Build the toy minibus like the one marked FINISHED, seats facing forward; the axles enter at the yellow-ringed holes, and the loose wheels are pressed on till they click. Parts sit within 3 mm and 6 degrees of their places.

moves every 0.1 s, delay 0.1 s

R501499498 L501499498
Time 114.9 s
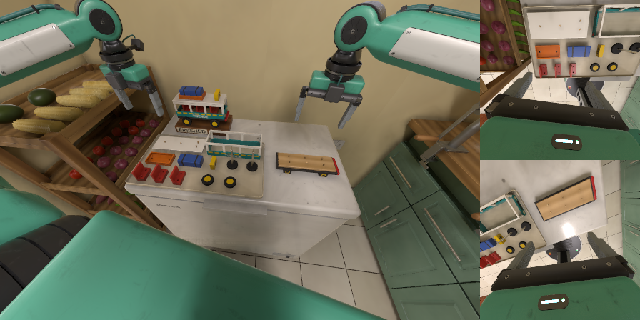C548 R559567346500600499595500468110e627522283 L427564360500600501595501468110e359530299

B498500506
B495499521
R499499498 B490497539
B487496552
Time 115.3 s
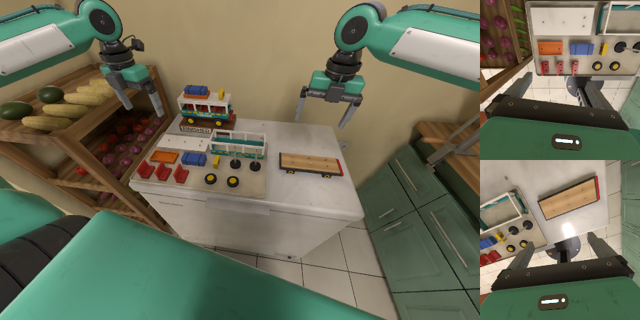C548 R559567346500600499595500468110e626522282 L427564360499600500595501468110e359530298

L499498497 B485495555
B487496549
B491497534
hold
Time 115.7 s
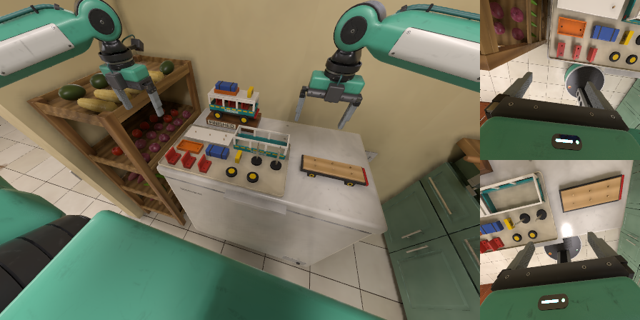C548 R559567346500600499595499468110e627522284 L427564360500600501595500468110e360530300

hold
hold
hold
hold
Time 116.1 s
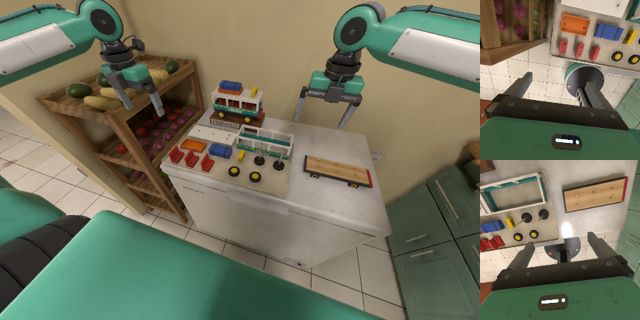C548 R559567346500600499595500468110e626522283 L427564360499600500595501468110e359530299

hold
hold
hold
R503502499500502500500 L507501499
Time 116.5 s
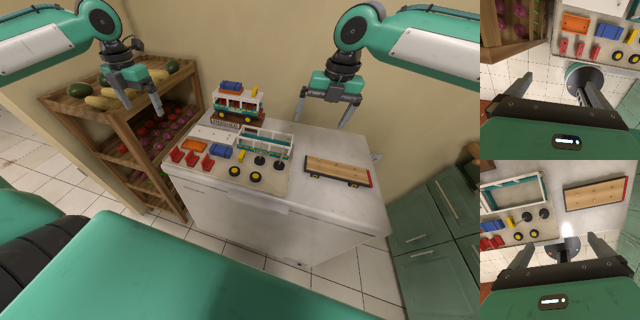C548 R559567346500600499595500468110e627522283 L427564360500600501595501468110e359530299

R505504498500505500500 L514502498e506497509
R510509498500509500500 L526505497e511493515
R514513499500513500500 L537509497e517485520
R518517499501516500500 L547511498e524477524
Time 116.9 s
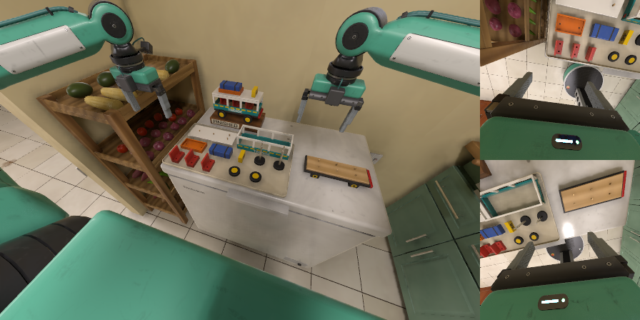C548 R563571346500600499590499456110e629524282 L437567360499600501595501468110e364527305

R520519499501518500500 L552512498e529475527
R519520498500519501500 L553513497e533477529
R519519499500519501500 L553513497e536478529
R519520499500519500500 L553513498e541480530
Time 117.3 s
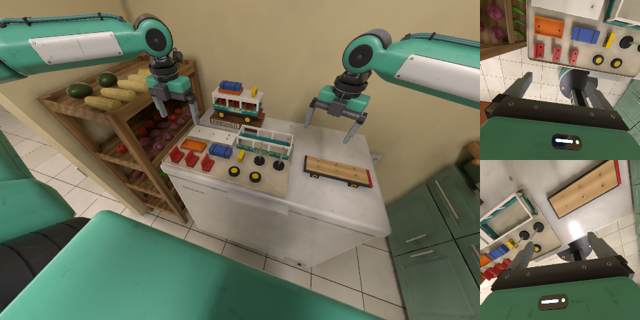C548 R570579346499600499575500434110e634527278 L458573360499600501595501468110e376517316

R519519498500519500500 L554513498500500499460e543482529
R520519498500519500500 L554513498500500499460e544485528
R520519499501519500500 L554513497500500499460e547489528
R519520499501519500500 L554513498500500499460e549491526
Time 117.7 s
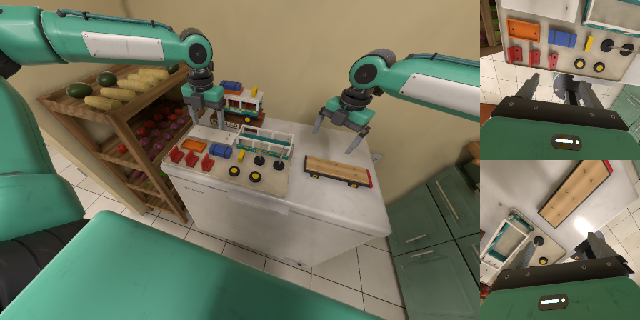C548 R578588346500600499554500416110e638531274 L481579359499600500595501468064e395510328

R519520499500519500500 L553513498500500500476
R519520499500519500500 L553513498
R519519499500519500500 L553513498500500499500e552499520
R519519499501519500500 L553513498e553501517
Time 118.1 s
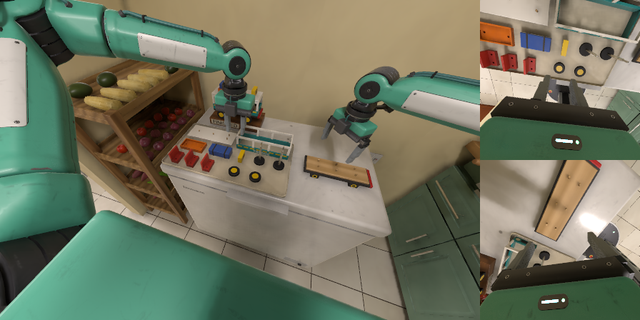C548 R586597346499600499528500404110e641535271 L503585359499600500595501468040e416508337

R519519499501519500500 L553513498e553504515
R519520498500519500500 L553513498e554508513
R518519499500519500500 L552513499e553509511
R518519500500519500500 L548513499e550511508
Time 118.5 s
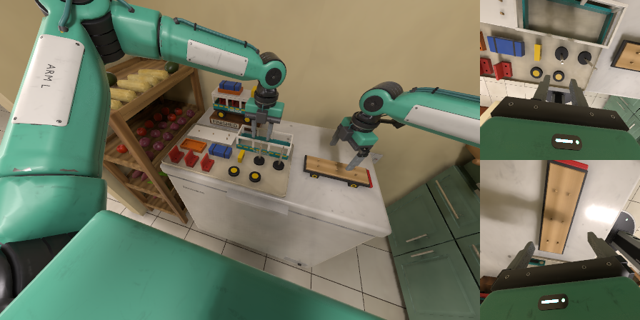C548 R594605346499600500500500400110e644539268 L526590359499600500595501468040e438510342

R518520499500519500500 L543513498e545511505
R517520499500518499500 L533511498
R515518499501516499500 L522508499
R509515499500511500500 L511506499
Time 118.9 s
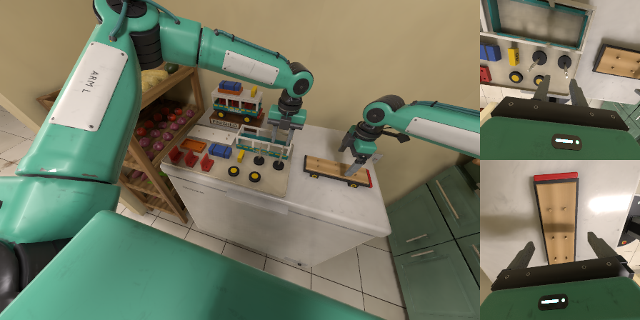C548 R601614346500600500474500403110e646542265 L541595359500600500595500468040e453513343

R504511499500506500500 L504505499
R501505500 L500502500
hold
R499499499500500500500 L498500500
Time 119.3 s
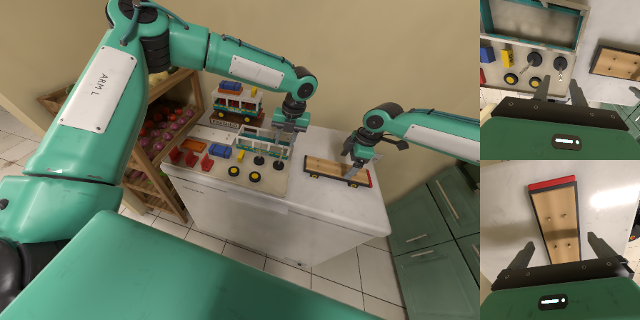C548 R603617346500600500469500405110e647544265 L542597359500600500595500468040e454514344

L499500499
R499500499
hold
hold
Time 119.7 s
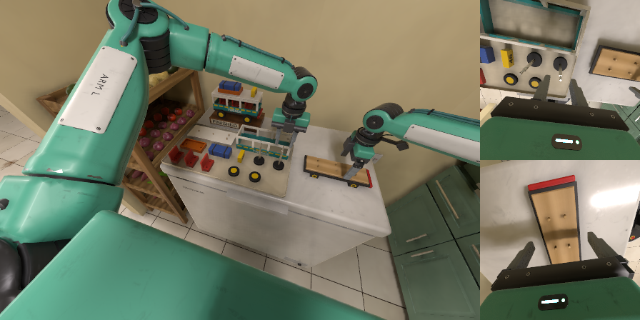C548 R603618346500600500469500405110e647544265 L542597359500600500595500468040e454515344

hold
hold
L498499499
R498497499 L497498499
R497497499
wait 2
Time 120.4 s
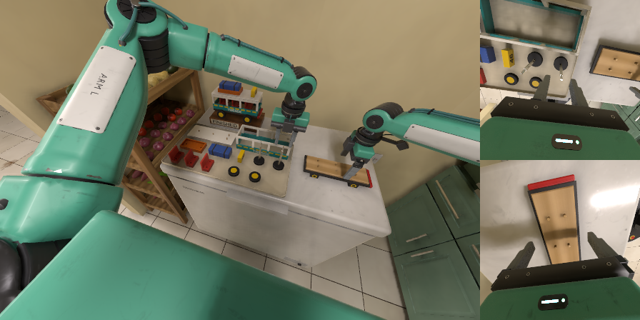C548 R603617346500600500469500405110e647544265 L542597359500600500595500468040e454514344

hold
L499502499
L500507499
L500514498
L500521498501499500500
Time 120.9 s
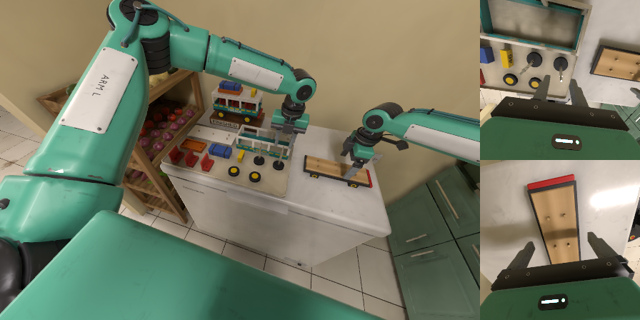C548 R603617346500600500469500405110e647544265 L542600358500600500595500468040e455516344

L500524499
L499521499
L499516499500500500500
L499511499
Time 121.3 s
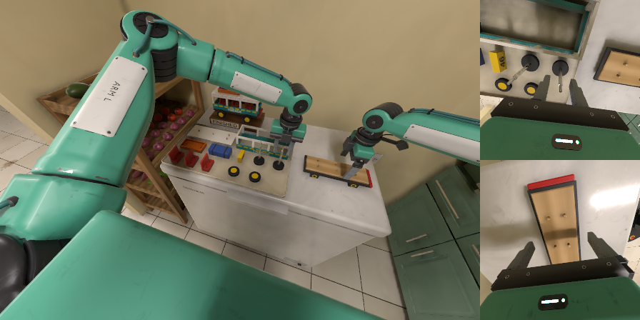C548 R603617346500600500469500405110e647544265 L542609358500600501595501469040e456521346

L499506499
L499502499
L499500499500500500467
hold
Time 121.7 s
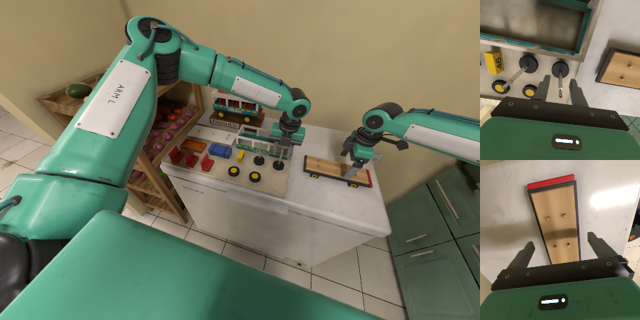C548 R603617346500600500469500405110e647544265 L542611358499600501595501469036e457522346

hold
hold
L499499499500500500497
hold
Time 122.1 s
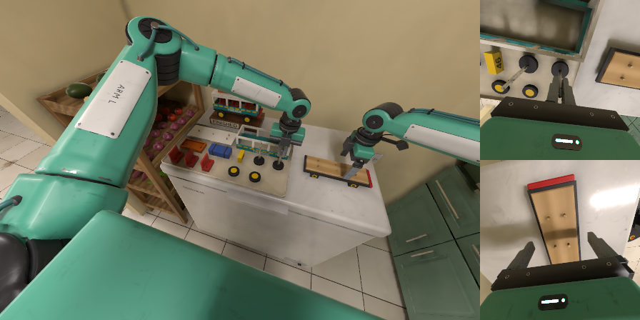C548 R603617346500600500469500405110e647544265 L542611358499600501595501469007e457522346

L499496499
L499490500
L498483500
L498479500
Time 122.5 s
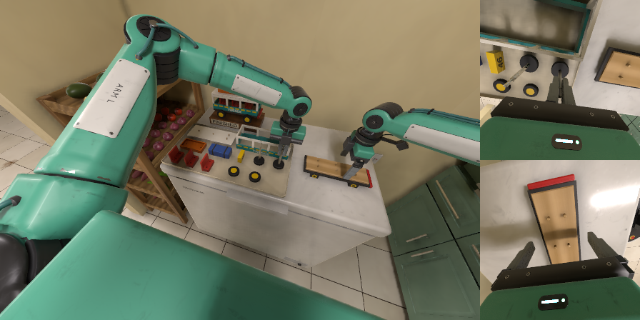C548 R603617346500600500469500405110e647544265 L542608358499600501595501469007e456520346

L499481499
hold
hold
hold
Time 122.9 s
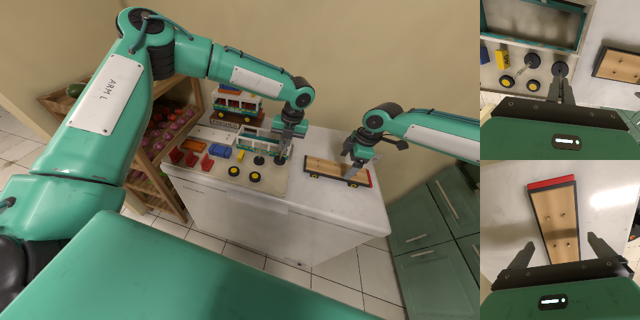C548 R603617346500600500469500405110e647544265 L542603358499600501595501469007e455519345

hold
hold
L499498498
L501498494
L503498489
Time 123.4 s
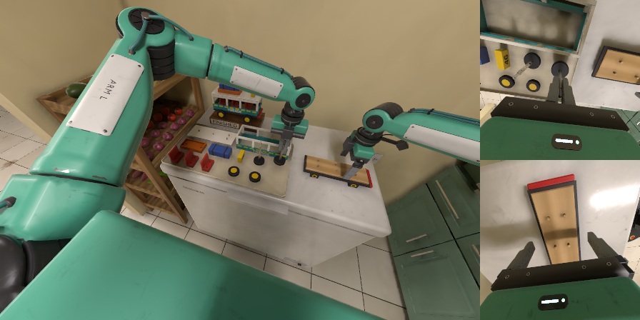C548 R603617346500600500469500405110e647544265 L543603357499600501595501469007e456518345

L508498480
L512498471
L515498462
L517499457499501499500
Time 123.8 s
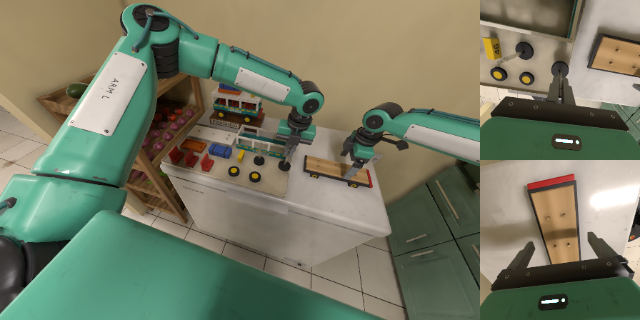C548 R603617346500600500469500405110e647544265 L548603346499600501595501469007e460517344

L517503457
L515508462
L510512472
L506515483
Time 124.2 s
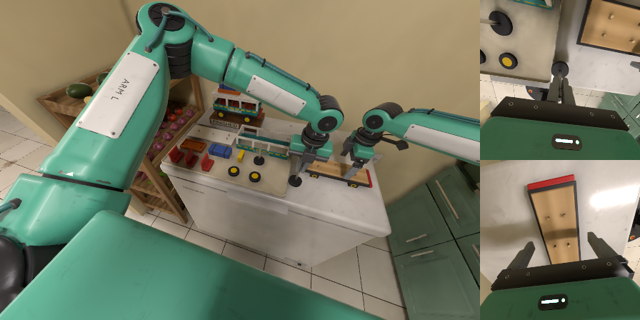C548 R603617346500600500469500405110e646544265 L554606331500600500595500468007e468517342

L502514492
L500511496
L499506498
L498503499
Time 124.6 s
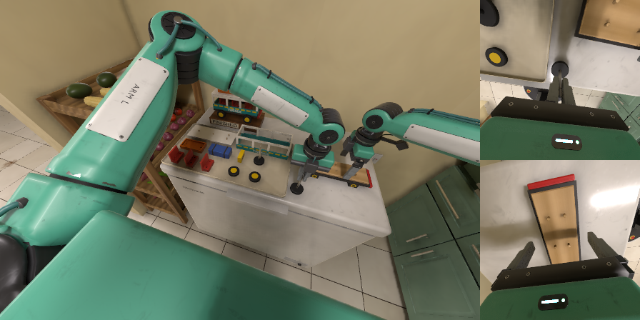C548 R603617346500600500469500405110e646544265 L555611329500600500595500468007e471520342

L498501500
L499501500
hold
L499500499
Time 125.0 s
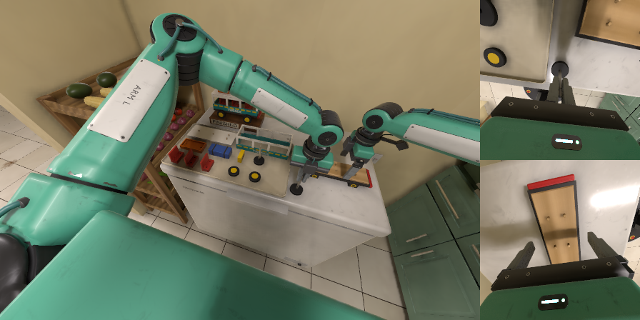C548 R603617346500600500469500405110e646544265 L555612329500600500595500468007e471520343

hold
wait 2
L498499499500500500533
hold
L499499500
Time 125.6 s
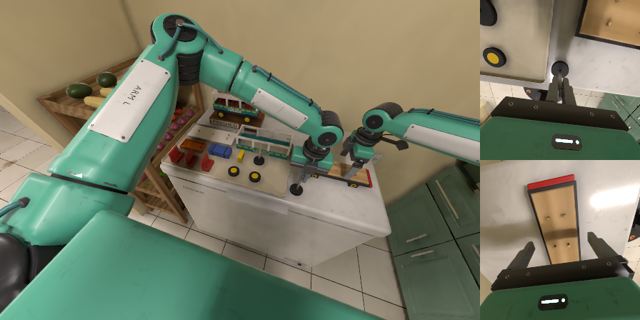C548 R603617346500600500469500405110e646544265 L555612329500600500595500468030e471520343

hold
R496500500 L499496499
R491502501500501500500 L499491499
R488506502 L498481501
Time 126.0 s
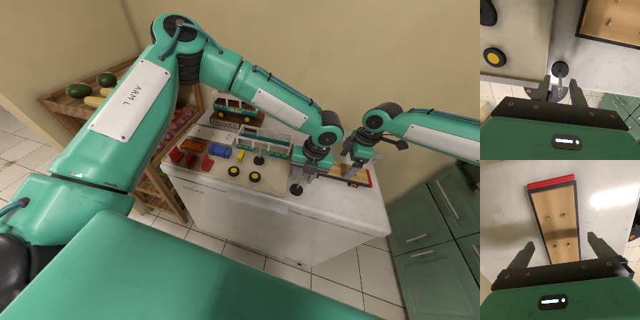C548 R602618346500600500469500405110e646545266 L555611329500600500595500468040e470520342

R487511503 L496471502
R490516502 L492463506
R494519501 L487459512
R498518500 L481463520
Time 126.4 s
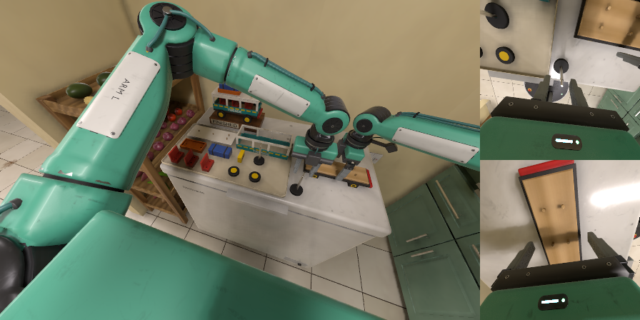C548 R598623347500600500468500405110e644548269 L553599331500600500595500468040e464514342

R499512500 L475472527
R499507499 L469484532
L466495535
R499500499500500500478 L464504536
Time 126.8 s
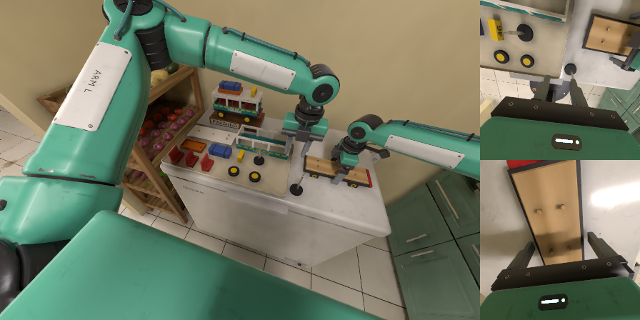C548 R598629347500600500468500405110e644550270 L543589343500600500595500468040e450513344

L465508536
L467509534
L470509530
L476508525
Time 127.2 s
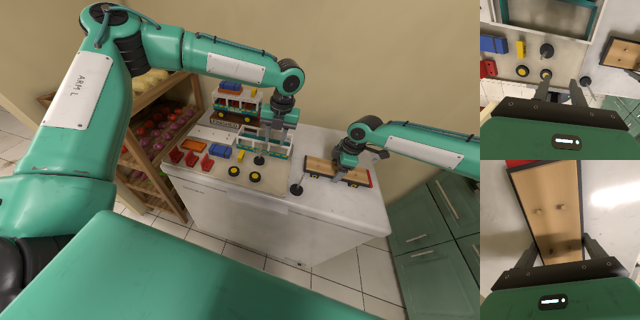C548 R598629347500600500468500405090e644550269 L529592358500600499595500468040e437519346

L482506518
R499495500 L489505510
R499490499 L495505504
R499484499 L498504501
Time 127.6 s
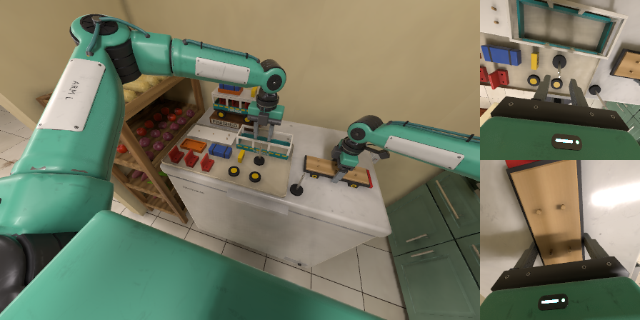C548 R598628347500600500468500405090e644549269 L522595365500600499595500468040e433521346

R500479499
R500481499 L499500499
R499489499
R499495499
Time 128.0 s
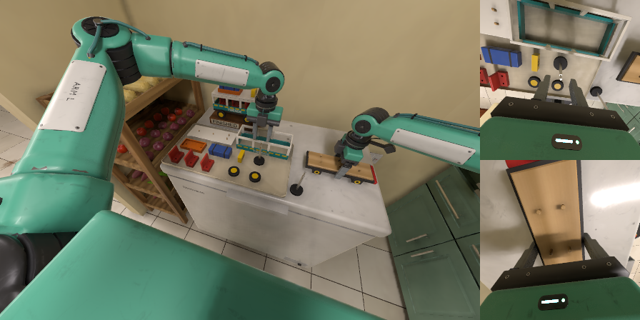C548 R598621347500600500468500405090e645547268 L522596365500600500595500468040e433522346

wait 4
L499499499
hold
hold
R499494499501499500500 L499504499501500500500
R500488500503498501500 L500510498
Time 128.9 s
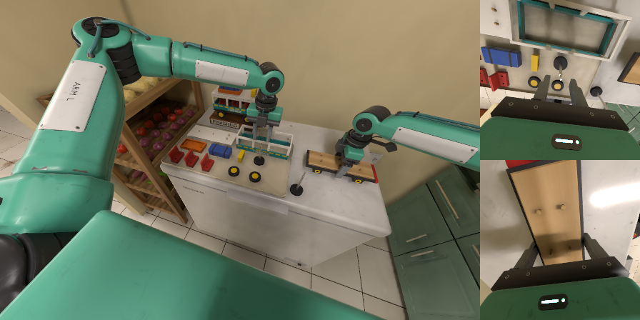C548 R598621347500600500468500405090e645547268 L522597365500600500595500468040e433522346

R500480500507495503500 L500519498501499500500
R501473500510493504500 L500525498
R501467501512491505500 L500525498
R501463501513490506500 L500520499
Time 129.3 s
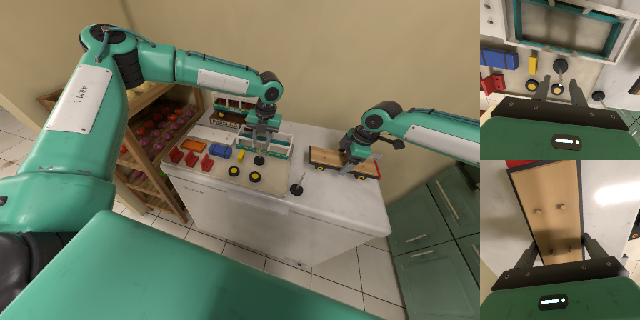C548 R598612348495599510475509403090e649545261 L522605365500600501595501469040e434527348

R500464500514490506500e512495475 L499514499e505505502
R499467499514490506500e511497476 L499509499e504502501
R498471499514489507500e510501477 Le503503501
R498475499514489507500 L499501499500500500467
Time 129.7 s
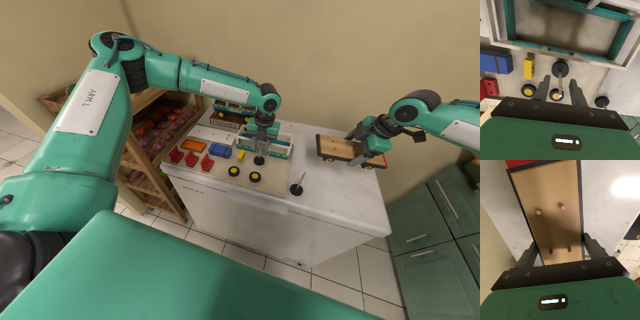C548 R598598348483594528488527404090e654544250 L522611365500600501595501469040e435528348

R497480498514490506500
R496483497514490506500
R495487496514489506500
R495490496514489506500
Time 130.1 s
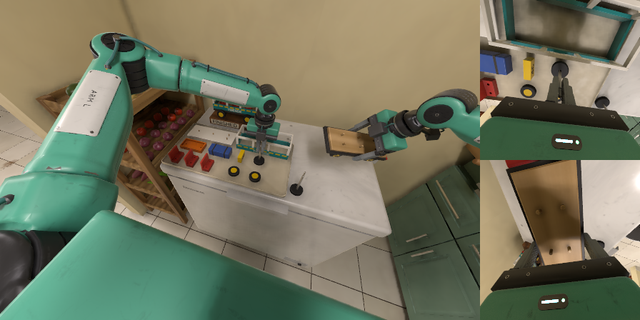C548 R597590348469585543500545411090e658547240 L522611365500600501595501469007e435528348

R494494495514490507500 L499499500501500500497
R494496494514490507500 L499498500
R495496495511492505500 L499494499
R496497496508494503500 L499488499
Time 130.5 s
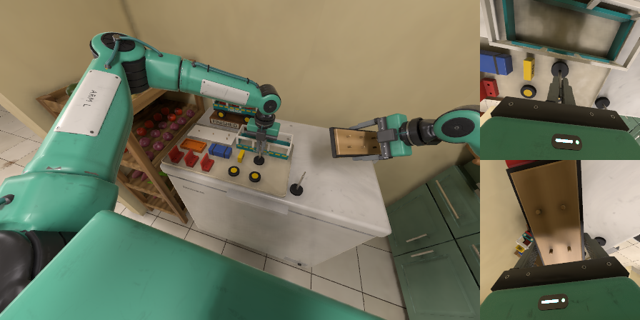C548 R595588346454571553507563422090e660552232 L522611365499600502595501469007e435528348

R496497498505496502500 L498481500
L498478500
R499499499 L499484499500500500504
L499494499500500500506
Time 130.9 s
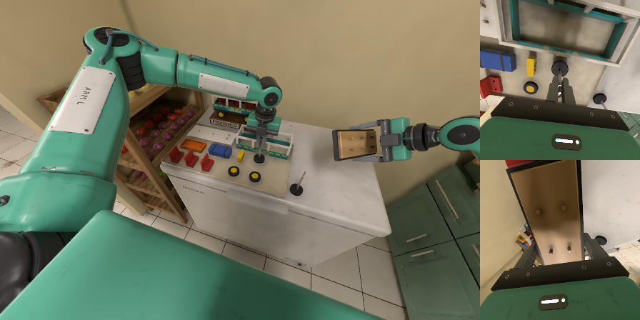C548 R595588345450567555509567427090e661554230 L522604365500600502595501469008e434525347

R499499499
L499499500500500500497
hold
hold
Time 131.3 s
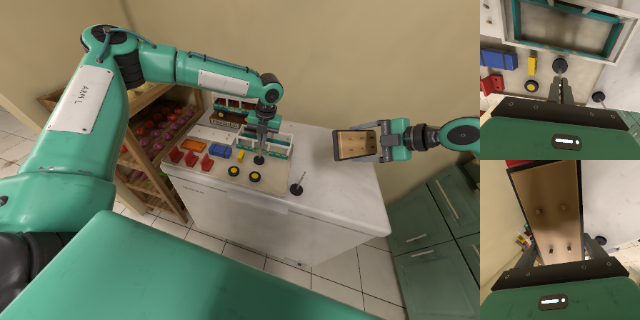C548 R595588345450567555509567426090e661554230 L522603365499600502595501469004e434525347

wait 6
L499499499500500500536
hold
hold
hold
hold
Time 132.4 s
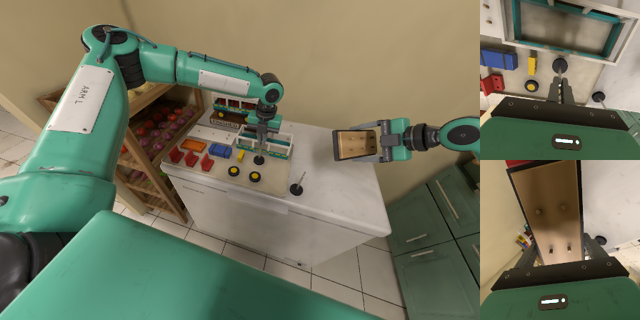C548 R595588345450567555509567426090e661554230 L522603365499600501595501469027e434525347

hold
L498501500
L498506500
L498511500499500499500
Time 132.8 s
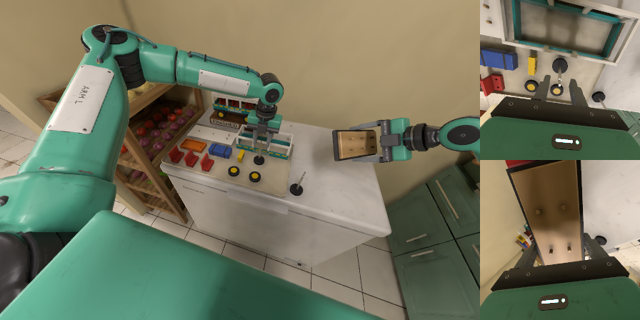C548 R595588345450567555509567426090e661554230 L522604365499600502595501469039e434525348

L498514500
L498514500499500499500
L499511500
L499508499
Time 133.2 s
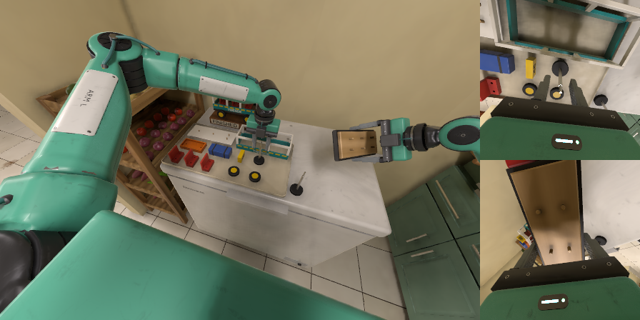C548 R595588345450567555509567426090e661554230 L522610366500600500595500469039e434529349

hold
L499500499500500500467
hold
hold
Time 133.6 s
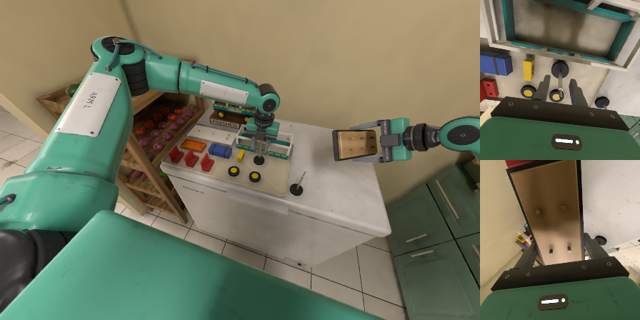C548 R595588345450567555509567426090e661554230 L522611366500600500595500469025e434530349

hold
L498497500
L498492500
L499485499500500500497
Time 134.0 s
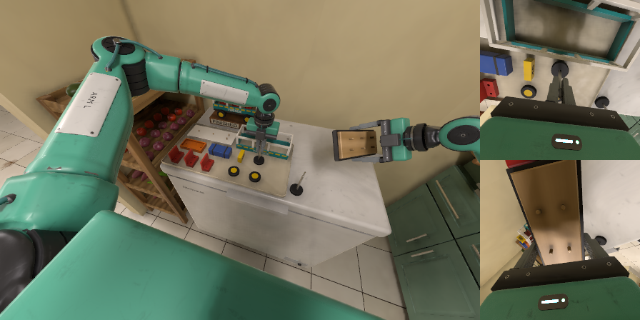C548 R595588345450567555509567426090e661554230 L522611366500600500595500469007e434529349

L499480499
L499480499
L499487499
hold
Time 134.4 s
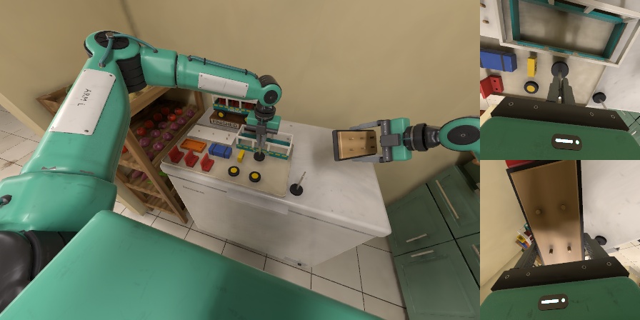C548 R595588345450567555509567426090e661554230 L522603366500600500595500469007e433526348

hold
R498498499502499501500 L503500496
R497498497504497502500 L510499491
R496497495507494503500 L521499484
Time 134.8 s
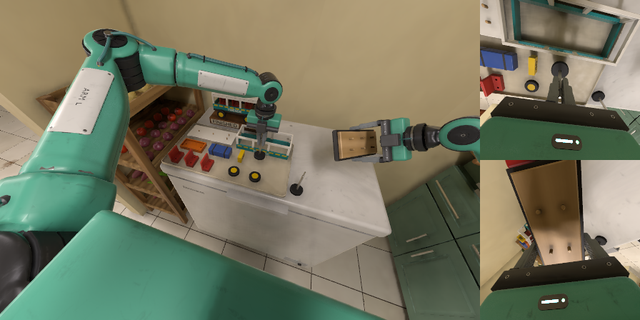C548 R594588345449565555509568428090e661554229 L523603365500600500595500469007e435526348

R496496495511492504500 L531498480e531498501
R495496494513491506500 L541498480e541499500
R495496493514490507500 L548498483e548502499
R494495492515489507500 L551500490e552505497
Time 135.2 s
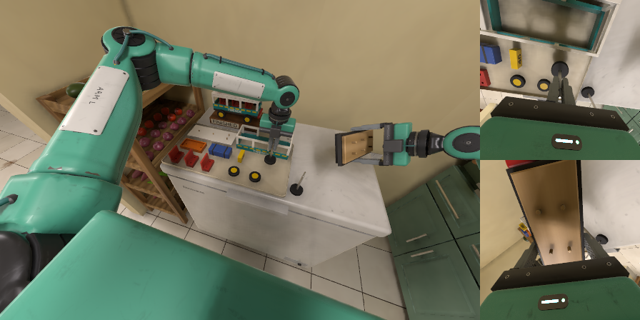C548 R593586343438552558511580440090e661560224 L538603358500600500595500469007e451526348

R494495492515489506500 L552501499
R493496492515489506500 L549505508
R493496492515488507500 L545508513
R493495492515488507500 L534511514
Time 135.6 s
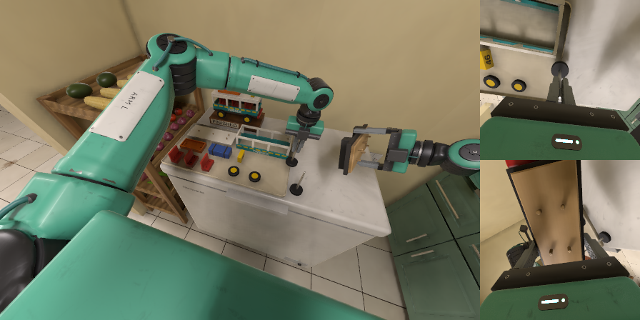C548 R590585340424533556511591461090e661568221 L559604358499600499595500469007e471531346

R493495491515489506500 L523513512501501499500
R493495490516489506500e492534501 L512513508
R493495491515489507500e489541504 L505512504
R494496491513490506500e488539505 L500508501
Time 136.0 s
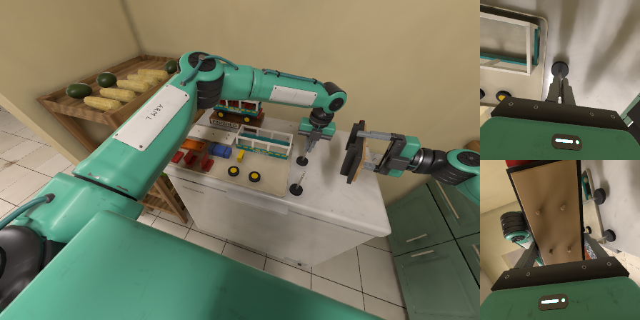C548 R588584337413513548506598484090e658581220 L569610363500600500595500468007e479537344

R495496493512492505500e488533506 L499505500
R496497494509494504500e490524506
R497498496505496502500e493516506 L499501499
R498498498502498501500e495512505
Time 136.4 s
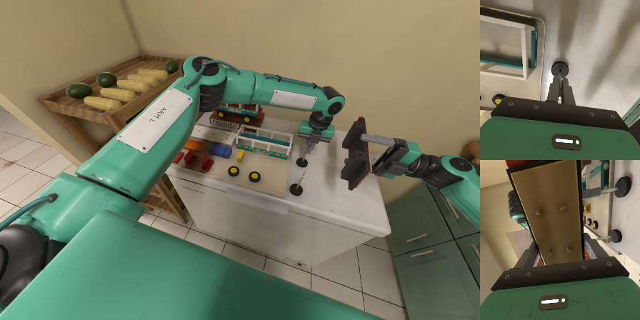C548 R587583334408501539500600499090e654591221 L569612363500600500595500468007e480538344

Re495510504
hold
Re496508503
hold
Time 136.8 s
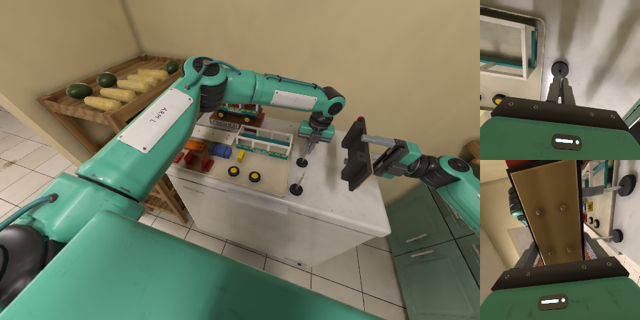C548 R587583334408500538500600500090e653594222 L569612363500600500595500468007e480538344

Re496509503
hold
hold
L498501499
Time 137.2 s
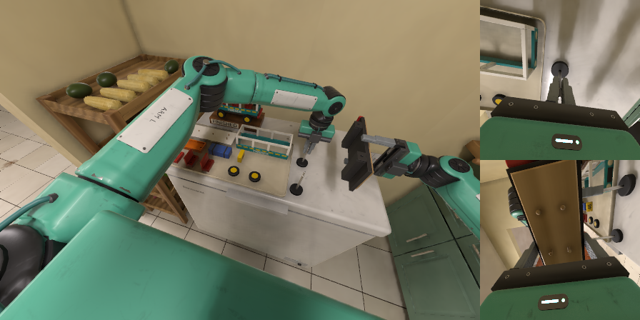C548 R587583334408500538500600500090e652596222 L569612363500600500595500468007e480538344

hold
L498501499500500500533
hold
hold
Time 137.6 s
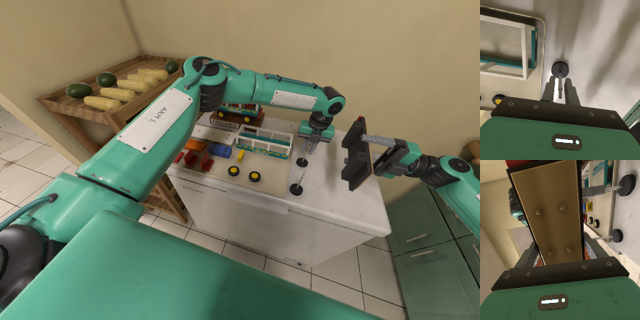C548 R587583334408500538500600500090e652596222 L569612363499600500595501468039e480538344

hold
L499498499
L499493499
R499499499 L498486499
L496473499500498500500
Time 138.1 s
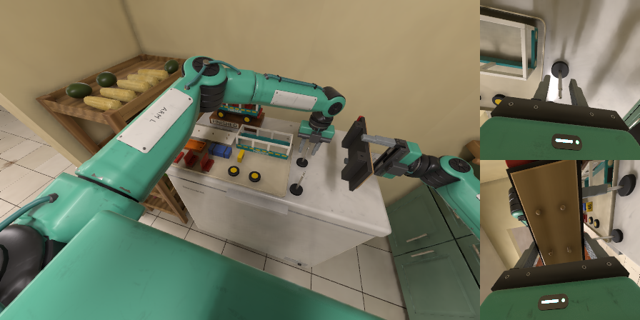C548 R587583334408500538500600500090e652596222 L569611363500600500595500468040e479537344

L493463498500496500500
L486459495500493500500
L479462492500488500500
L473474490500484500500
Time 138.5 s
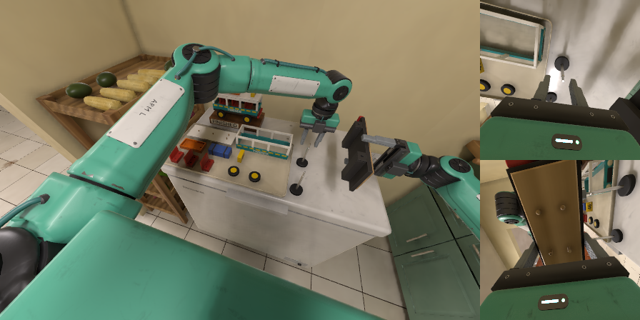C548 R587583334408500538500600500090e652596222 L565597362500600500597500476040e473528344

L469487489500482500500
L468500488499482500500
L468508488499482500526
L468514488500481500500
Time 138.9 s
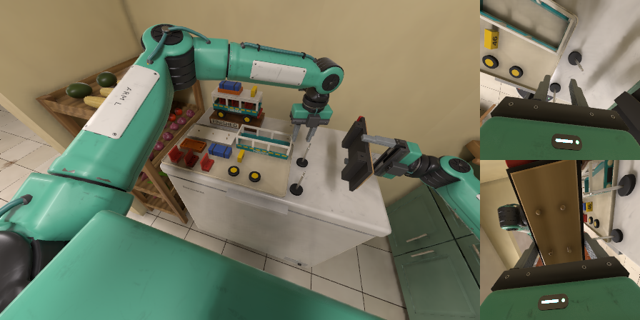C548 R587583334408500538500600500090e652596222 L553593357500600500600500501040e460524346

L468517488500481500500
L467519488499481500500
R497499499 L467521488499481501500
R493500502 L468523488500482501500
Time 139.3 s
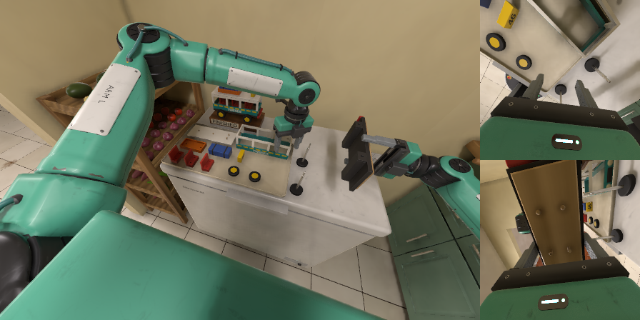C548 R587583334408500538500600500090e652596222 L540601352501600500596499529066e448525348

R486501505 L468523487500482500500
R474503509 L468523487500481500500
R464505513 L468522488499481500500
R460507515 L470521489499483500500
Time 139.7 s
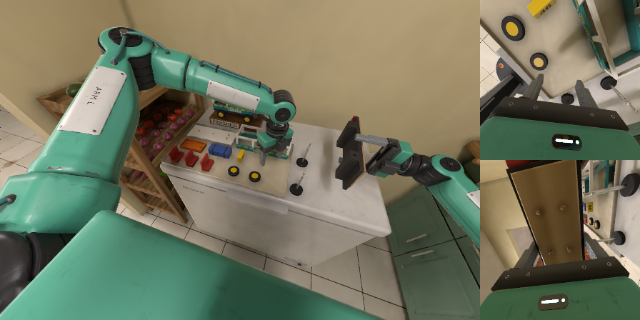C548 R580584337408500538500600500090e649600228 L527611347500600500584500554066e437527348

R462507514 L473520490500485500500
R469505511 L480516492500488500500
R478503507 L485512494500491501500
R486501504 L492508496
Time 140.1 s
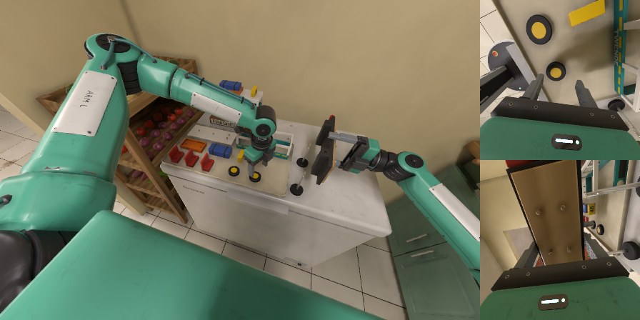C548 R566587343408500538500600500090e645604235 L518619344501600500572499570066e431529348

R492500502 L496506497500498500500
R495500501 L498503498
L499501499
L499500500
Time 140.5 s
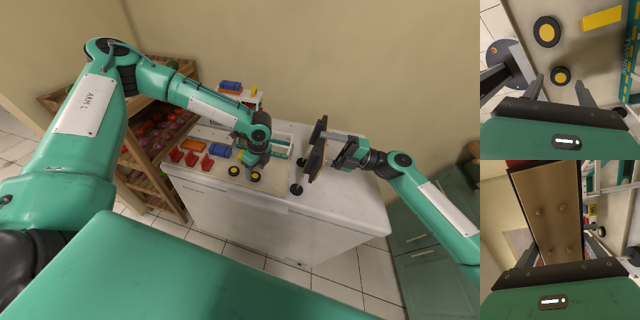C548 R563588344408500538500600500090e644605237 L516621343500600500569500572066e430530348

hold
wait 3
R498499499 L500500499
R499500499 L500503499
R499501499 L500505499
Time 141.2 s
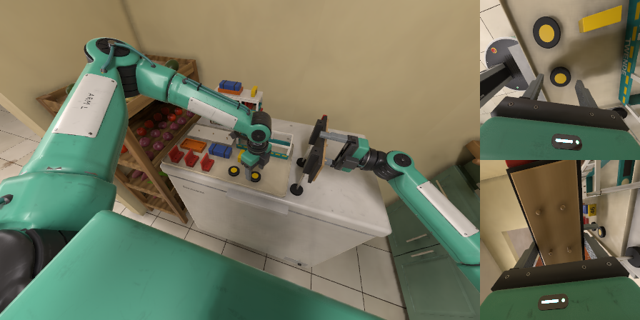C548 R563588344408500538500600500090e644605237 L516622343500600500570500572066e431531349

R499501500 L500505499
R499501500499499500500 L500505499
R499501499 L499505499
R499500499500500500500 L499505499
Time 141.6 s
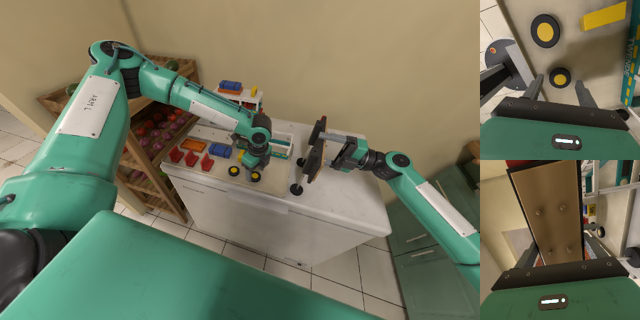C548 R563589344407500537500600499090e644605237 L517624343500600500570500572066e431532349

R499500499 L500505499
R500500499 L500505499
R499502499 L499505500501500501500
R499503499501500500500 L499505500
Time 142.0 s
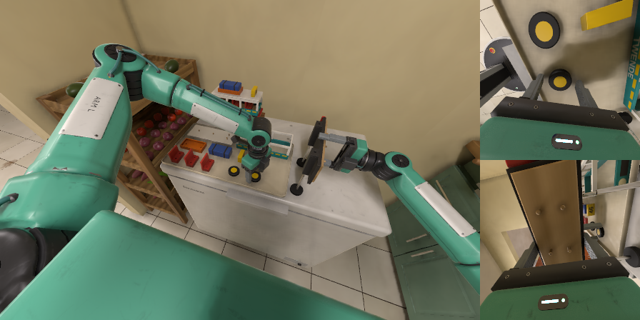C548 R563590344407500538500600499090e644605237 L517627343500600500569500572066e432534349

R499503499502500500500 L499504499500500500500
R499503498502500499500 L499502499500500500479
R498504498 L499500499500500500500
R498504498502500499500
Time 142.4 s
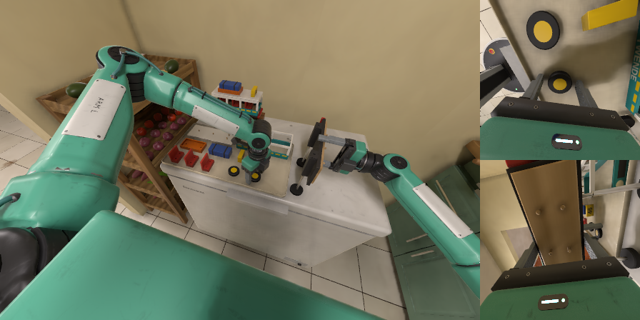C548 R563591344407500538501600501090e643607236 L517628343499600501570500572053e433534350

R499505498
R499504498502500500500
R499504498501500500500 L499499499500500500497
R499504499
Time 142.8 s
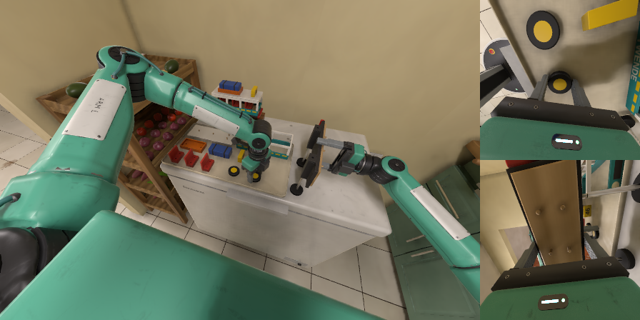C548 R562594343407499538501600504090e642608235 L517628343499600500569500572047e433534350

R499503500
R499503501
R499504501
R500505500499500500500
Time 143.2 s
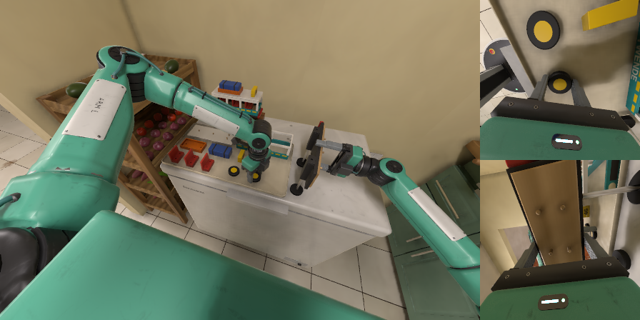C548 R562596344407500538501600503090e642609235 L517628343499600500569500572047e433534350

R500503499
hold
hold
hold
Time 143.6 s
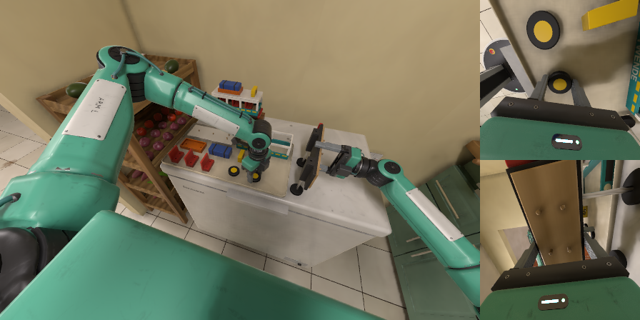C548 R563597344407500538501600502090e642610235 L517628343499600500569500572047e433534350

R499502500499500501500 L501496499
R499508500498500501500 L504490498
R499514500497501501500 L511482496
R500518499498501501500 L520474494
R500521499 L529468491
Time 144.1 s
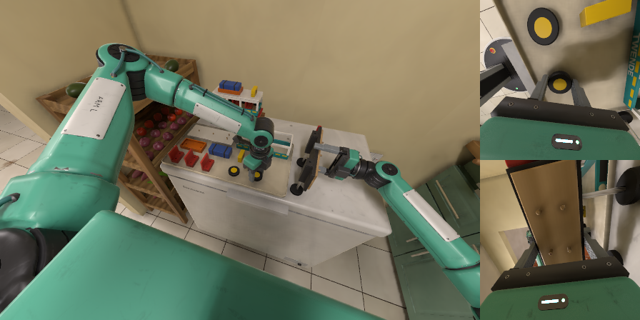C548 R563602344408500539500600499090e640612234 L520623342499600500570500572047e436531349

R500521499 L535464489500500499500
R499520499 L538463488
R499516499 L539463488
R499513499 L538465488
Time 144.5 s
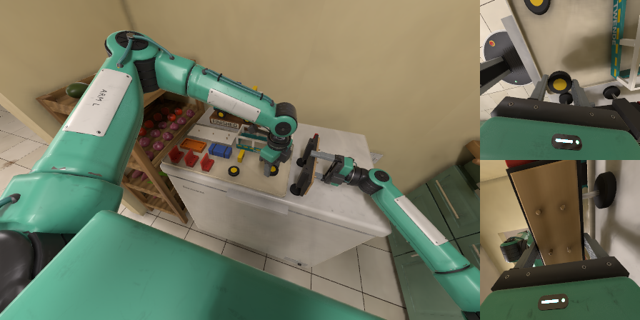C548 R563611344408499539499600499090e637616233 L535609338500600500569500572047e449525348

R499509499 L535467489
R498506499 L528473490
R498503499 L521481492
R498501499 L512489496
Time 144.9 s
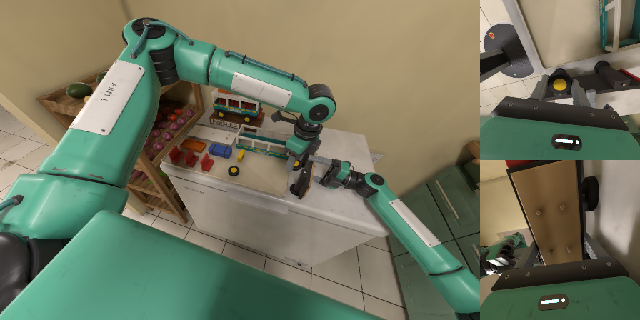C548 R563615344408499539499600499090e636617232 L549596334500600500569500572047e460521346

R499500500 L505496498
R499500500 L501501499
hold
R499499499
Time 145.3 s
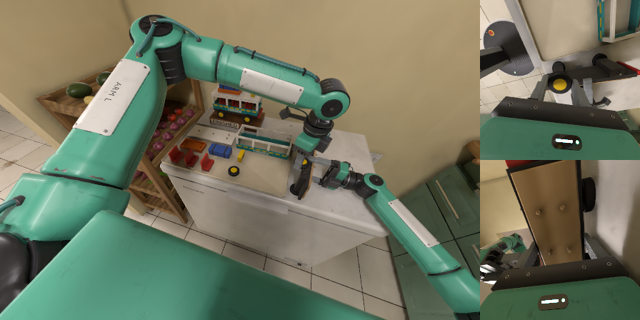C548 R563616344408500539499600499090e636618232 L552595333500600500569500572047e461521345

L499500499
hold
hold
hold
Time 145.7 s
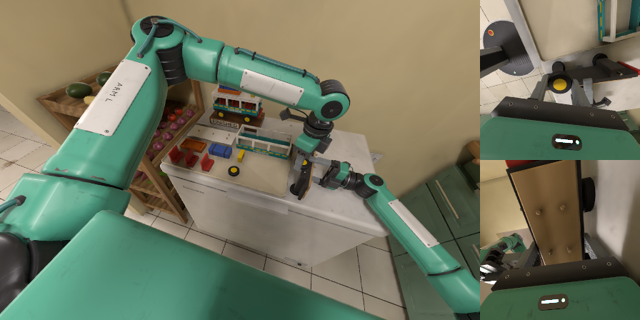C548 R563616344408500539499600499090e636618232 L552595333500600500569500572047e461521345

L499499499500500500490
L500500497500500500490
L501501495500500500490
L501502495
L501502495
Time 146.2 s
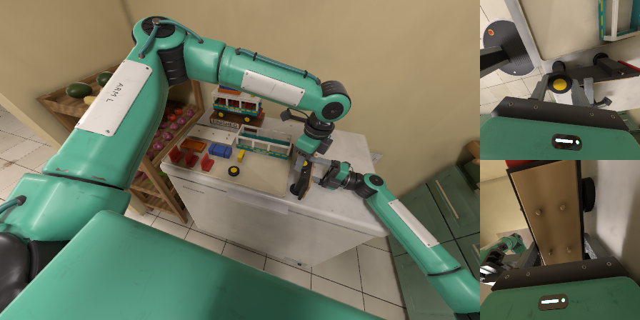C548 R563616344408500539499600499090e636618232 L553596332500600500569500572047e463522345

L502502495
L502502495
L502503495499500500500
L501503495
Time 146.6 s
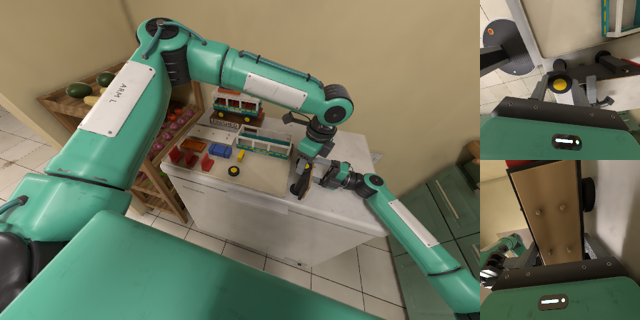C548 R563616344408500539499600499090e636618232 L554597330500600500569500572047e464522345

L501502495
L501502495
L501503496
L500504498
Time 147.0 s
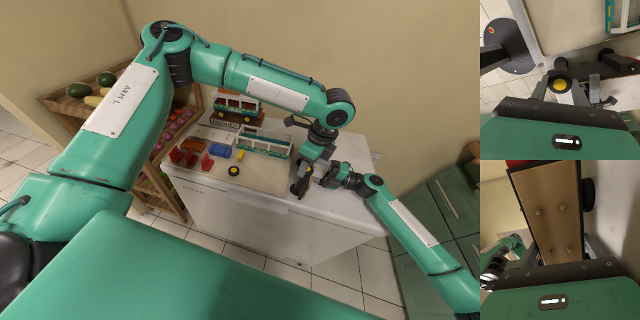C548 R563616344408500539499600499090e636618232 L555599329500600499569501572047e466523345

L499504499
L499505500
L499507500
L498509500
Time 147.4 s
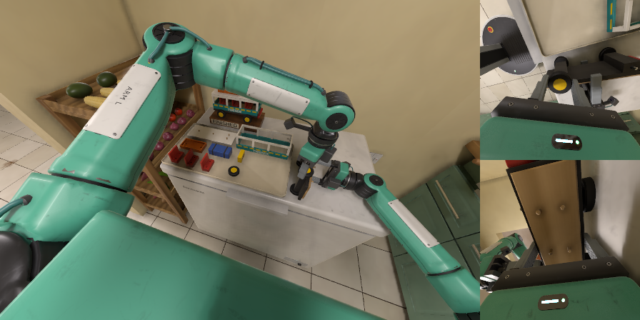C548 R563616344408500539499600499090e636618233 L555600329500600499569500572047e466524345

L499500500
hold
hold
hold
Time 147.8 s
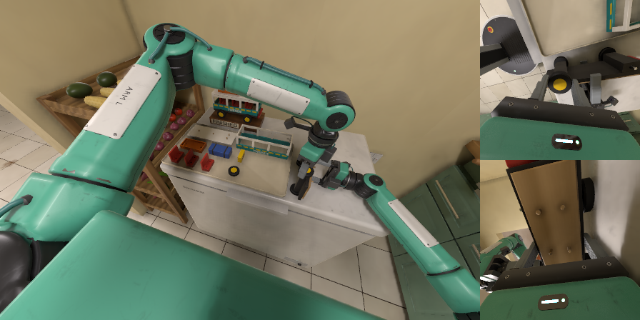C548 R563616344408500539499600499090e636618232 L555600329500600499569501572047e466524345

hold
L499499499
L499498499
hold
L499497500
hold
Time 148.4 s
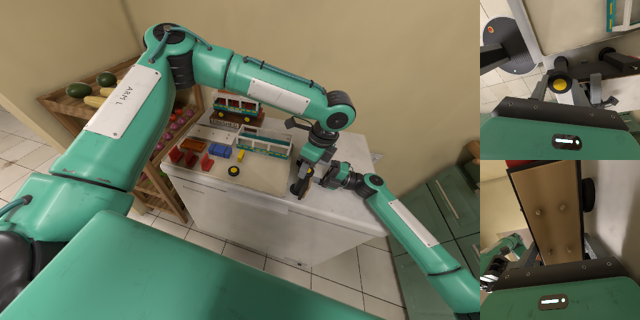C548 R563616344408500539499600499090e636618232 L555600329500600499569501572047e466524345

hold
L498499499
hold
L498498499
L498495500
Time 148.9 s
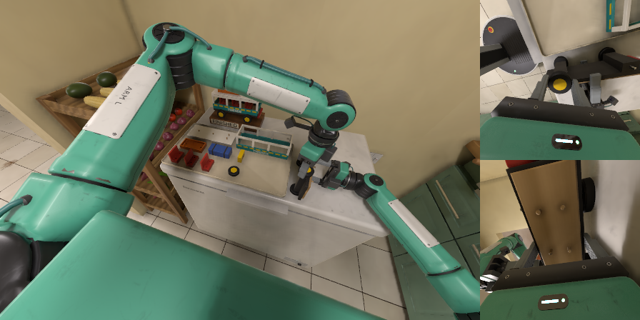C548 R563616344408500539499600499090e636618232 L555599329500600499569501572047e466524345

L497492502
L493491505
L490493506501500500500
L491496506
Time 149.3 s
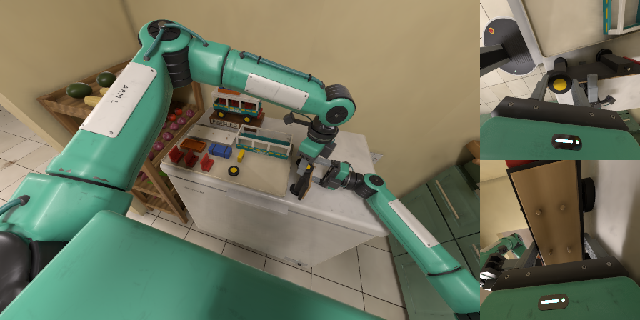C548 R563616344408500539499600499090e636618232 L553596331500600500569500572047e463522345

L493497504
hold
hold
L498499500
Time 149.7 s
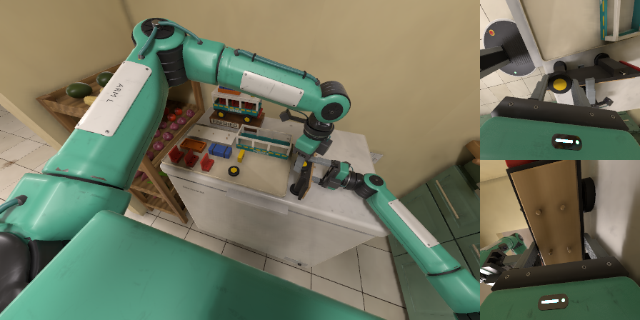C548 R563616344408500539499600499090e636618232 L552596332500600500569500572047e462522345

hold
hold
hold
hold
L500500498
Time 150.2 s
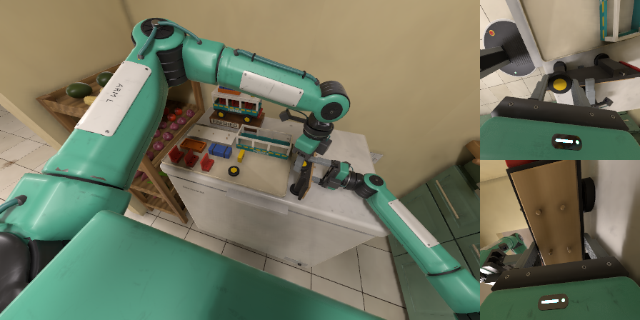C548 R563616344408500539499600499090e636618232 L551596332500600500569500572047e461522346

L501500497
L502501496500500499500
L502502496
L502502496
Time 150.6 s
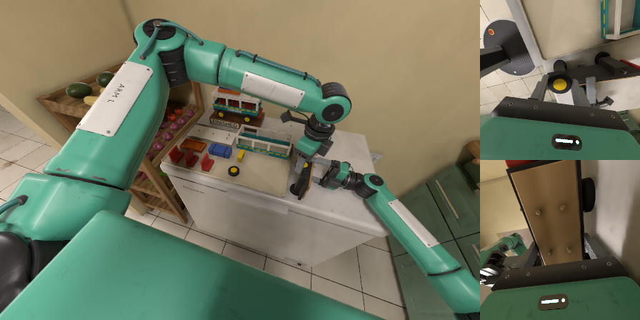C548 R563616344408500539499600499090e636618232 L553596331501600500569500572047e462523346

L502501496
L503501496
L503502496
L502502496499500500500
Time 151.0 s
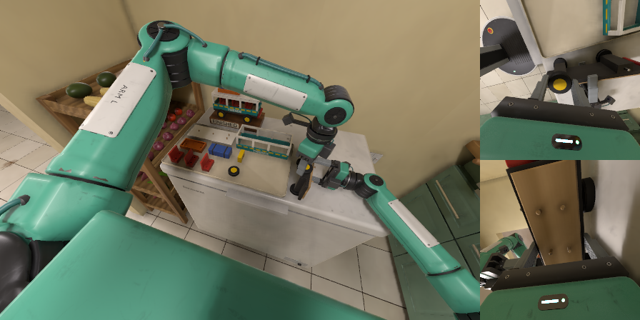C548 R563616344408500539499600499090e636618232 L554598330501600500569500572047e464523345

L502501496
L501502497
L500503498
L499505498
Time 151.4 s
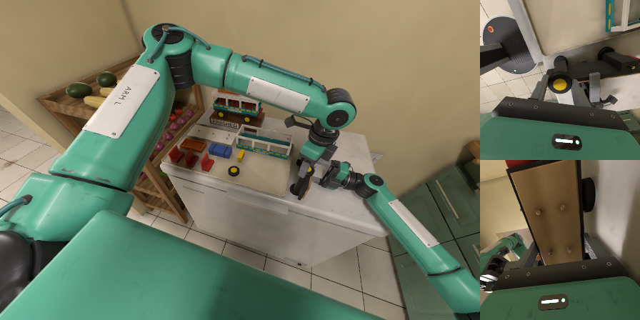C548 R563616344408500539499600499090e636618232 L555599329500600499569500572047e466524345

L499505499
L499505499
L498506499
L498509499
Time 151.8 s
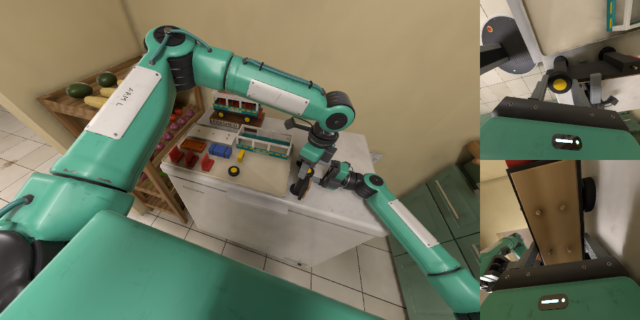C548 R563616344408500539499600499090e636618233 L556600329501600500569500572047e466525346

L498511499
L499499500500500500500
hold
hold
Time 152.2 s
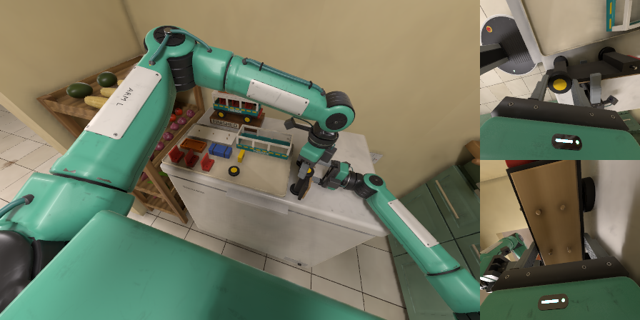C548 R563616344408500539499600499090e636618233 L556600329501600500569500572047e466525346

hold
hold
hold
L499498499
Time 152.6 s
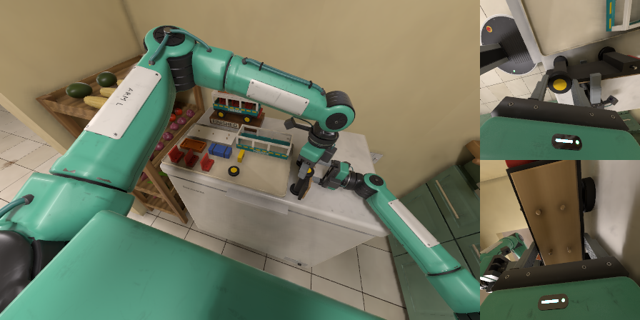C548 R563616344408500539499600499090e636618232 L555600329501600500569500572047e466525346

L499497499
hold
hold
hold
L498496500
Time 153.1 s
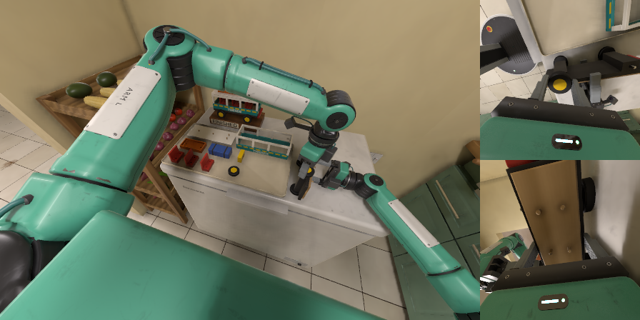C548 R563616344408500539499600499090e636618232 L556599329501600500569500572047e466525345

L497492501
L495490503
L491491506
L490493507
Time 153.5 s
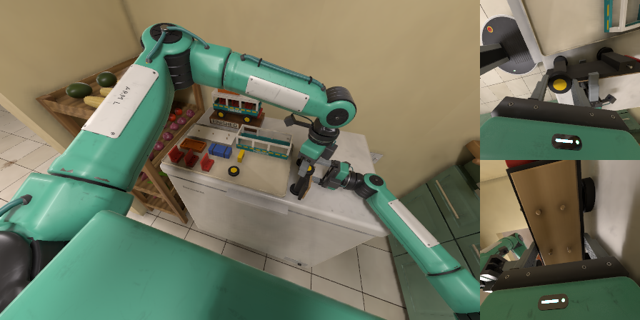C548 R563616344408500539499600499090e636618232 L554597330501600500569500572047e463523346

L492496506500500501500
L495497503
hold
L498499500
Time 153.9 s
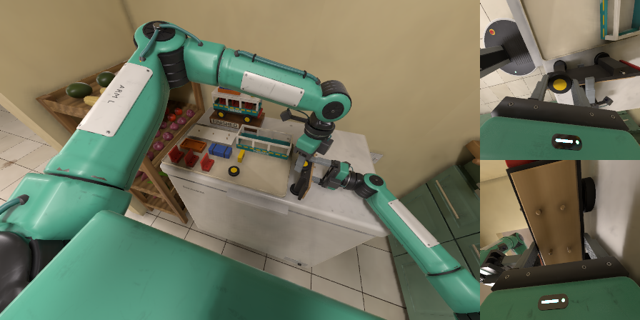C548 R563616344408500539499600499090e636618232 L552595332500600500569500572047e462523346

L498499500
hold
hold
hold
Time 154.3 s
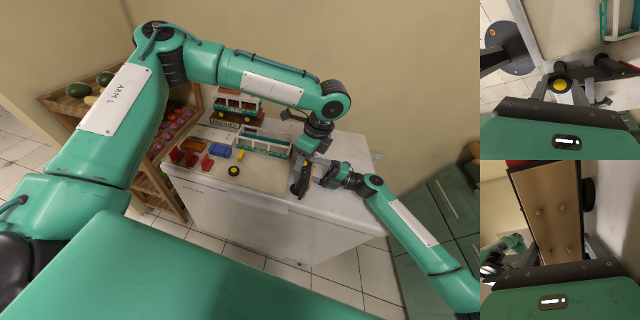C548 R563616344408500539499600499090e636618232 L552595332500600500569500572047e461523346

hold
L499500499
L500501497
L502502496500500499500
L502502496
L502502496
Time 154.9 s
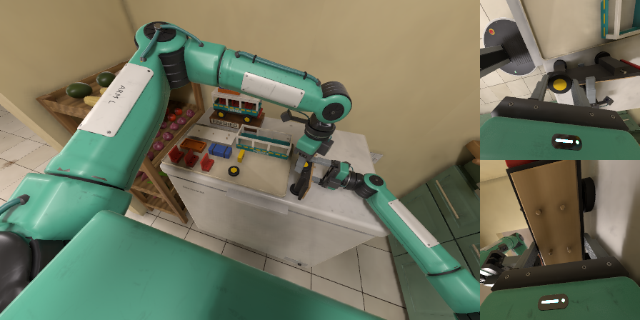C548 R563616344408500539499600499090e636618232 L553596331500600500569500572047e462524346

L502502496
L502502496499500499500
L502502496
L501503496
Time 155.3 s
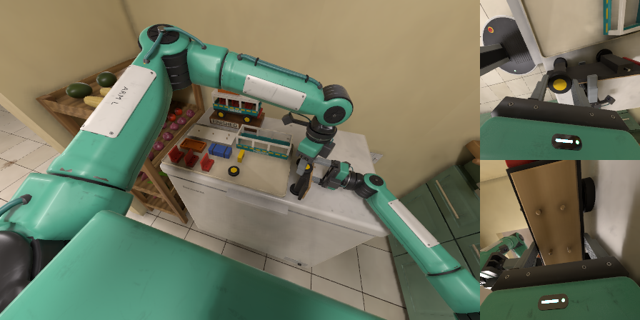C548 R563616344408500539499600499090e636618232 L554597330501600499569500572047e463525346

L502503496
L501503497
L500503498
L499504499500500499500
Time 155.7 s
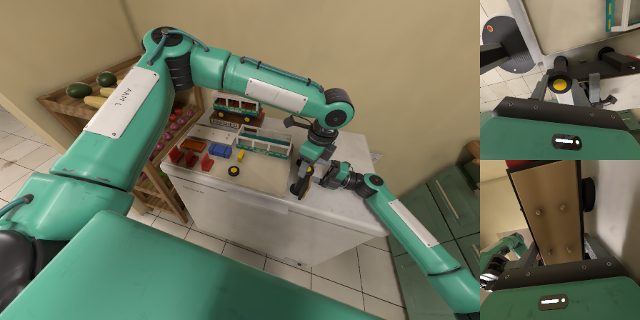C548 R563616344408500539499600499090e636618232 L555599329501600499569500572047e465526346

L498505499
L498505499
L498507499
L499509499
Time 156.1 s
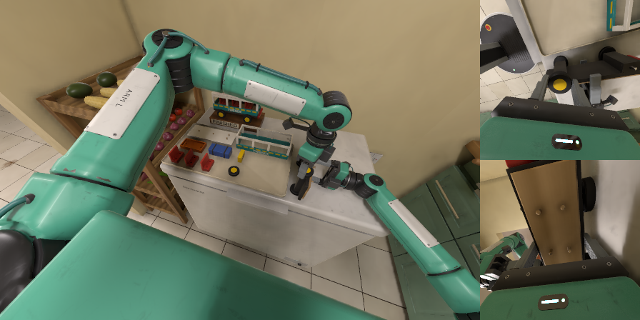C548 R563616344408500539499600499090e636618233 L555600329503600499569499572047e464526347

L499499500500500500500
hold
hold
hold
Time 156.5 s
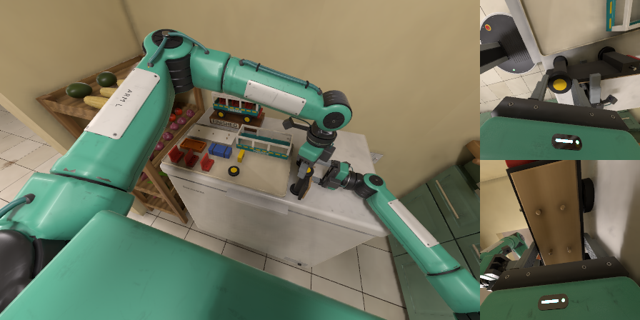C548 R563616344408500539499600499090e636618232 L555600329502600499569499572047e464526346

hold
hold
L499498500
L499497500
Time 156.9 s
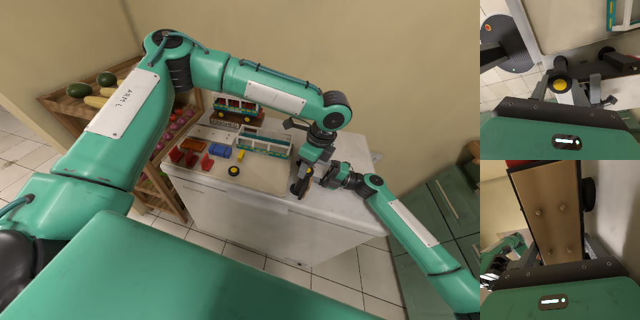C548 R563616344408500539499600499090e636618232 L555600329502600499569499572047e464526346

L499497499
hold
hold
hold
L498497500
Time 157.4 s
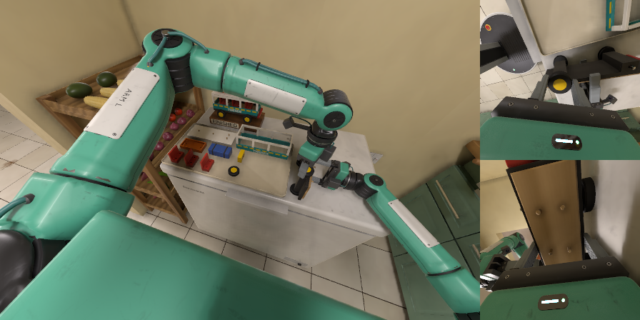C548 R563616344408500539499600499090e636618232 L555599329502600499569499572047e464526346

L497493501
L495490503
L491491505501500501500
L490494506501500502500
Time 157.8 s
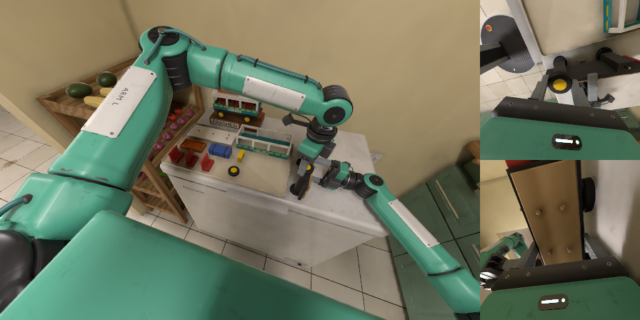C548 R563616344408500539499600499090e636618232 L554596330502600499569499572047e462525346

L492496505
L495497503
L497498501
L498498500
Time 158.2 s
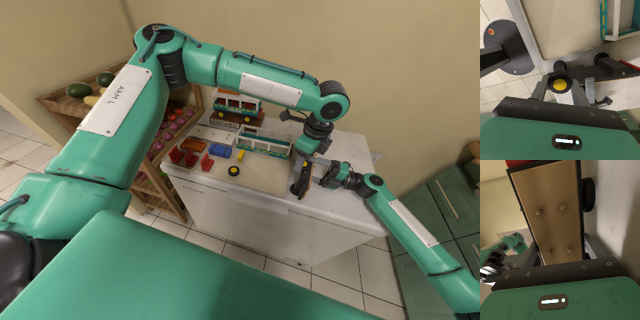C548 R563616344408500539499600499090e636618232 L552595332501600500569500572047e461524346

L498499500
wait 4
L499499498
L501501497
L502502496
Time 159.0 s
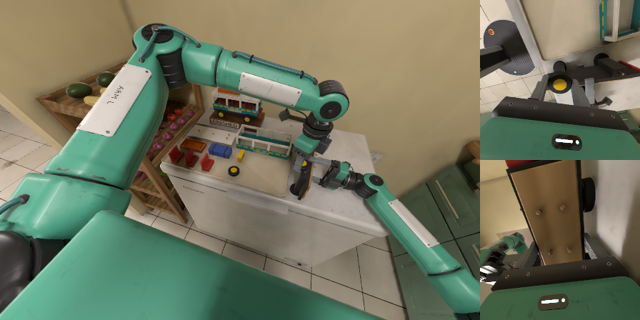C548 R563616344408500539499600499090e636618232 L552595332501600500569500572047e461524346

L502502496
L502502496499500500500
L502502496
L502502496
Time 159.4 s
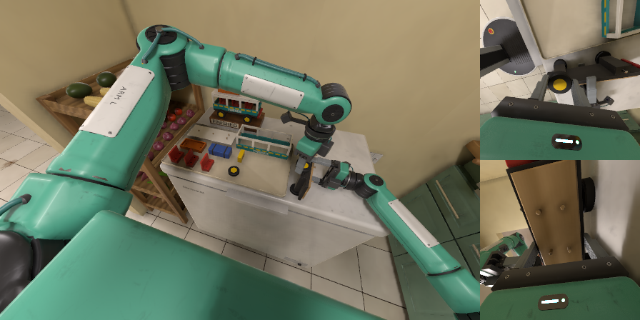C548 R563616344408500539499600499090e636618232 L553597331500600499569500572047e463525346

L502503496500500499500
L502503496
L502502496
L501502497
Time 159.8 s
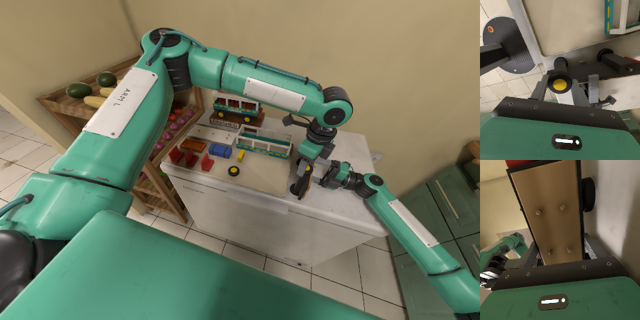C548 R563616344408500539499600499090e636618232 L554598329501600499569500572047e464526346

L500504498
L499505499
L499505499
L498505499
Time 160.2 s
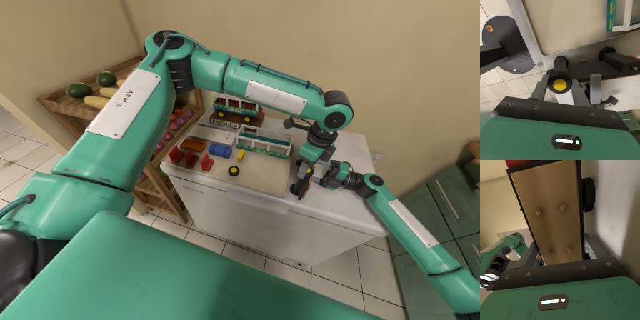C548 R563616344408500539499600499090e636618232 L555600329501600499569500572047e465527346

L498508499499500500500
L498510500
L499499500500500500500
hold
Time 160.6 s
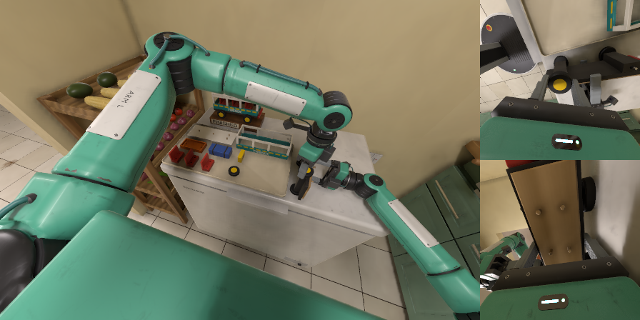C548 R563616344408500539499600499090e636618233 L555600329502600498569500572047e465527347

hold
hold
hold
hold
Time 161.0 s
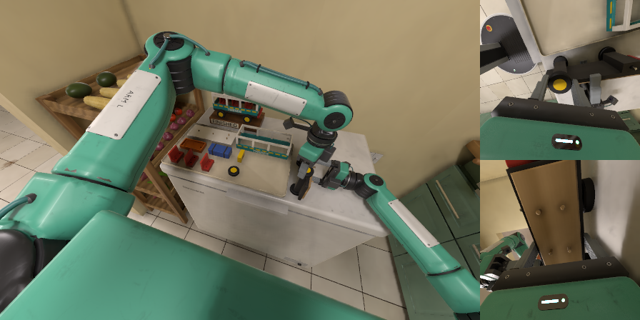C548 R563616344408500539499600499090e636618232 L555600329502600499569500572047e465527346

L499498500
L499497500
hold
hold
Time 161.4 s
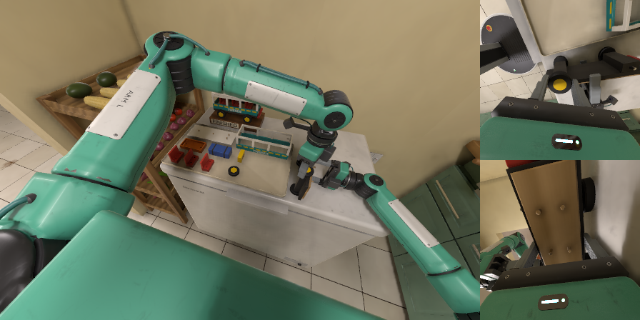C548 R563616344408500539499600499090e636618232 L555599329502600499569500572047e464527346

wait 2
L499498500
hold
L499501500
L498504499
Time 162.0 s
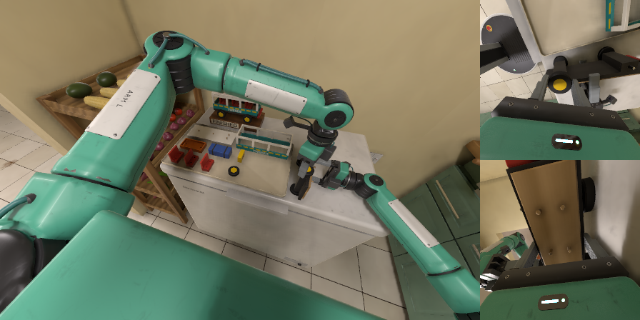C548 R563616344408500539499600499090e636618232 L555599329502600499569500572047e464527346

L498505499
L499505499
L499505499
L499505499
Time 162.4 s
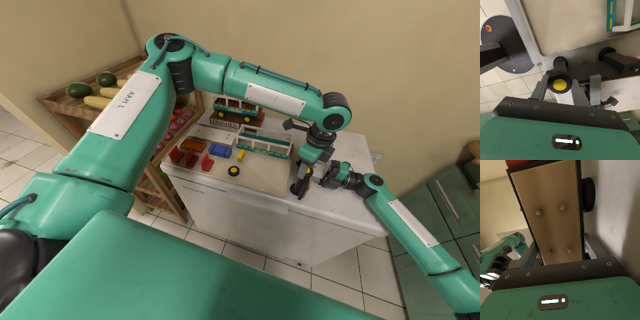C548 R563616344408500539499600499090e636618232 L555602329502600499569500572047e465528347

L499505499
L499504499
L498506499
L498508500
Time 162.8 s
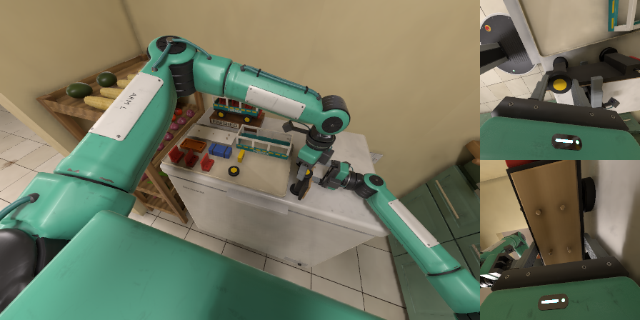C548 R563616344408500539499600499090e636618233 L555603329502600499569499572047e465529347

L498510499
L499512499
R499499500 L499499500500500500500
hold
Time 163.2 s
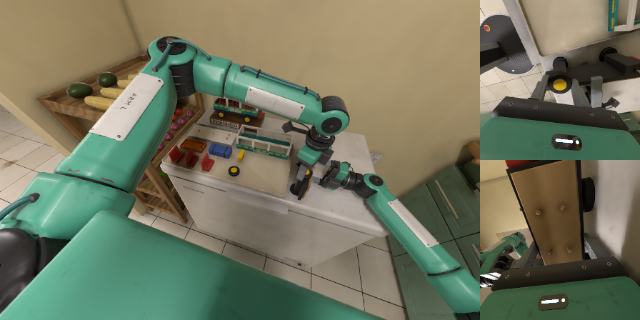C548 R563616344408500539499600499090e636618233 L556603330502600499570499572047e465530347

hold
hold
hold
hold
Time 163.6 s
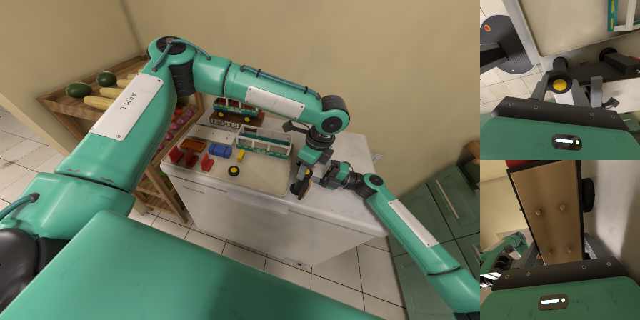C548 R563616344408500539499600499090e636618233 L555603329502600499569499572047e465529347

L499498499
L499497499
hold
hold
L498498499
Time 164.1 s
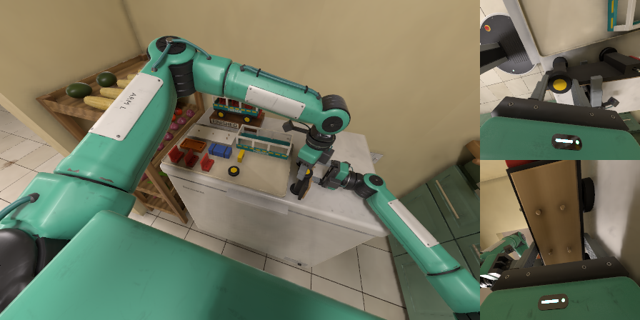C548 R563616344408500539499600499090e636618233 L555602329502600499569499572047e465529347

hold
hold
L499499500500500500519
hold
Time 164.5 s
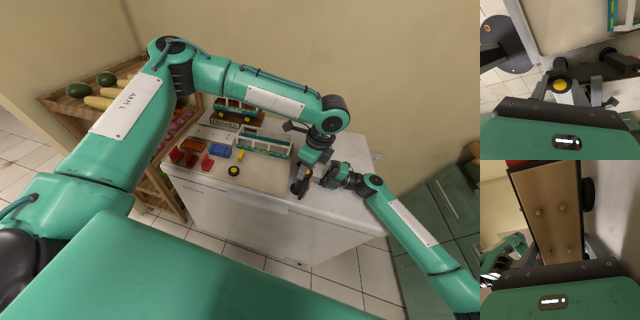C548 R563616344408499539499600499090e636618232 L555602329502600499569499572047e465529347

hold
hold
L498498499
L497493499
L495487500
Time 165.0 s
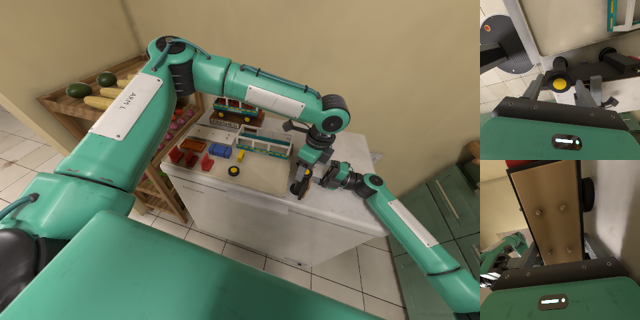C548 R563616344408500539499600499090e636618232 L555602329502600499569499572066e464529347

L486483504
L475483508
L461490513500500500500
L451501516
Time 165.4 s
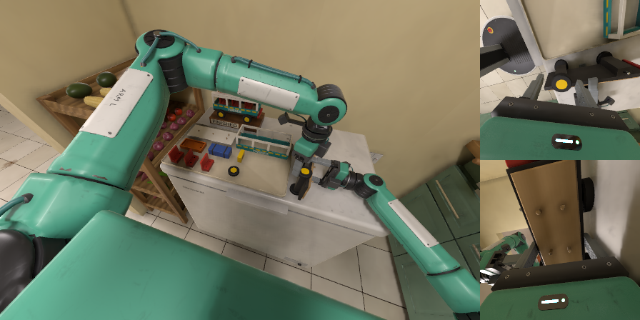C548 R563616344408500539499600499090e635618233 L548596332502600499570499572066e454526348

L447510518500500501500
L447515517
L449518517
L449520516
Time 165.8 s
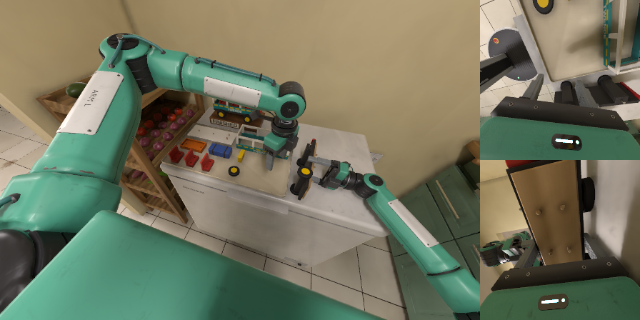C548 R563616344408500539499600499090e636618232 L527600339501600499570500572066e432531349

L450521516501500501500
L451522516
L455524515
L460524513
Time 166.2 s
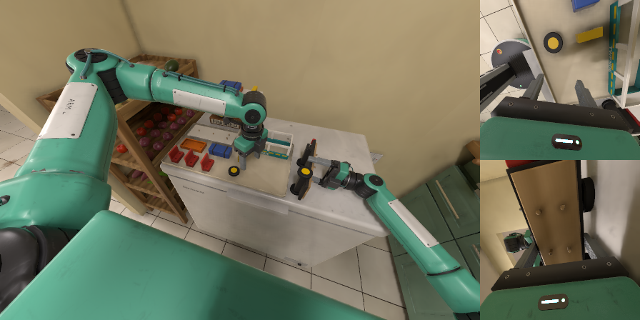C548 R563616344408500539499600499090e636618232 L506610346501600500570499572066e413537346

L470521509
L481517505
L491513502
L497509501
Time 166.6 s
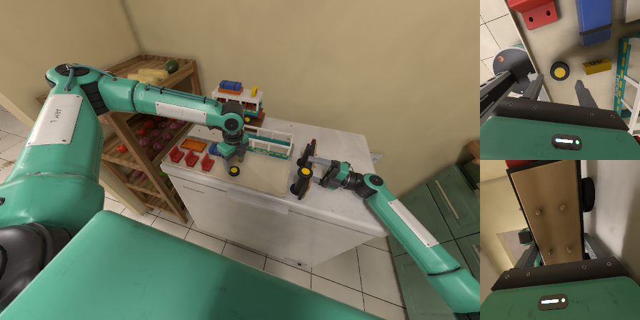C548 R563616344408500539499600499090e636618232 L495619350500600500570500572066e405542343

L499505500
hold
hold
hold
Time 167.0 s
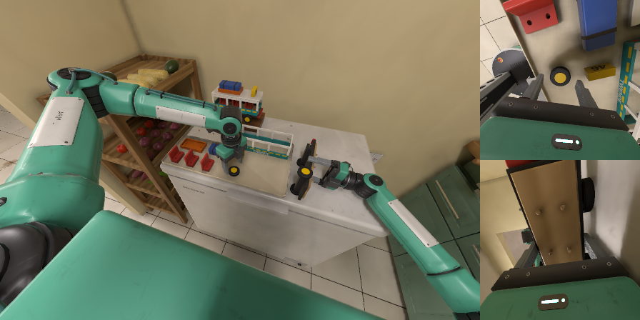C548 R563616344408500539499600499090e636618233 L495621350500600500570500572066e405543343

hold
L500501499
L500506499
L501511499500500501500
L501514499
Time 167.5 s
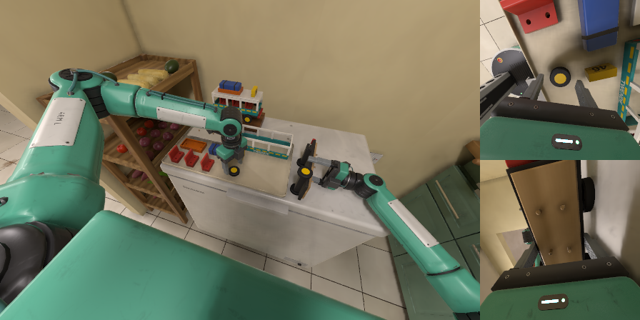C548 R563616344408500539499600499090e636618233 L495623351500600500570500572066e406544344

L500513499
L499510498501500500500
L500505498
L500502499
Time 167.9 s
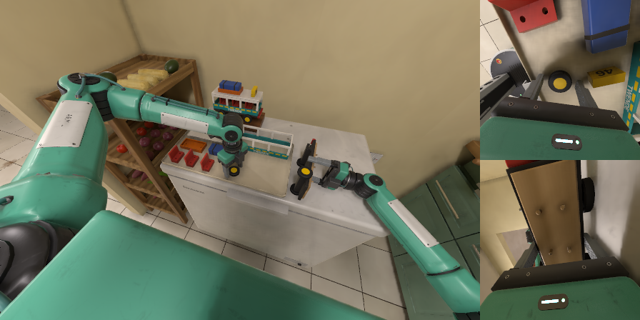C548 R563616344408500539499600499090e636618232 L495628350499600501570500572066e407546344

L500500500500500500479
hold
hold
hold
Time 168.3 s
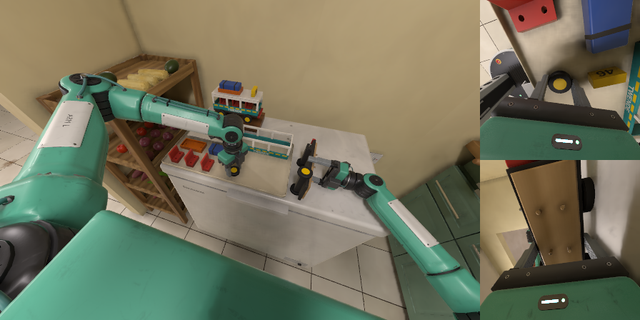C548 R563616344408500539499600499090e636618232 L495628351499600500570500572047e407547345

L501497499
L505493500
L513488502
L523483505
L533479507
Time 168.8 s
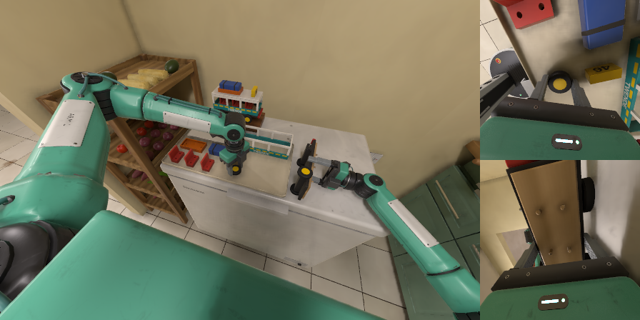C548 R563616344408500539499600499090e636618233 L499625351499600500570500572047e412545346

L541477508
L546477509
L547477510
L547477510
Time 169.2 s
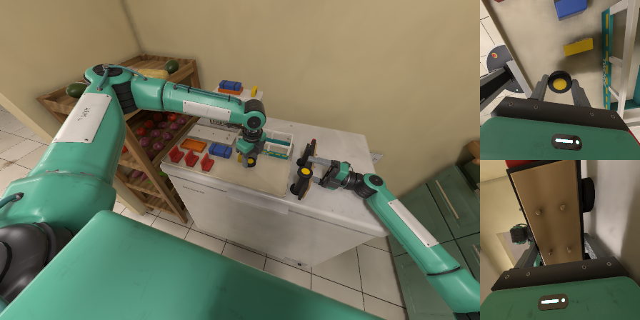C548 R563616344408500539499600499090e636618232 L517616355499600500570500572047e428542350

L546478509
L546478509
L546478510
L546477510
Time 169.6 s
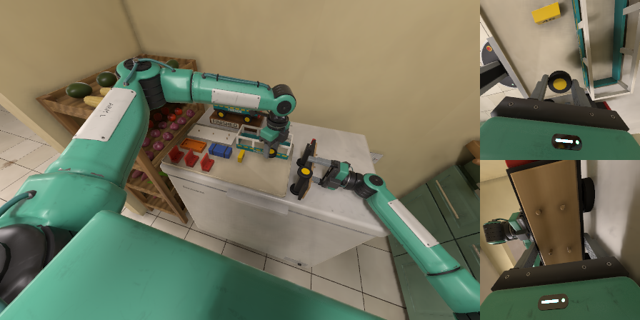C548 R563616344408500539499600499090e636618232 L536606360499600500570501572047e447539351

L546478510
L544479509
L541481508
L533485507
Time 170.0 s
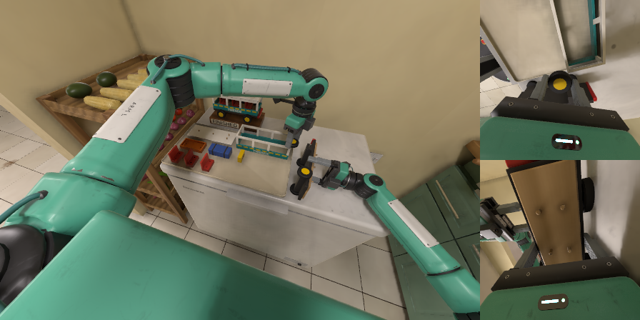C548 R563616344408500539499600499090e636618232 L556598364499600500569501572047e467538348

L524490505
L514495503
L506499501
L501501500
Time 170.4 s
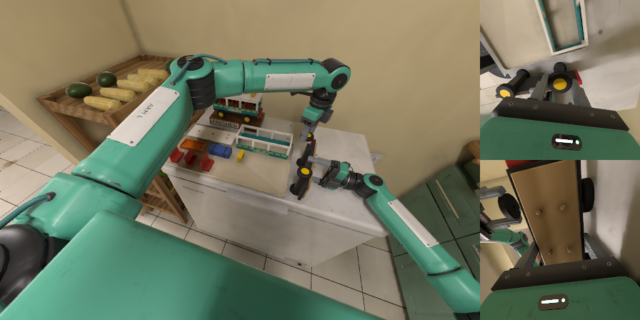C548 R563616344408500539499600499090e635618232 L565594366499600500569501572047e475538346

L499501500500500499500
hold
L499499499
L499499499
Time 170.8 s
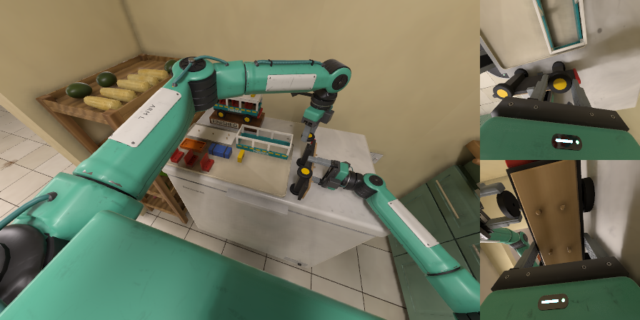C548 R563616344408500539499600499090e636618232 L566595366500600500570500572047e475538346

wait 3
L499500498500500500490
L501501497500500500490
L502502496500500500490
L502502496
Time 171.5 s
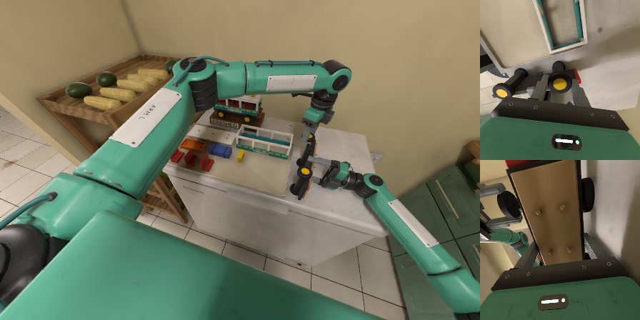C548 R563616344408500539499600499090e636618232 L566596366499600500570500572047e475539346

L501502495
L501501495
L501501495500500499500
L502502495
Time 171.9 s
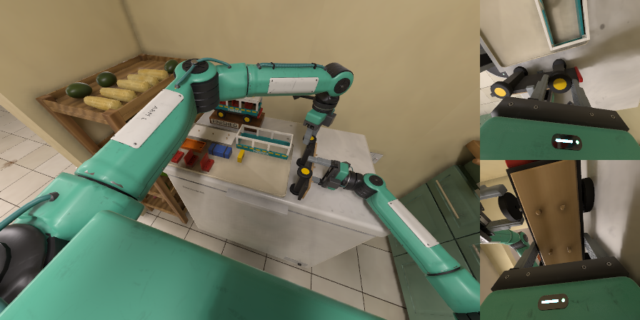C548 R563616344408500539499600499090e636618232 L568597364500600500569500572047e476539346

L502502496
L502502496
L501503496
L499504497
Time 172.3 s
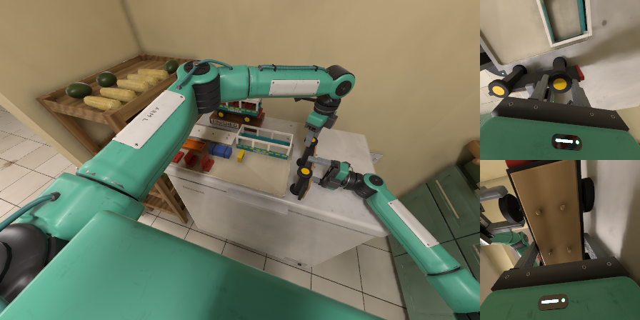C548 R563616344408500539499600499090e636618232 L569598363500600500569500572047e477540345

L499504499
L499505500
L499505499
L498505499
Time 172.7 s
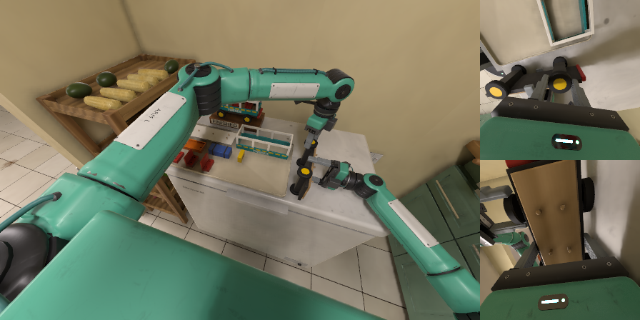C548 R563616344408500539499600499090e636618232 L569601362500600500569500572047e477542346

L498504499
L498505499
L499506499
L499508499
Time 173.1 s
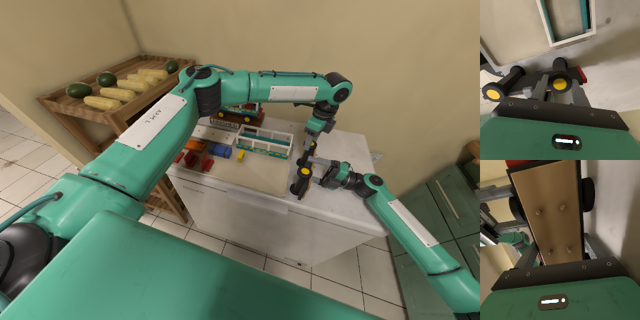C548 R563616344408500539499600499090e636618233 L569602363500600500569500572047e477543346

L499510499
L499512499
R499499500 L499500500
hold
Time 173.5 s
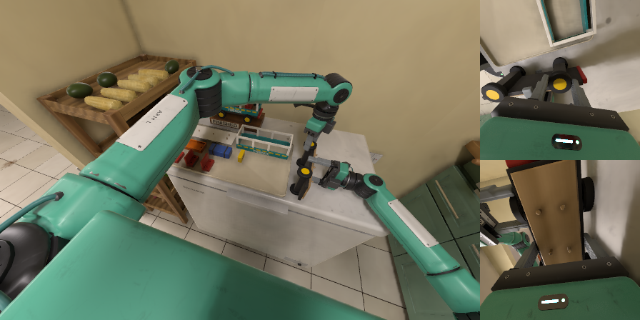C548 R563616344408500539499600499090e636618233 L569602363500600500569500572047e478543346

hold
hold
hold
L499499499
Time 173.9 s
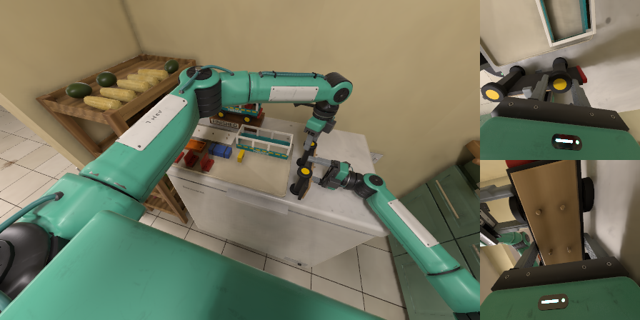C548 R563616344408500539499600499090e636618232 L569602363500600500569500572047e477543346

L499498499
L499497499
hold
L498497499
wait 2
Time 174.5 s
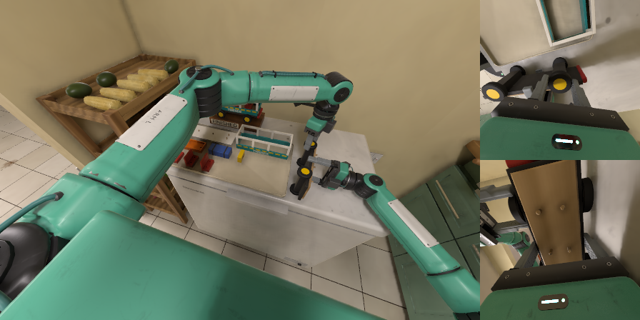C548 R563616344408500539499600499090e635618232 L569602362500600500569500572047e477543346

hold
L499499500500500500519
hold
hold
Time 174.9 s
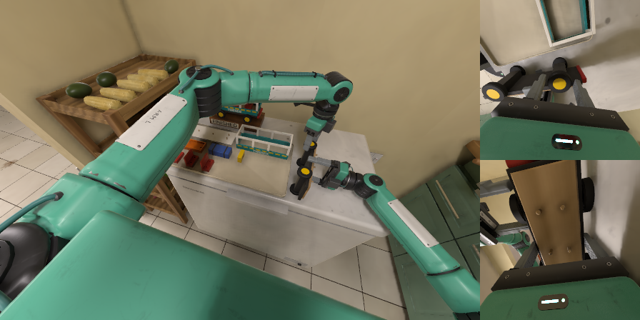C548 R563616344408500539499600499090e635618232 L569602363500600500569500572066e477543346

hold
L498496499
L497490498
L492485498500499500500
L483482497500497500500
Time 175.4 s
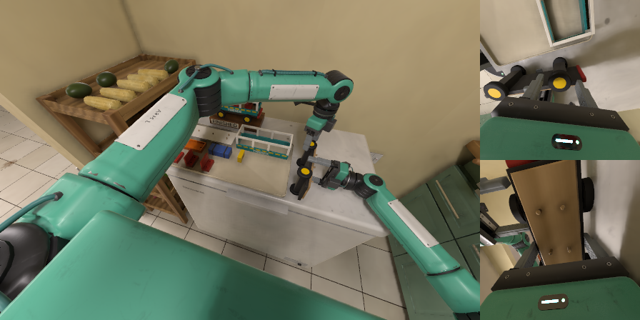C548 R563616344408500539499600499090e635618232 L569599362500600500569500572066e476541346

L470484497500494500500
L457491497500492500500e459490509
R499496500 L449500498500491500500
R499490499 L447506498500490500500
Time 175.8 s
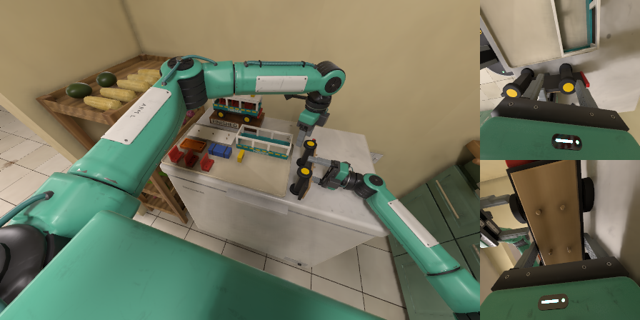C548 R563616344408500539499600499090e636618233 L555594361500600500563499578066e459537349

R501482499498501500500 L448511499500490501500
R505476498495503499500 L449514501500491501500
R510475496490505498500 L450516503499491500500e454507501
R515480495486506498500 L449516505499490500500
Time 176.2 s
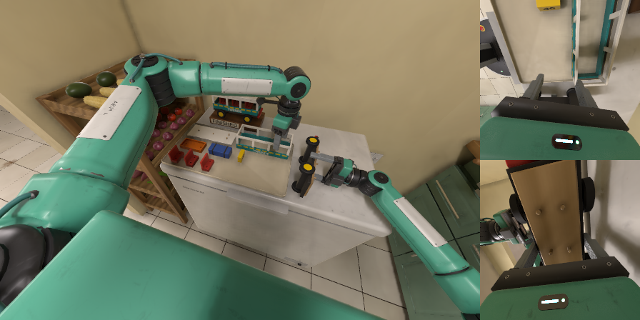C548 R565609344409503541500600494090e641611231 L534600362500600501551499586066e439539351

R518485494484507497500 L450516507500490501500
R519488494484507497500 L451517509500491501500
R519488494484507496500 L455518509500492500500
R518489494484507496500 L459520509500492500500e468508493
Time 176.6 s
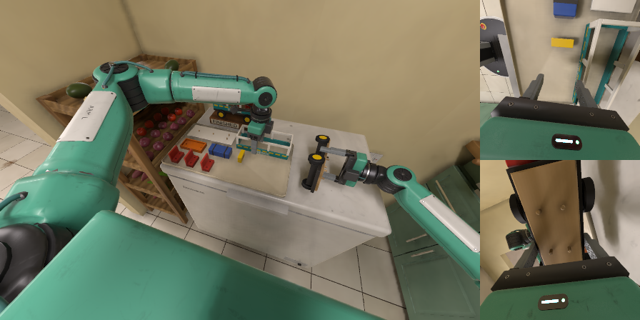C548 R572603342414517548503595470090e651597227 L514608365500600500539500592066e420544349

R517490494484507496500 L469520507500494500500
R517492493484507496500 L481517504500496500500
R516494493484506495500e511469499 L491513502
R516496493483506495500 L496509501
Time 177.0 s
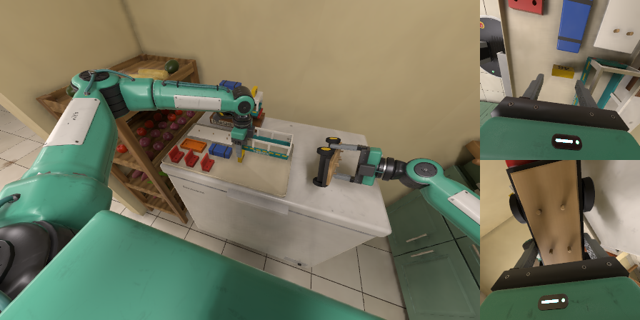C548 R580600339421535550504585448090e657583225 L503616368500600500531500595066e413546347

R515498494483506495500 L498506500
R514500494484507494500
R512500495486506495500 L499500499
R508500495489505496500
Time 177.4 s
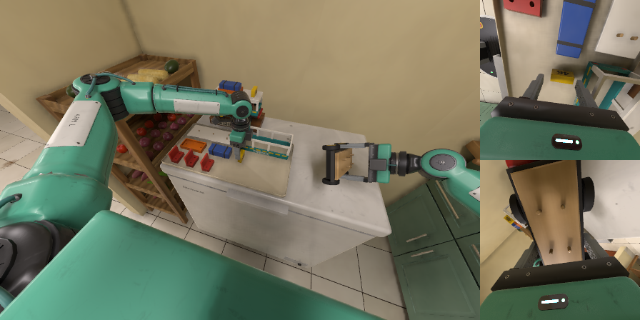C548 R586600337429553546505570428090e659574225 L502618368500600500531500595066e412547347

R505500497493503497500
R501499498 L500500499
hold
R499499499500500500500
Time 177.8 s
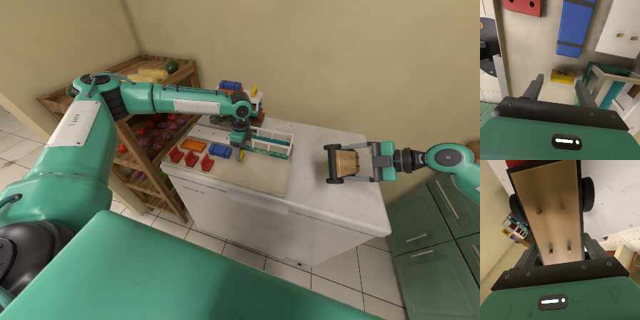C548 R588601336432559544505563422090e660573225 L502618368500600500531500595066e413547347

hold
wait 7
R500498498499500500500 L500501500
R501499498497501499500 L500506502
R503501497494503497500 L500511503
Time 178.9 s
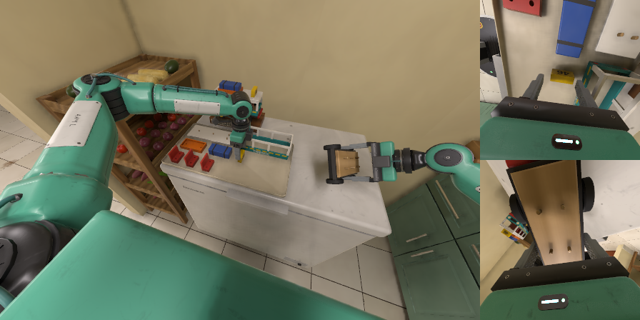C548 R589601336433560543505562421090e660573226 L502619369500600500531500595066e413548347

R505502497491504495500 L500515502
R506503496488505494500 L499515500
R506504496486506492500 L499511499
R505504495485507491500 L499507499
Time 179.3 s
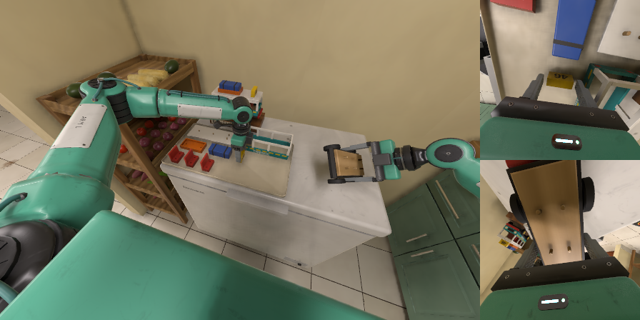C548 R591603335440571537503549413090e660570229 L503625369500600500531500595066e414551347

R503504496485508490500
R501504497486508490500 L499500500501500500483
R498504498487508490500
R495504499487508489500 L499499499
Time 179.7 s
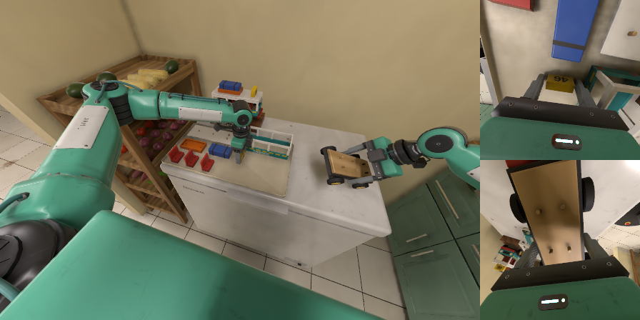C548 R593606334455585527499529404090e658566237 L503626370500600501531499595051e414552347

R492504500488509488500
R490504502489509488500
R488505502489510488500 L499499499500500500496
R486507502490510488500 L499496499
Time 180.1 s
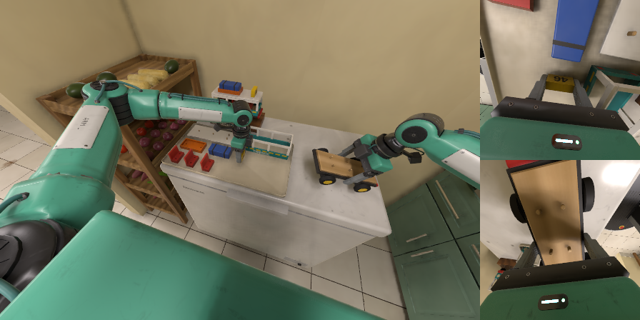C548 R590608334474595515490513401090e654564250 L503626369500600501531499595052e414552347

R484511503491511487500 L499490500
R483515503492511488500 L498479501
R484517503494510490500 L497467502
R487515502495507492500 L492458505
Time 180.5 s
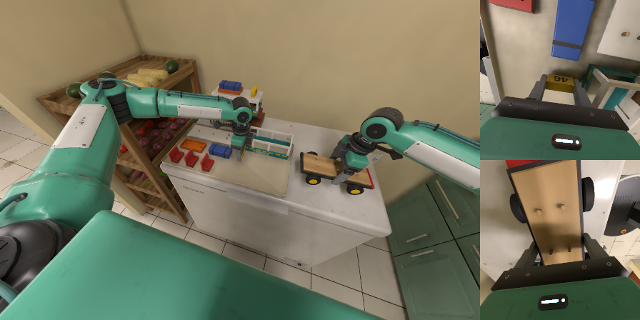C548 R583614336493600505475503403090e647564264 L502621370500600501531499595051e413548347

R491511501497505495500 L487455511
R495506500498503498500 L481463519
R498502499 L476476528
R499499499500500500500 L475492536
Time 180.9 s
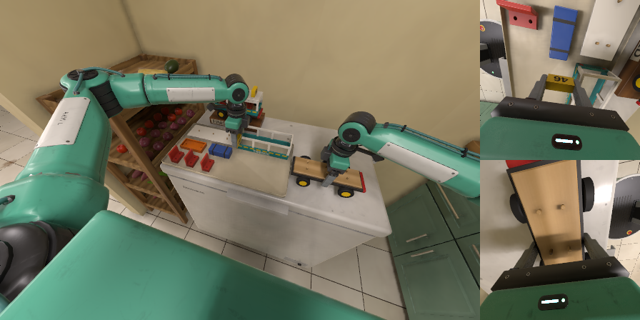C548 R580619337500600500469500405090e644565268 L496604376500600501531499595051e408543344

L476506543
L480516544
L486522541
L492523531
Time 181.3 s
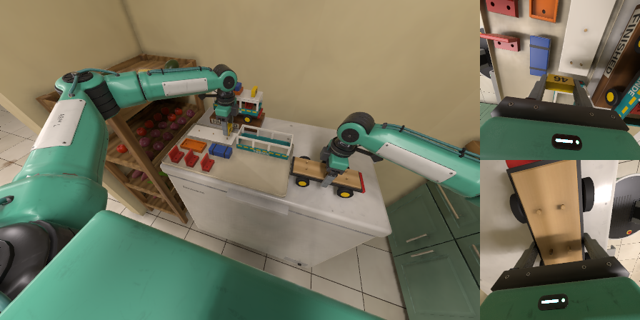C548 R580619336500600501469501405090e644565268 L487608394500600500531500595051e408547345

L496522518
L499517508
L500511502
L500506499
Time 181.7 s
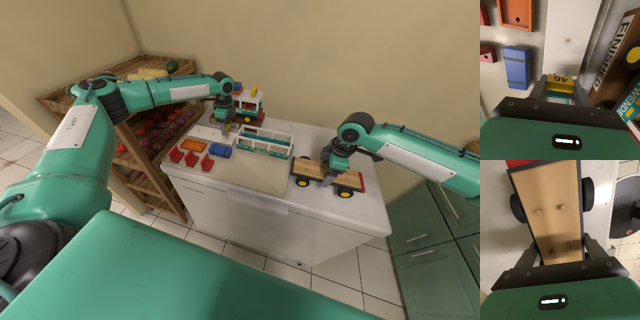C548 R580619336500600501469501405090e644565268 L485616401500600500531500595051e410551346

hold
L500500499
hold
hold
hold
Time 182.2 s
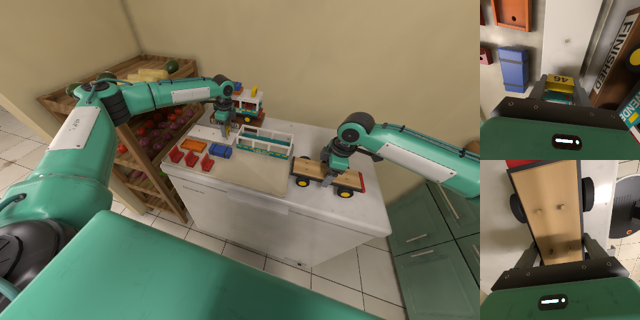C548 R580619336500600501469501405090e644565268 L485618401500600500531500595051e410552346

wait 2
L501500498
L502500498
L503501498
L503501497
L502502497
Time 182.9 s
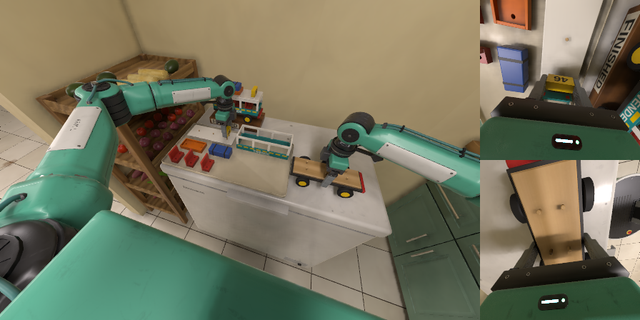C548 R580619336500600501469501405090e644565268 L486618401500600500531500595051e411552346

L500503498
L500505499
L500505499
L500505499
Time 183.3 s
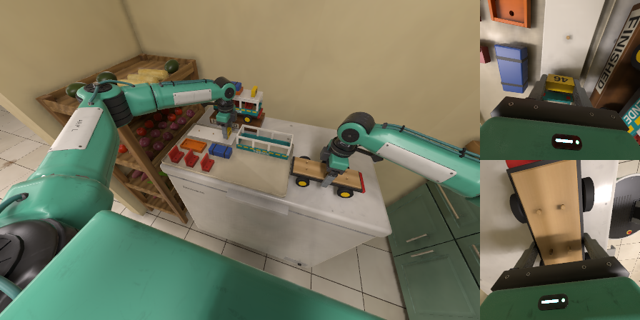C548 R580619336500600501469501405090e644565268 L487620401500600500531500595052e412553346

L500506499
L500504499
hold
hold
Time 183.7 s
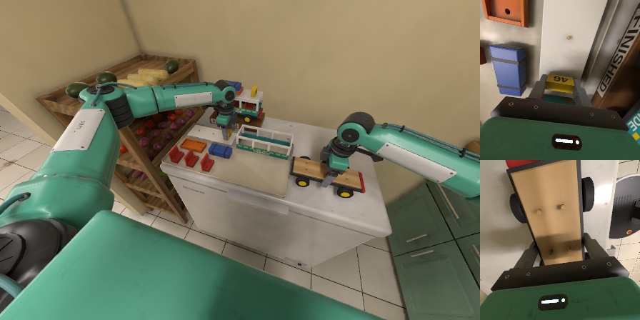C548 R580619336500600501469501405090e644565268 L487623401500600500531500595051e412554346

R499499499 L499499498500500500512
R500504499500500499500
R500508499 L500499499
R500510499
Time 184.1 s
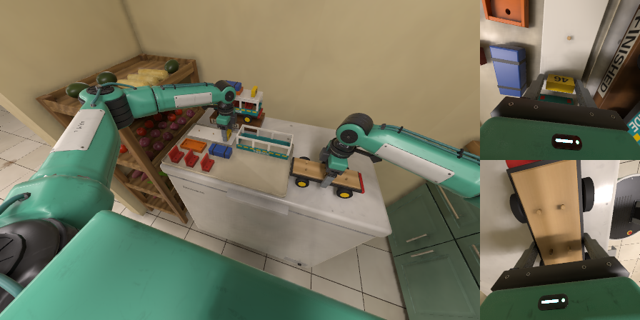C548 R580621336501600501469501405090e644566268 L486623401500600500531500595063e412554346

R500509499 L500498499
R500507499 L499493498
R500505499500501500520 L499485498500501500500
L497475494500505500500
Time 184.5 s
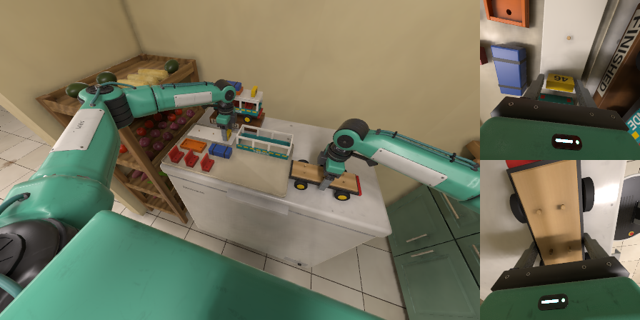C548 R580625337500600501468501405090e644568268 L486620401500600500532500595063e411553346

R500500498 L495469489500510500500
L492472485500515500500
R500498499 L491478482500518500500
R501493499500499500500 L490486481500519500500e488493495
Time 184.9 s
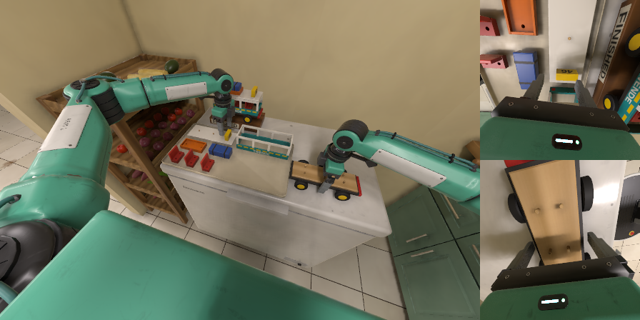C548 R580625337501600501468501405110e644568268 L483609395500600500550500587063e405549344

R503486498500497500500 L491491481500520500500e487494494
R510478495500493500500 L491495481500520500500
R518473492500488500500 L490497481500519500468
R525471490500484500500 L490498480500519500500
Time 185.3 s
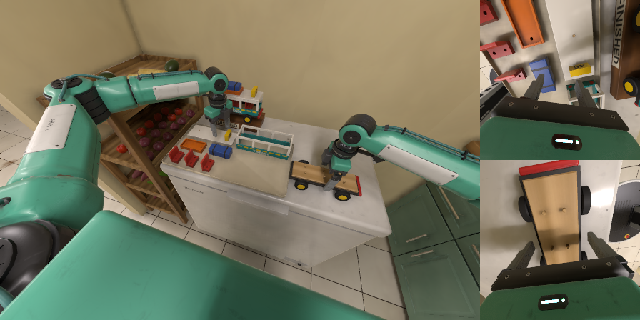C548 R584617335500600501478501403110e647564265 L480607388500600501572500569060e399548341

R528473489500482500500 L490500480500519500500
R530476489500481499500 L491501481499519500500
R530478489500480499500 L491501481499519500500
R530480490499480500500e510488481 L490501481500520500500
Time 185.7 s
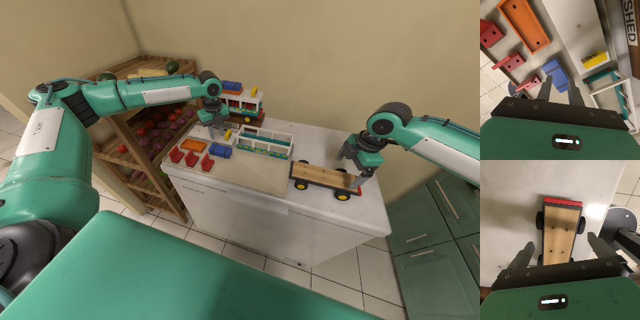C548 R597607331501600501505501400110e652559256 L476608380500600500589500546031e393548338

R529481489499481500500 L490501480500520500500
R529482489500481499500 L490501480500519500500
R529483489500481499500 L491502481499519500500
R530483489500481500500 L490501482499519500500
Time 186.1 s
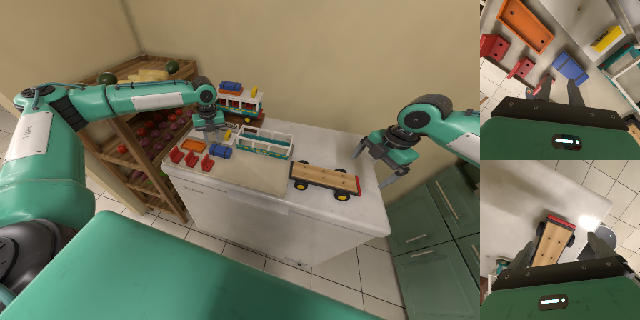C548 R609600327501600501533500406110e656556247 L472609372500600500598500519031e387550334

R530484489499481500500 L490501481500519500500e489500492
R529484489499480500500 L490501480500519500500e488497491
R529483489500480499500e506495484 L490501481500519499500
R530483489500481499500e504493484 L491501482500518499500
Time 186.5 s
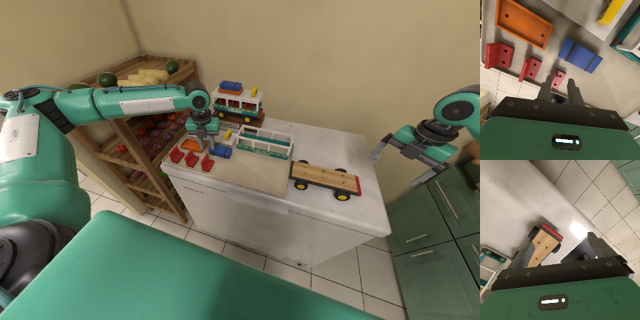C548 R622593323500600500558500419110e659553239 L468609365500600500600500491031e381548330

R529483489500481499500 L492501483500517500500
R527484489500482500500 L493503487500513501500
R525486491500484500500 L495503491500509500500
R519489493499487499500 L497504495500505500500
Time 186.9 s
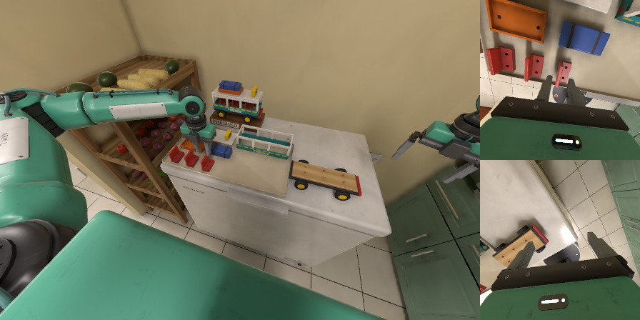C548 R633587319500600501577500437110e661551232 L465611359500600500596500471031e378549327

R513492494499490499500 L498505497
R509494496500494500500 L499504498499501500500
R506496497500497500500
L500500499500500500500
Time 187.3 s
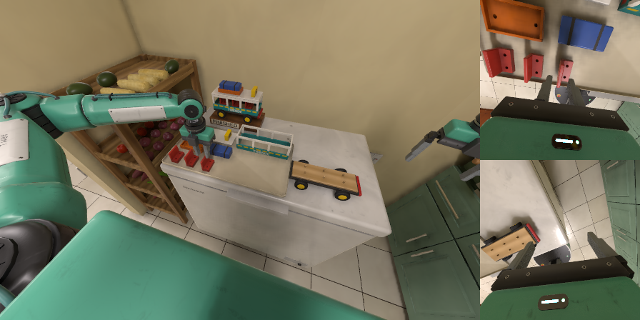C548 R638584317500600500584500445110e661551230 L464612359500600500595500469031e377550327

R500498499
hold
R499499499500499500500
hold
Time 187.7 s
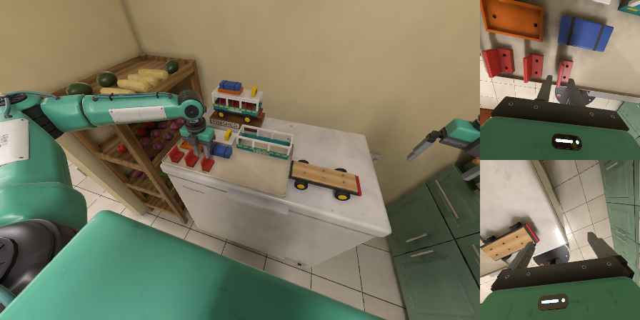C548 R638584317500600500584499446110e661550230 L465613359500600500595500469031e378550327

R500499499
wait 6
R500500498
hold
R500499499
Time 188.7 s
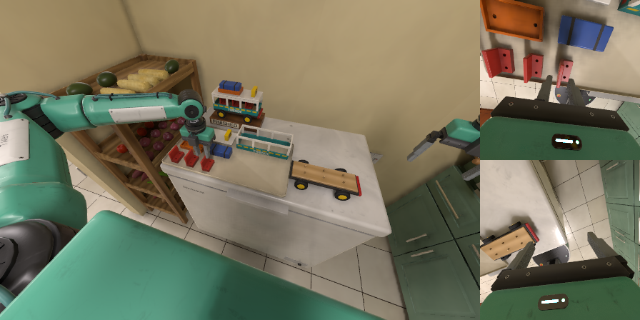C548 R638584317500600500584500446110e661551230 L465613359500600500595500469031e378550327

hold
L499503500
L500509500
L500515500
L500520500501501499500
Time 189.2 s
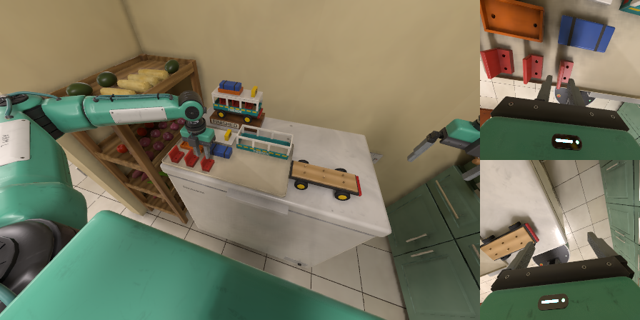C548 R638584317500600500584500446110e661551230 L465615359500600500595500469031e378551327

L499520500
L499515499
L500508499
L500503499
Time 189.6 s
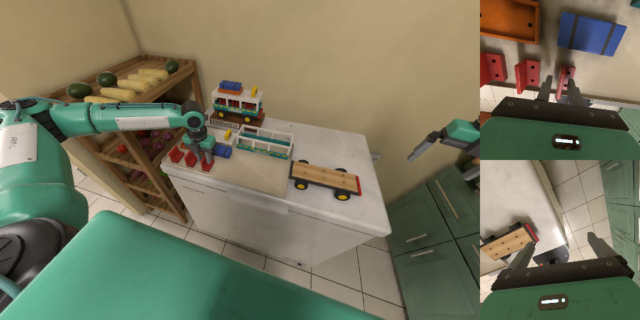C548 R638584317500600500584500446110e661551230 L465623359500600500595500468031e378554327

L500500500500500500476
hold
L499499499
hold
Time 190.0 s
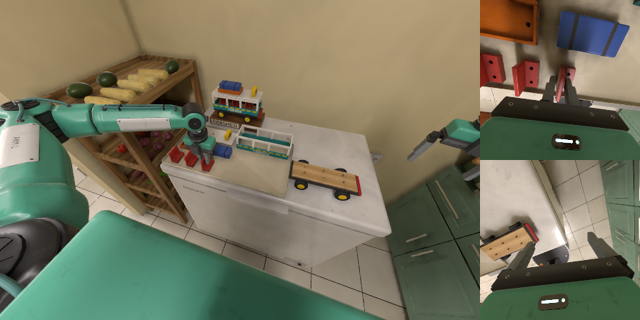C548 R638584317500600500584500446110e661551230 L465623359500600500595500468007e378554327

L499496499500500500497
L500491499
L500484499
L500479499
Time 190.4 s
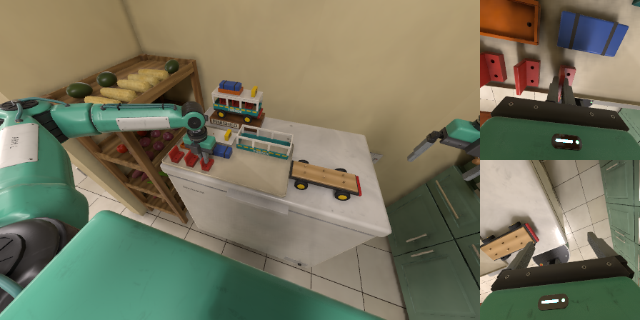C548 R638584317500600500584500446110e661551230 L465621359500600500595500468007e378553327

L499482499
L500490500
hold
hold
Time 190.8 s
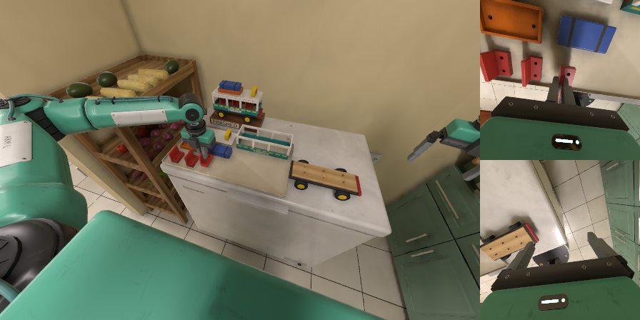C548 R638584317500600500584500446110e661551230 L465615359500600500595500468007e378552327

hold
hold
L502499498
L508498497
L519497495
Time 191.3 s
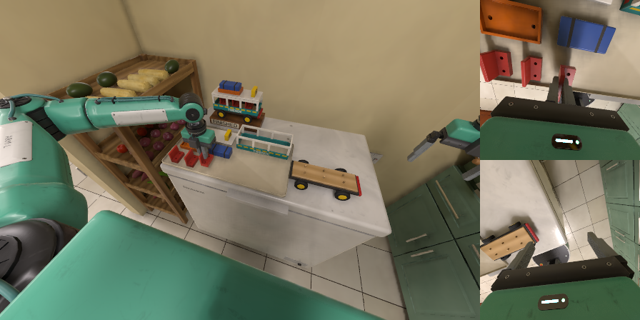C548 R638584317500600500584500446110e661551230 L465615359500600500595500468007e379552328

L531495493
L541494491
L548493490
L552493489
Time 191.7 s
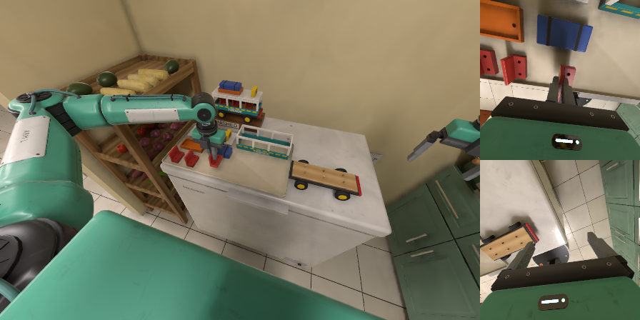C548 R638584317500600500584499446110e661551230 L479614356500600500595500468007e391552337

L553492489
L553492489
L553493489
L552493489500500500500
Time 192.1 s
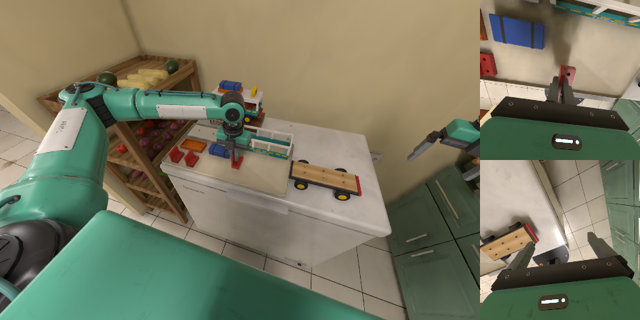C548 R638584317500600499584499446110e661550230 L502611352500600500595500468007e412551347

L552493489
L552492489
L552493489
L552493489
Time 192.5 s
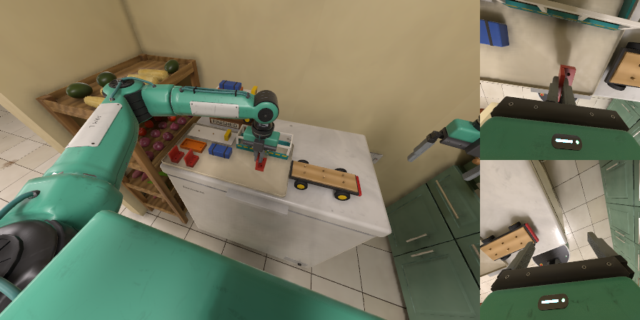C548 R638584317500600500584500446110e661550230 L525608348499600500595501468007e435551352

L552493489
L552493489
L552493490
L552494489
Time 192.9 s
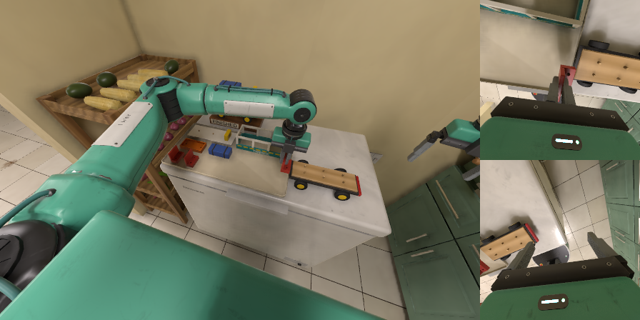C548 R638584317500600500584500446110e661550230 L547605344499600500595501468007e457551351

L552494489
L552495489
L552496490
L551498490
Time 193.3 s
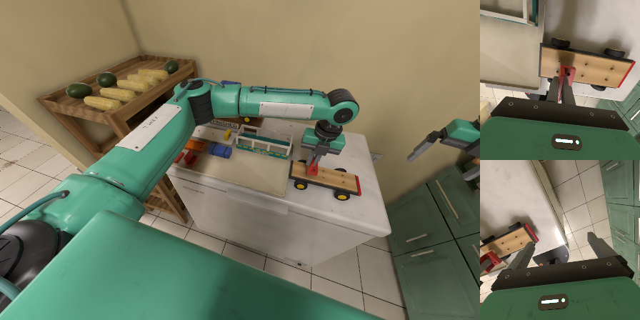C548 R638584317500600500584500446110e660550230 L570604339499600500595501468007e480551345

L548499490
L539502492
L528504494
L516505497
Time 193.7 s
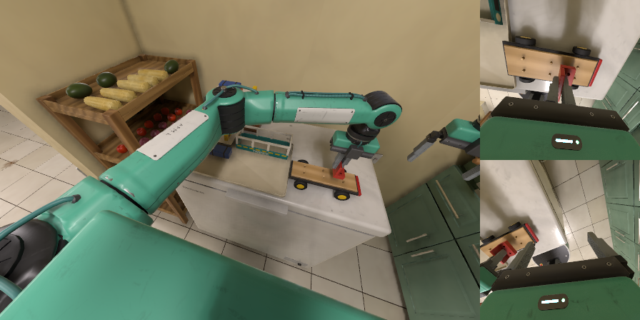C548 R638584317500600500584500446110e660550230 L588604336499600500595501468007e496552337

L506506499
L500505500
hold
L499500500500500500500
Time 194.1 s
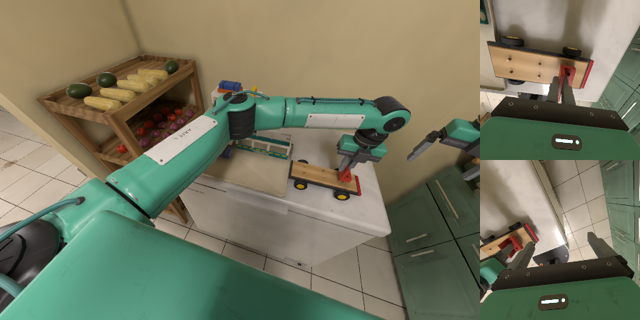C548 R638584317500600500584500446110e660550230 L592607335500600500595500468007e498554336

hold
hold
L498499499
hold
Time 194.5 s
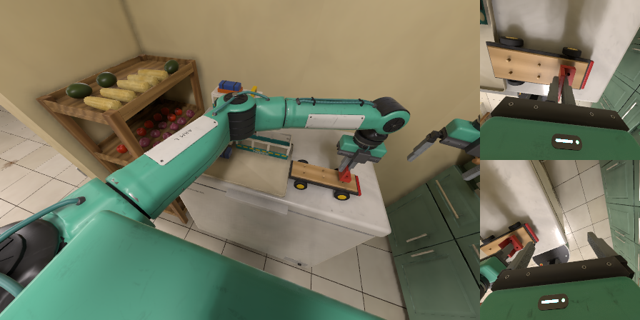C548 R638584317500600500584500446110e660550230 L592607335500600500595500468007e498554336

hold
hold
L499500499500499500500
L499501498
L499503497
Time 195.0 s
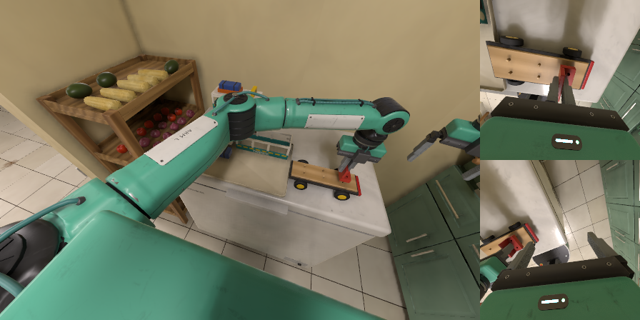C548 R638584317500600500584500446110e660550230 L592607335499600500595501469007e499554336

L499504498
L499505499
L499505499
L499505499
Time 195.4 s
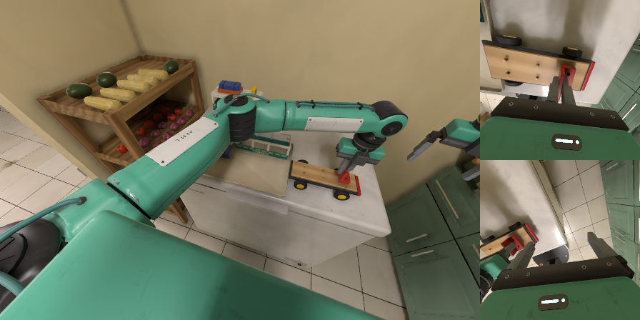C548 R638584317500600500584500446110e660550230 L592610335499600500595501469007e499555335

L499505499
L499504499
hold
hold
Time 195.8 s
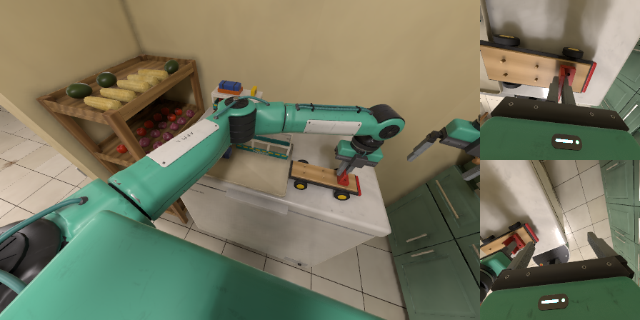C548 R638584317500600500584500446110e660550230 L592611335499600500595501469007e499556335

L498500499500499500525
hold
L499500500500500500500
hold
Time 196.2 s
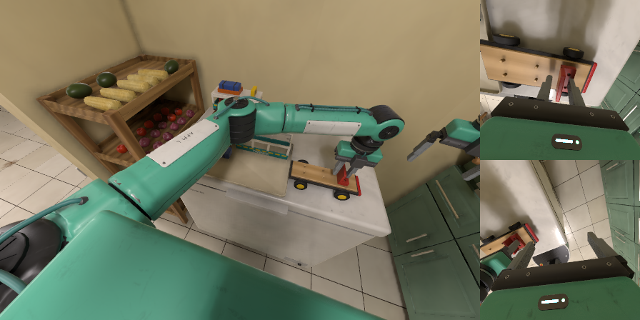C548 R638584317500600500584500446110e660550230 L592612335499600500595501470032e499557335

L499497499
L498492499
L497484499
L493474501
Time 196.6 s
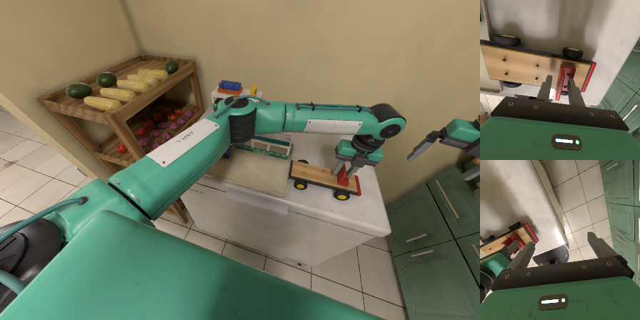C548 R638584317500600500584500446110e660550230 L592609335499600500595501470032e498555335

L487467502
L477468504
L468476506
L457488509
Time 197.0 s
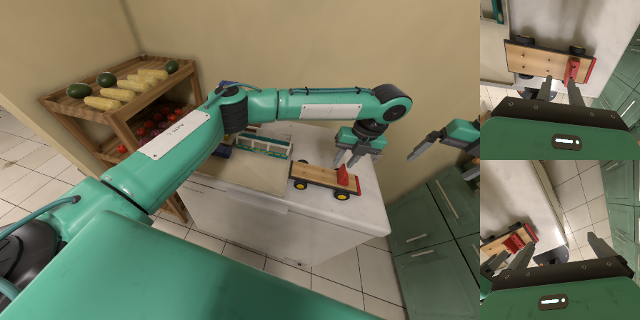C548 R638584317500600500584500446110e660550230 L583597337500600500595501470032e490550340

L449497510
L446503510
L446505510
L446506509
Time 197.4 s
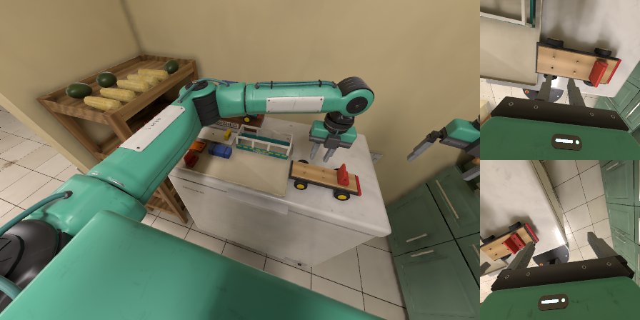C548 R638584317500600500584500446110e661550230 L562597341500600501595500470032e470552348

L446506510
L445505510
L445505510
L446506510
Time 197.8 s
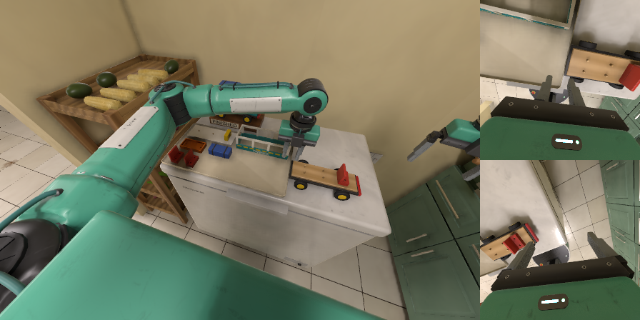C548 R638584317500600500584500446110e661550230 L540600345500600500595500470032e448555352

L447506511
L446505511
L446505510
L446505510
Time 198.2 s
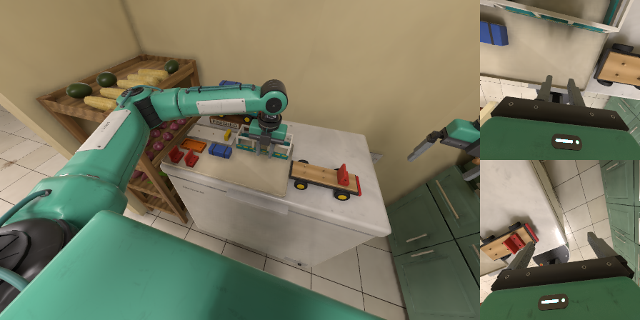C548 R638584317500600500584500446110e661550230 L518602350500600500595500470032e425558350

L447505510
L447505510500500500500
L447505510
L446505510
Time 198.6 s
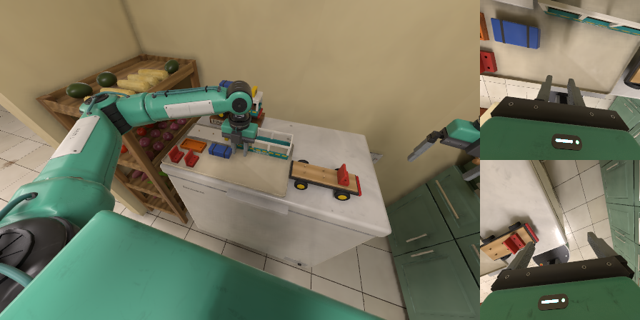C548 R638584317500600500584500446110e661550230 L496605354500600500595500469032e404560343

L446505510
L447505510
R499499499 L448505510
L447506511
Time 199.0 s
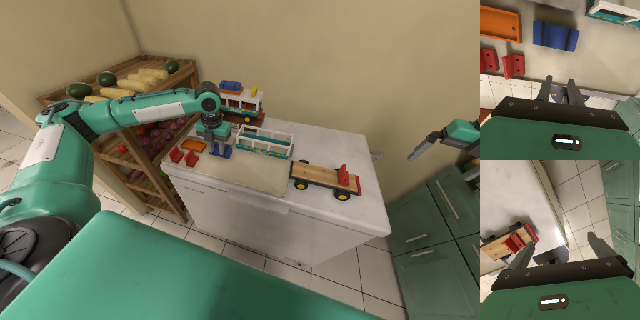C548 R638584317500600500584500446110e661551230 L474607359500600500595500469032e385560332

L448507510
L451506509501501500500
L457505509
L467504506
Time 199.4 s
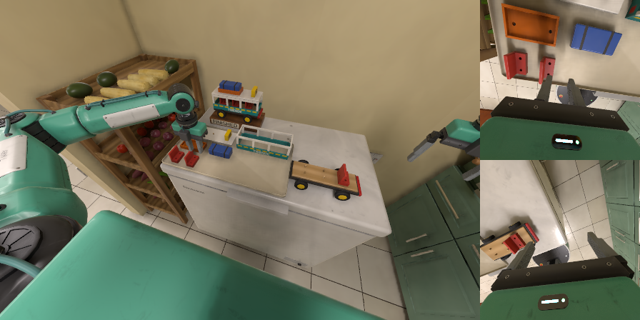C548 R638584317500600500584500446110e661551230 L453610363500600501595500468032e371560320

L478504504
L488504502
L495504500
L498503499
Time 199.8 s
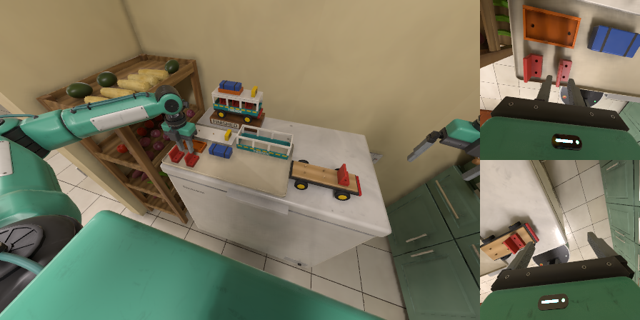C548 R638584317500600500584500446110e661551230 L447612365500600501595500469032e367560316

hold
hold
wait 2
L500501499
L500506500
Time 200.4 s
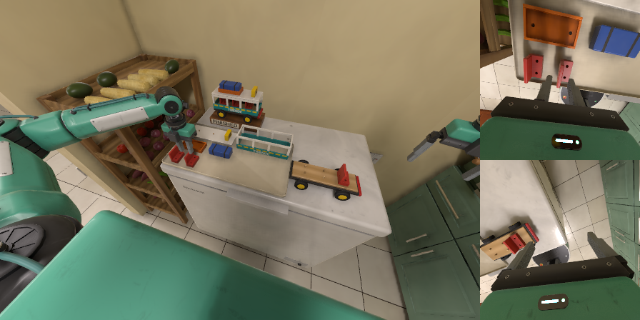C548 R638584317500600500584500446110e661551230 L447613365500600501595500469032e367560316

L500512500
L500518500
L500521500
L500518499
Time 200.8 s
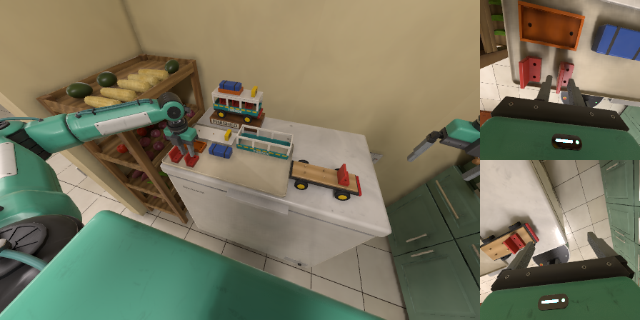C548 R638584317500600500584500446110e661551230 L447620365500600500595500468032e368562316

L500511499
L500505499
L500501499500500500475
hold
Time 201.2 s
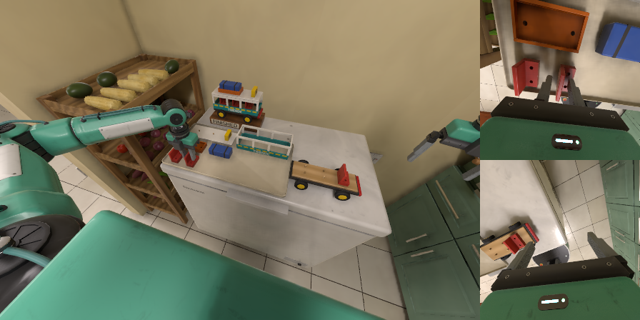C548 R638584317500600500584500446110e661551230 L447623365500600500595500468019e368563316

hold
hold
L500498500
L500493500
L500486499
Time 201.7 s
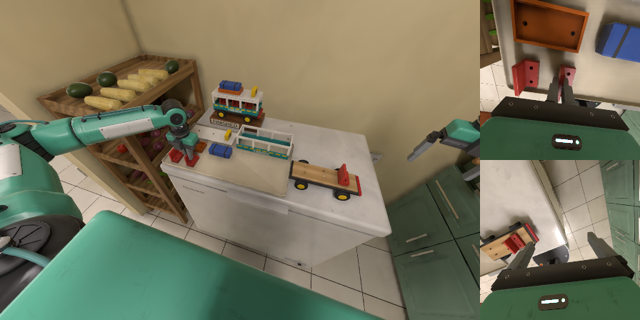C548 R638584317500600500584499446110e661551230 L447622365500600500595500468007e368563316

L499480499
L499479499
L499486499
hold
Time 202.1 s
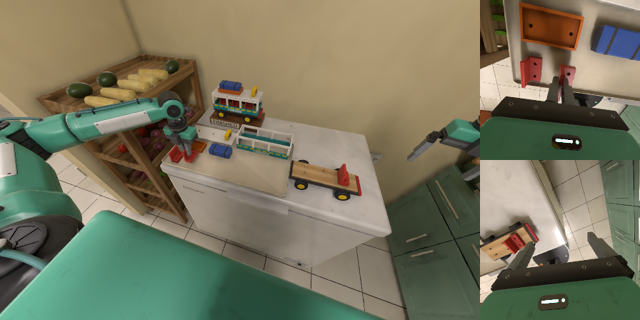C548 R638584317500600500584500446110e661551230 L447615365500600500595500469007e367561316

hold
hold
L504499498
L510498497
L521497495
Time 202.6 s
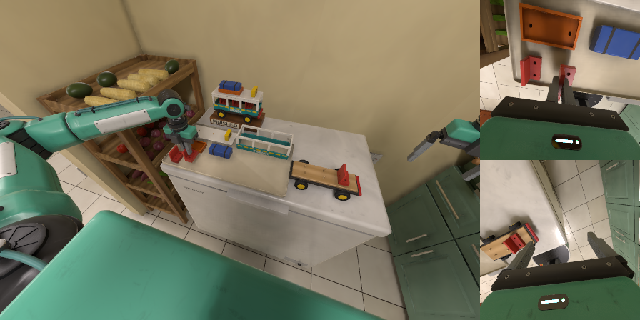C548 R638584317500600500584499446110e661551230 L449615365500600500595500469007e369561317

L533496493
L543495491
L550494490
L553494489499500500500
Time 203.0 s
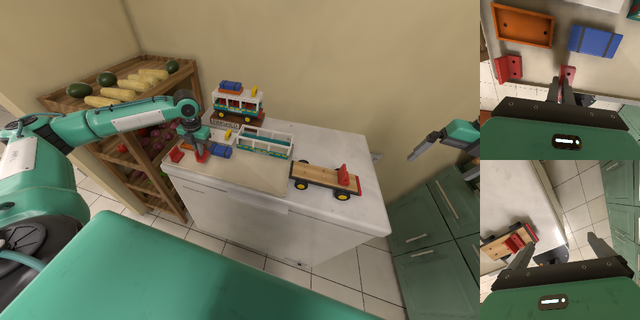C548 R638584317500600499584499446110e661551230 L466613362500600500595501469007e379564327

L553494488
L553493488
L554493488
L554493489
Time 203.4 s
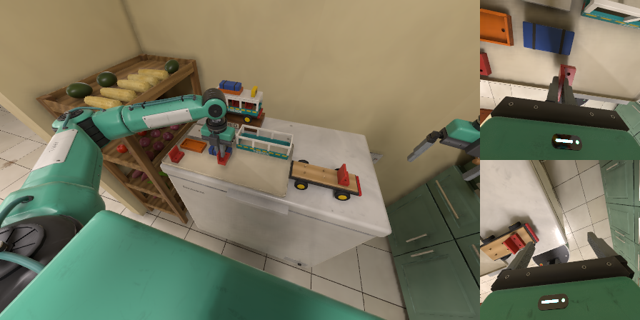C548 R638584317500600499584499446110e661551230 L488611357499600500595501469007e398567340

L553494489
L553494489
L553494489
L553493489
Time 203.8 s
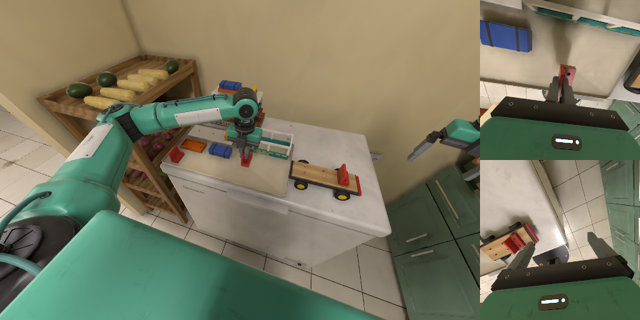C548 R638584317500600500584500446110e661550230 L511609353499600500595501469007e420568348

L553493489500499499500
L553494489
L552494489
L552494489
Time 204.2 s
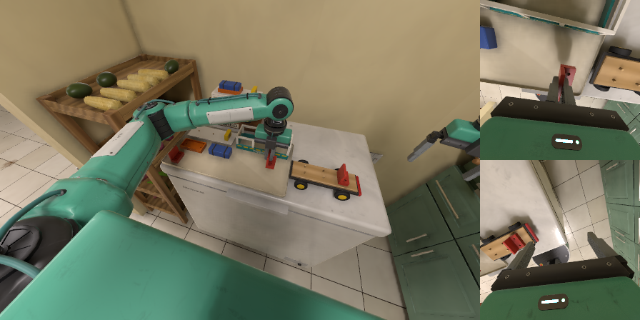C548 R638584317500600500584500446110e661550230 L534606349500600499595500470007e442568351

L553495489
L553495489
L553495489
L551496489
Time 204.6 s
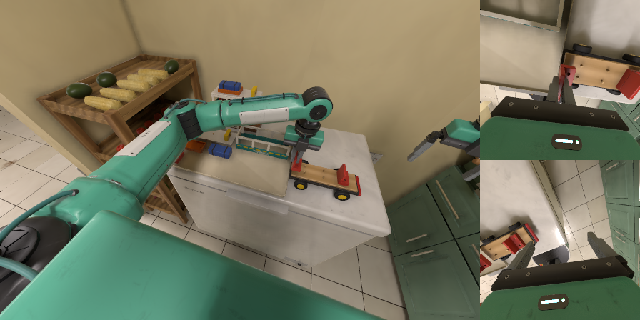C548 R638584317500600500584500446110e661550230 L557605344499600499595500470007e465567349

L547498490
L538500492
L528501494
L516502497
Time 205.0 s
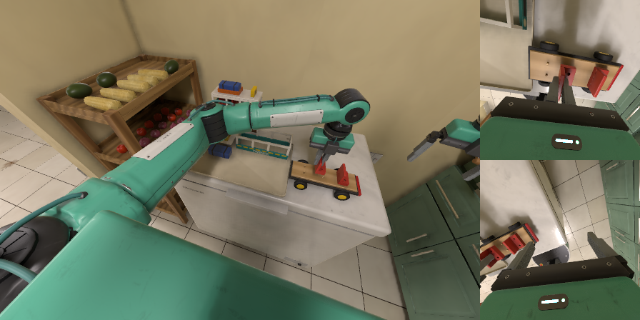C548 R638584317500600500584500446110e660550230 L574605341499600499595500470007e482565344

L506503499
L501503499
L499502499
hold
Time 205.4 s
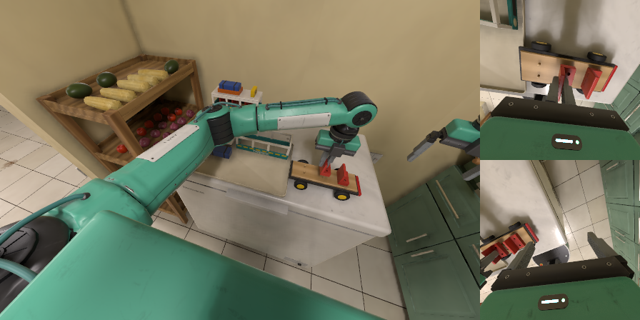C548 R638584317500600500584500446110e660550230 L576606341500600500595500469007e484566343

hold
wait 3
L499500499
L499501499
L499502498500500501500
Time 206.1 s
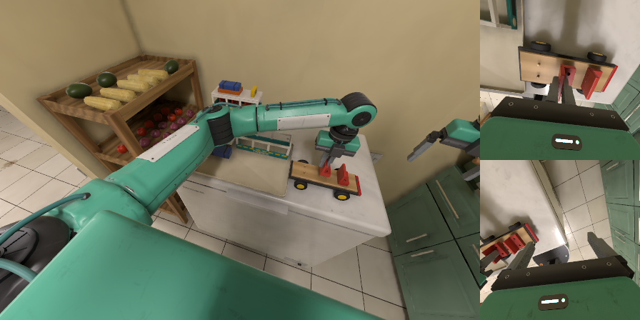C548 R638584317500600500584500446110e660550230 L576607340500600500595500469007e484566343

L498502498
L498503498
L498504498501500500500
L499504499
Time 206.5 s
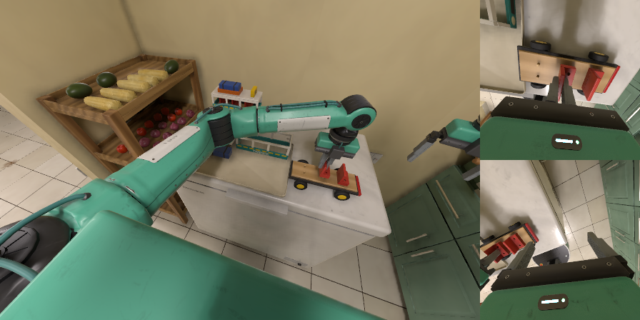C548 R638584317500600500584500446110e660550230 L576608340499600500595501470007e484567342

L499504499
L499505499
L498505499
L498504500
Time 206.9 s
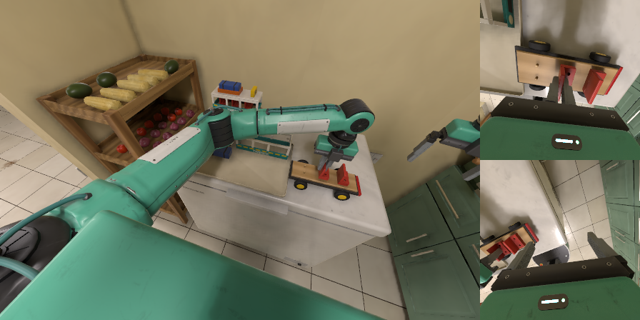C548 R638584317500600500584500446110e660550230 L576611340499600500595501469007e484568342

L499503500
hold
hold
L499500499500500500525
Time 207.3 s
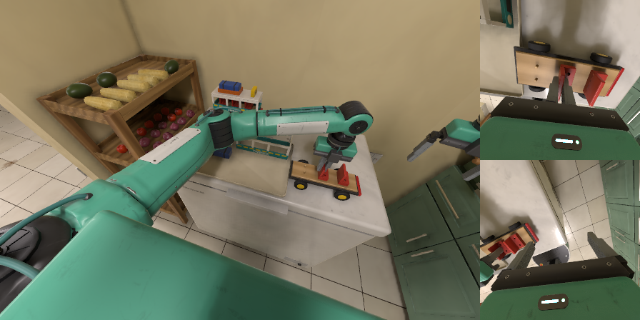C548 R638584317500600500584500446110e661550230 L576612340499600501595501469007e484569342

hold
hold
hold
hold
L498494500
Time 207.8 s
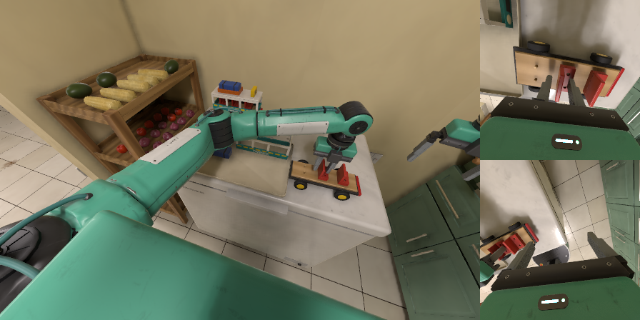C548 R638584317500600500584500446110e660550230 L576612340499600500595501469032e484569342

L498488500
L495478500
L490469501
L481467504e486483508
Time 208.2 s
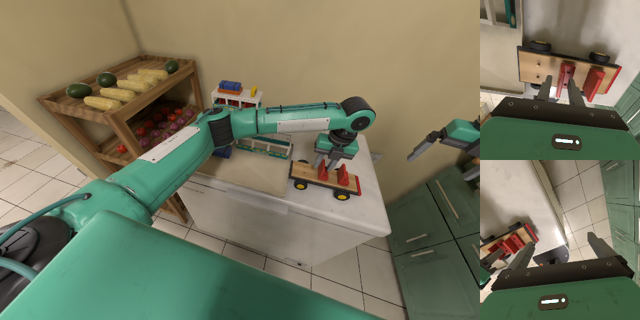C548 R638584317500600500584500446110e660550230 L575606340499600501595501469032e483565343

L471472506e475477512
L460483508e464483514
L451494510e455494514
L446503510e450504512
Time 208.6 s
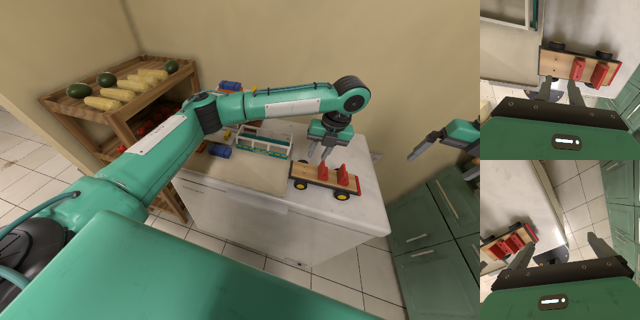C548 R638585317500600500584500446110e660551230 L562597343499600501595501469032e468559349

L445505511e449507509
L446505511499501500500e448506506
L446506510e448507503
L446505510
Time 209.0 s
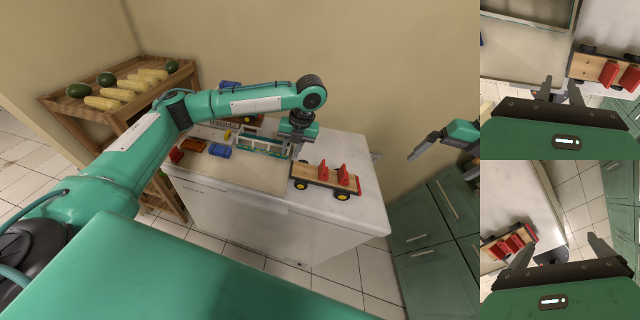C548 R638584317500600500584500446110e661551230 L540598348500600500595500469032e445561352

L446505511
L446505511
L446506511
L446505511
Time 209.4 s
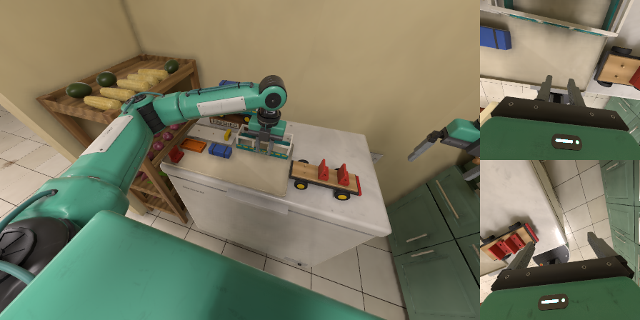C548 R638584317500600500584500446110e661550230 L517601352500600500595500469032e423564349

L446505511
L446505510500500500500e450499483
L446505510e451499480
L446505511e454498478
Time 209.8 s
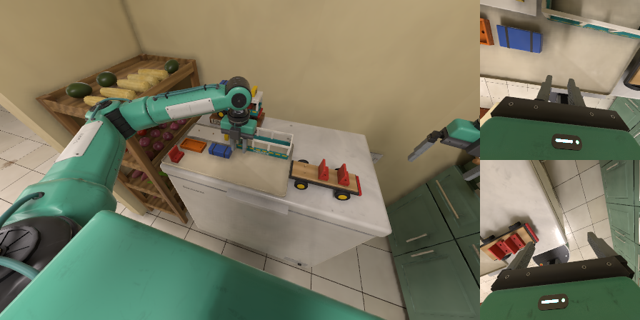C548 R638584317500600500584500446110e661550230 L495603357500600500595500469032e401564342

L447506511
L447506511
L447505511
L447505511
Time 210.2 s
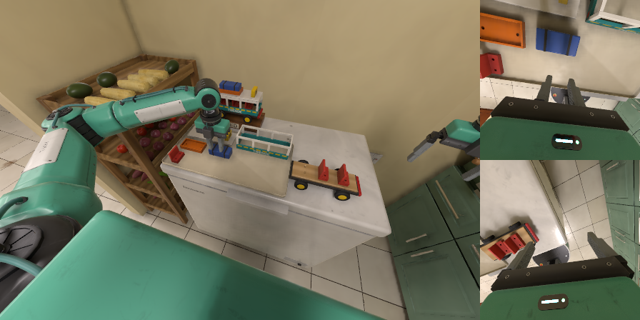C548 R638584317500600500584500446110e661551230 L473606362500600500595500468032e383564331

L447506511
L446506511
L447506511
L450506510
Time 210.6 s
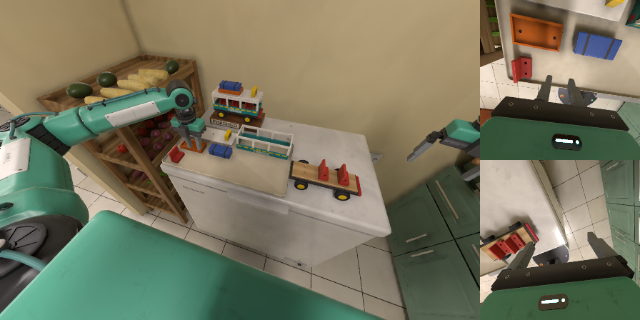C548 R638584317500600500584500446110e661551230 L450609367500600499595500469032e369562318

L454506509
L462505507
L473504505501500500500
L484504503
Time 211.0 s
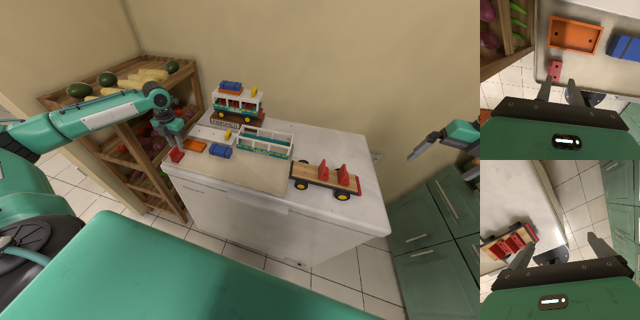C548 R638584317500600500584500446110e661551230 L432612371500600499595500468032e362560309

L493504501
L497503500
L499502499
hold
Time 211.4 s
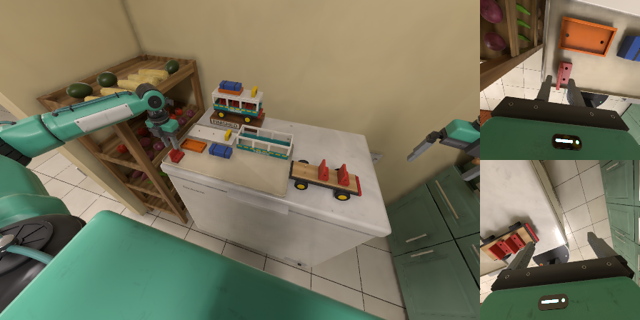C548 R638584317500600499584499446110e661551230 L429614372500600500595500468032e361560308

hold
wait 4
L501499499
hold
hold
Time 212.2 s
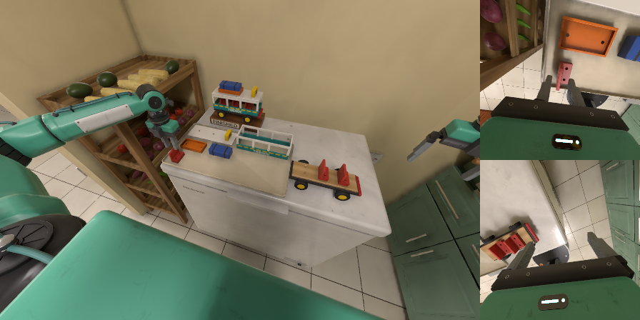C548 R638584317500600500584499446110e661551230 L430614371500600500595500468032e361560308

hold
L499500499
L499506497
L499512496
L499517497
L500518499
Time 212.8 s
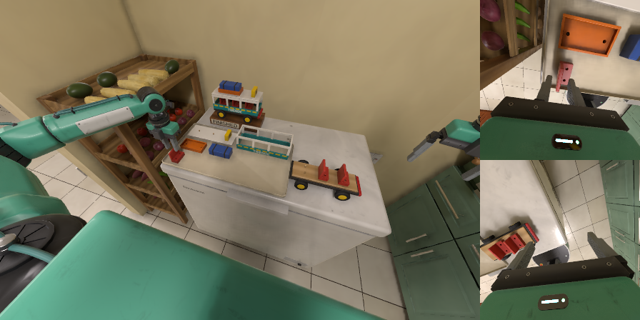C548 R638584317500600500584500446110e661551230 L429617371500600500595500468032e361561307

L500515499
L500510499
hold
L500501499500500500475
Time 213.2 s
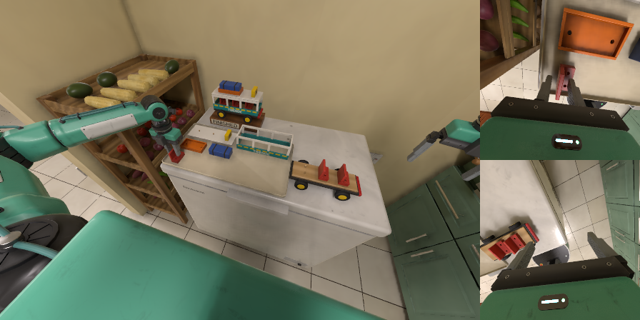C548 R638584317500600500584499446110e661551230 L429623371500600500595500468032e361562307

hold
hold
hold
L500497499
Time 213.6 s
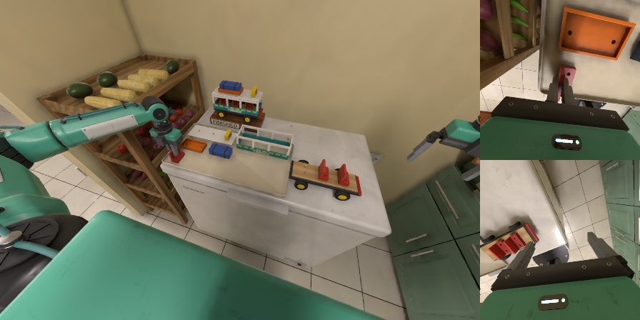C548 R638584317500600500584499446110e661551230 L429623371500600500595500468007e361562307

L500492499500500499497
L500486499
L500480499
L500479499
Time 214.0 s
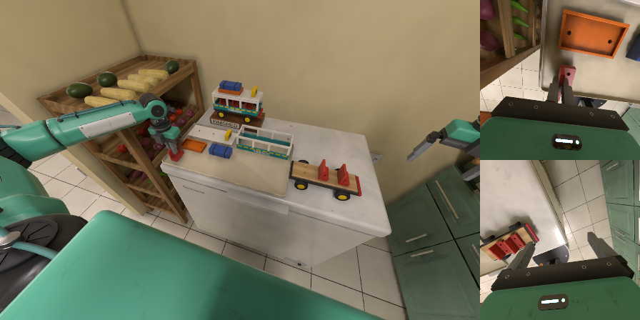C548 R638584317500600500584499446110e661551230 L429619371501600500595499468007e361561307

L500487500
hold
L500499499
hold
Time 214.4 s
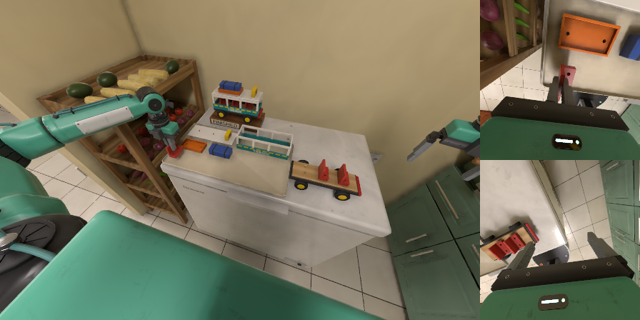C548 R638584317500600499584499446110e661551230 L429616371500600500595499468007e361561307

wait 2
L504499498
L511498497
L523497495
L534496493
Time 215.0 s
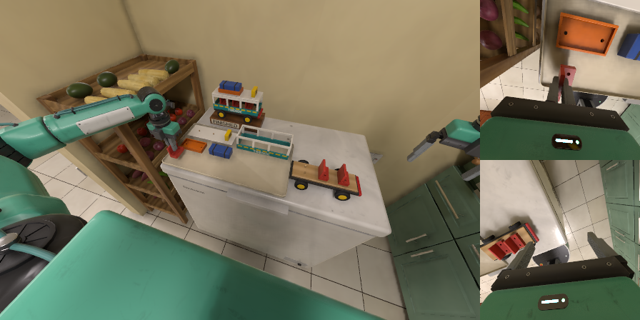C548 R638584317500600500584499446110e661551230 L432615370501600500595499468007e363562309

L544495490
L551495489
L554495488
L554495488
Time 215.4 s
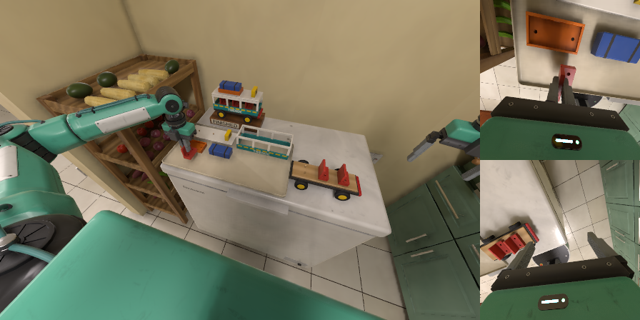C548 R638584317500600499584499446110e661551230 L452614367500600500595500468007e373566321

L554495488500500501500
L555495488
L554494488
L554494488
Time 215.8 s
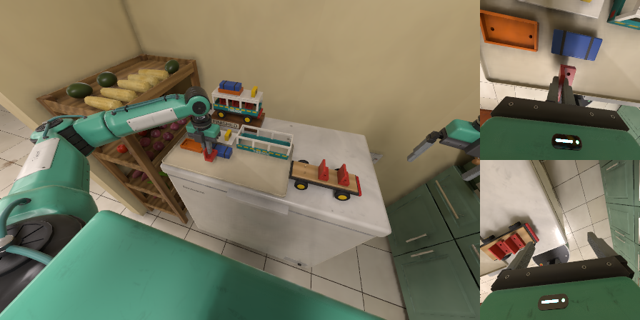C548 R638584317500600499584499446110e661551230 L475612362499600500595501469007e390570334

L554495488
L554495489
L553495489
L553495489
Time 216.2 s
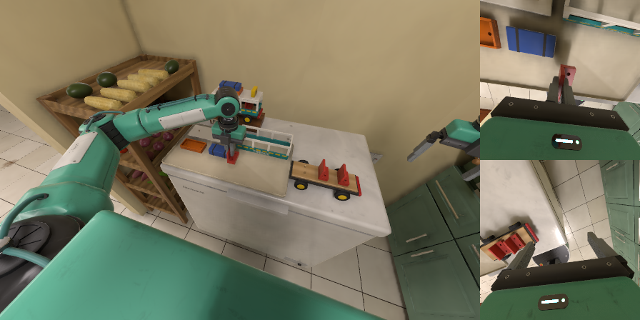C548 R638584317500600499584499446110e661551230 L498610358499600500595501469007e410573344

L553495488
L554495488
L554495489
L553495489500499499500
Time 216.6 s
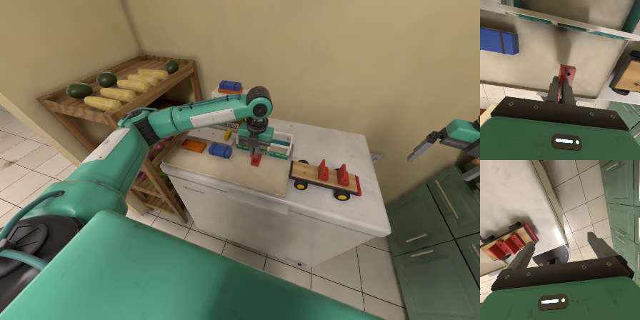C548 R638584317500600500584500446110e661551230 L521608353499600500595501469007e433574349

L553495489
L553495489
L551496489
L548496490
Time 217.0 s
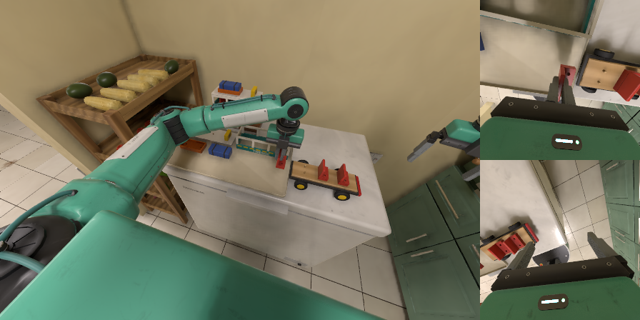C548 R638584317500600500584500446110e661551230 L544606349499600500595500470007e456573349

L538497492
L527499494
L515501496500500500500
L506502498
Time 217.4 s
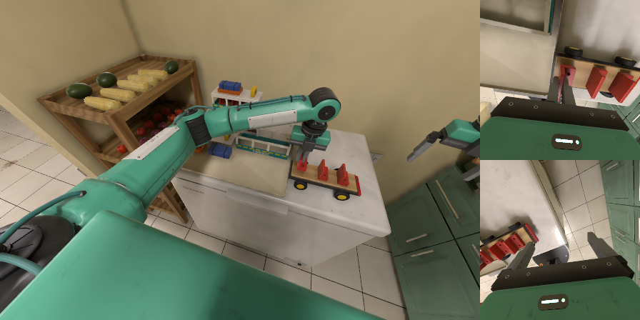C548 R638584317500600500584500446110e660551230 L559606346499600500595501470007e468572347

L501502499
hold
L499500499
hold
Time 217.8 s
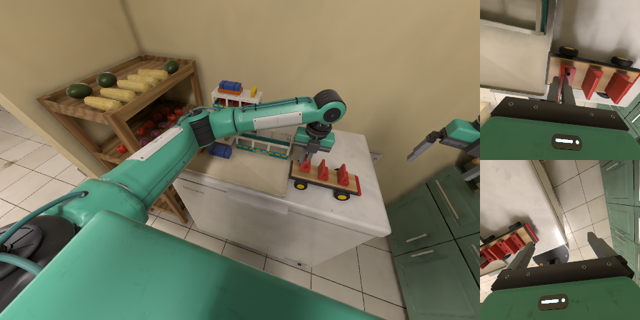C548 R638584317500600500584500446110e661550230 L560607346499600500595501469007e469572347

hold
L499499499
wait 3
L499500499
L499502498501500500500
L498503498
L498504498
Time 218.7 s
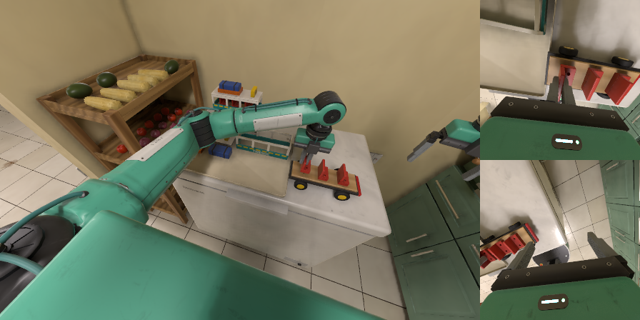C548 R638584317500600500584500446110e661551230 L560608345499600500595501469007e469573347

L499505499
L499505500
L499505500
L498505500
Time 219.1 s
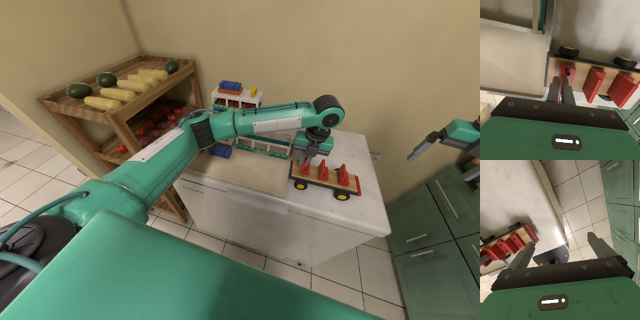C548 R638584317500600500584500446110e661550230 L560611345499600501595501469007e469574346

L498504499
hold
L499500499
hold
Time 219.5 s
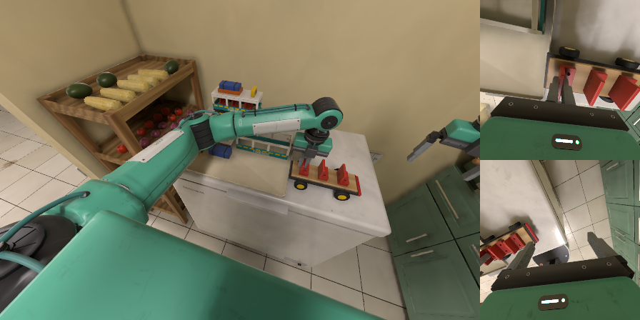C548 R638584317500600500584500446110e661551230 L560612345499600501595501469007e469575346

hold
L499500499500500500525
hold
hold
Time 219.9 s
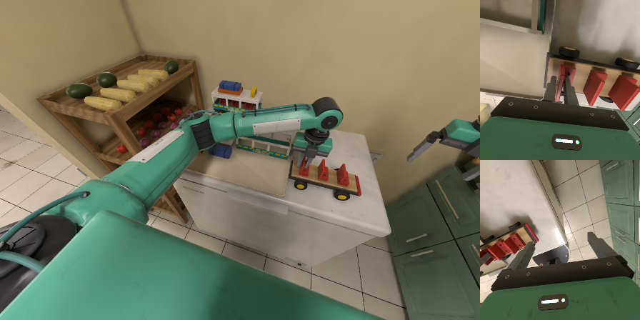C548 R638584317500600500584500446110e661551230 L560612345499600500595501469032e469575346

hold
L498496499
L498491500e501491502
L497483501500502500500e497479505
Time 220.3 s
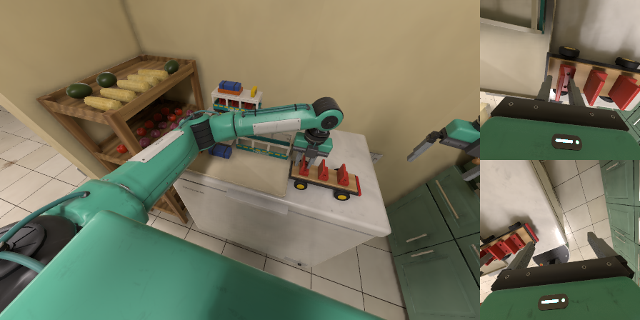C548 R638584317500600500584500446110e661550230 L560611345499600500595501469032e469573347

L493472503500504500500e495473506
L486466505500507500500e489467507
L477468508500512499500e480469508
R497499500 L470475511500516499500e473480507
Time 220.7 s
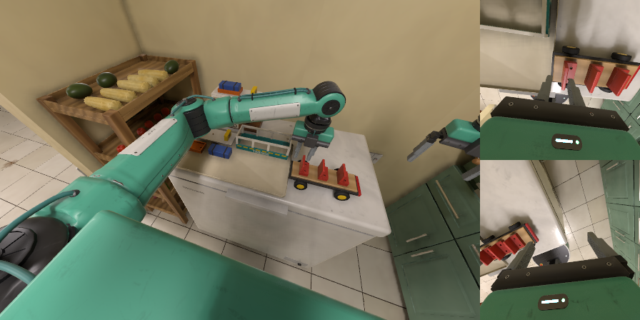C548 R638585317500600500584500446110e660551230 L555599347499600501591501459032e463561350

R492500503500497500500 L466485512500518500500e470491506
R485501508501494499500e497500514 L466493513500519500500e471498504
R476504514500489499500e496498521 L466499513500519500500e469501503
R467503520500485500500 L466501513500518500500
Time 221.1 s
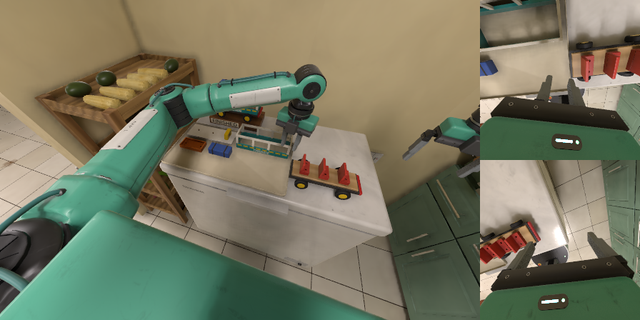C548 R632585321501600500588499453110e660550234 L541594353500600501577501436032e449558352

R460507523500482500500 L465506513500518500500
R458507525500480500500 L466507513500519500534
R458507525500480500500 L466509513500519500500
R458507525500480500500 L466510512500518500500
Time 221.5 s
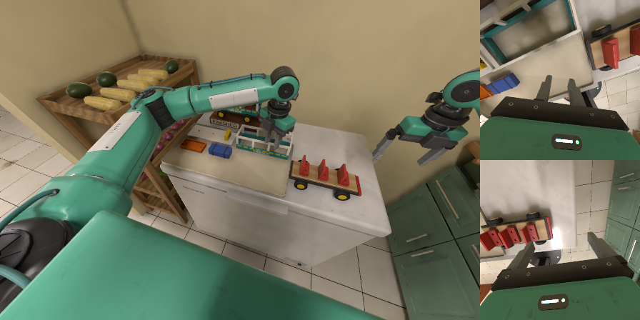C548 R616588331501600500598499480110e655551249 L527598359500600501557501418055e436560351

R457506525500480500500e482502540 L466511512500518500500
R457506526500480500500e480500539 L466511513500519500500
R457506526501480500500e478501539 L466512513500519500500
R458507525501481500496e476502538 L466513513500518500500
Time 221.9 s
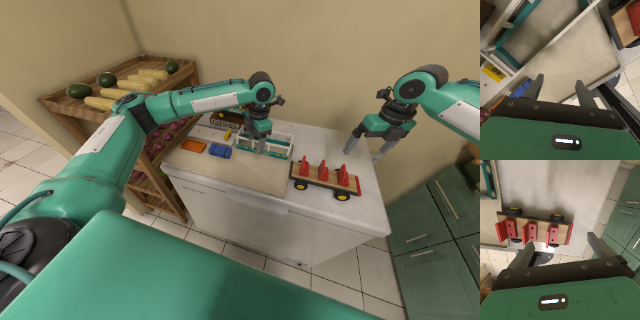C548 R599592342500600500600500509110e648552265 L513603364500600500533500406066e422563349

R458507525500480500500 L466512513500518499500
R458507525500480500500 L466512512500519500500
R458507525501480500500 L467512512500519500500
R459507525501481500500 L467513512500519500500e473501490
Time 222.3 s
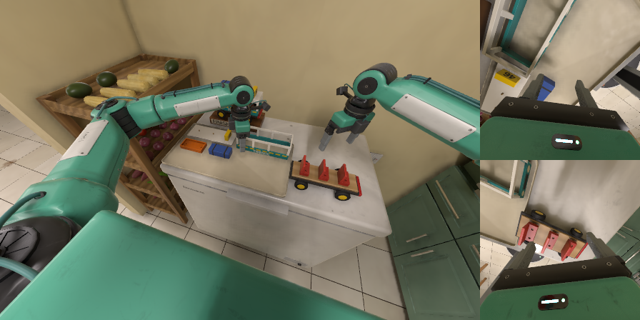C548 R581595353500600500593500537106e637553279 L499608370500600500506500400066e410565345

R459506525500481500500 L467513513500518500500
R458507525500480500500 L468512512501518500500
R458508525501480500500e463500530 L470512511501517500500
R459508525501480500500 L474511509500514500500
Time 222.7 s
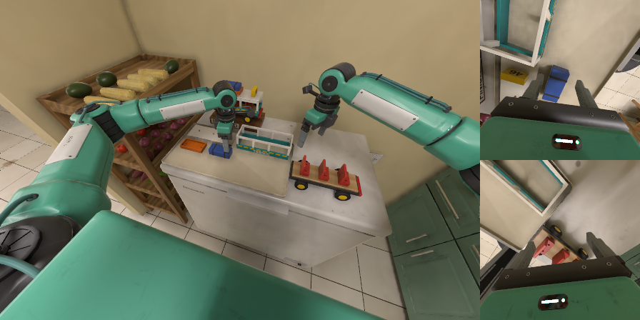C548 R564599364500600500578500562106e622554292 L486614375500600500480500402066e399565340

R459507525501480500500 L481508507500511500500
R460508524500480500500 L488506504500507500500
R460508524500480500500 L494505501500504500500
R460509524501481500500 L498505500
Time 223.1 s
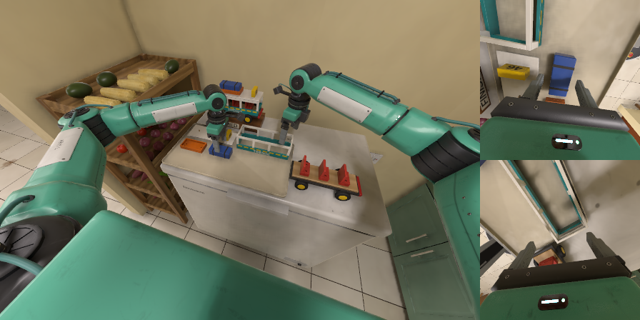C548 R546602375500600499557500582106e605555303 L480618377500600500468500405066e395566338

R461510523501482500500
R466510520501484500500e456500515
R475508515501487500500 L501499498
R484506510501492500500
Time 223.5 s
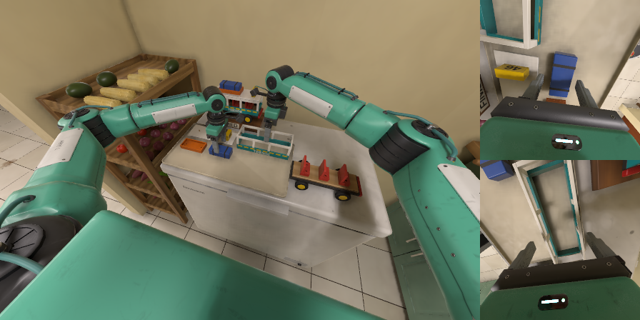C548 R532606384500600500536500593106e588555309 L480619377500600500468500405066e396566338

R493507504500496500500
R498506501500498500500
R500503500 L501499499
hold
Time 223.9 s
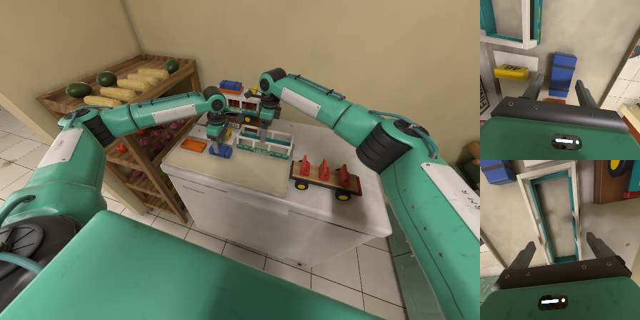C548 R530609386501600500532500595106e584556309 L480619377500600500468500405066e395566338

R500499498
hold
hold
hold
hold
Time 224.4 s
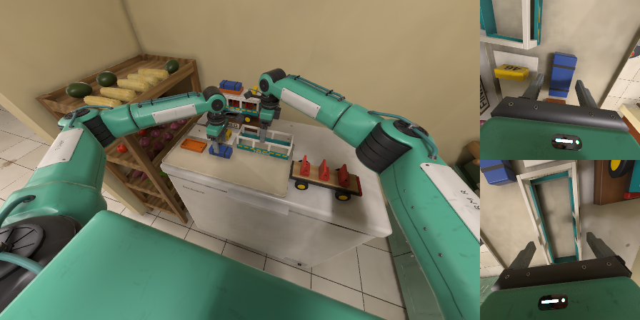C548 R530609385501600500532500595106e584556309 L480619378500600500468500405066e396567338

hold
R502498498
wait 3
R501501498 L501500498
R501507497 L501504497501500500500
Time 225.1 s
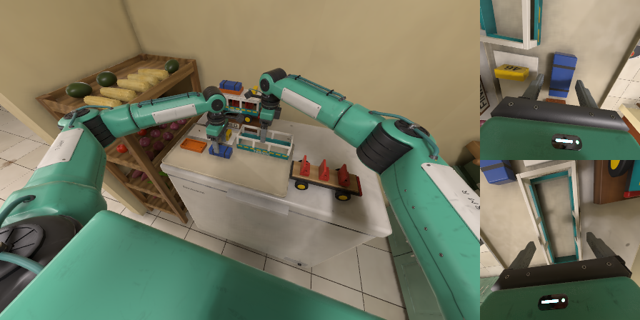C548 R530609385501600500532500595106e584556309 L480619378500600500468500405066e396567338

R501515497 L501508497
R501524498 L500511497
R502528498500500501500 L500511498
R502526498 L500509499
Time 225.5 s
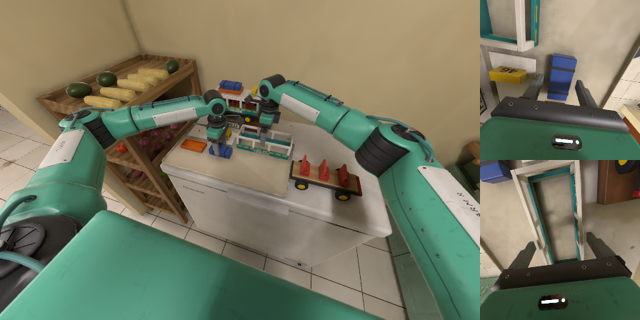C548 R530617385500600500532500595106e585562309 L480623377500600500468500405066e395568337

R501521499 L501506499500499500500
R500514499
R500508499 L500500498500500500477
R501503498
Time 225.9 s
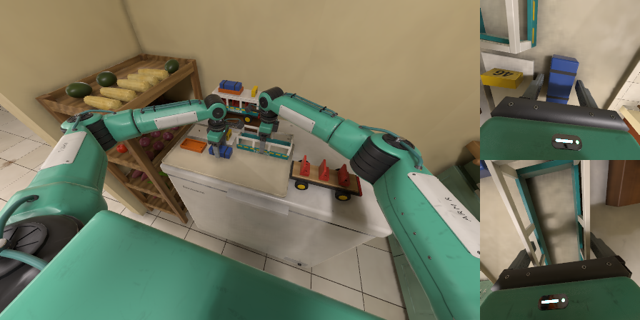C548 R530625385500600500532500595106e584566309 L480625377500600500469500405066e395569337

hold
hold
R500499499500500500482
L501499499501500501497
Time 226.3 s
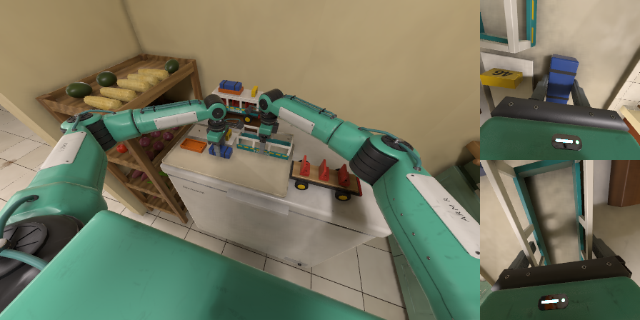C548 R530626385500600500532500595106e584566309 L480625377500600500469500405045e395569337

hold
hold
R501497498 L501499499500500500500
R501491498
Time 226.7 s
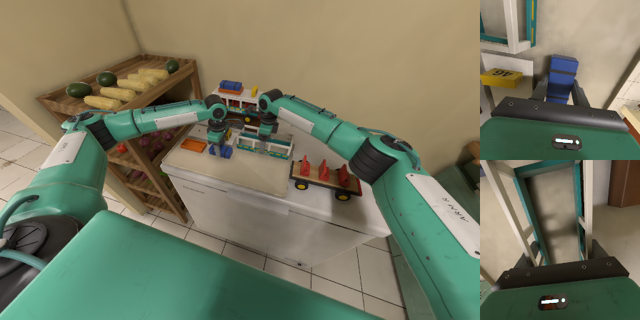C548 R530626385500600500532501595090e584566309 L480625377500600501469500405045e396569337

R501485499 L501497499
R500479499 L500492499
R500480498 L500485499
R501486498 L500479499
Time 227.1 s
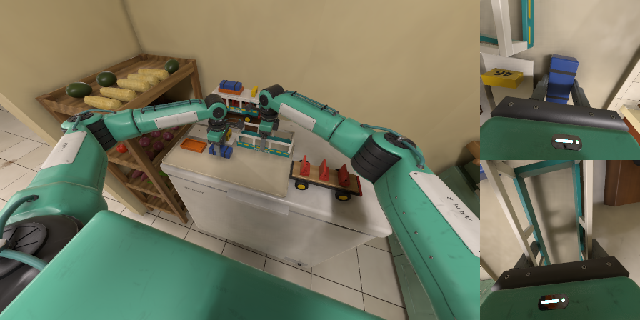C548 R530620385500600500532500595090e585562309 L480624377500600500469500405045e395568337

L501479499
L501487499
hold
hold
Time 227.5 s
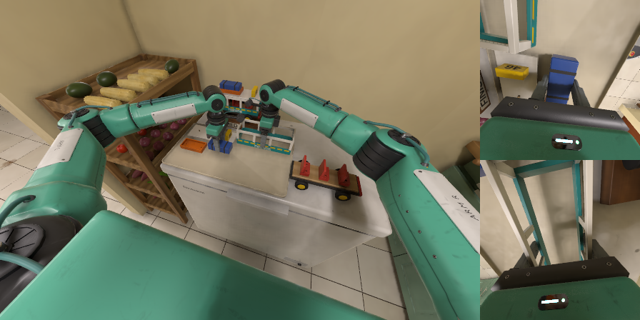C548 R530618385500600500532500595090e585562309 L480617377500600501469500405045e395566338

hold
R500496498 L498499499
R501491498 L494498501
R502482496 L486498503
R506472493 L476498507
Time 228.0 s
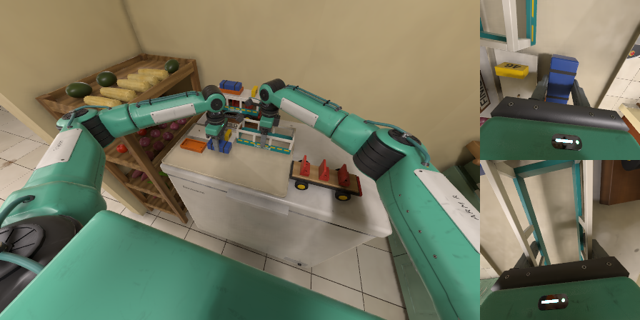C548 R530616385500600500532500595090e586560309 L478617377500600500468500405045e393566336

R512465487 L467497510
R520462479 L459497513500500499500
R528467471 L456497513
R534475466 L458498512
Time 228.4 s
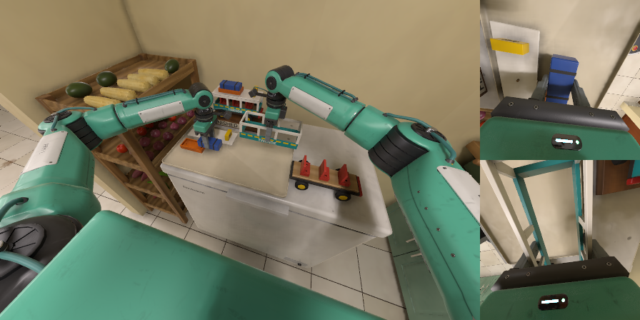C548 R537602379500600500532500595090e598555305 L463617382501600500469500405045e384565330

R537485463500500500500 L465499510
R539491462 L475500508
R540496461 L484501505
R540499461 L492503502
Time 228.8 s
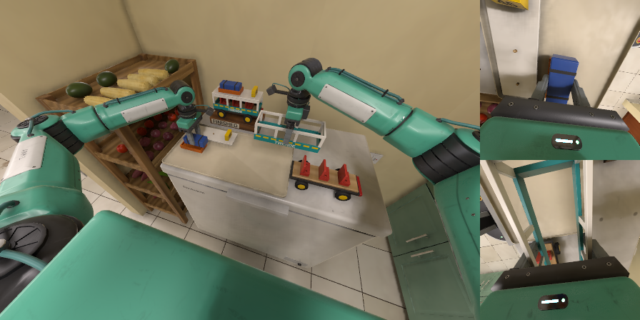C548 R552596364500600501532499595090e618556295 L450617387501600500468500405045e378564325

R539501461 L497503500
R539501460499499500500 L500502499
R538502461
R536502464
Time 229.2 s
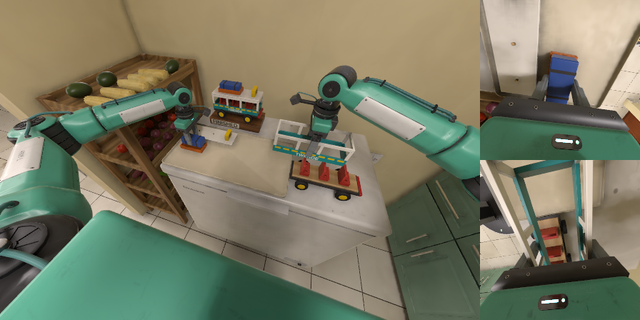C548 R568596348500600500531500595090e635558281 L448619387501600500468500405045e378565325

R531502470500500500500
R523503477 L500499499
R514503485
R507503492
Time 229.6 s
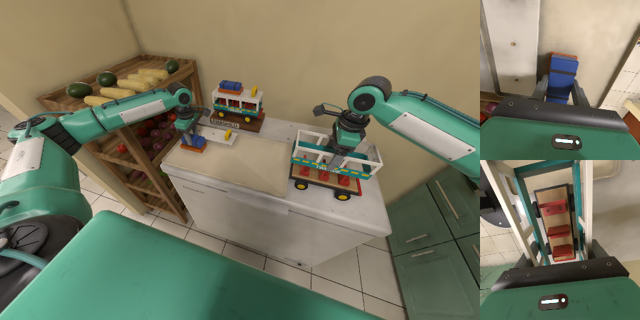C548 R579598337500600501531499595090e643560271 L448619387501600500468500405045e377565325

R503503496
hold
R501501499
hold
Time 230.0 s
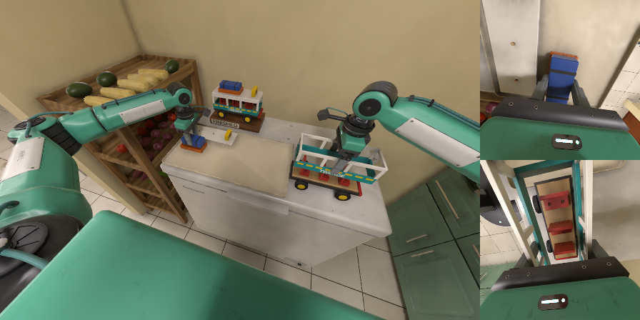C548 R580599336500600500531500595090e644561270 L448619387500600500468500405045e378565325

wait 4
L500499499
L499500499
L497501499
L497501500
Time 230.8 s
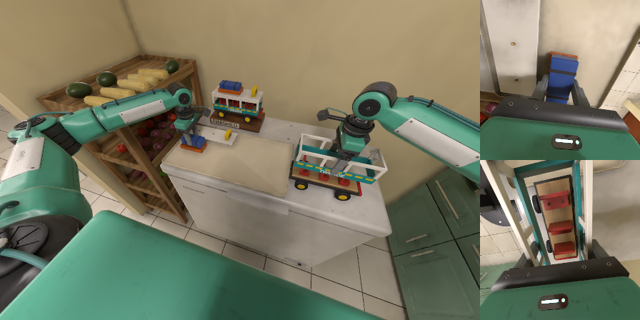C548 R580599336500600500531500595090e644561270 L447619387500600500468500405045e377565325

L497502500
L499503499
L500504499
L501504499
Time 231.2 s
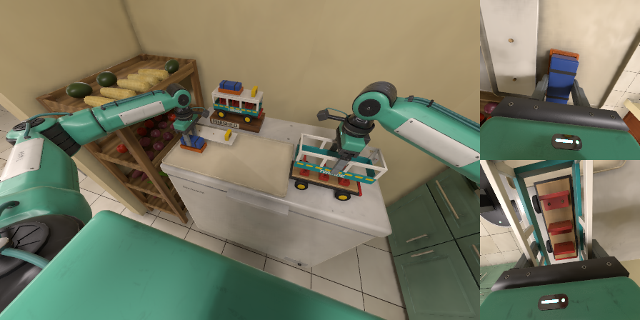C548 R580599336500600500531500595090e644561270 L446621388501600500469500405045e377565325

L500504499
L500504499
L500503499
L501501498
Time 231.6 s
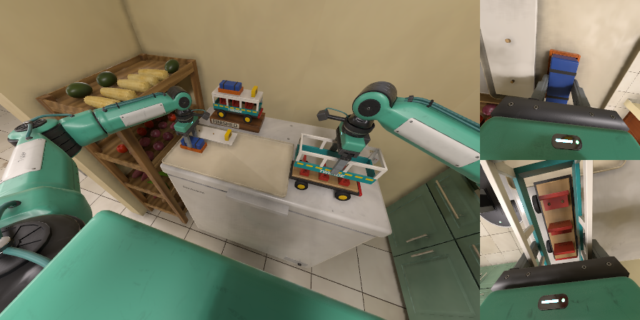C548 R580599336500600500531500595090e644561270 L446623388500600500468500405045e377566325

hold
hold
L500500499
R501501498 L500500499500500500529
R502505499
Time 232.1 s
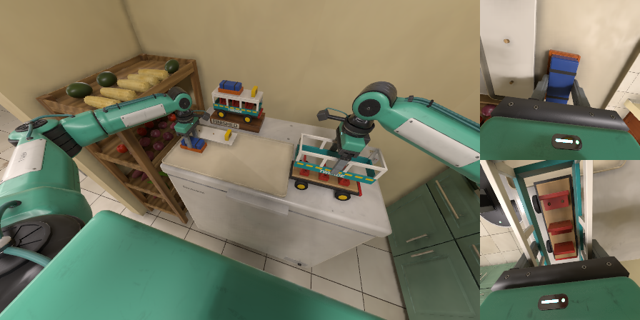C548 R580599336500600500531500595090e644561270 L446623388500600500468500405049e377566325

R502511500499500500500
R502518500
R501522499 L500500499
R501521499 L500504499
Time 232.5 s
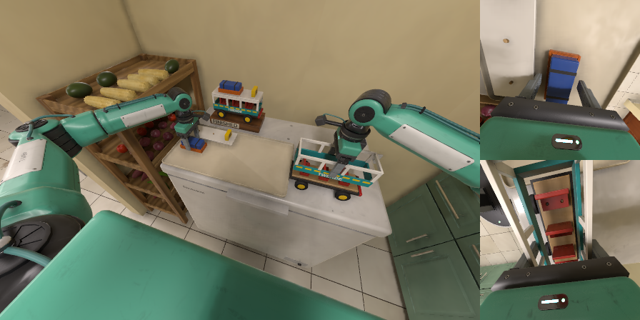C548 R581607336500600499531501595090e644564269 L446624388500600500468500405074e377566325

R501517498 L500507499
R501511499 L500508499
R500507499 L500506499
R500503499
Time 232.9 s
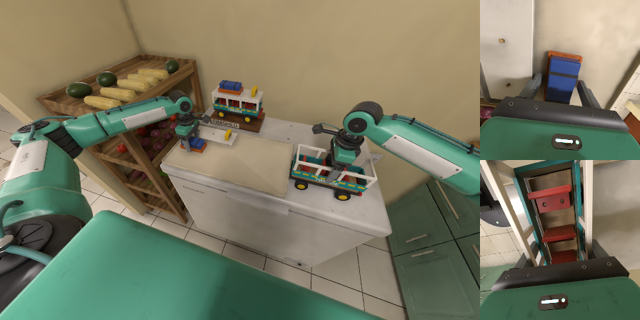C548 R581612336500600499531501595090e644567269 L446627388500600500468500405074e377568325

R500501498 L500500499500499500481
hold
hold
hold
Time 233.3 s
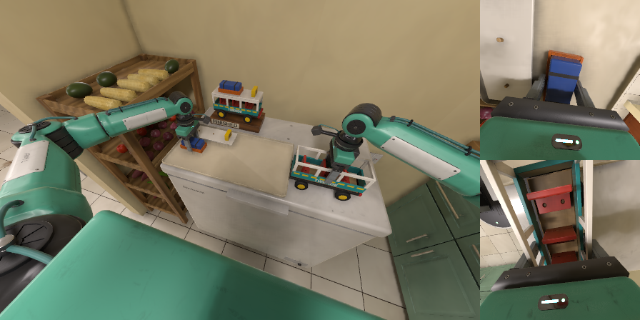C548 R581613336500600499531501595090e644568269 L446628388501600500469500405057e377568325

L501498499
L501498499501501501497
hold
L500499498500500500500
L500497499
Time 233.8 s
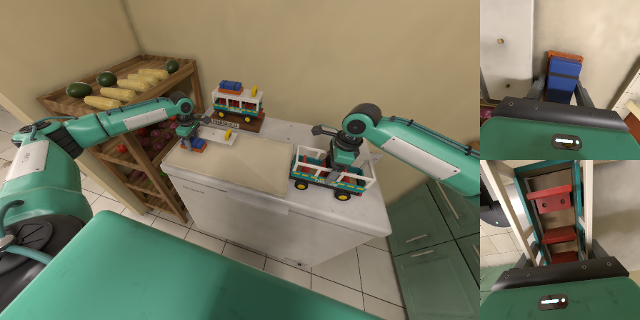C548 R581613336500600499531501595090e644568268 L446628388500600500469500405057e377568325

L501492500
L503485504
L506479511
L510476521
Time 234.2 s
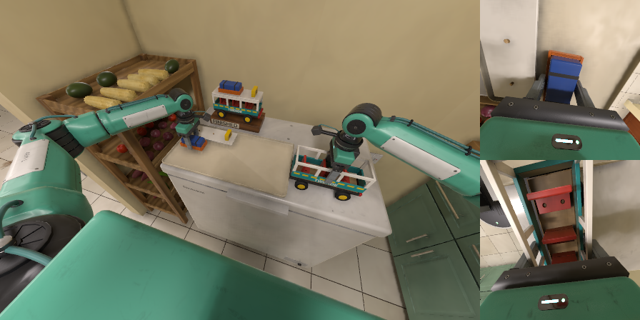C548 R581613336500600499531501595090e644568269 L447623390500600500469500405057e379567326

L515477532
L518482538
L518489537
L514496530
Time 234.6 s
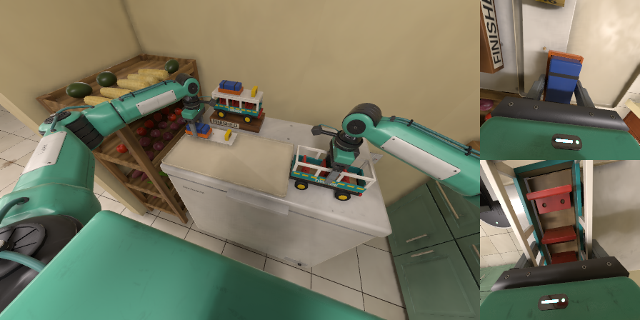C548 R581613336500600499531501595090e644567268 L454616405500600499469499405057e391566335

L509503519
L505507510
R500499499 L502508503
L500505500
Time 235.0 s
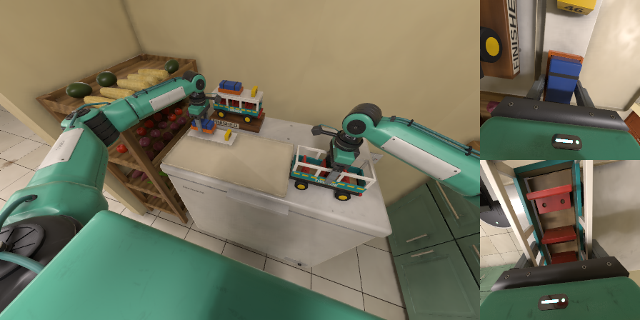C548 R581613336500600499531501595090e644567268 L456618411500600500469500405057e397567339

L500502499
L500500499
hold
hold
hold
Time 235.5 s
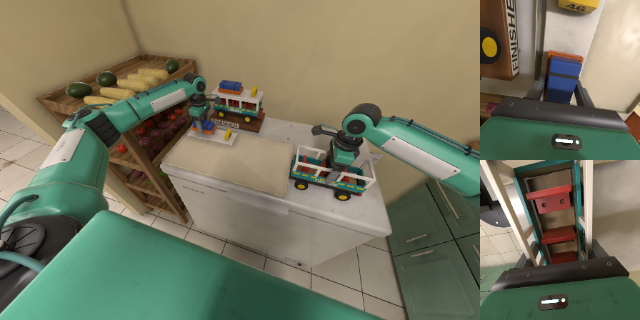C548 R581613336500600499531501595090e644568268 L456619411500600500469500405057e397568338

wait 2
L501499498
L502501498
L502502497
L503502497
L503501497
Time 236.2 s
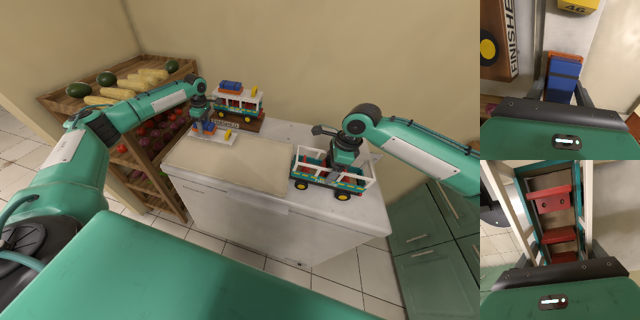C548 R581613336500600499531501595090e644568268 L457620410500600500469500405057e397568338

L503501498
R499500499 L502502498
R499502499 L502503498
R500503499 L501503498
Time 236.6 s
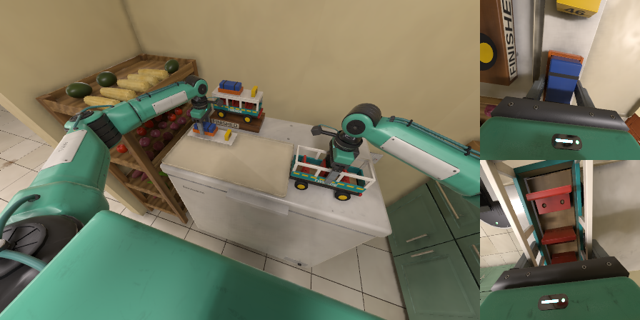C548 R581614336500600499531501595090e644568269 L458622410500600500469500405057e397569339

R501504499 L500503499
R501504498 L500503499
R500504498 L500503499
R500503499 L500502498
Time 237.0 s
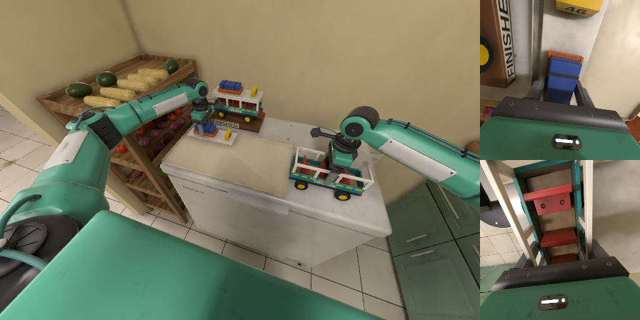C548 R581616336500600499531501595090e644569268 L458624410500600500469500405057e397570338

hold
R500500499
L500500499
hold
R500500499500500500516 L500501499500500500539
hold
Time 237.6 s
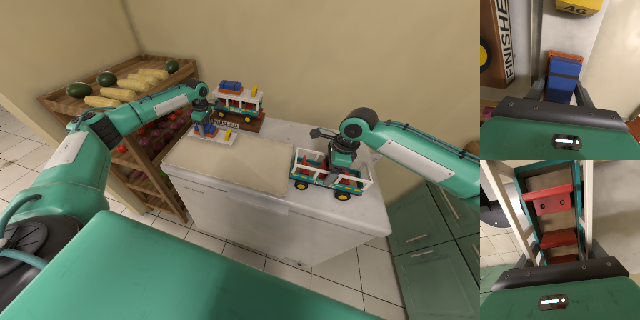C548 R581616336500600499531501595090e644569269 L458624410500600500469500405061e397570339

hold
hold
hold
hold
R500497498 L502498498
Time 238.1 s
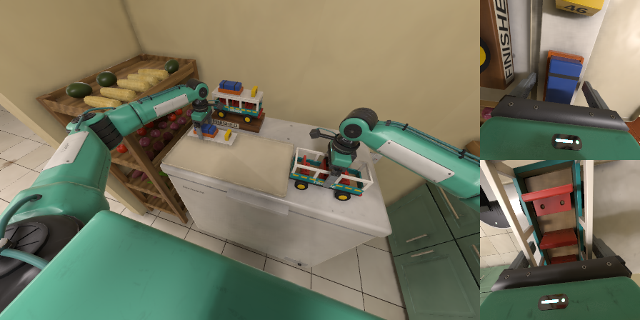C548 R581616336500600499531501595106e644569268 L458625410500600500469500405096e397570338

R500491499 L505499497
R502481499 L509501496
R504469498 L511502495
R508459496 L511502494
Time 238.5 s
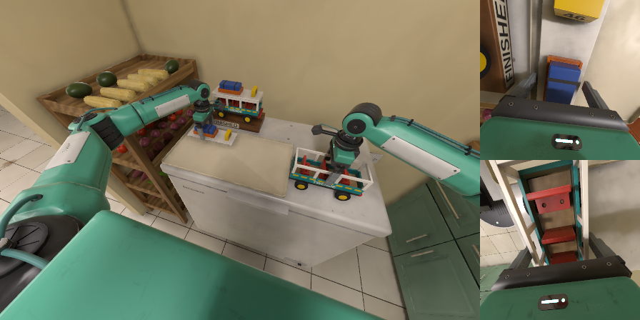C548 R582609336500600499531501595106e644566268 L461625409500600500469500405096e399571339

R516453493 L508503495
R525454490 L505503497
R535461487
R543472484 L501499499500500500491
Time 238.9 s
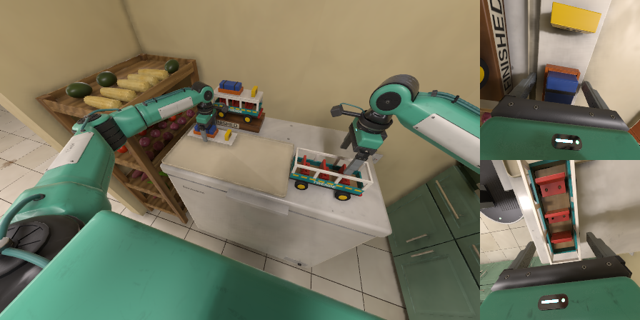C548 R591591333500600499531501595106e649558263 L463627408500600500469500405096e400571339

R549482482
R550489482
R549493483
R543495485501500500500 L500499499
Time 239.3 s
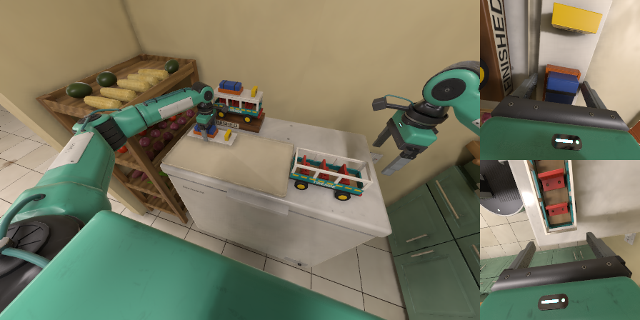C548 R612585326500600499531501595106e656556248 L463627408500600500469500405090e400571339

R532497488
R521498492 L500497499
R513498495 L501491499
R507498497 L503480497
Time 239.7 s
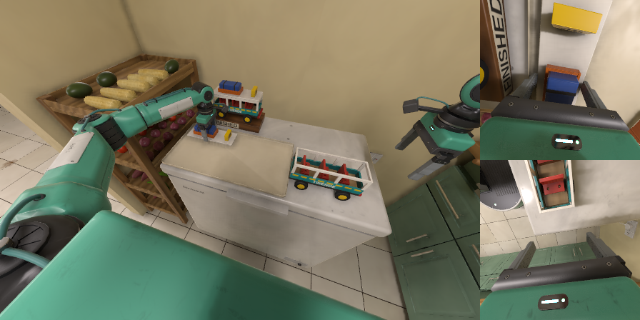C548 R622585323499600500531500595106e658556241 L463626408500600500469500405090e400571339

R503499498 L508468494
R501499498 L515460489
R501499498 L526458484
L535462479
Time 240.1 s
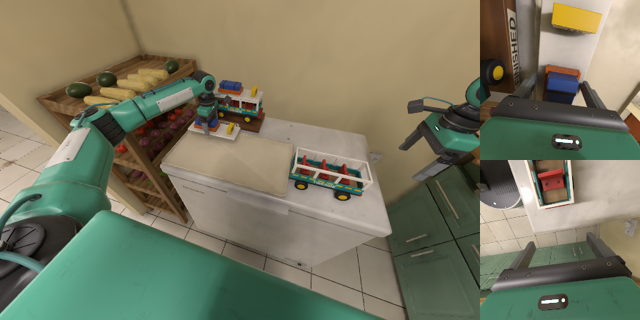C548 R623584322500600500531500595106e659556240 L470611404500600500469500405090e401567341

L540468475
L543474472
L545479472
L546482471
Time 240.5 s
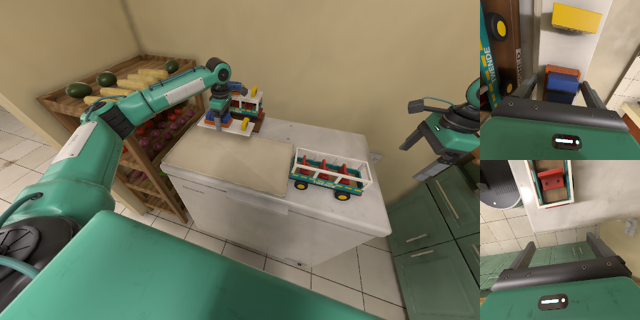C548 R623584322500600500531500595106e659556240 L488600393500600500469500405090e410564345

L546485471
L547488470
L547490470
L547491470
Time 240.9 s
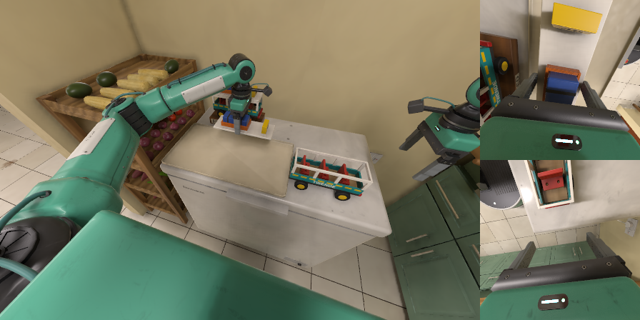C548 R623584322500600500531500595106e658556240 L508596382500600500469500405090e423564349

L547492471
L547494470
L547494470
L547494470
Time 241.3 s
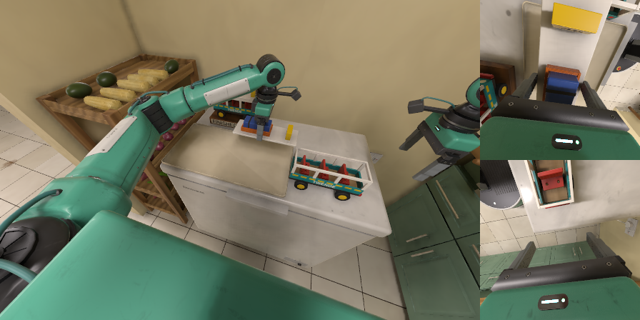C548 R623585322500600500531500595106e658556240 L528593369500600500469500405090e440564351

L547494471
L547495470
L547496470
L547496470
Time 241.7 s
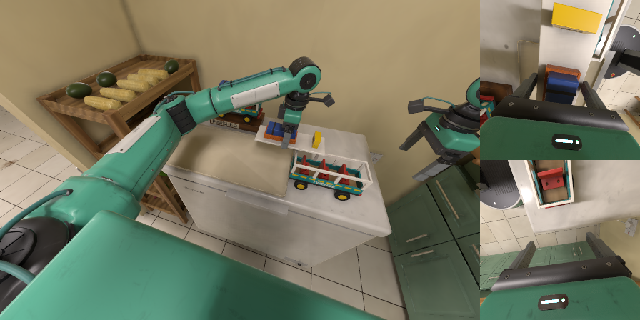C548 R623585322499600500531500595106e658556240 L549592357500600500469500405090e459563350

L546497471
L545498471
L543500472
L538502475
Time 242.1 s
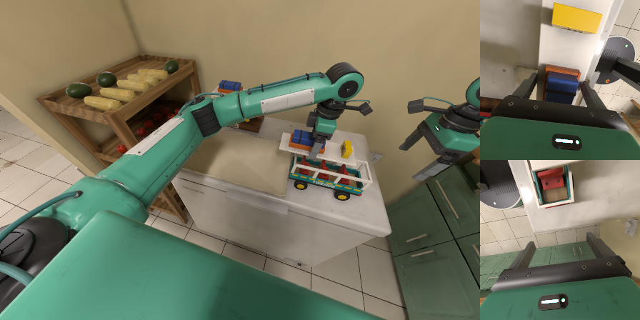C548 R623585322499600500531500595106e658556240 L568592346500600500469500405090e478562345

L528504482
L517505489
L507505494
L501504497
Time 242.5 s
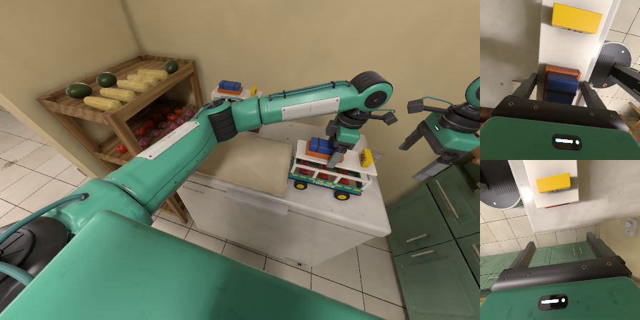C548 R623585322499600500531500595106e658556240 L577595340500600500469500405090e486563342

L499502499
hold
L499499499
hold
hold
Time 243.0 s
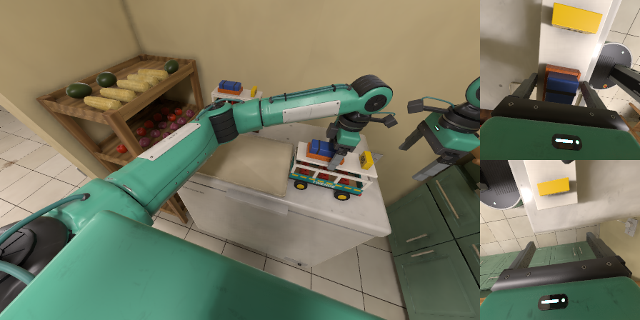C548 R623585322499600500531500595106e658556240 L578596340500600500469500405090e487563342

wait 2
L498499499
L497500498
L497501497
L496501497
L497501498
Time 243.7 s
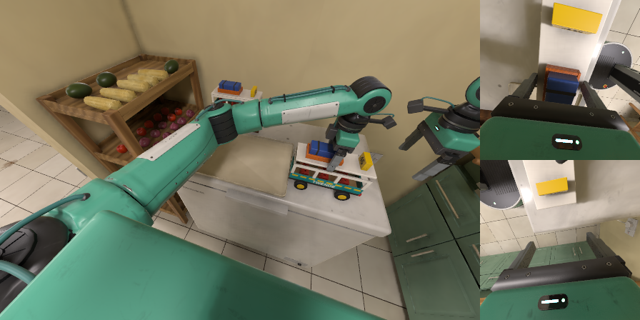C548 R623585322499600500531500595106e658556240 L577597340500600500469500405090e486564342

L498503499499500500500
L498504499
L498504499
L498503499
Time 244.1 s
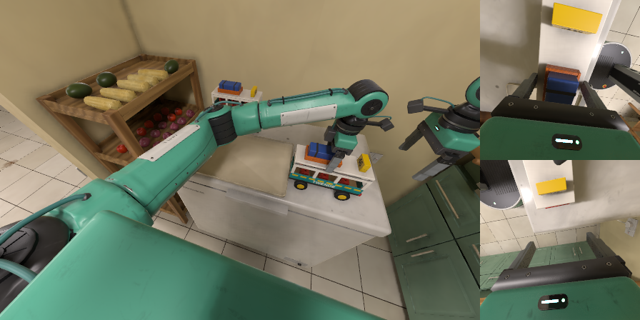C548 R623585322499600500531500595106e658556240 L576599339500600499469499405090e485566342

L499502499
hold
hold
L499500499500500500520
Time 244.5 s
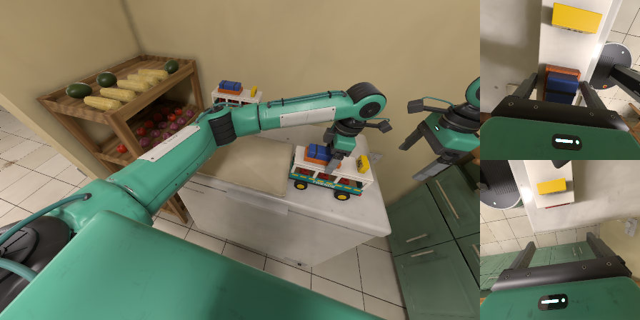C548 R623585322499600500531500595106e658556240 L577600340500600500469500405090e486566342

hold
hold
hold
L498497499
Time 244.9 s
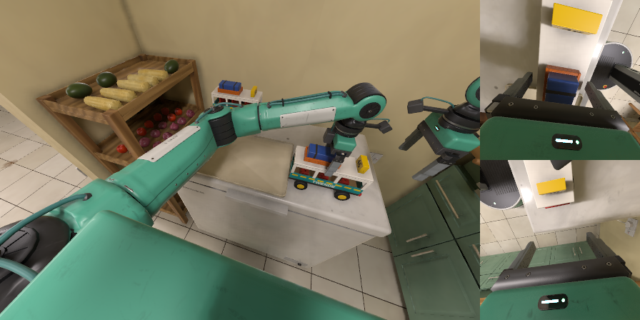C548 R623585322499600500531500595106e658556240 L577600339500600500469500405110e486566342

L498492499e499492501
L498484499e498480503
L497476500e499473503
L493468500e495467504
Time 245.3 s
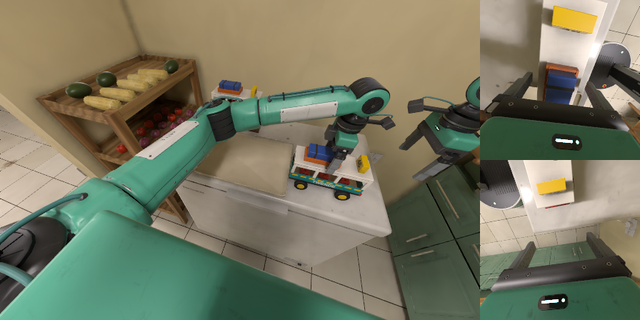C548 R623584322499600500531500595106e658556240 L576594339500600500469500405110e485559343

Re500498501 L485461500e488461506
L477461501e481461507
L471465502e474471508
L470473502e473474507
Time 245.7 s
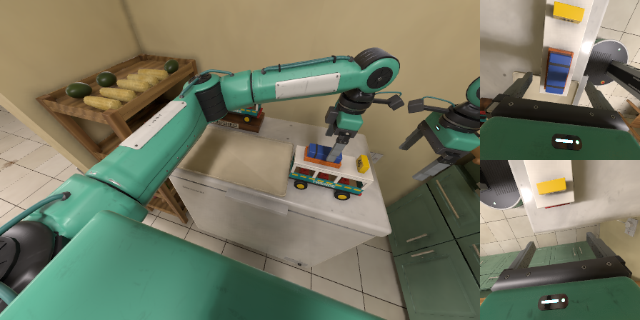C548 R623584322499600500531500595106e658556240 L568579340500600500469500405110e477544346

L475481501e477479505
L483488500e488487502
L492494500
hold
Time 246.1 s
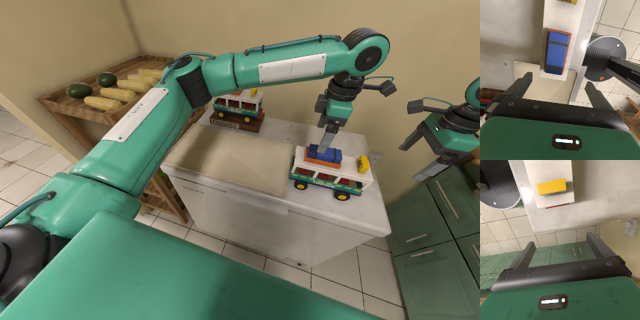C548 R623584322499600500531500595106e658556240 L561574340500600500469500405110e470538347

hold
L499499499
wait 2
L498499499
L497499499
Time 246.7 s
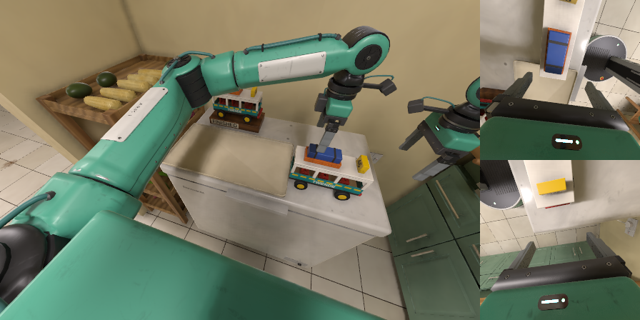C548 R623584322499600500531500595106e658556240 L561574340500600500469500405110e470538347

hold
hold
hold
hold
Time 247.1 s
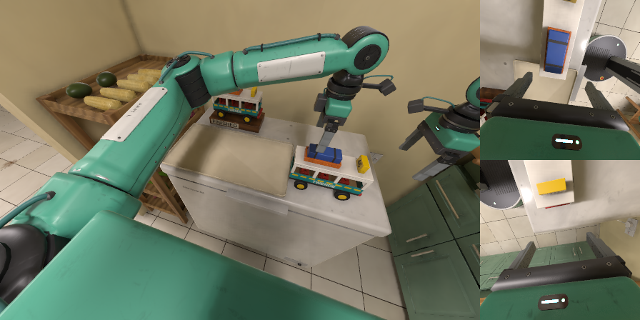C548 R623584322499600500531500595106e658556240 L561574340500600500469500405110e470538347

hold
hold
hold
hold
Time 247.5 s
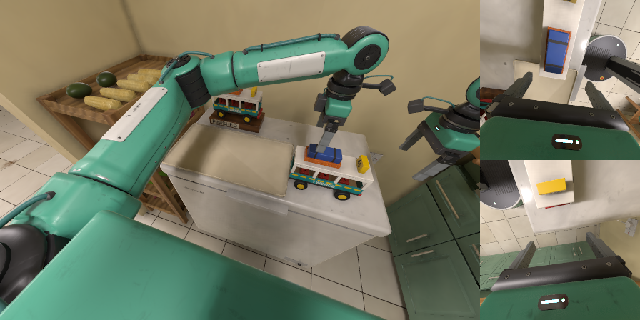C548 R623584322499600500531500595106e658556240 L561574340500600500469500405110e470538347

hold
hold
hold
hold
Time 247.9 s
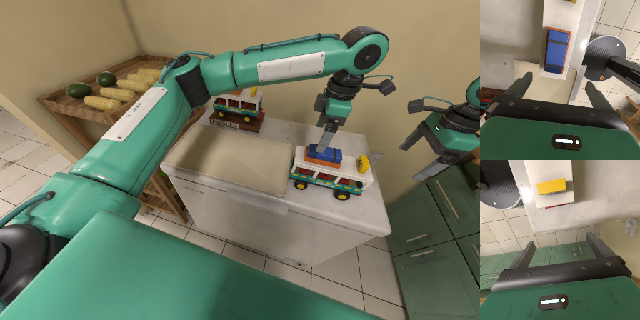C548 R623584322499600500531500595106e658556240 L561574340500600500469500405110e470538347

done
